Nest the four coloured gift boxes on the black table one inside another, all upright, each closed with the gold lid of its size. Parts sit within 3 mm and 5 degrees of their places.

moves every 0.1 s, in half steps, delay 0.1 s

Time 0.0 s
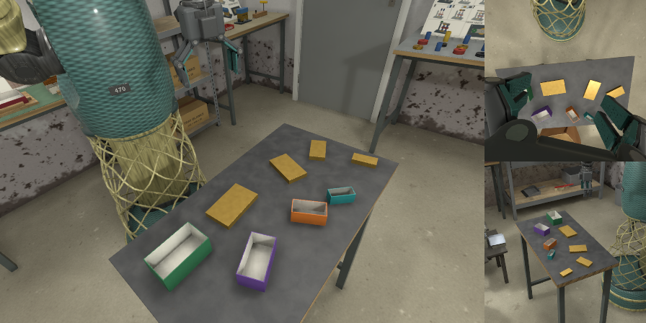C539 R477557395500600500589501545112e375437388

hold
B502500505
B508500519
R503502500 B516501537
B523501552
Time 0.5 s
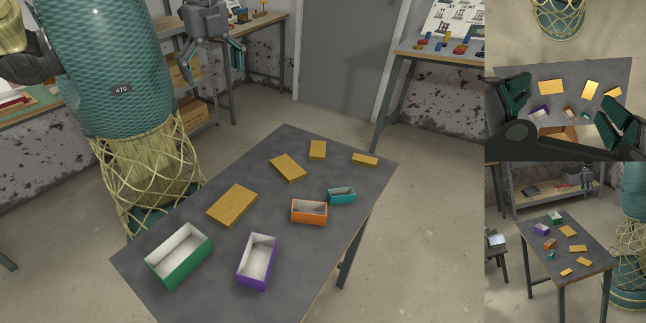C539 R481557397500600499588500548112e378437387

R506502500 B527501560
B528502564
B526502561
B522501549
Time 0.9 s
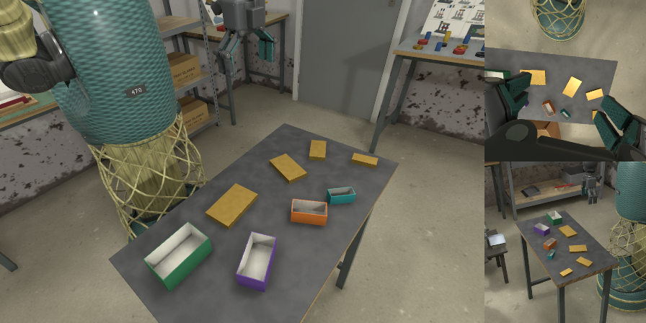C539 R501557408500600500578501563112e400437380

B515501533
B507500516
R494498500
hold
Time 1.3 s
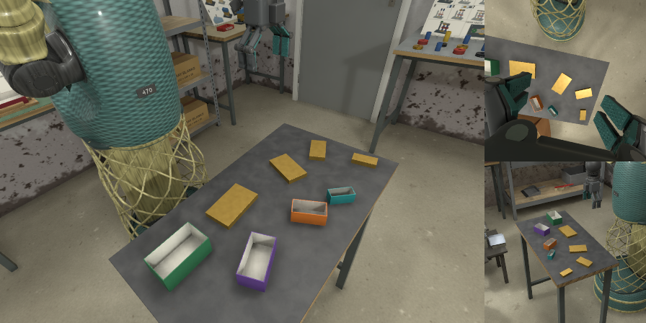C539 R510557414499600499572501569112e414437377

hold
hold
hold
hold
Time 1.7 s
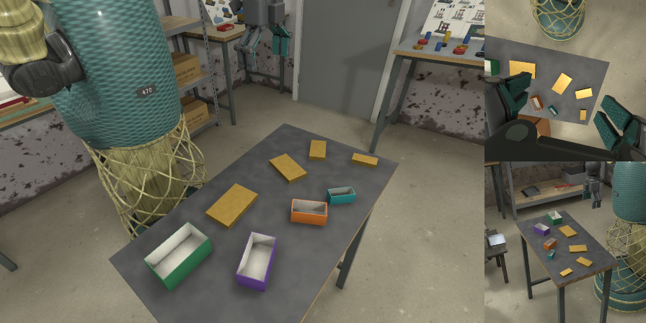C539 R510557413500600500572501569112e414437377

R498506489500490500460
R497516473500480500460
R496526455500472500460
R495530442500466500460
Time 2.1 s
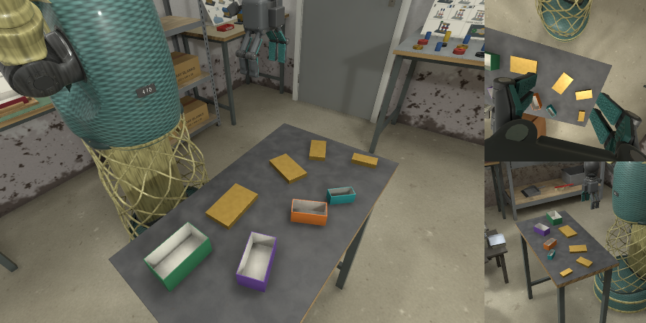C539 R509559410500600499565501576089e414438374

R495534439500462500460
R493534438500460500460e495536428
R492534439500460500464e494538429
R492534439499462499500e493536435
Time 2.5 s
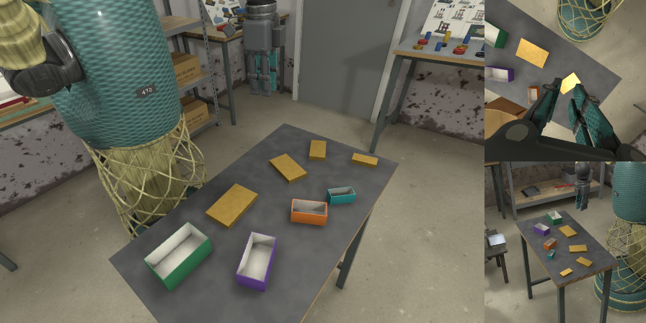C539 R507567397500600500541500591015e413445360

R492534439499462499500
R495536439500462500500
R495536439500462500500
R493534438499462499500
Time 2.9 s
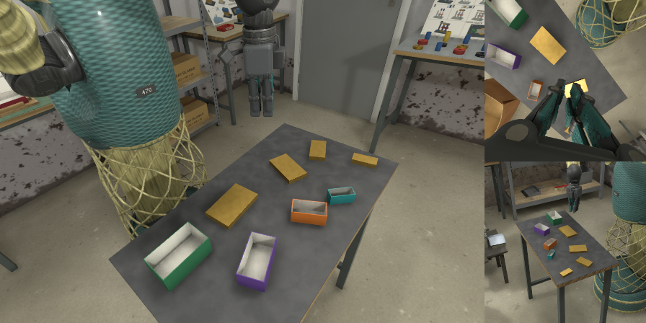C539 R506574384500600500513500599013e411453345

R492534439499462499500e486542442
R492534439499462501500e486546442
R493536438499462501500
R495534439499462499500
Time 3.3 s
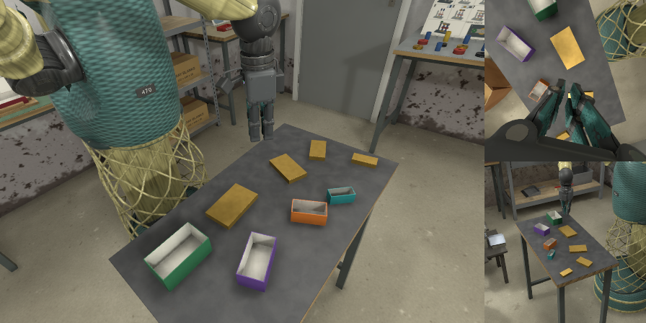C539 R504582370500600500485500599013e408463333

R493532440499462499500
R492534439500462500500
R492536439500462500500e482548451
R493536438499462499500e479548454
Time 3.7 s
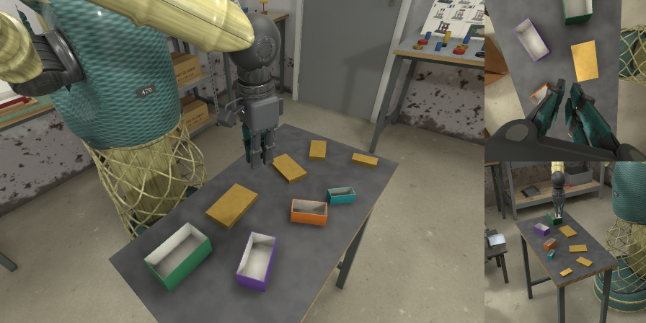C539 R502589357500600500457500590013e404472323

R493534438499462499500e480546458
R493536440500462500500e481544463
R495536442500462500500e483542467
R492540442497462500500e483544467
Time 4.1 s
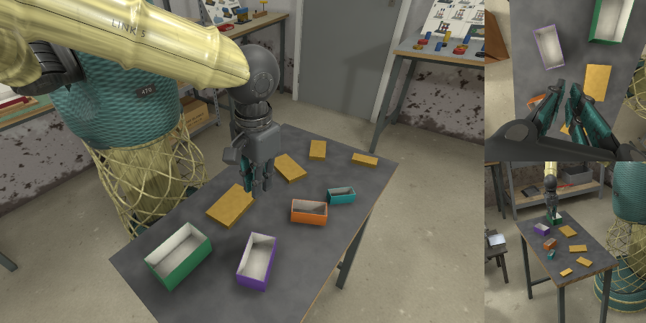C539 R501597344500600501433499574013e399482313

R493540443497462500500
R493544446500462500500
R494548450500462500500
R496548457499462499500
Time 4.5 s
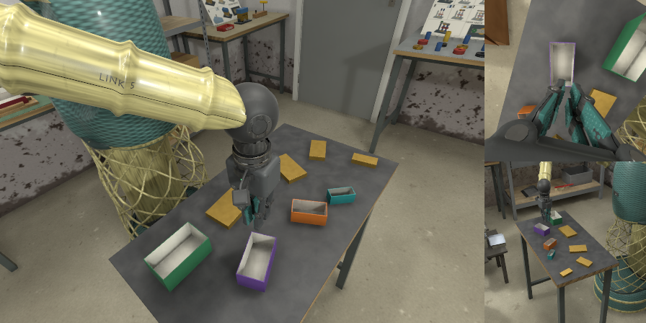C539 R499606332500600501415499552013e396492306

R497538473499468499500
R498526489500476500500e498524489
R500512497500486500500e499516493
R500504500e500506497
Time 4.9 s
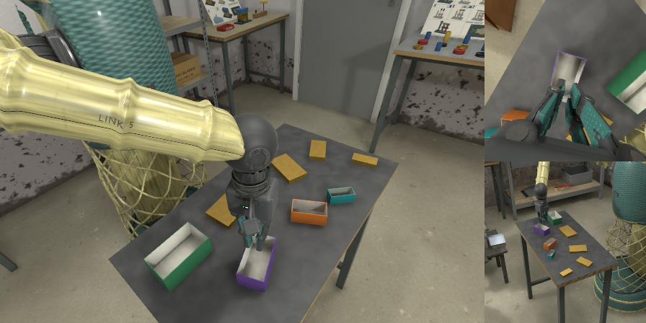C539 R498613327500600501405500533013e395499303

hold
hold
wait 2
R500508492
R499518482497502500500
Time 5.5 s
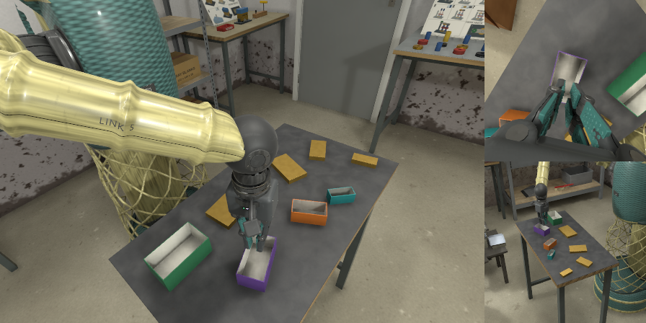C539 R498614326500600501405500532013e395499302

R499532482
R500540489500500500500
R500538494e507526493
R500528497e502520493
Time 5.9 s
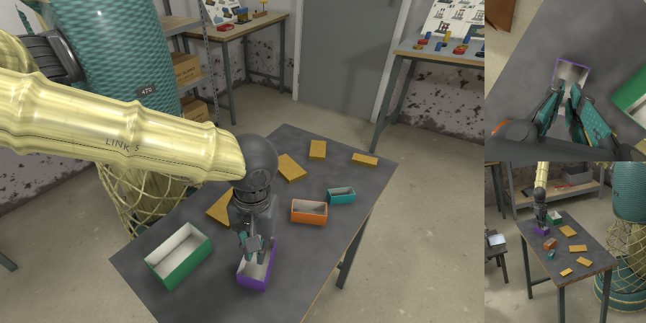C539 R498621323500600500405500532013e396502302

R500516500
R501506501499500499526
hold
hold
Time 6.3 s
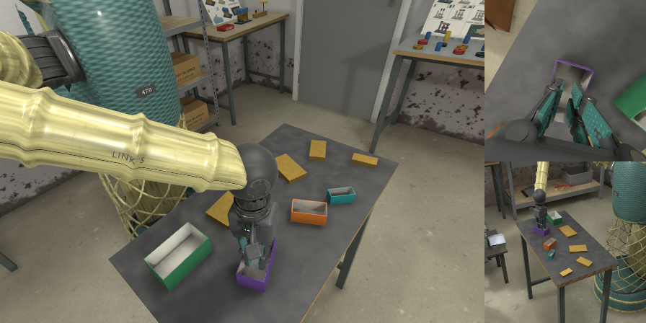C539 R498624323500600500405500532027e397505301

R500500500
hold
hold
R499486501500504500500
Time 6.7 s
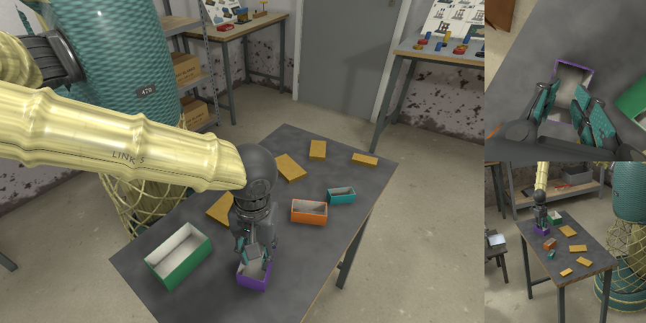C539 R498624323500600500405500532035e397505301

R499468501500508500500
R491442503500512500500
R480426508501516501500e463460505
R460424516501518501500e448458503
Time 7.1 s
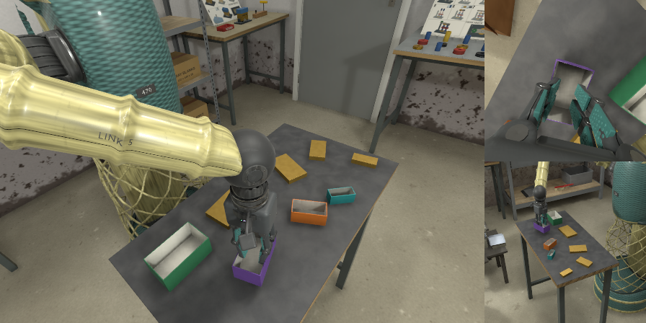C539 R497616323500600500408500539035e395501302

R441438519500518500500e436458502
R427460525500516500500e432464501
R419478527501516501500e431472499
R414492529501518501500e431478499
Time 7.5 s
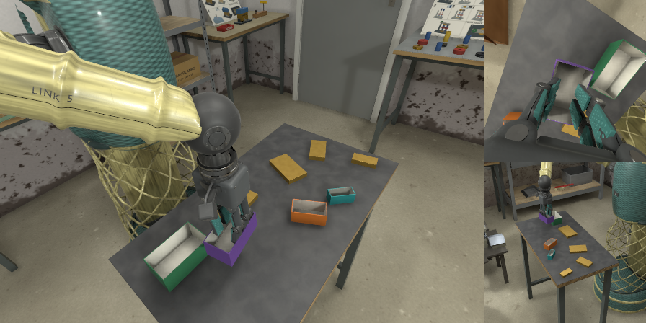C539 R484604328501600500414501550035e382492303

R414502529501518501500e434484499
R421506527501516501500e442490500
R431510523501516501500e452494499
R454514516501514501500e472498499
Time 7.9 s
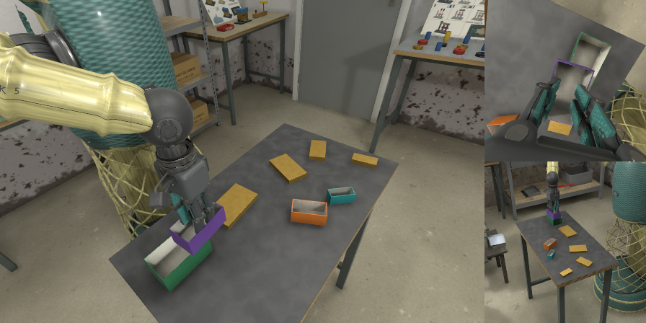C539 R467604334501600500421501561035e368488303

R476516509501510501500e490502498
R493510504500506503500e500504497
Re501502499
hold
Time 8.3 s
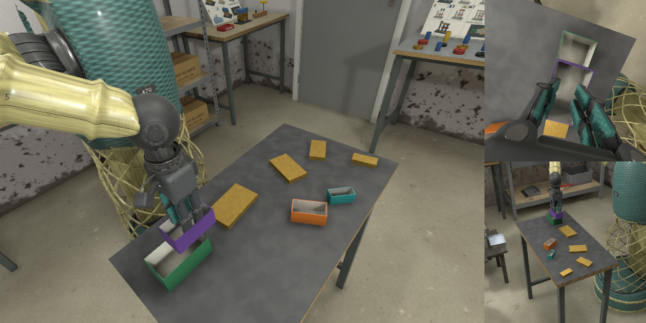C539 R462607336500600500425500566035e363488302

R500498500
hold
hold
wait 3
R493500490
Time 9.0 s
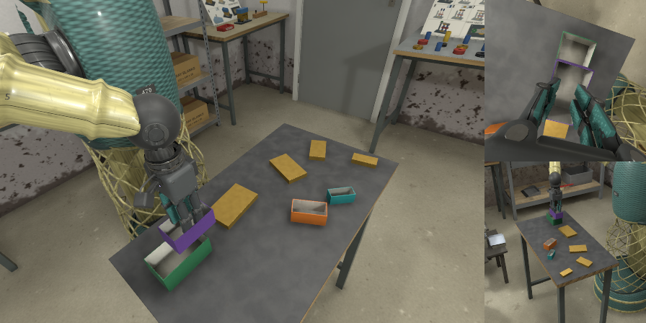C539 R462607336500600500425500566035e364488303

R484502480
R473506471
R468512467
R475524474
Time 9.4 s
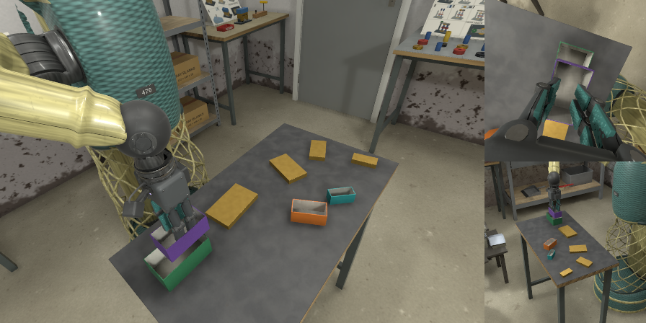C539 R457608331500600500425500566035e359489302

R486538485e498524489
R495548494
R500550497
R500544500
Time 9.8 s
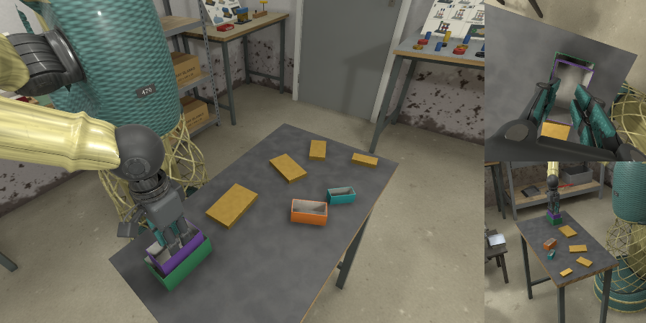C539 R455616328500600501425499566035e357493300

R500534503
R499522501
R500512500
Re500508497
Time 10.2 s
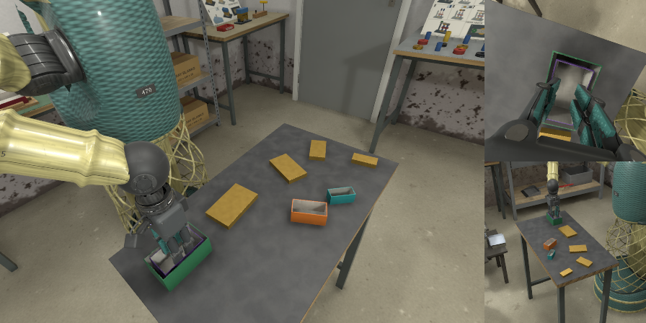C539 R455623328500600500425500566035e361496299

hold
hold
R501500501500500500490
R501500501500500500490
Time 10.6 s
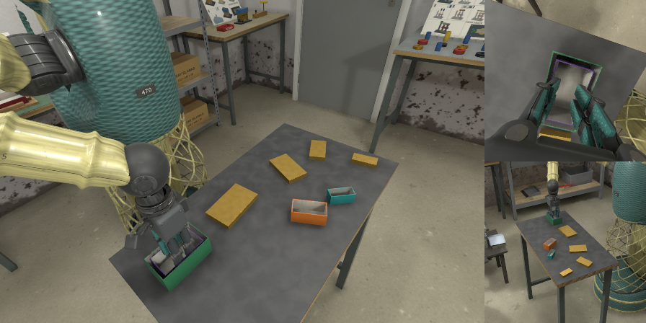C539 R455623328500600500425500566035e361497298

R501500501500500500490
R500498500500500500485
hold
hold
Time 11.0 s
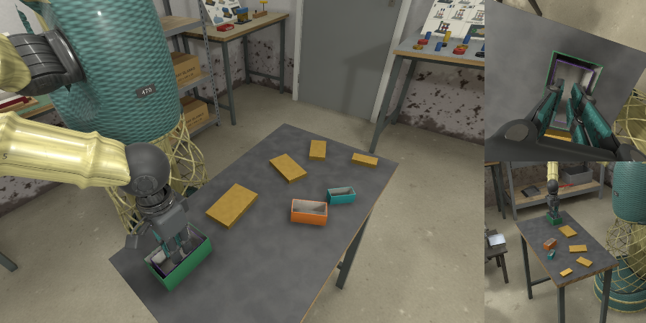C539 R455623328500600500425500566013e361497298

R500500503
hold
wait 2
R500486500
R504470502
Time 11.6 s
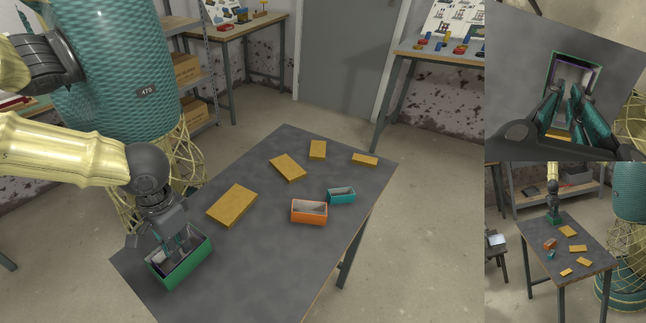C539 R455623328500600500425500566013e361497298

R521452508500508500500
R542444515500518500487e522468515
R570454525499526501500e559472516
R592470531500532500500e593478520
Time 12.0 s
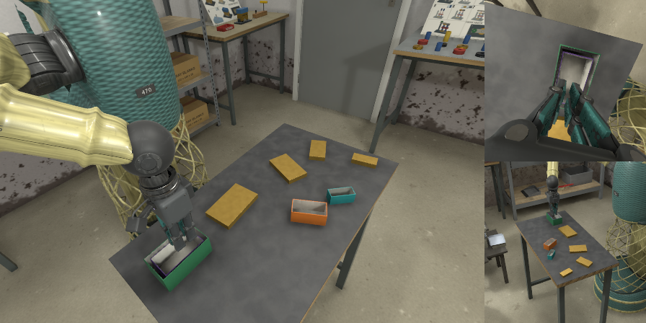C539 R461613330500600500431500572001e362492301

R607486534500534500500e610484523
R608494536500536500500e611490527
R605498536500536500500e608494530
R605498536501536499500e605498533
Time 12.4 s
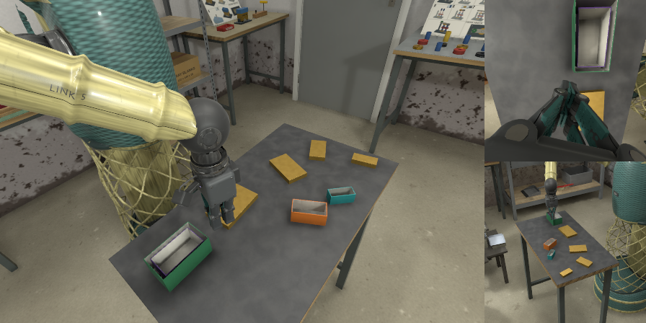C539 R483610337499600500452500588000e384488305

R605500536500534497500e601502534
R605500536499534499500e599504538
R605500536500534500500e598508543
R608502536501536499500e595510545
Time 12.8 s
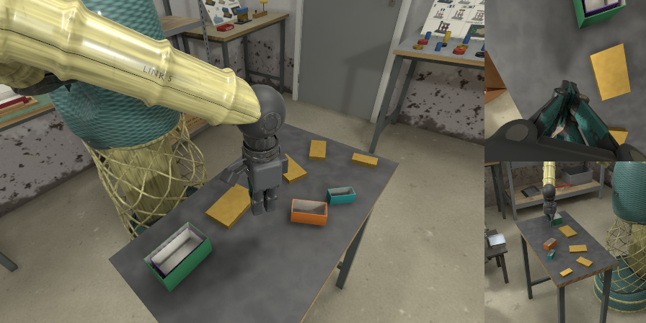C539 R506610344499600500476500597000e407488312

R605506536500536497500e591514547
R601508534499534499500e586518548
R587514528499534499500e575520545
R567520522500534497500e560518537
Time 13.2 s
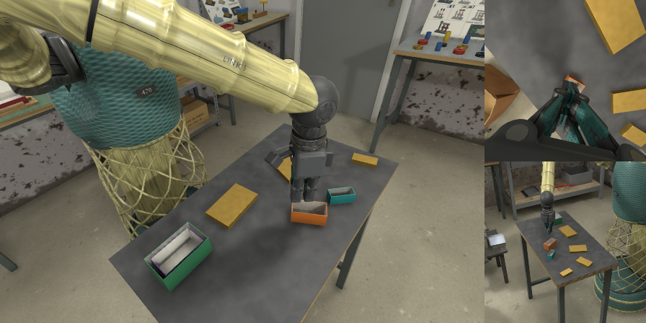C539 R528611351499600500502500600000e427491322

R541520511500530497500e539512524
R518516505499522499500
R506510500499512499500
hold
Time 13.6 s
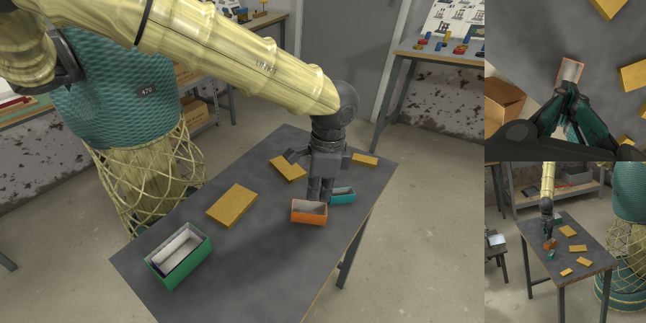C539 R536615353499600500521500598000e437494328

hold
hold
hold
R491506503
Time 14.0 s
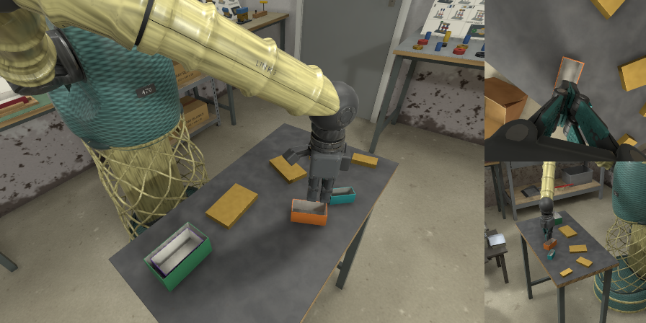C539 R536616353500600500522500598000e437494329

R481514504
R479520504
R483522502
R493524501
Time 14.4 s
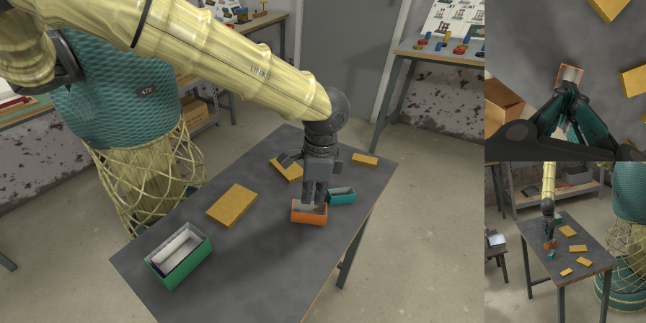C539 R532619354500600500522500598000e437494328

R497526500
R499528501e506520495
R500526500
R500518500
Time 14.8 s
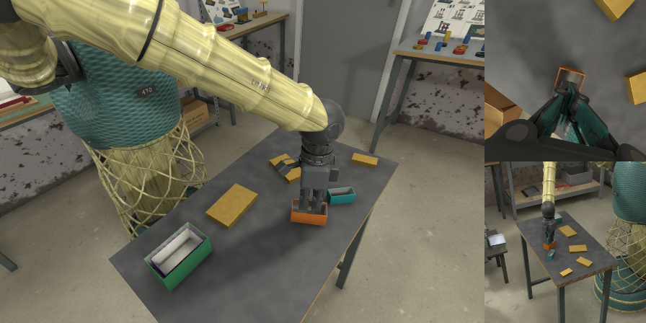C539 R532625354500600500522500598000e438496328

R501508501500500500524
hold
R500500500
hold
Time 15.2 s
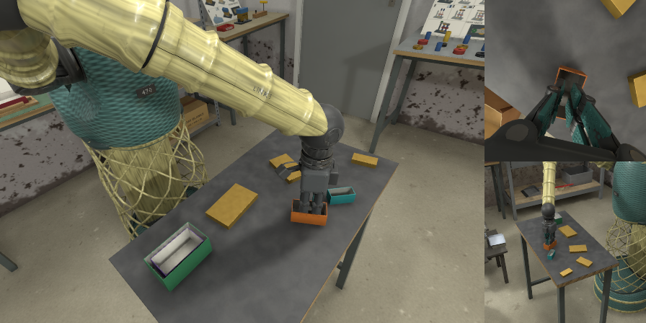C539 R532626354500600500522500598019e439498327

hold
hold
R500486500500494500500
R497468500500484500500
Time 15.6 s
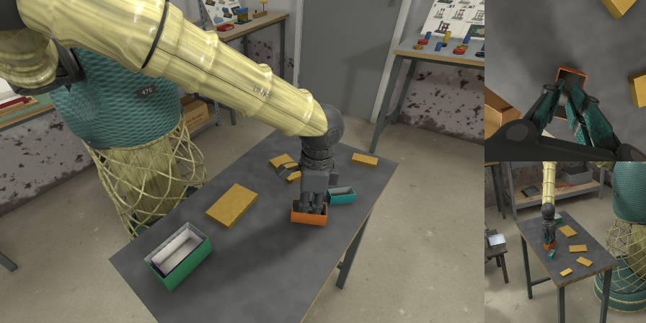C539 R532626354500600500521500598021e438498327

R489444497500476500500
R478426494500472500500e454466480
R456420489500470500500e434460471
R435430481500468500500e420460465
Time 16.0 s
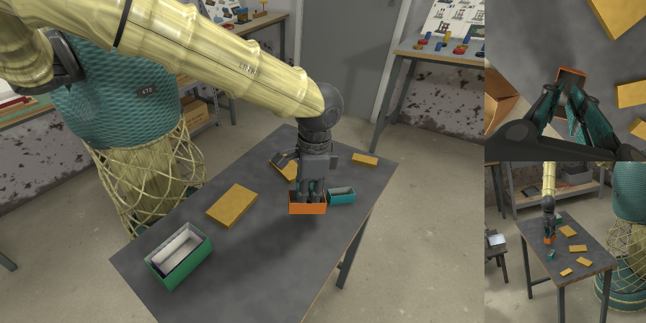C539 R528614353500600500503500600021e432493325

R417450476500468500500e412466462
R407468472501468501500e409476459
R400484470501468501500e408486458
R400494470500468503500e409492459
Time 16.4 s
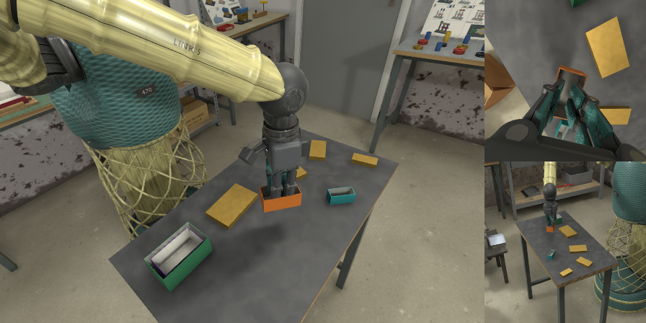C539 R510604348501600500480500598021e414485318

R399500472500468503500e409498462
R400500470499470501500e406500465
R400500470500470500500
R398502470501468501500
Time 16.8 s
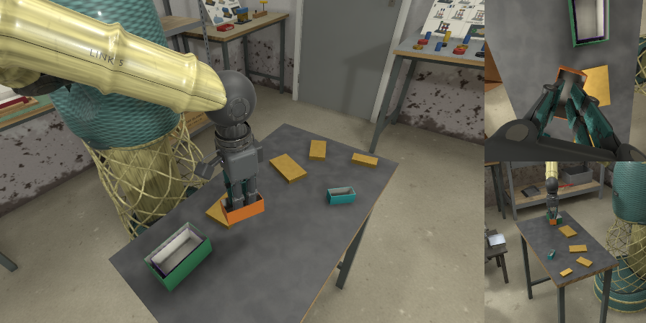C539 R489603342501600500458501591021e394484310

R399506472500468503500e399510472
R403510473500470503500e402516474
R416514475500470503500e416522478
R434518480499470501500e434520482
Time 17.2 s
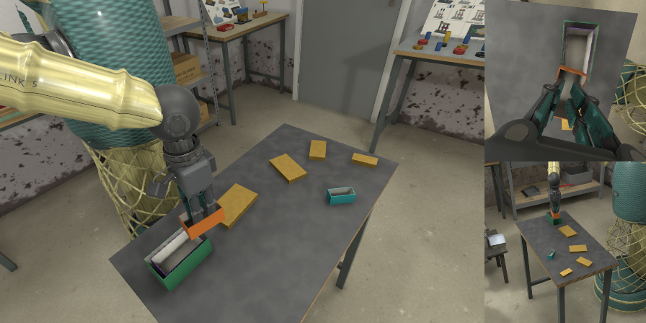C539 R468605336500600500438500578021e371486304

R458522487499474501500
R479520495500480503500
R494510500501488501500
R500504500500496500500
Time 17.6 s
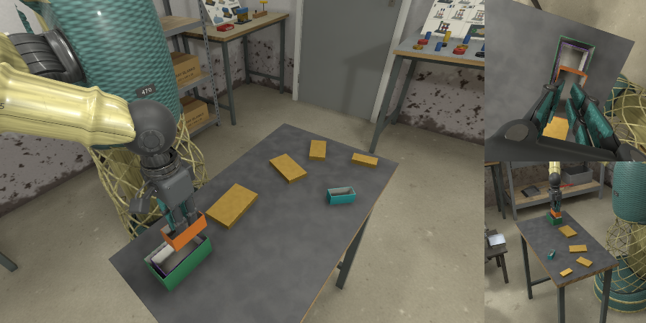C539 R460609334500600500425500566021e362490301

hold
hold
R500498500
R493500490
R484504480
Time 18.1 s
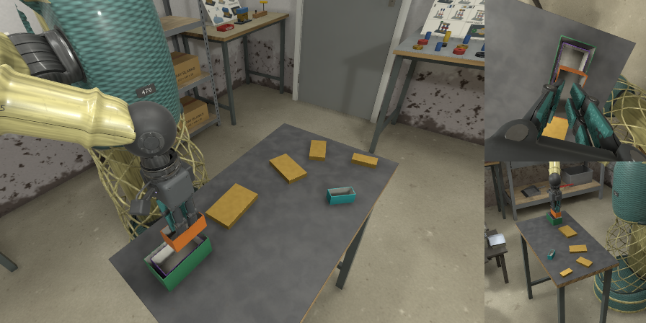C539 R460609334500600500424500565021e361490301

R478510474
R477516472
R485526481e486520491
R493536493e505522490
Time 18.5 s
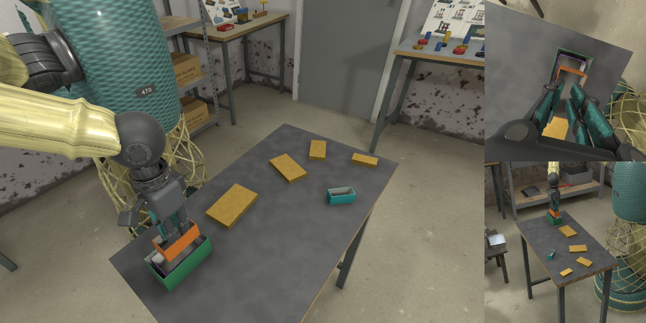C539 R455611329500600500424500565021e356492300

R499544499e517520492
R503544500e520518492
R501538501e517518492
R500530500
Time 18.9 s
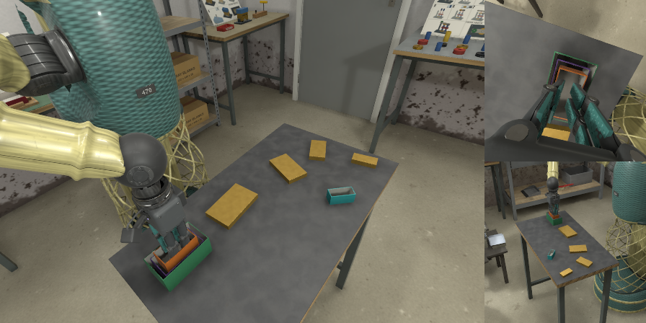C539 R455620328500600500424499565021e359497298

R499522501
R499514501
hold
hold
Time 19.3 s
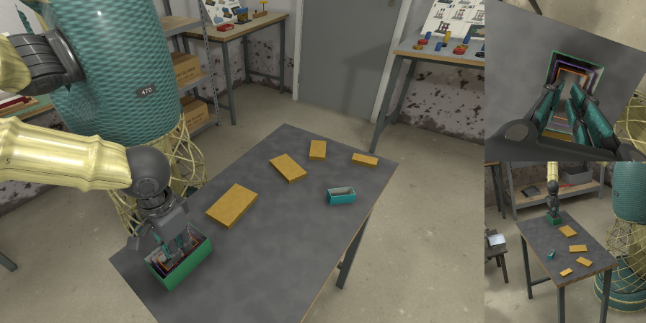C539 R454625328500600500424500565021e361499297

hold
R501498501500500500490
R501500501500500500490
R501500501500500500490
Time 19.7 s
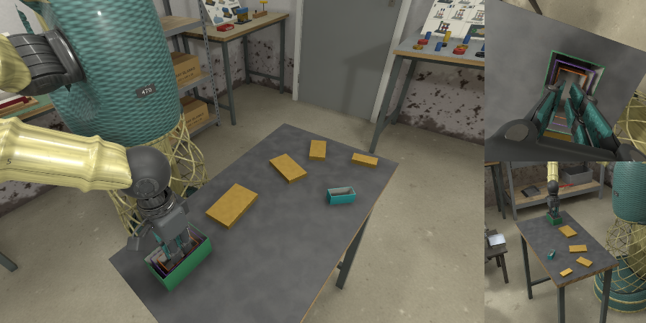C539 R455625328500600500424500565012e361499297

R500500500500500500487
hold
hold
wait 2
R501486501
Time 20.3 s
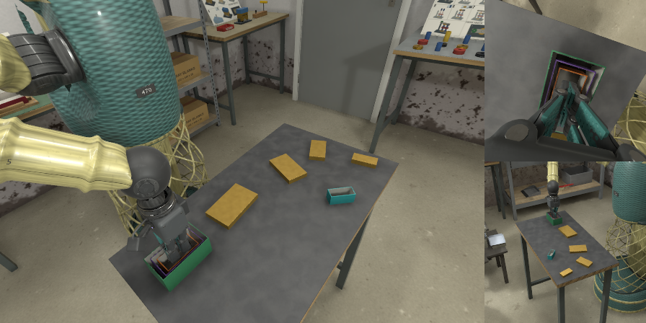C539 R455625328500600500424500565000e361499297

R501468501500502500500
R507442504500506500500e483476511
R520426509500510500500e491468514
R549430520500514500500e528464518
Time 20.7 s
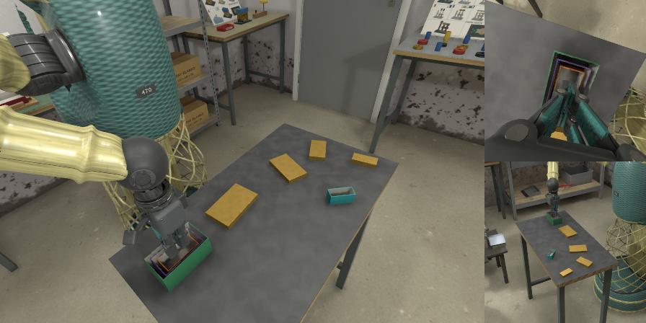C539 R455619328500600500426500567000e359496299

R578446531499516501500e570466519
R598468540499518501500e597474521
R602482541500518500500e607482523
R601492543501518499500e608490524
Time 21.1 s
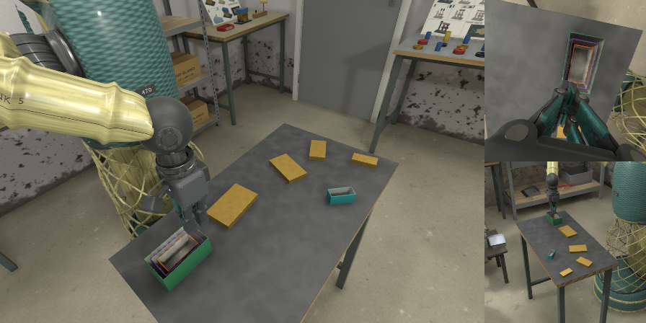C539 R470607334500600499434500575000e371489303

R602498541501518499500e607496526
R605500541501518499500e605500530
R605502541500518500500e602504533
R603500543500520500500e598506537
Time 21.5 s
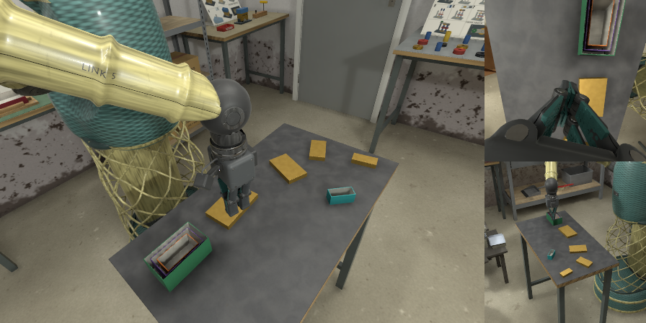C539 R492606342499600500445500583000e394487308

R602500541500520497500e595510540
R602500541500518497500e591512541
R602500541501518499500e589514542
R602502541500518500500e589520545
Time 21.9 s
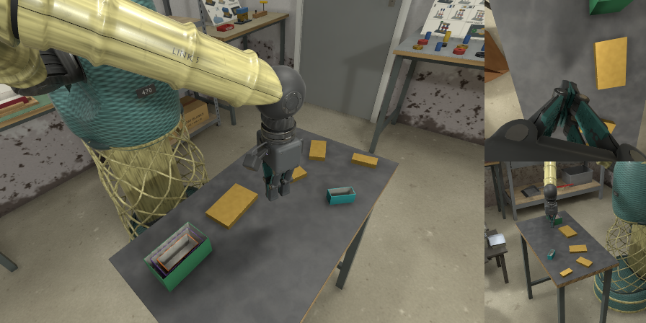C539 R514606351499600500457500590000e415489316

R604502540499518499500e585520549
R602504541499518499500e585524552
R601506540500520497500e580528553
R601516540500520497500e582536555
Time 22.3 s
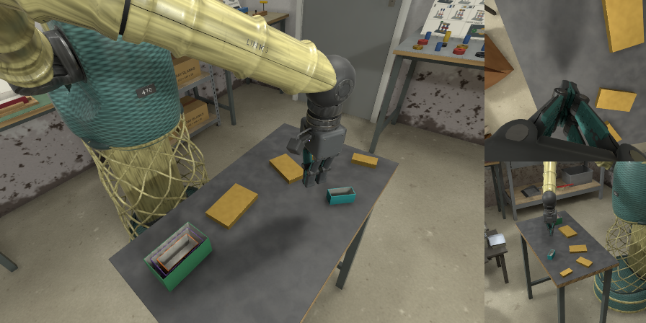C539 R536606359499600500470500595000e435494327

R595528537499518499500e579544555
R577538529499518499500
R552546520500518497500
R525540506500516497500
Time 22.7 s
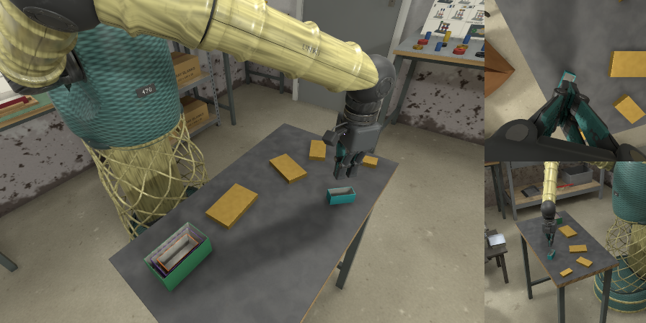C539 R556611367499600500484500599000e452503338

R508528500499512499500
R501514499499506499500
hold
R499500499
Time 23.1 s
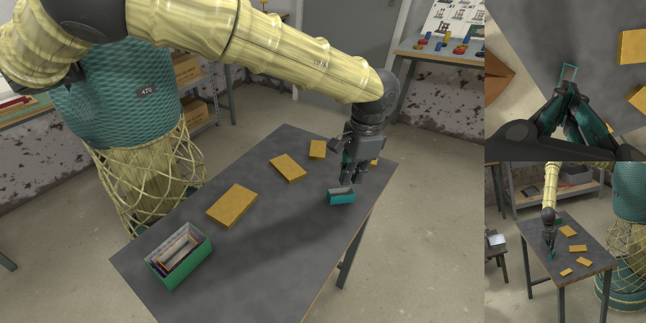C539 R560618368499600500492500600000e456506341

hold
hold
hold
R490506498
R480516497
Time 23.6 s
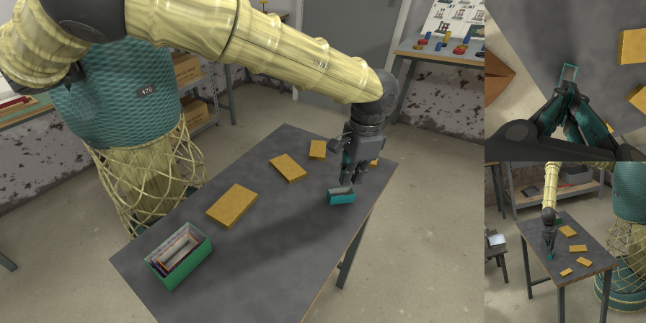C539 R560618368500600500492500600000e456506341

R480530497
R487538498e499520490
R493538498
R499530499
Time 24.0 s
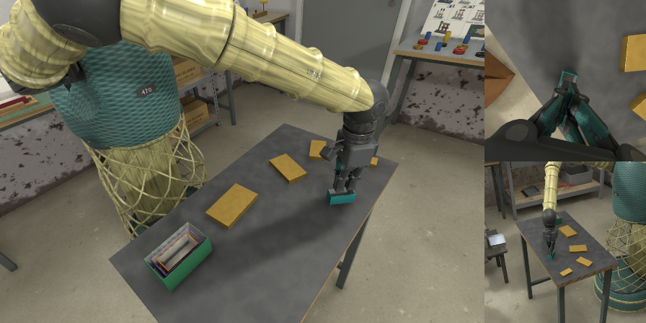C539 R556623367500600500492500600000e455508339

R500518500
R499510501500500500510
hold
R500500500
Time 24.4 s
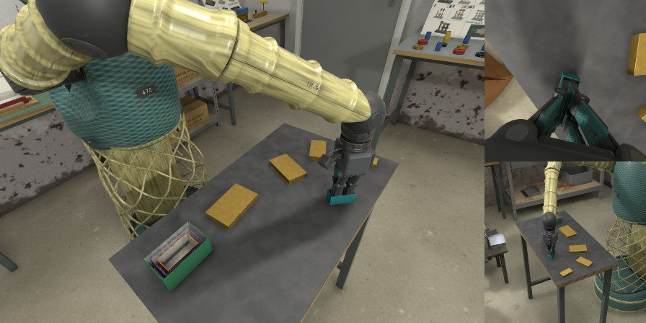C539 R556628367500600500492500600001e456510339

hold
hold
hold
R500488500500496500500
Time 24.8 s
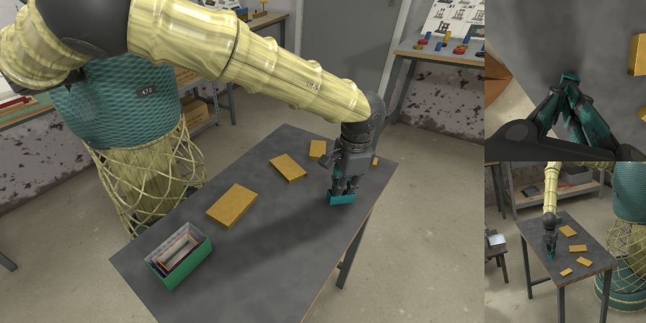C539 R556628367500600500492500600007e456510339

R497470500500490500500
R490442498500486500500e476470487
R476424492500484500500e464458479
R454420480500482500500e446446469
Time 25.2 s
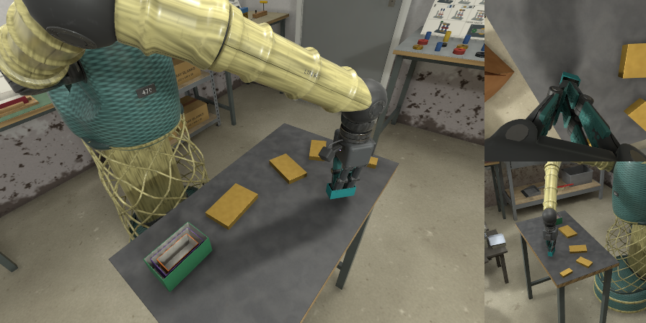C539 R554619367500600500484500599007e453507338

R431432474500480500500e430442458
R413450466500482500500e419448450
R402468463501482501500e415458448
R395486462501482501500e414470447
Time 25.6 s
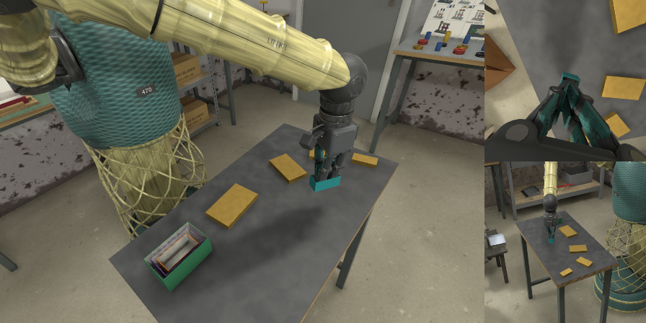C539 R539606361501600499471501596007e439495330

R395496462500480503500e412478448
R396500460500480503500e414482452
R394502460500482503500e411486452
R394500460501482501500e408486455
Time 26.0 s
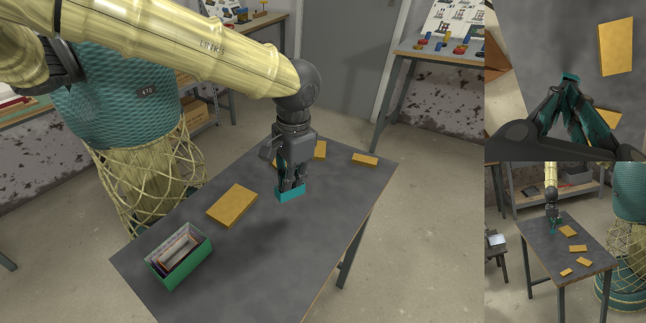C539 R516605353500600500458500591007e420489319

R394500460501480501500e405490458
R395500462499482501500e404494462
R395500462499482501500e401496465
R394502460500482503500e398500467
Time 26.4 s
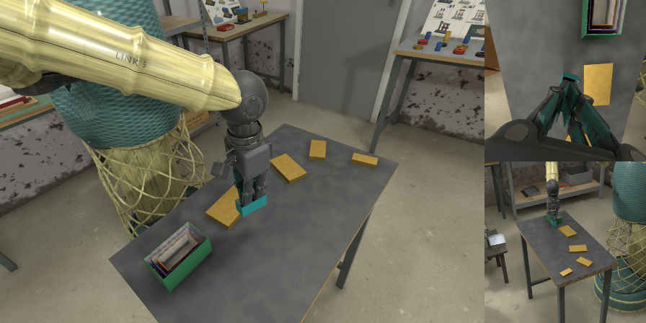C539 R494605345501600499446501584007e399486310

R395502459500482503500e396504471
R394506460500480503500e393508474
R399508463499480501500e396512477
R415516468499482501500
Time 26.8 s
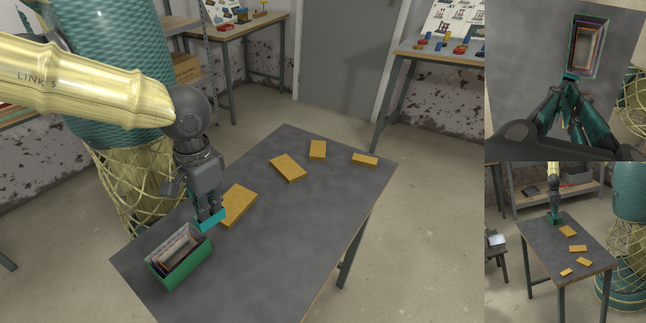C539 R471606337500600500434500575007e376487304

R434520474500482503500
R459522483500484503500
R480520494500488503500
R493512498
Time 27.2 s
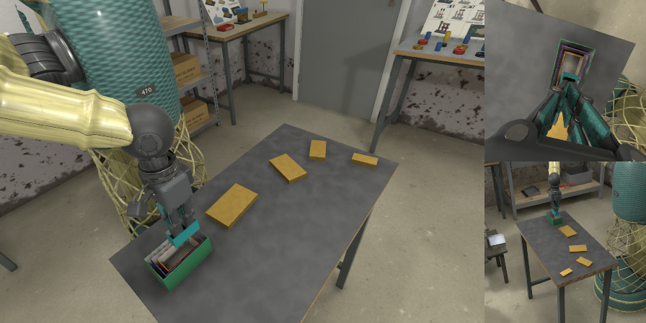C539 R459610333500600500425500567007e361490301

hold
hold
R493502490
R486508480501500499500
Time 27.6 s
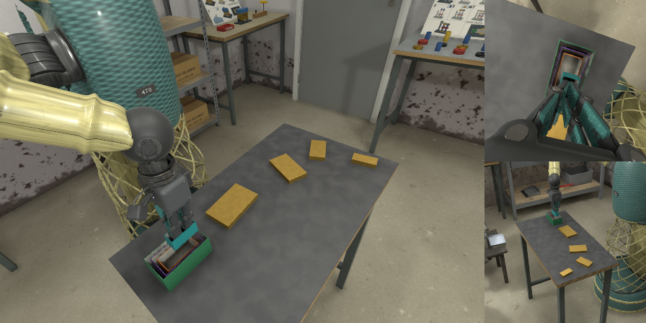C539 R458611332499600500424500565007e361491301

R484522477e476522489
R485536481e489526488
R493546490e506524489
R499550499e519522491
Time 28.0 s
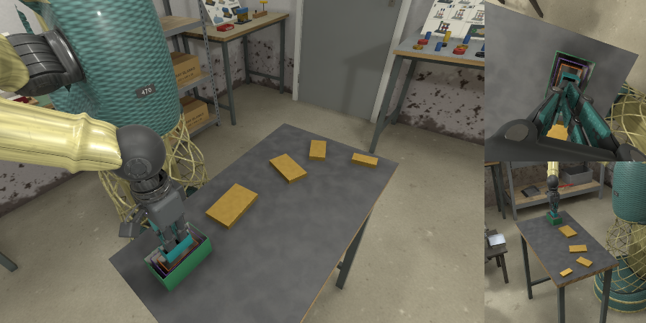C539 R455617328500600501424500565007e357495299

R500544503e520520492
R500534500e516516493
R500522500e510510496
R500512500
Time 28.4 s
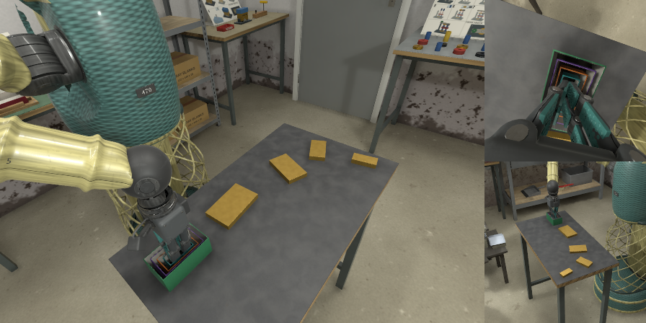C539 R455625328500600500424499565007e361499297

R500504503
hold
hold
hold
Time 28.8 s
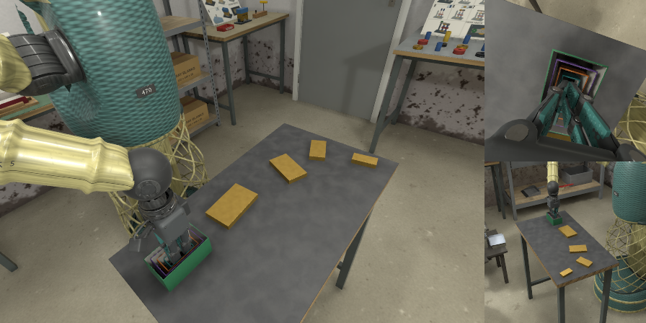C539 R455626328500600500424500565007e362499297

R500502500500500500495
R500502500500500500495
hold
hold
hold
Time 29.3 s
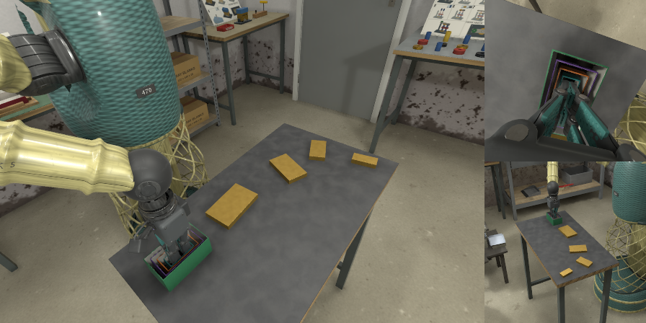C539 R455626328500600500424500565000e362500297

hold
R501486501
R501468501
R505444506e481476509
R517430512500502500540e490470512
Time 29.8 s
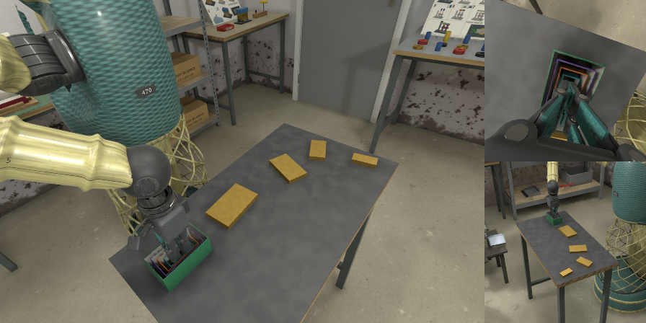C539 R455623328500600500424500565000e360498298

R546442528500506500540e535466517
R578462545500514500540e581470519
R595482557500520503537e608478522
R596492558500524500500e612482526
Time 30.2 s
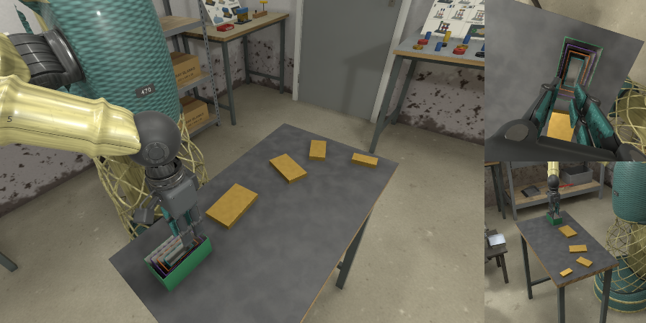C539 R464612333500600500428500569039e367491301

R594496559500528500500e612486529
R596498558501528499500e609492532
R597502557501528499500e605496536
R597500557500528497500e602498541
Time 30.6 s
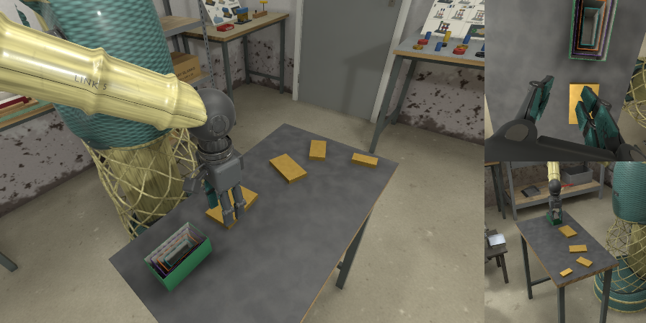C539 R485610345499600500443499582051e392488307

R594500559499528499500e598500543
R596498558500528500500e596502547
R596500558501528499500e593504549
R596500558500528497500e589508551
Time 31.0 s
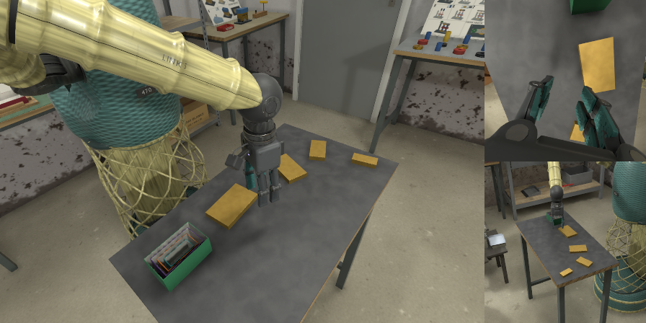C539 R505610357499600500461500592051e414488316

R595500557500528497500e586510553
R595500557501526499500e583512556
R597498557501526499500e580516559
R595500557499528499500e577518562
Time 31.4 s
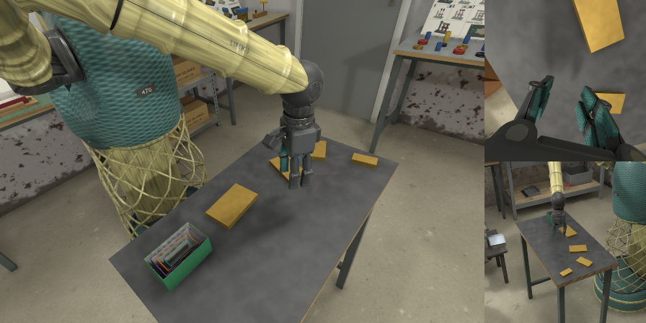C539 R526610369499600500481500598051e433490327

R595500557499528499500e576522563
R595500557500528497500e573522566
R595500557500528497500e570526569
R595500557499528499500e570532571
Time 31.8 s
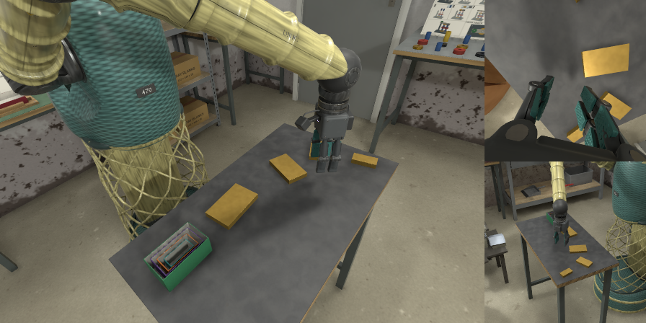C539 R547610381499600500501500600051e450495341

R596500555500528500500
R596504555500528500500
R593514555500526497500e563548578
R588522552500526497500e560558575
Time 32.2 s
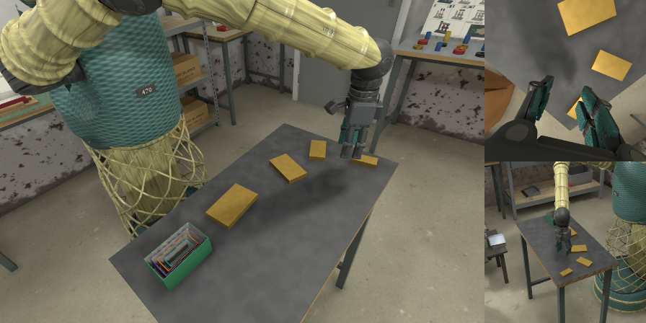C539 R568611393499600500522500597051e465503357

R571532540499528499500e549556567
R552538528499528499500e535548552
R528534515499524499500e520540525
R511526503500518497500e508526503
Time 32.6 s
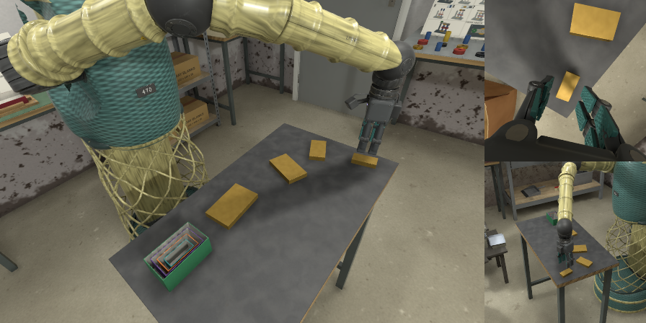C539 R584617402499600501542500591051e477515371

R502514496e502512493
R500504497499502499500
hold
hold
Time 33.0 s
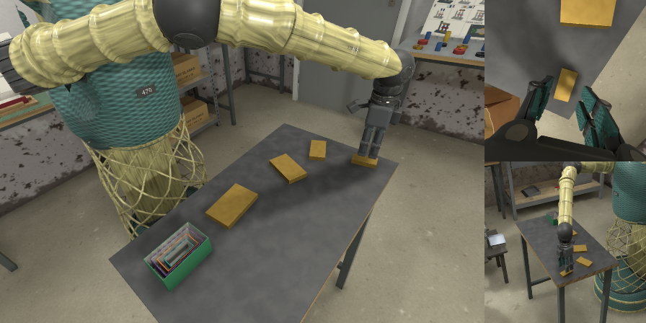C539 R585620403500600500549500587051e478519372

R499500499
hold
R499500499
R499500499
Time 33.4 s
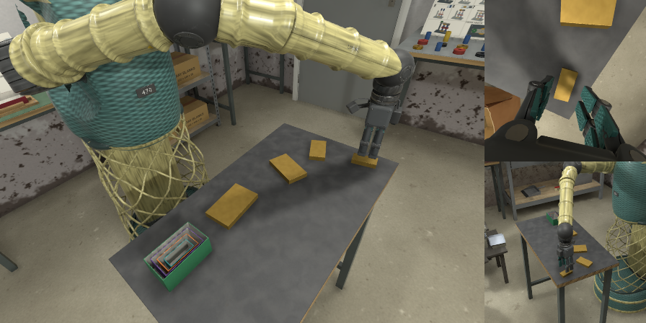C539 R585621403500600500549500587051e478519372

hold
hold
hold
R504508496
R510518493
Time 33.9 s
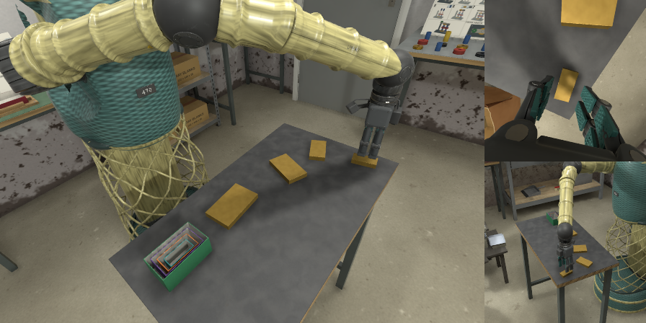C539 R585621402500600500549500587051e478518372

R511524495
R506528497
R501526499e503524494
R500522500e502526490
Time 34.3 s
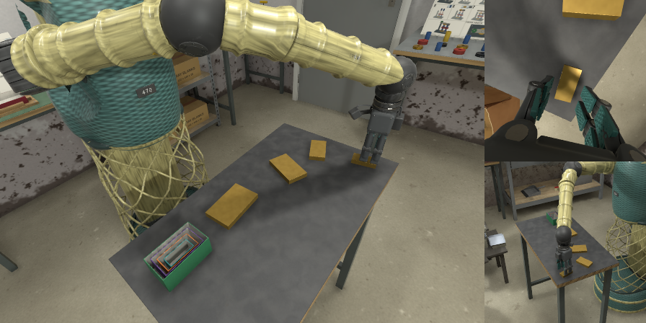C539 R587625401499600500549500587051e479523373

R500516500e499520490
Re500514492
hold
hold
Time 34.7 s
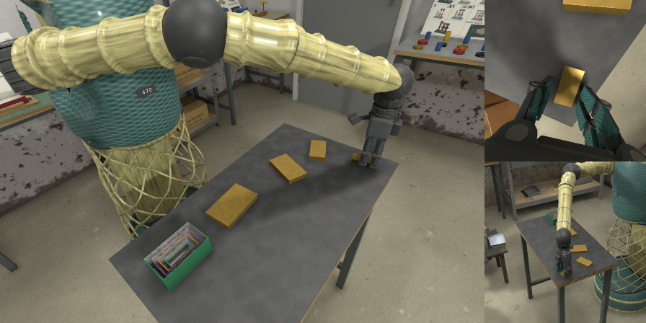C539 R587629401500600500549500587051e479527371

hold
R500500500500500500480
hold
hold
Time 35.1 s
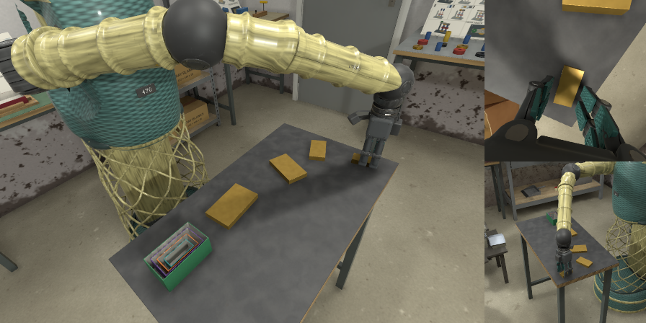C539 R587629401500600500549500587047e479528371

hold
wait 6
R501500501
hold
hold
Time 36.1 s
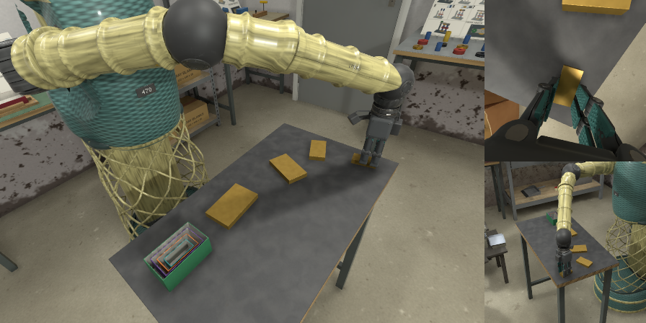C539 R587629401500600500549500587033e479528371

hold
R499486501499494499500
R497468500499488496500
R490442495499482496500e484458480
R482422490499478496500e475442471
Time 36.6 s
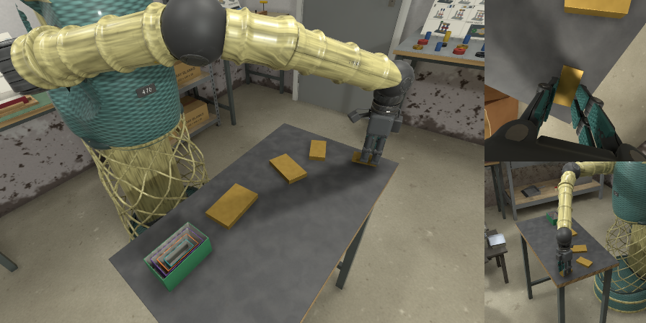C539 R587626402501600499545500589033e478525370

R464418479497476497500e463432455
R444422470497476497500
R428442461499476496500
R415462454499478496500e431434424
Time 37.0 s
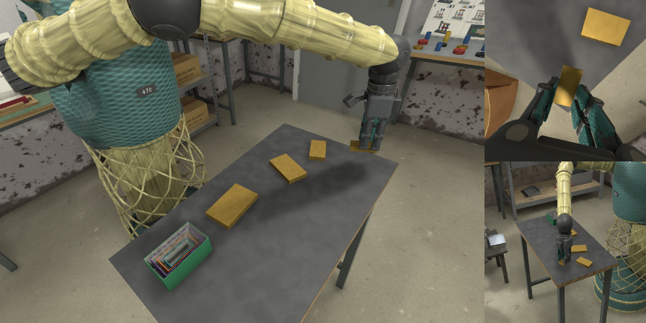C539 R579610398504600498529501596034e470510361

R408480449497476497500e429446421
R407490451497476497500e429456424
R407496451497476497500e426462427
R405500449499476499500e424468431
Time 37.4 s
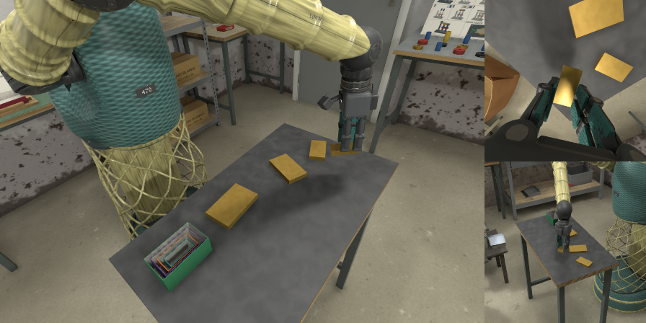C539 R561604388509600497512502599033e455497345

R405502449499476499500e424474434
R405502449497476497500e420474435
R405500449497476497500e417478438
R405500449497476497500e414480441
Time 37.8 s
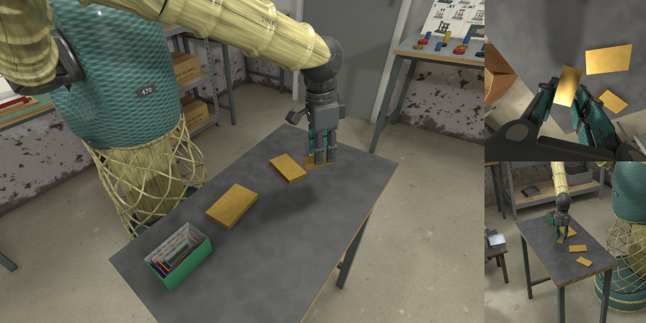C539 R540604378512599497494504600033e438491332

R405502449497478497500e413486442
R405500449497478497500e408488444
R407500451499476499500e405492446
R407500451499476499500e401496450
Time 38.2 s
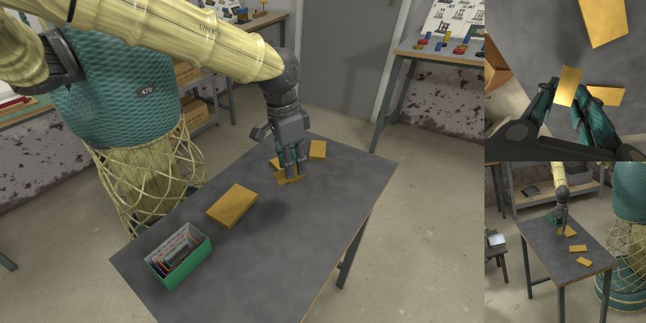C539 R520604367516599497477507597033e419487319

R407500451497476497500e398498453
R405500449497476497500e394502454
R407500451497476497500e391506457
R408500449497478497500e387512461
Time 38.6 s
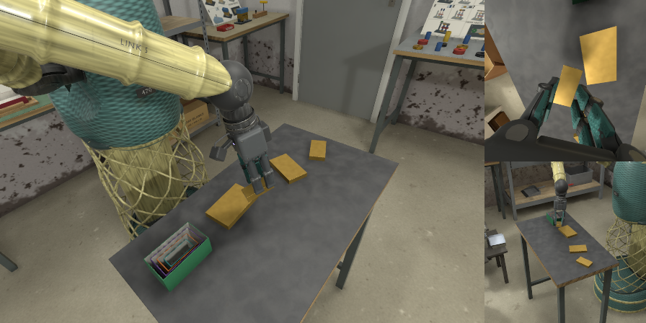C539 R499604357519598499460509591033e396486309

R408502449497478497500e382516465
R407502451497476497500e379520471
R407504451497476497500e375524475
R408508452497476497500e376530479
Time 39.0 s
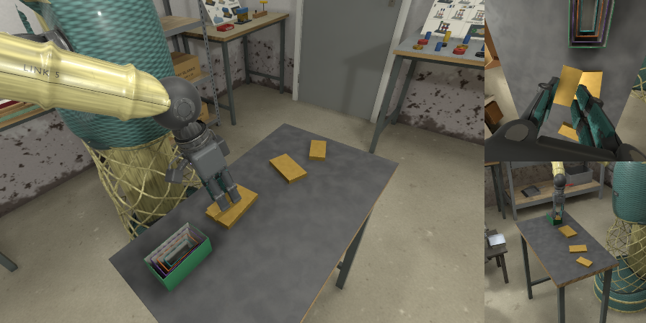C539 R479604346523597501445512583033e370490302

R422514458497478497500e393534486
R439520467497478497500e415534489
R462522480497480497500e449528493
R482518490496486498500e479518495
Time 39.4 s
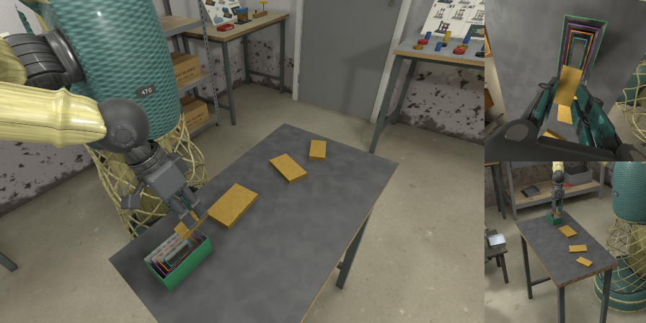C539 R462607338526597504432516572033e346497299

R494510497497492500500
hold
R501500501
hold
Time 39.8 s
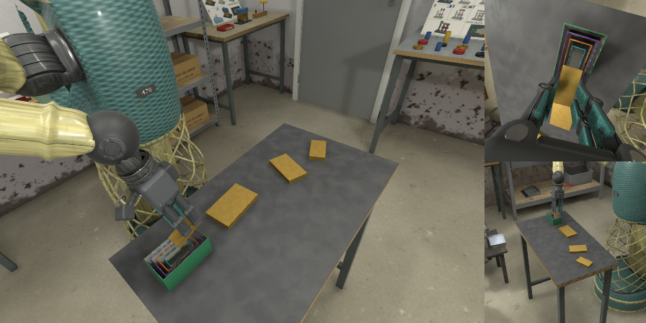C539 R459609336526596504427517566033e343500298

hold
hold
hold
R501498501
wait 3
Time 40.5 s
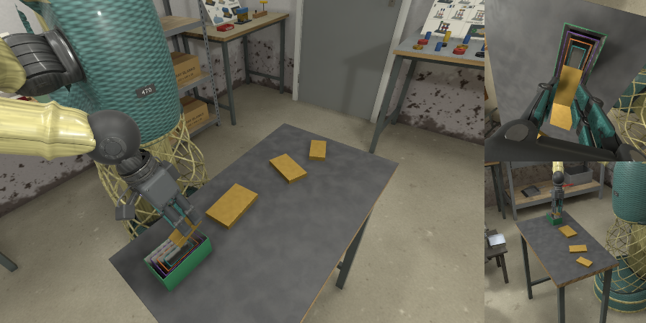C539 R460609336526596504427517566033e343499298

R489504488
R478508477500502500500
R473514471
R477520472
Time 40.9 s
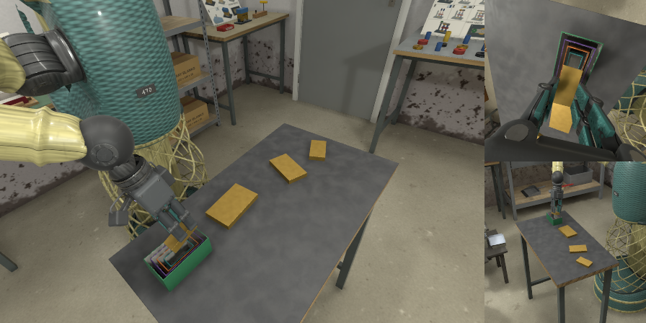C539 R456611333527596504428517567033e340500298

R485526481
R493528490e496520493
R497522497
R499516499
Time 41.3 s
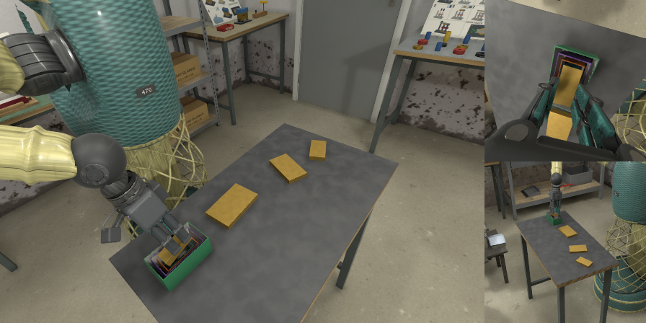C539 R454616330526596504428517567033e336504297

R503508500
R506502500501500501500
R508500500505498511500
R511504500508496520500
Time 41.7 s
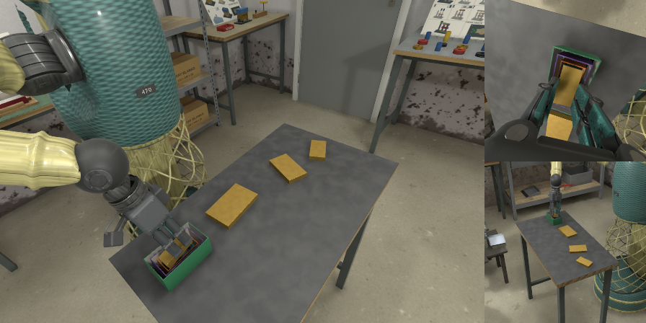C539 R454618329525597505427515567033e337505297

R514506503505496526500
R511510506498496527500
R510510507489498524500
R505508509482500519500
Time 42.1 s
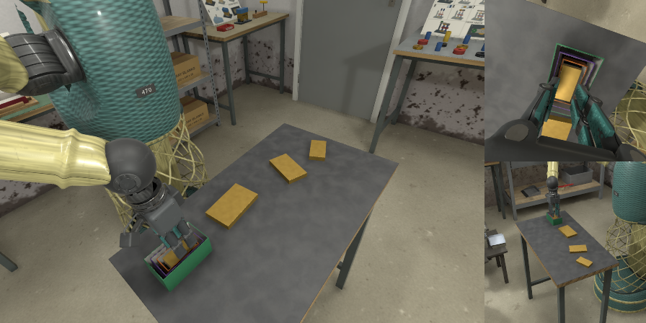C539 R456619330507600507424501565031e351501297

R503504506
R500500503496500504500
R499500499
R500500500e497506497
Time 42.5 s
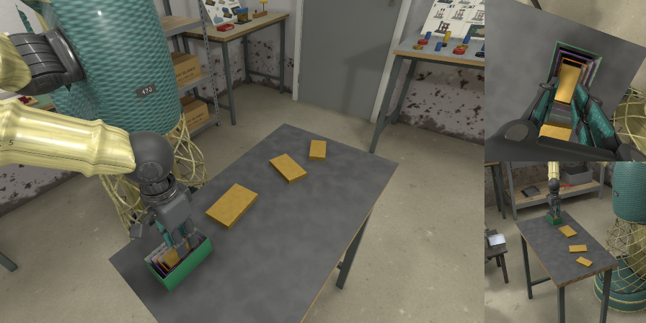C539 R457620331500600500424500565031e362496299

hold
hold
hold
R500500497500500500475
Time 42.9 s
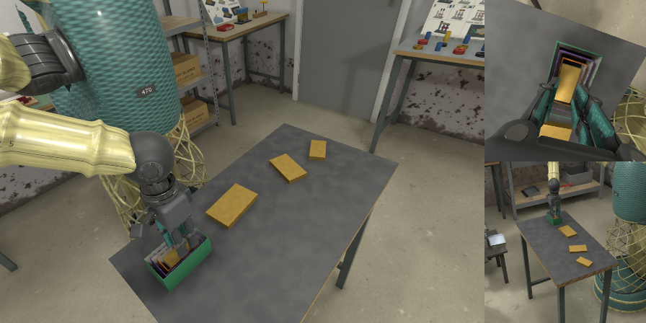C539 R457620331500600500424500565031e362496298

R499500493
R495500491
R492502491
R493506493
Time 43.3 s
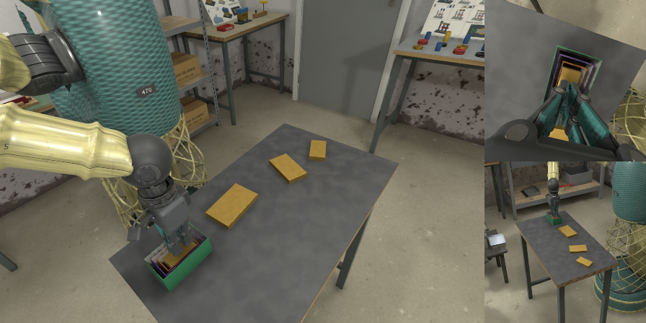C539 R456620329500600500424500565003e361497298

R496508496
R499510499
R500508500
R500506500
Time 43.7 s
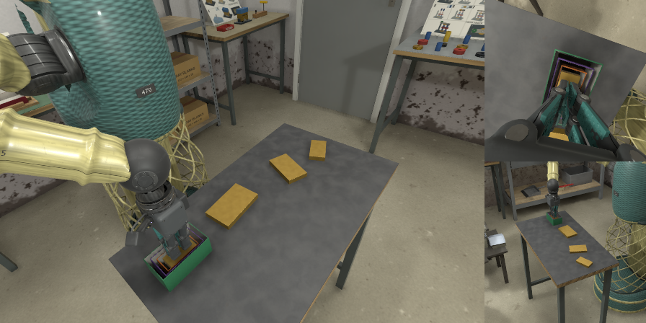C539 R455622328500600500424500565003e360497298

R500504500
hold
hold
hold
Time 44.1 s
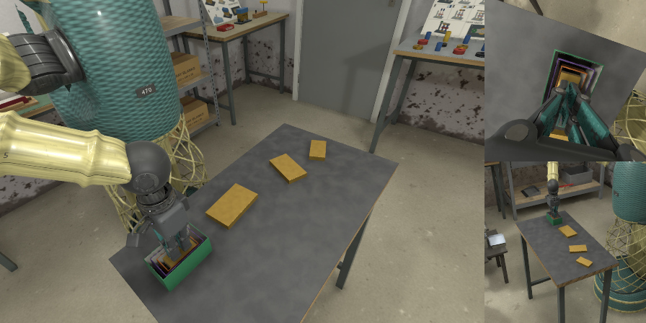C539 R455623328500600500424500565003e360498298

hold
hold
R499500501
hold
hold
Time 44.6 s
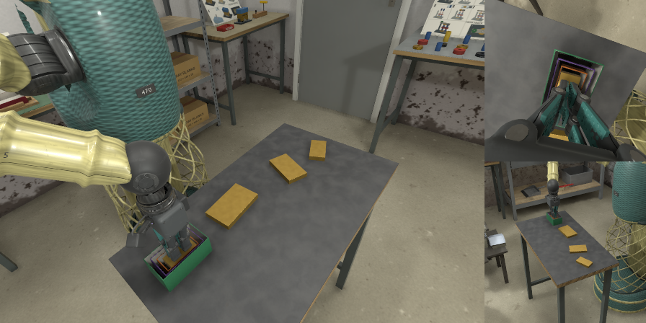C539 R455623328500600500424500565002e360498298

hold
hold
hold
hold
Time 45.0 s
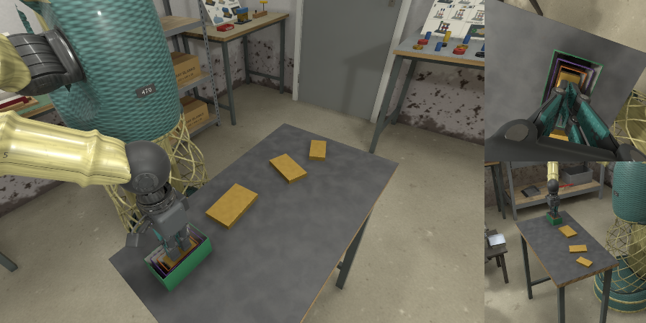C539 R455623328500600500424500565002e360498298

R499500501
R497500500
R496500498
R496500498
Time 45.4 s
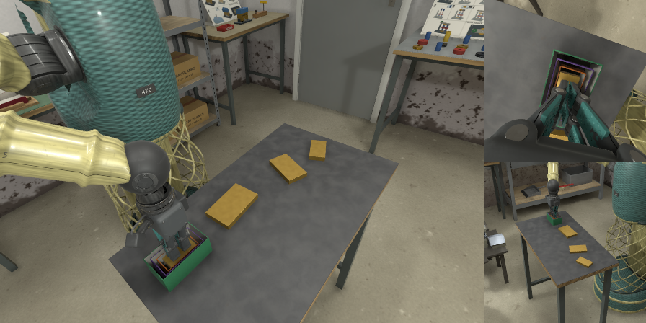C539 R455623328500600500424500565002e360498298

hold
hold
hold
hold
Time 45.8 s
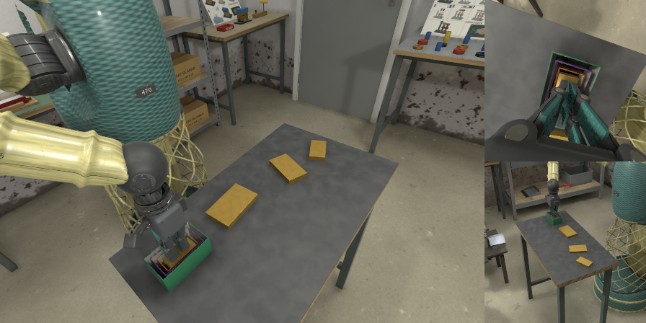C539 R454623328500600500424500565002e359498298

R499502501
R497498503
R499486501
R503472503e489492502
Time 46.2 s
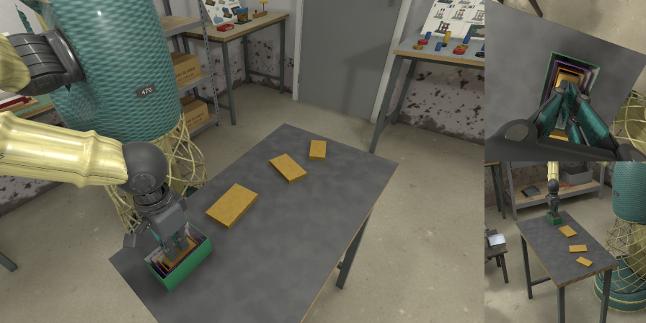C539 R454623328500600500424500565003e359497298

R518460519500498500500e507484507
R538454538500496500540e534474512
R562464560500492500540e570474516
R576478574500490500540e598480520
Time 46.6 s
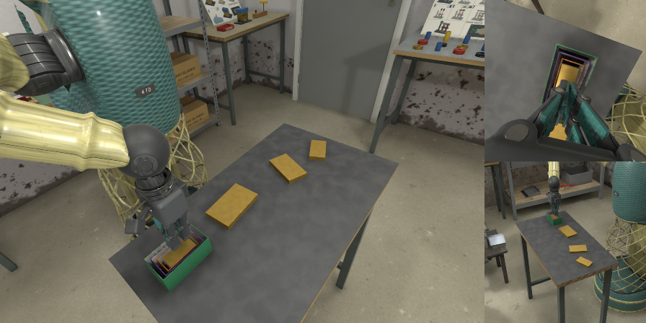C539 R457615332500600500423500564006e361494299

R581492580500490500540e610482523
R582496582500490500500e611490525
R581498580500490500500e608498527
R583500579501490499500e604500531
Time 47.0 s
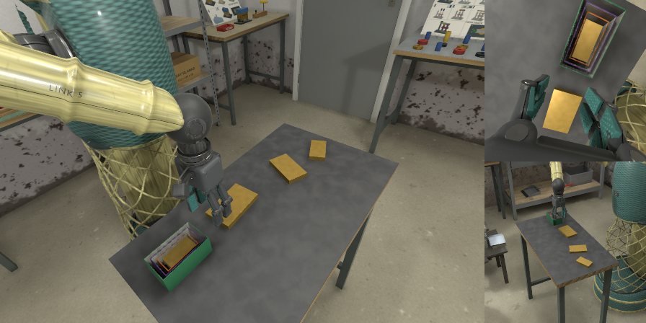C539 R474612348500600499419500558066e384490304

R581500580501492499500e602502536
R581500580501492499500e599504538
R581500580501490499500e596506541
R581500580501490499500e593508544
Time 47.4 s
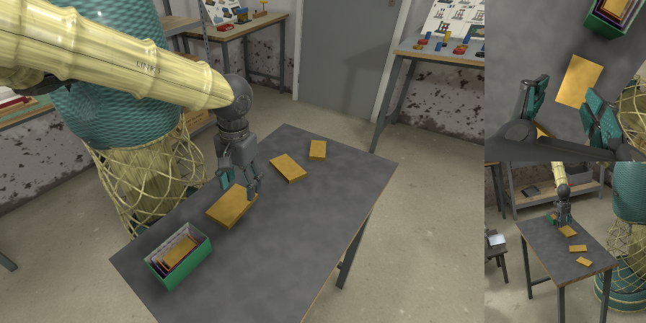C539 R492612364499600499415500553066e406490311

R581500580501490499500e591512547
R581500580501490499500e588516549
R581500580500490497500e585518552
R580500579499490499500e580518553
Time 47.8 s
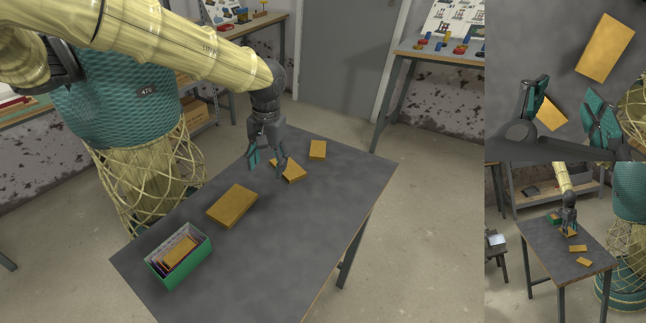C539 R510612381499600500411499546066e427492321

R580500579500490500500e580522556
R583500579501490499500e577526559
R583500579500492497500e572524562
R580504579500492497500e572526567
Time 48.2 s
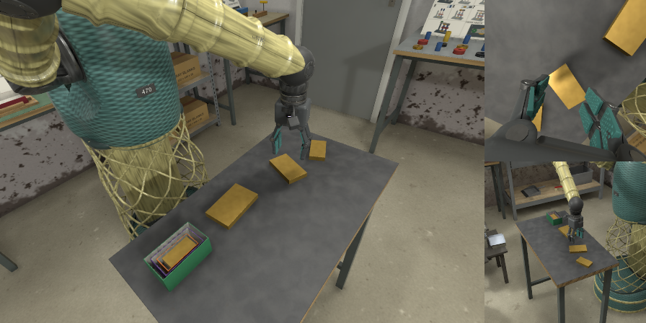C539 R528612398499600500408499540066e445497333

R580508579500490497500e569532567
R576516574501490499500e566540564
R562526563501490499500e556540557
R547532544499490499500e541534544
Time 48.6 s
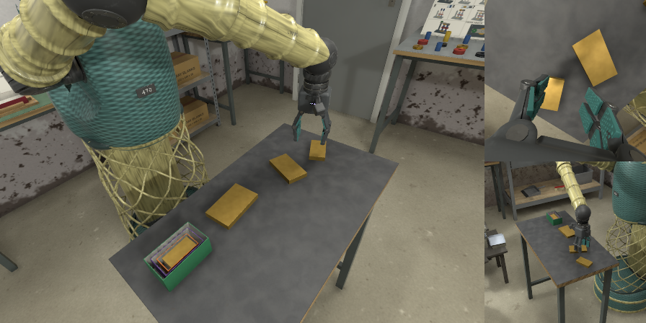C539 R545614414499600500406499533066e460504348

R526532525500492497500e526530525
R511524509500494497500e511516509
R503514500e503508500
hold
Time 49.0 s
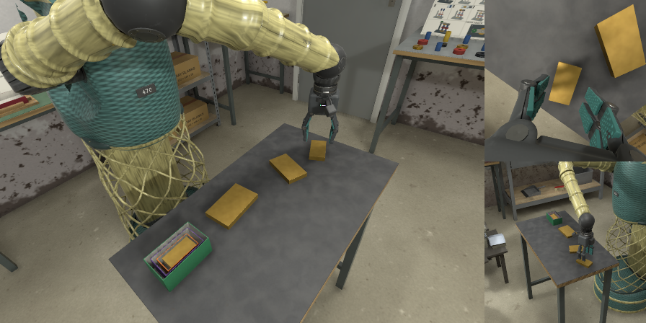C539 R552620421500600500404500527066e467511354

hold
R499498499
hold
hold
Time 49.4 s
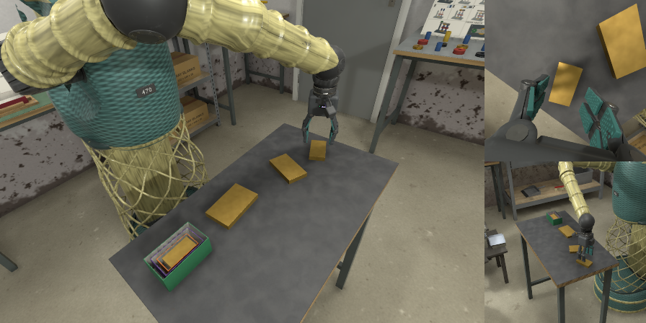C539 R552621421500600500404500527066e467511354

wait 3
R501510501
R504520504
R505526506
R503526503
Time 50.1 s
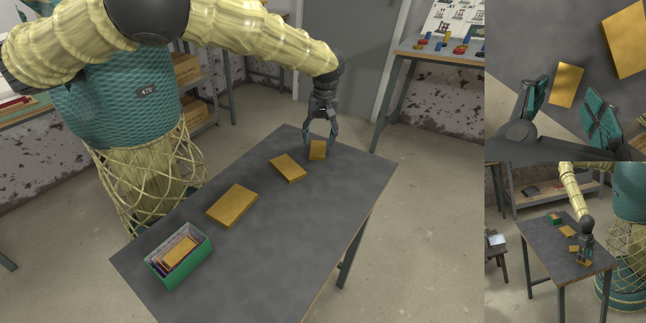C539 R552624421500600500404500527066e467512355

R499528501
R499524501
R499514501
R500506500
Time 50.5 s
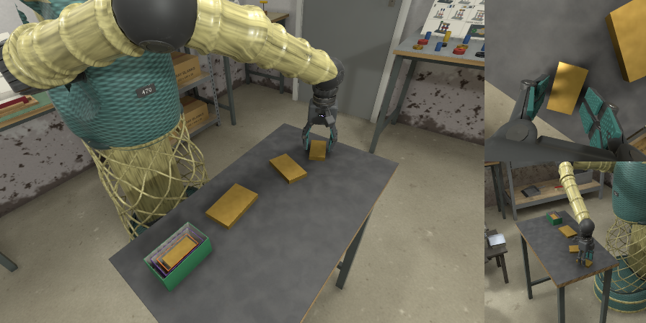C539 R553629421500600500404500527066e469515356

hold
hold
R501498501500500500480
hold
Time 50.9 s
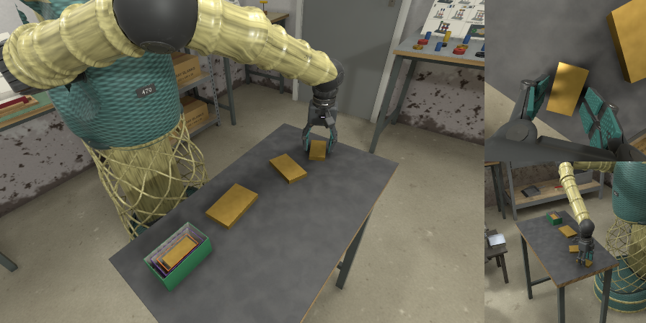C539 R553629421500600500404500527066e469515356

R499500501
Re500510494
hold
hold
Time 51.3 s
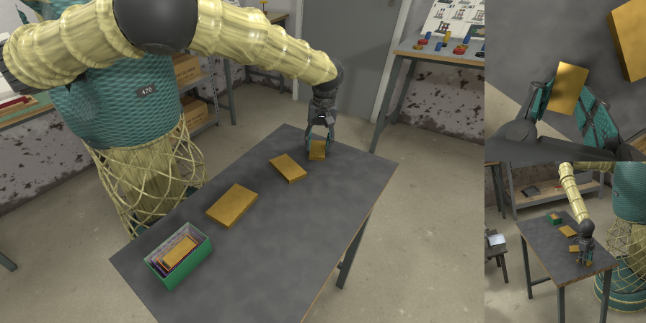C539 R553629421500600500404500527049e469516355

hold
hold
R500486500501502499500
R499468499501506499500
R493442493500508497500
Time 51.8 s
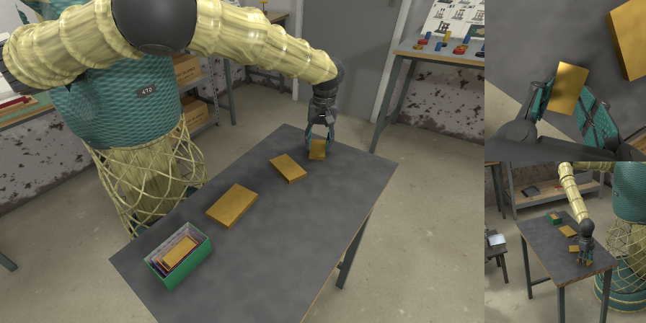C539 R553627421501600500404500528049e469516355

R485424487502508496500
R470414471503508494500e452442458
R452420455503508497500e438442443
R437440436503510497500e427446434
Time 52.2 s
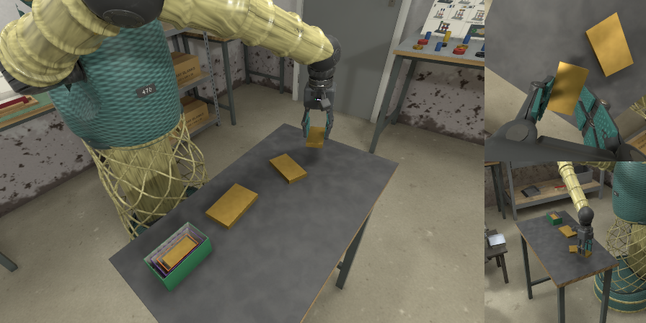C539 R548611417504600501406504534049e462504350

R426460427503510497500e420452430
R420480424503508497500e417466427
R417492421503508497500e416474428
R416500420503508497500e413478431
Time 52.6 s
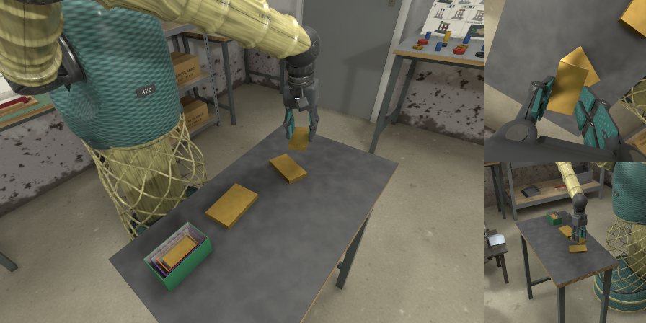C539 R532604402508600503409506540049e445494336

R417500421501510499500e411482435
R417500421500510497500e408486438
R417500421502508496500e404486442
R417500421503508497500e400490443
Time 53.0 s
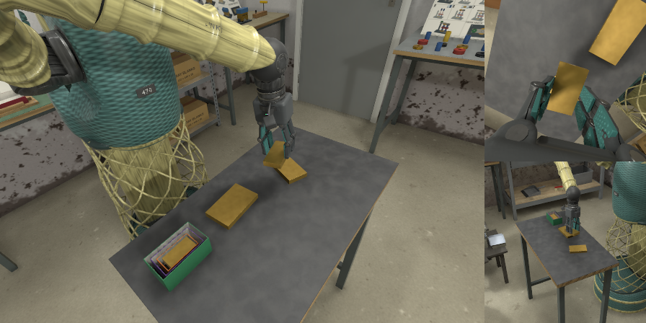C539 R513604385511599503412508547049e425489322

R417500421501510499500e397496446
R419500423501510499500e395498450
R419500420503510497500e388500454
R419500420502508496500e384504458
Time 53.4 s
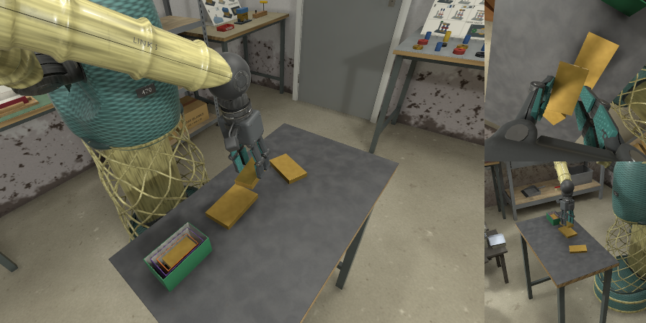C539 R495604369514599505416510553049e402488311

R417500421500508497500e382510463
R417500421501510499500e378514467
R419500423501510499500e376518471
R419506423502508496500e373524476
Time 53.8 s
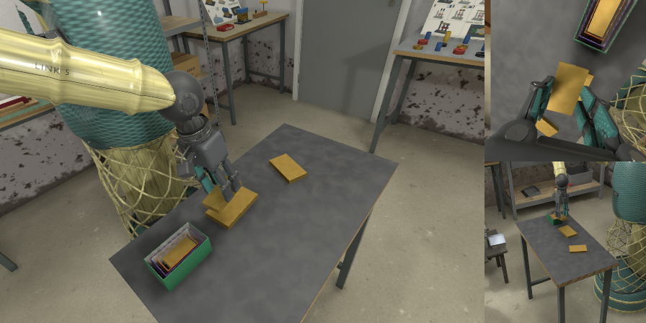C539 R477604352518598505420511559049e376490302

R422510423502508496500e376530482
R433514437501510499500e397532487
R448518450501510499500
R471520469500508497500
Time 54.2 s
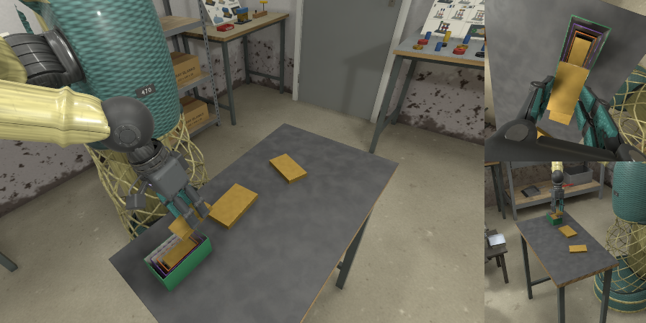C539 R461606338521598506424513564049e350497299

R486518485
R496512496500502500500
hold
hold
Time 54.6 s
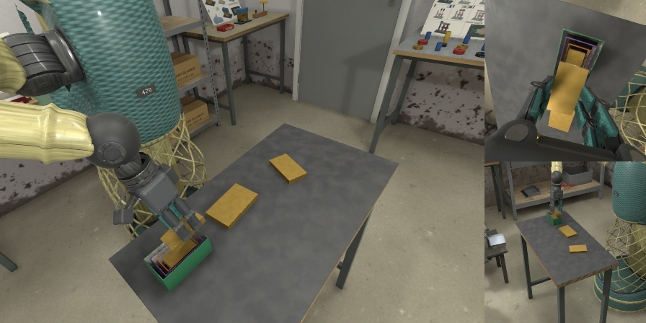C539 R459610335523597506426513566049e343500298

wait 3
R501498501
hold
R501500501
hold
hold
R489502488
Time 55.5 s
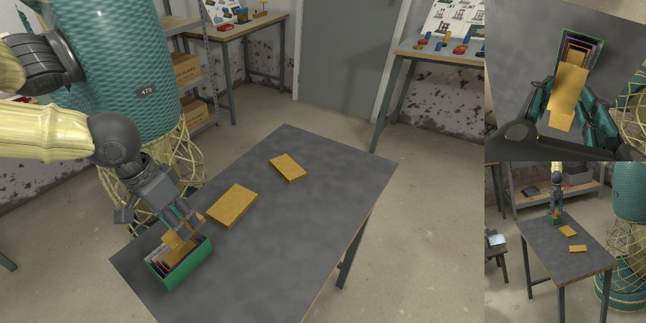C539 R459610335523597505426513566049e343500298

R478506477503500500500
R474512470
R477516472503500500500e466526496
R485520481e479522495
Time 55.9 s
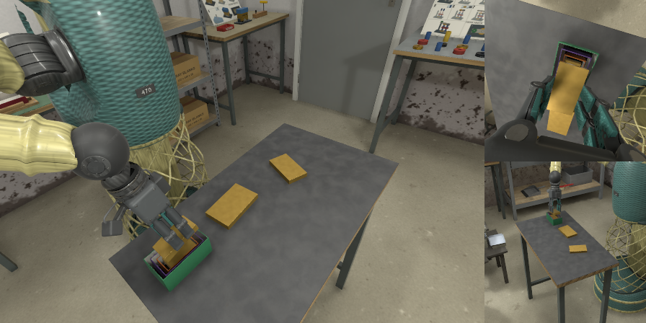C539 R454611330523597507426512567049e338502298

R492522491e493514496
R497520497e503508497
R500516500e506506497
R503508500e507500499
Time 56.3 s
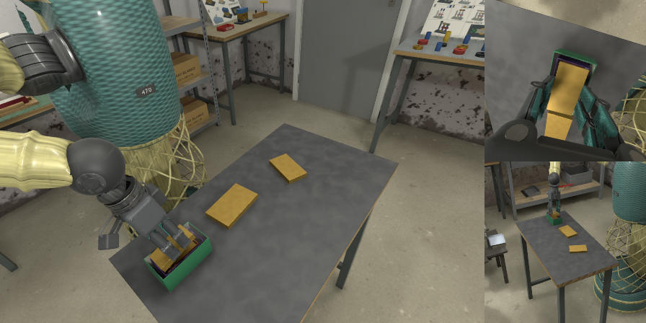C539 R453616328523597508426512567049e335506297

R506502500499500501500e509502497
R508502500503500509500e524496496
R508504500507498516500
R511506503504496521500
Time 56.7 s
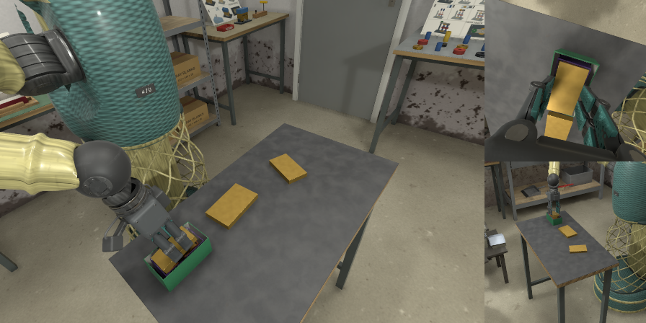C539 R454617328519598509426508567049e338506296

R511508506498498524500
R508508509488500522500
R505508509484500518500
R503504506488498511500
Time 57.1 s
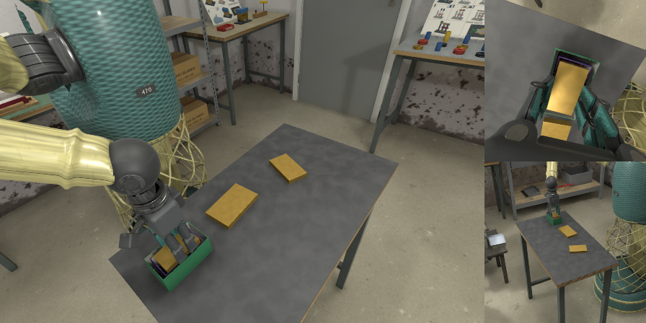C539 R455619329502600505425498566049e353501297

R500502503
hold
hold
hold
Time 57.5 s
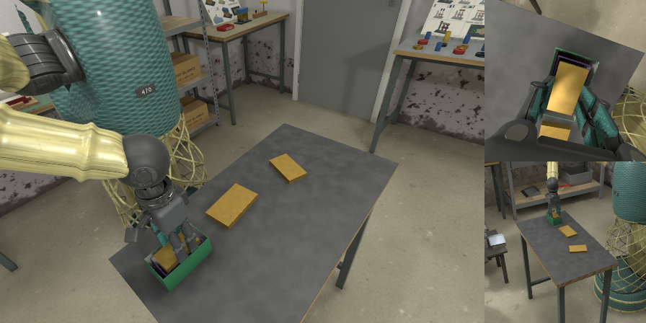C539 R455619329499600502424498565049e359498298

R499500501
R496500498
R496500498
R499500501500500500503
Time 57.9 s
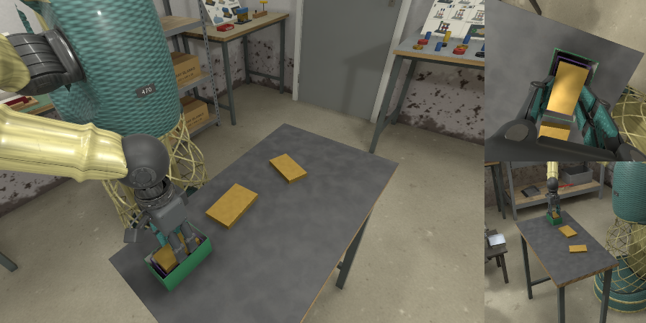C539 R455619329499600502424498565049e358498298

hold
hold
hold
hold
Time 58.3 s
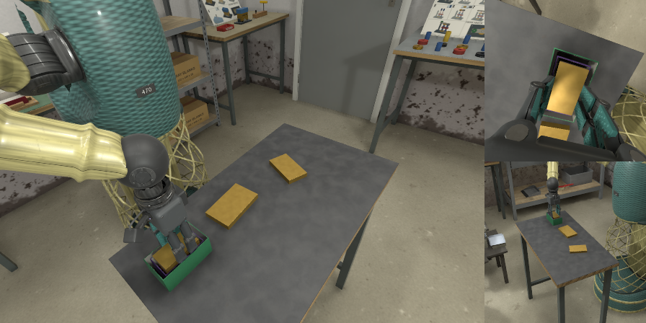C539 R455619329499600502424498565049e358498298

hold
hold
R504488504500494500500
R511476512499486499529e500494503
R530470532499476499500e528490506
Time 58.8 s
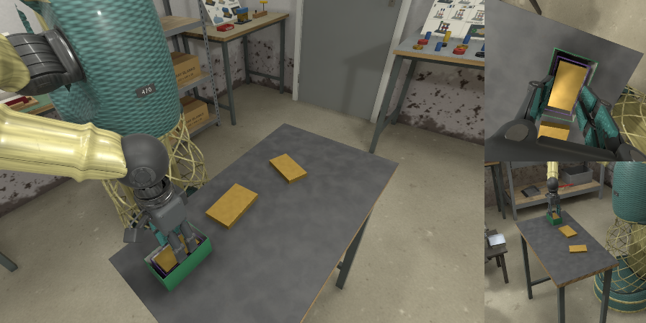C539 R455619329499600502423498564052e358497298

R551474554500470500500e562484510
R567482568500470500500e586484512
R574490579500470500500e597488516
R575494583500470500500e604492520
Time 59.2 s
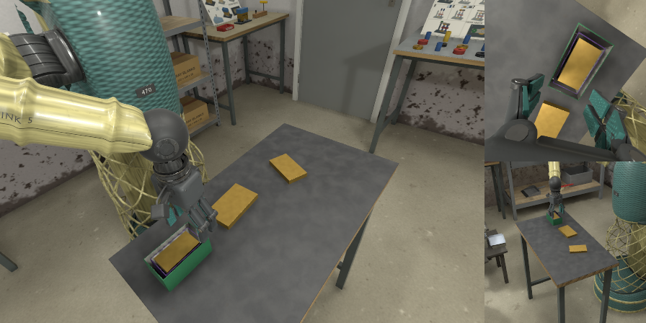C539 R465613339499600501412499548081e369494300

R577498582500470497500e604498523
R577498579500470497500e600498527
R575498580501468499500e600504530
R577500582501470499500e597506533
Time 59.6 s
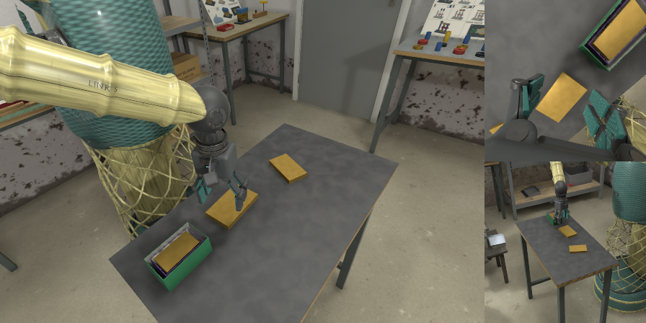C539 R481613356499600501404499527081e392493305

R577500582500470497500e597510535
R575500580499470499500e594514538
R575500580499470499500e591514541
R575502580501470499500e586516545
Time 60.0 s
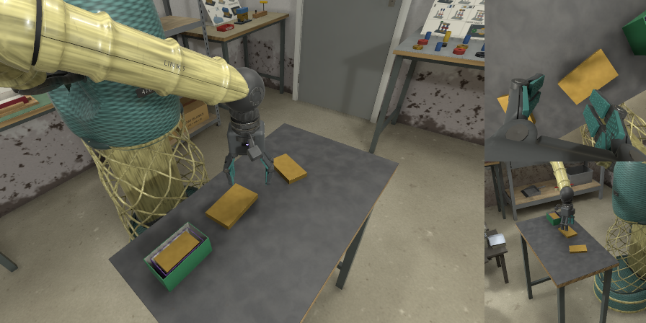C539 R498613373499600500400499504081e414495312

R575502580501470499500e585520546
R575508580500468497500e585526549
R573516577500468497500e582532549
R559526563500470497500e567534542
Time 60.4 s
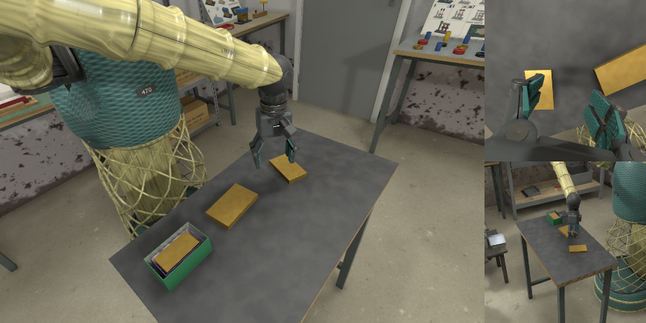C539 R515613390499600500402499481081e433499322

R543534545500472497500e551534531
R525530523500476497500e531528515
R511524509500480497500
R501512501
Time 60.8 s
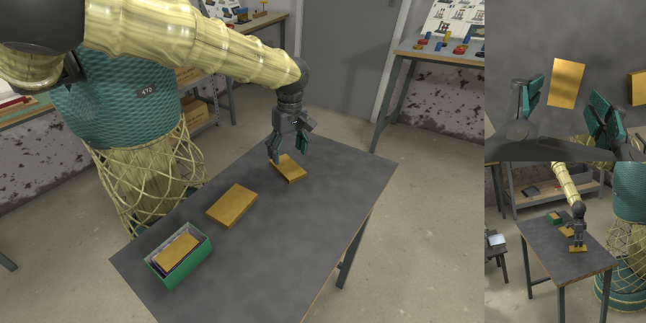C539 R525620400500600500408500461081e445506329

R497506500500496500500
R499500499
hold
hold
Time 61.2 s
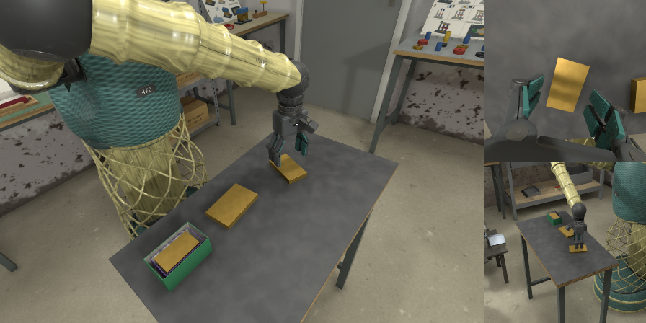C539 R525621400500600500410500456081e446507329

hold
hold
R499500499
hold
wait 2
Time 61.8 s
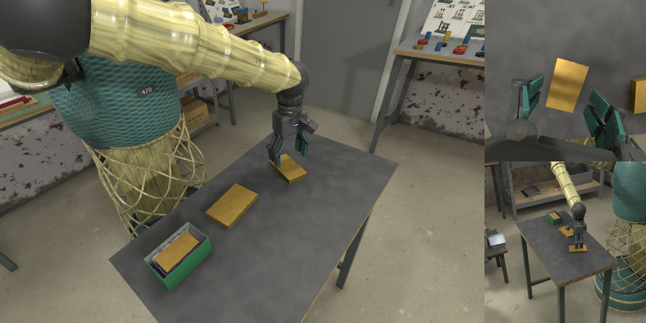C539 R525621400500600500410500456081e446507329

R499510501
R496522501500498500500
R496528501
R499526501500498500500
R500524500e504520496
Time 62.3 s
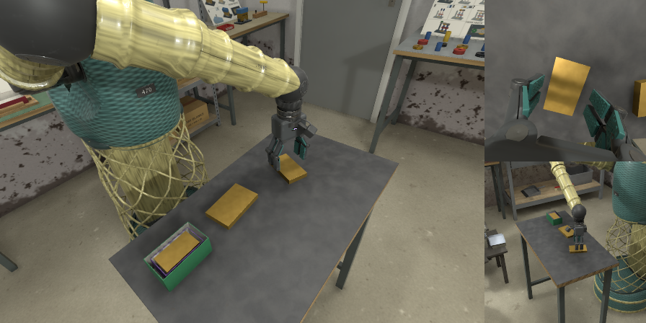C539 R524625400500600500411500455081e447509329

R500522500
R500516500
hold
hold
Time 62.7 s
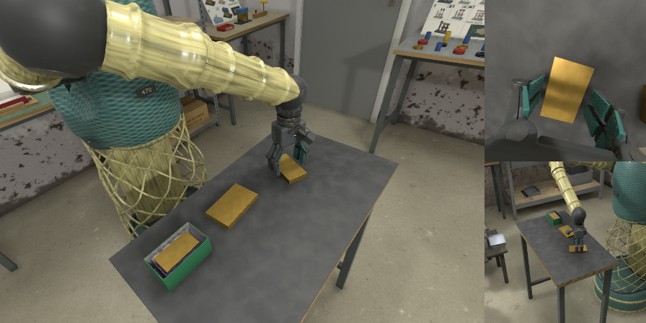C539 R524630400500600500411500455081e448512329

R500500500500500500481
hold
R500500500
hold
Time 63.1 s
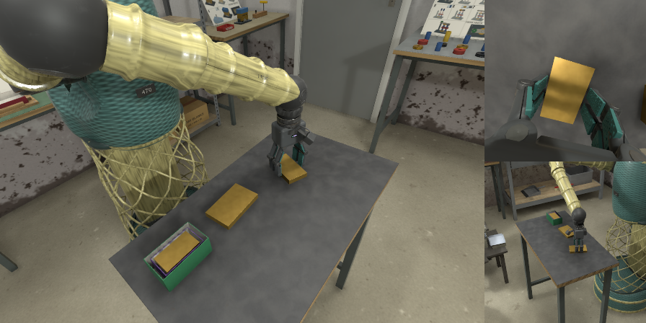C539 R524630400500600500411500455064e448512329

hold
hold
R500486500501506499500
R499468499501514499500
R493442493503522497500
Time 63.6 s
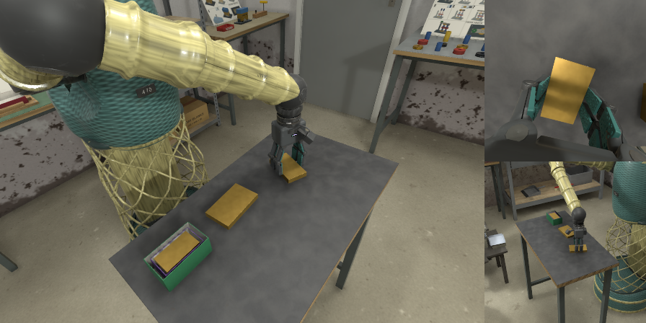C539 R524628400500600501409501457064e447512329

R486424488503526497500e459450483
R472418474503528497500e443450471
R459426456503528497500e427450464
R447442443503528497500e416456455
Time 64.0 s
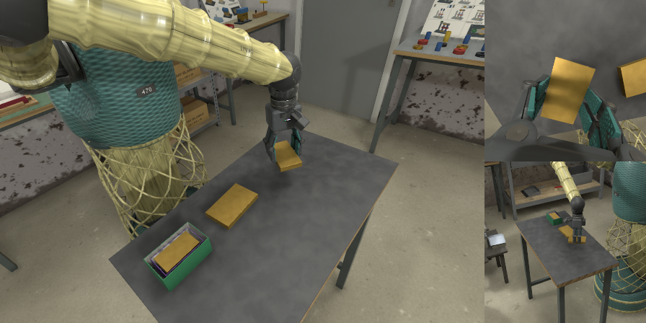C539 R520613396503600502403504476064e439502326

R438460435503528497500e411466452
R434478430504530499500e408474452
R431490427504530499500e407484453
R430496426503528497500e405488455
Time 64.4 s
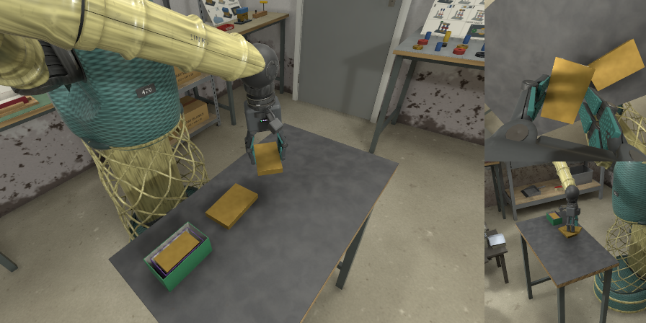C539 R506605382506600504400506498064e420494316

R430500426503528497500e406494459
R431500427503528497500e404496462
R430500429504528499500e399496466
R429500427503528500500e395498467
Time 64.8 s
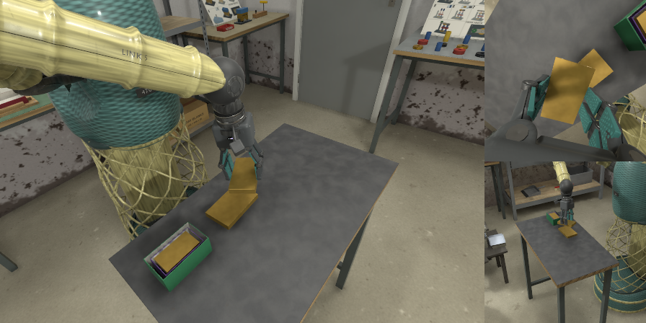C539 R491605367510599505402509519064e398492307

R429500427501530499500e396506471
R430500426503530497500e392508476
R431500427503528497500e393510480
R431504427501528499500e393516483
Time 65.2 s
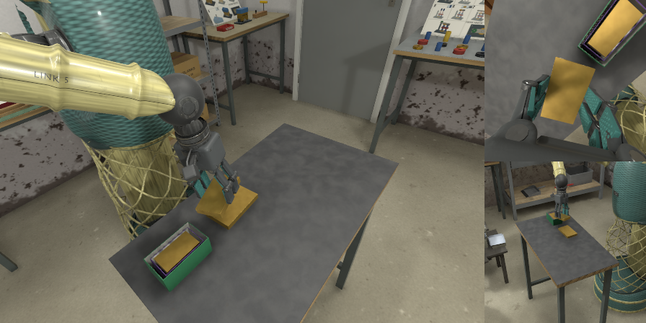C539 R475605351514599505409511540064e375493301

R433508429501528499500e397520487
R440514439503528497500e410522492
R452518452503528497500e429520495
R471520469501524499500e461516496
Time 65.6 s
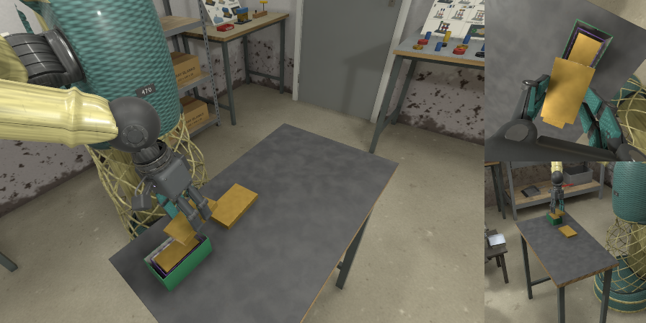C539 R461607337517598504419511558064e352497298

R486518485501518501500
R496510496500510500500
R500504500
hold
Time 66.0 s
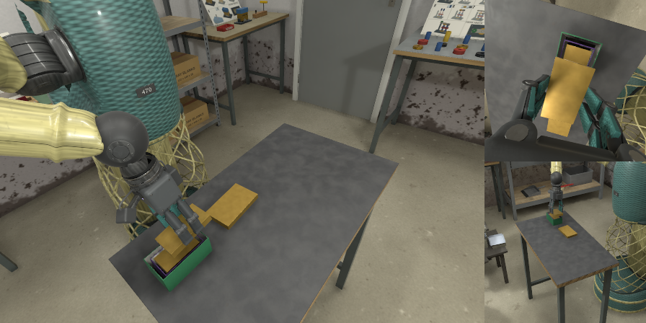C539 R458610334518598503427511567064e346500298

hold
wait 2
R501500501
hold
hold
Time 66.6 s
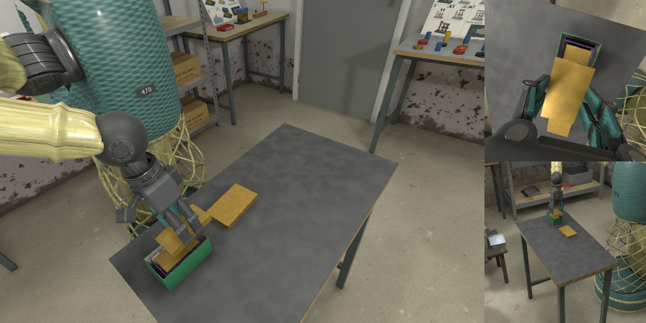C539 R458611334518598503426512567064e347500298

R501498501
hold
hold
R489502488
R477506475
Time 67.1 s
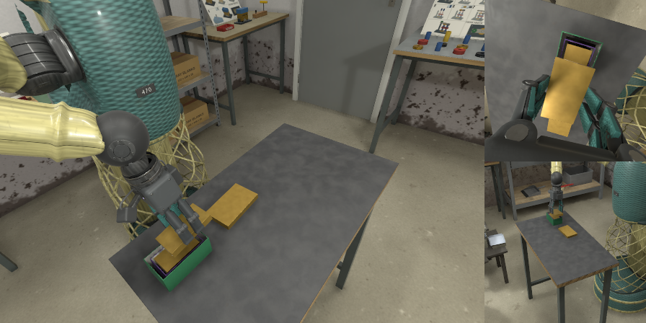C539 R459610334518598503426512567064e347500298

R473510471
R477512472e468520498
R485516481
R492518491
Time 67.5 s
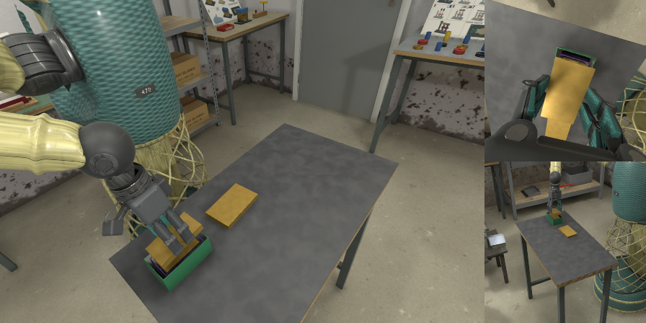C539 R454612329518598503426512567064e340502297

R497518497
R500514500
R503506500
R506502500500500503500
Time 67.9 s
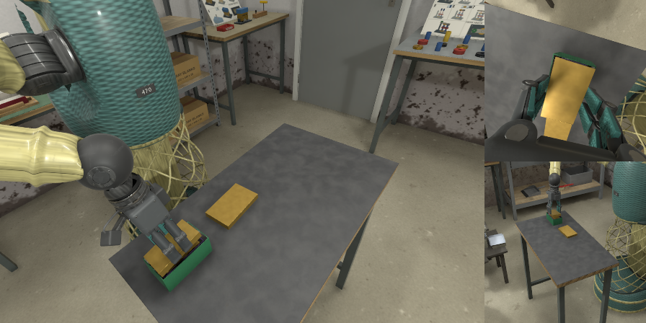C539 R452616327518598503426511567064e339504297

R507502499504498507500
R508504500507498513500
R508506503504498516500
R508508506498498518500
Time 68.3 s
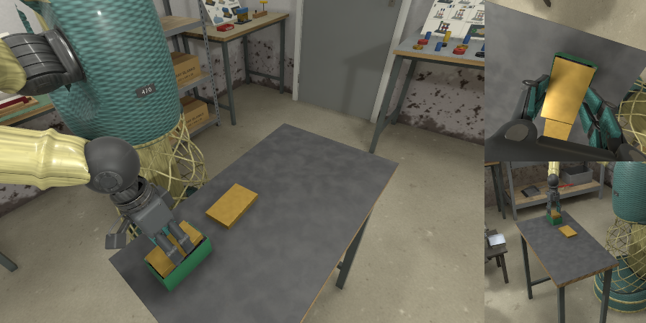C539 R454617327513599506425506566064e344504296

R507508507491500517500
R504506504488500514500e549482506
R501504504
R500504503497500503500
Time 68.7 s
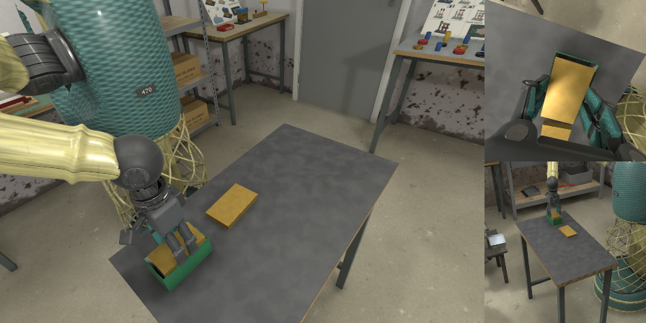C539 R455619328501600501425500566064e355500297

R499502501
hold
hold
hold
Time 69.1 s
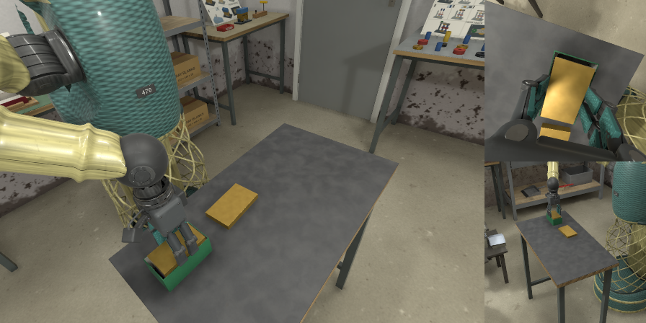C539 R455619328500600500425500566064e357499297

R499500499
R497500497
R499500499
R500500500500500500503
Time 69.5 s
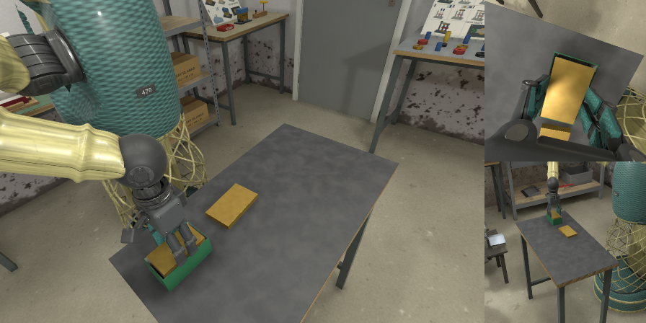C539 R454619328500600500425500566064e356499297

hold
hold
hold
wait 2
R504488504
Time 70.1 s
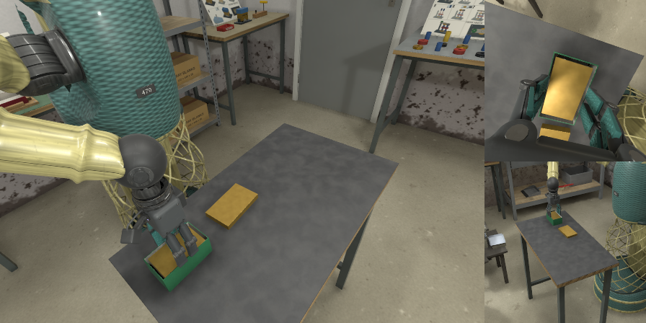C539 R454619328500600500425500566067e356500297

R510476513500498500529
R526470536
R542472559500498500500e556480510
R553482574500496500500e575480512
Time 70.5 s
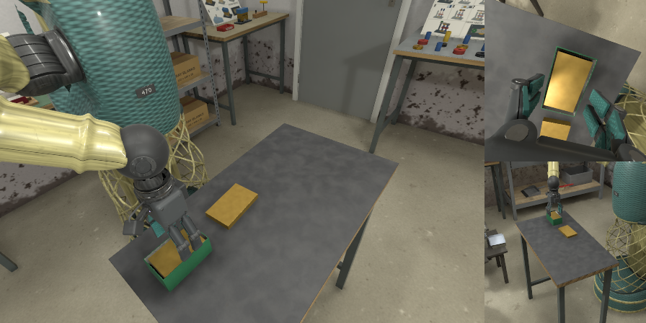C539 R457615331500600500424500565091e359497298

R556490579500496500500e587482517
R556498579500496500500e593484520
R557502578e594490521
R558510580501498499500e596496523
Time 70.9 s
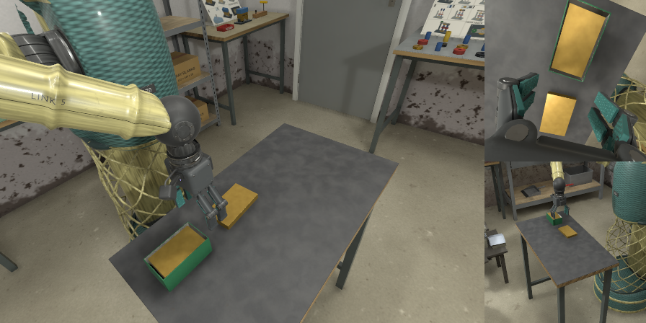C539 R469613347499600499422500563096e377492302

R554520578501496499500e594504524
R543532564e583512521
R531540545501496499500e566520515
R518538525e541522505
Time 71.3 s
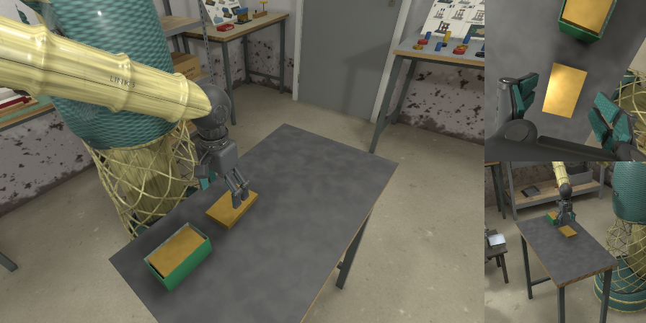C539 R480617363500600499421500562096e398493306

R507526510e520518501
R500514503
hold
hold
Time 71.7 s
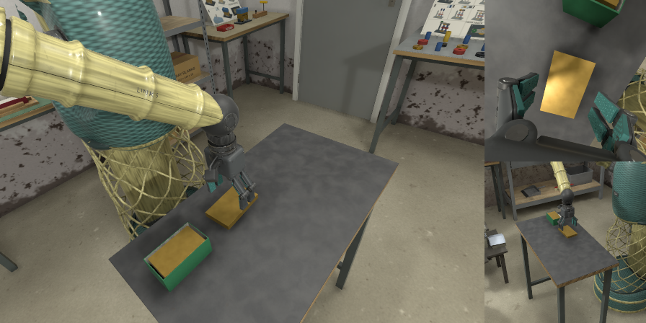C539 R483623366500600500420500561096e404496307

hold
R500510500
R501520501
R501526501
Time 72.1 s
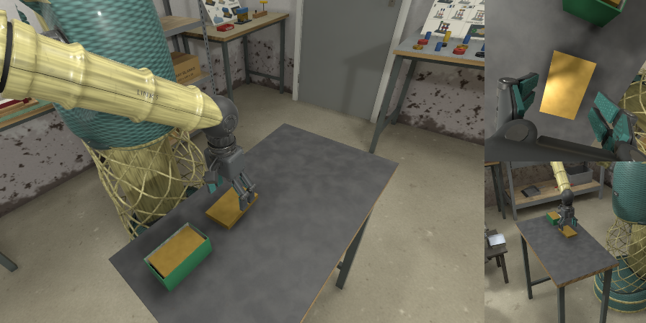C539 R482624366500600500420500561096e404496307

R500526500
R499524501
R500522503e511516498
R501514501e509516497
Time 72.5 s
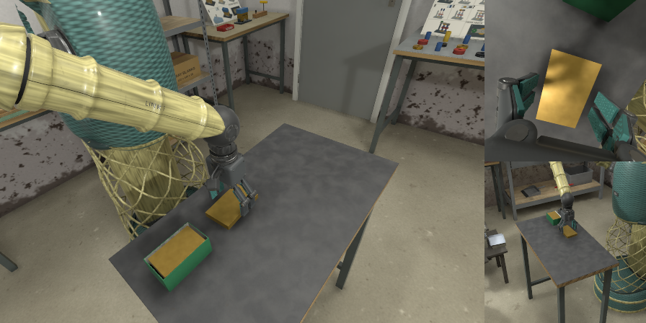C539 R483630366500600500420500560096e407499307

R500506500
hold
R500500500
R500500500499500501479
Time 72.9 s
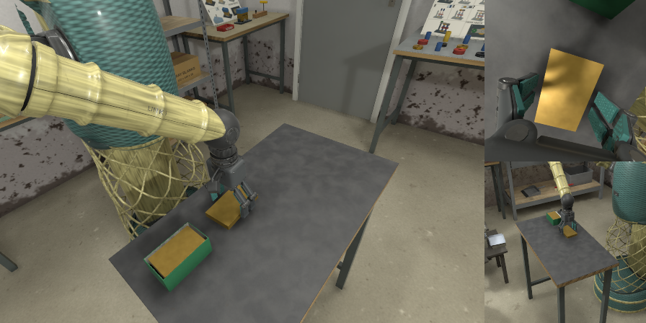C539 R483631366500600500420500561096e408501306

hold
R501500501500500500500
hold
hold
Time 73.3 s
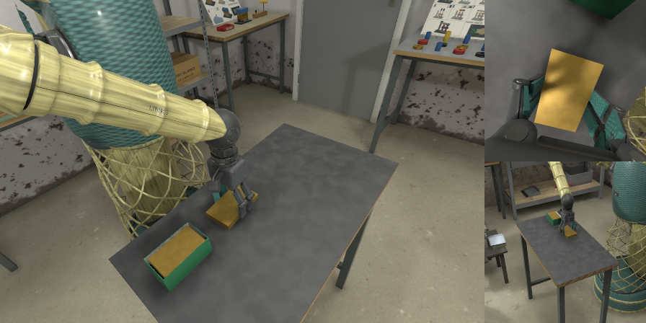C539 R483631366500600500420500561078e408501307

R500500500
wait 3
R500486500500500497500
R500468500
R496442496502502496500e458470496
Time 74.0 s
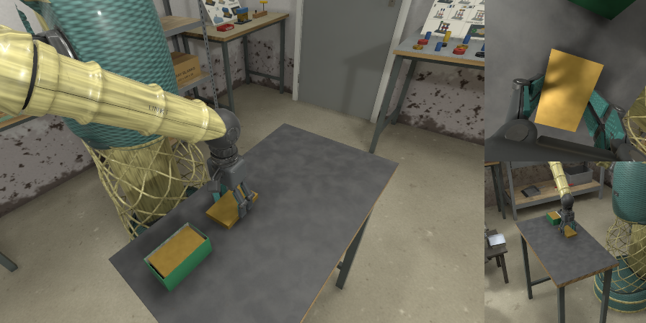C539 R483631366500600500420500561078e407500307

R490422487503504494500e435462492
R478416471502504493500e413462486
R466422452502502493500e396468483
R454444436502504496500e385486477
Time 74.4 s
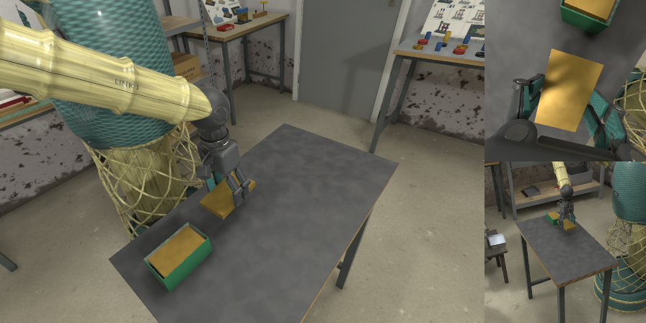C539 R480616363505600501422503562078e394492306

R444468423502504496500e379504474
R440488419500504494500e380516475
R442500418500502494500e385524477
R447508429500502494500
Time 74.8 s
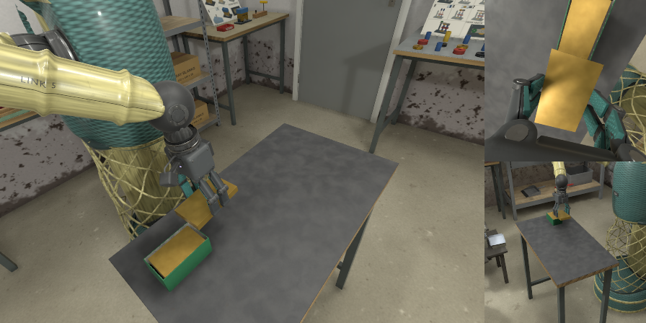C539 R469607347510599502424506564078e368492301

R456512442502504496500
R473514462502504496500
R488514481500502497500
R496508493
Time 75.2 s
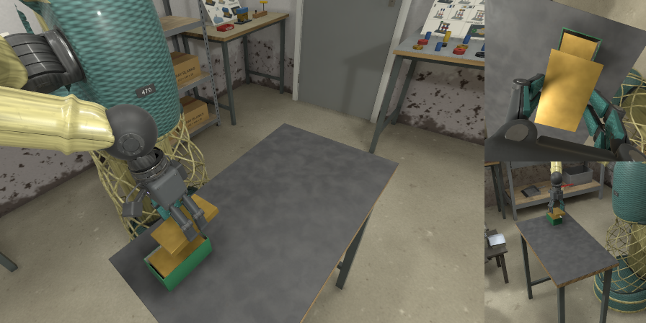C539 R459609335514599503425509566078e350497298

hold
hold
hold
R489504488e479514495
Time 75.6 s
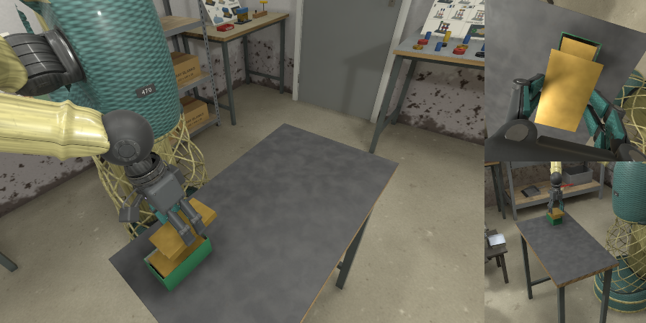C539 R459611334515599503426509566078e350498298

R478506477
R473510471
R475512474
R485516481
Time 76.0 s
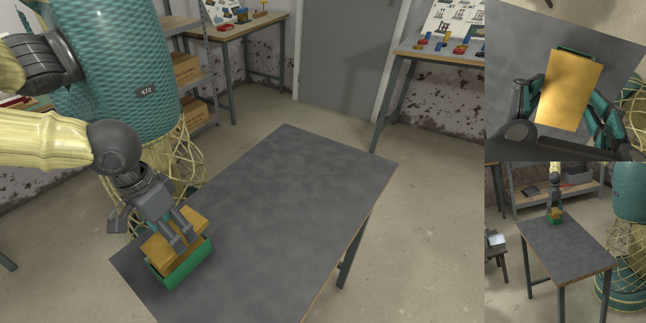C539 R454612329515599503426509566078e344501298

R493518490
R497518497
R500514500
R503506500
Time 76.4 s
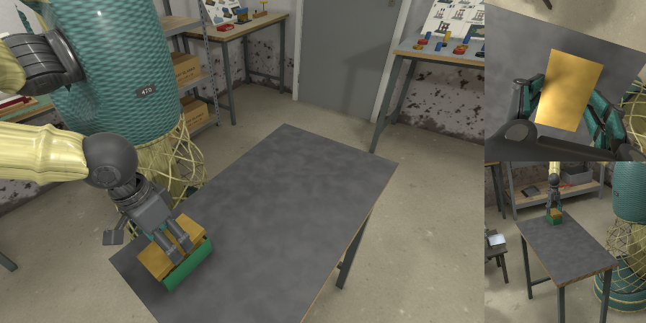C539 R453616327514599503425509566078e342503297

R506502500
R506502500503500506500
R507504502505498511500
R508506503502498514500
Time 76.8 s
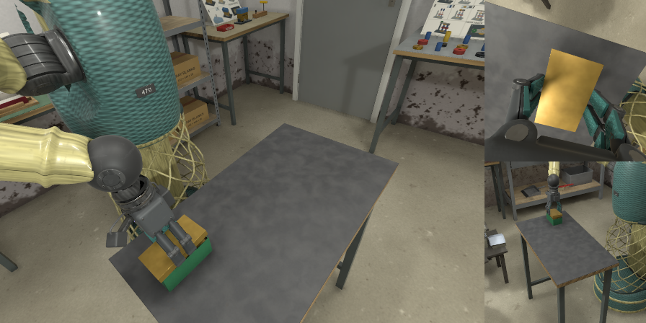C539 R453617327512599504425506566078e344503297

R507508504498498516500
R504508504493500513500e547488503
R503506506490500510500e539488504
R500504503493500507500
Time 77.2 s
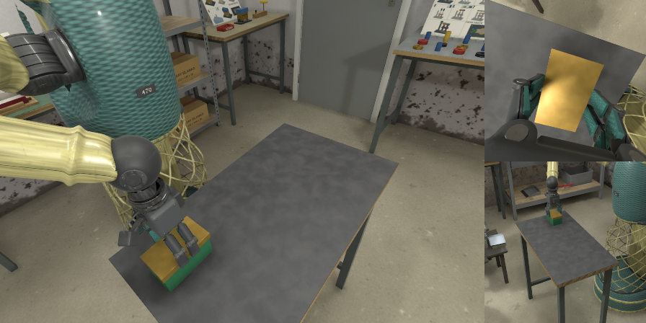C539 R455619328502600502424500565078e353500297

R500504503
hold
hold
hold
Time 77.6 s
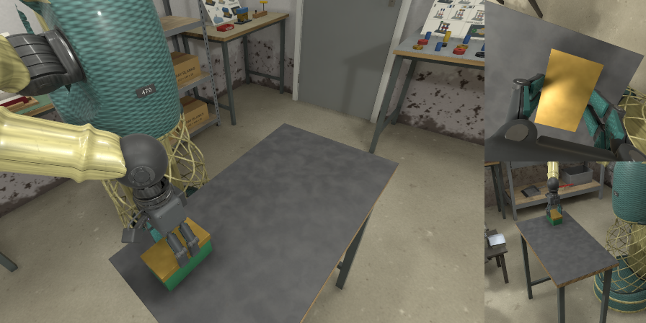C539 R454620328500600500424500565078e357499297

R500506500
R500512500
R500512500
R501508501
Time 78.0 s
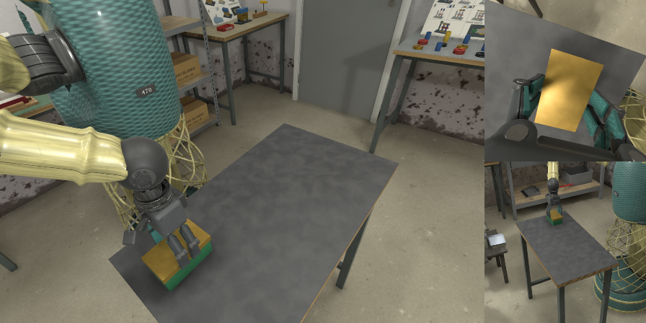C539 R454621328500600500424500565078e357500297

hold
hold
hold
R500502500500500500520
hold
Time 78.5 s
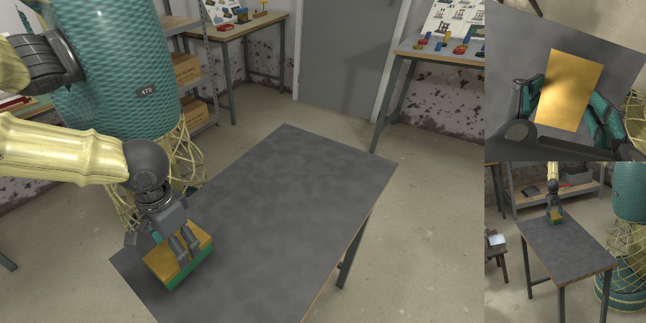C539 R455622328500600500424500565079e358500297

hold
hold
R499492501
R499478501
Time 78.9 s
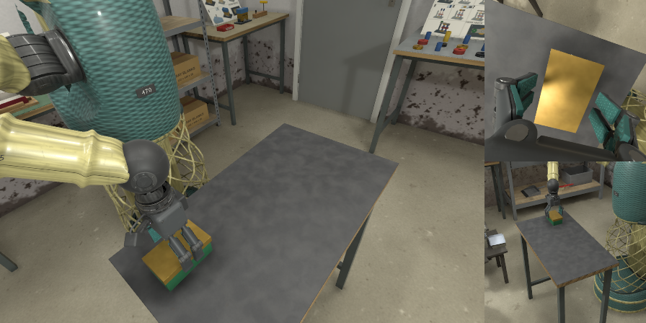C539 R455622328500600500424500565099e358500297

R501460501
R501444501e477480508
R501436501e473480509
R500432500e473476512
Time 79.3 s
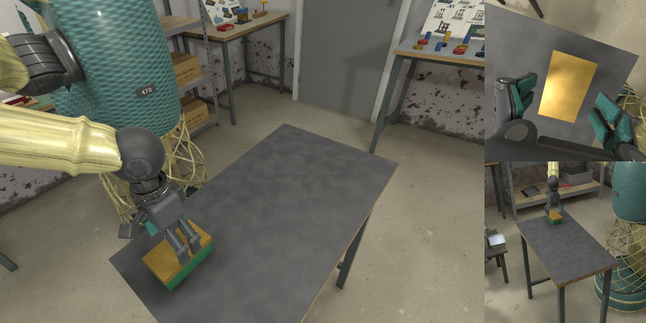C539 R454615328500600500424500565099e355497298

R500434500e474474513
R501432501e477474513
R501444501e483480511
R500460500
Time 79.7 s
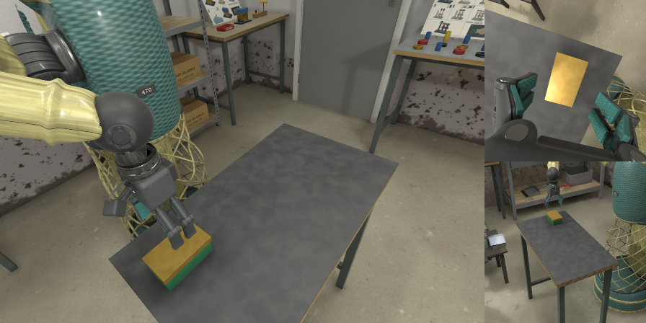C539 R454600328500600500424500565099e349492301

R500480500
R501492499
hold
R501500501
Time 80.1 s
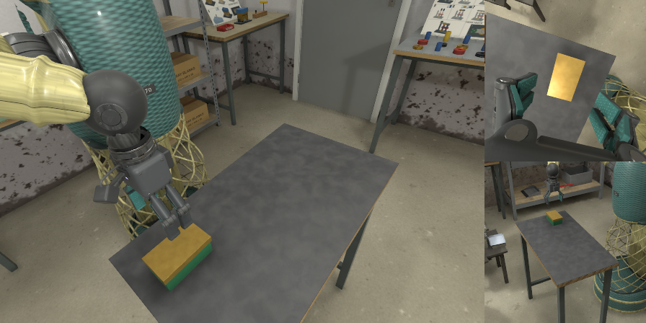C539 R454595328500600500424500565099e347490302

hold
hold
hold
hold
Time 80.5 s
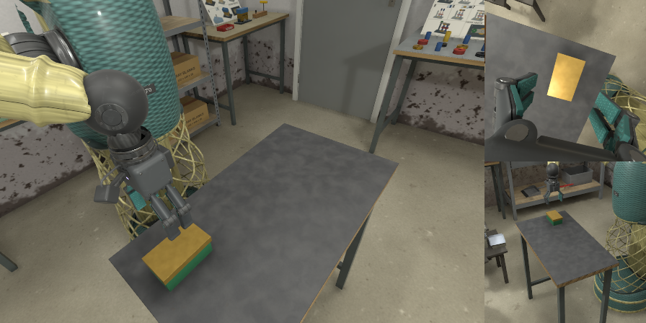C539 R454595328500600500424500565099e347490302

hold
hold
hold
hold
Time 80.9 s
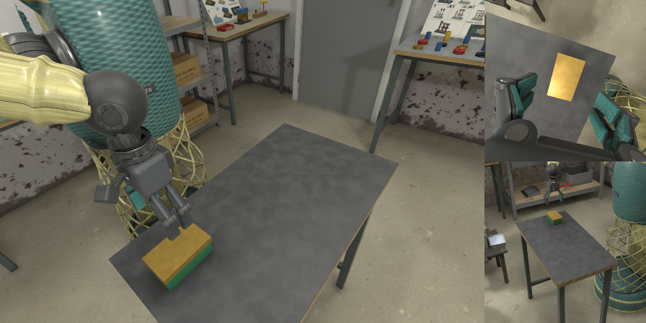C539 R454595328500600500424500565099e347490302

done
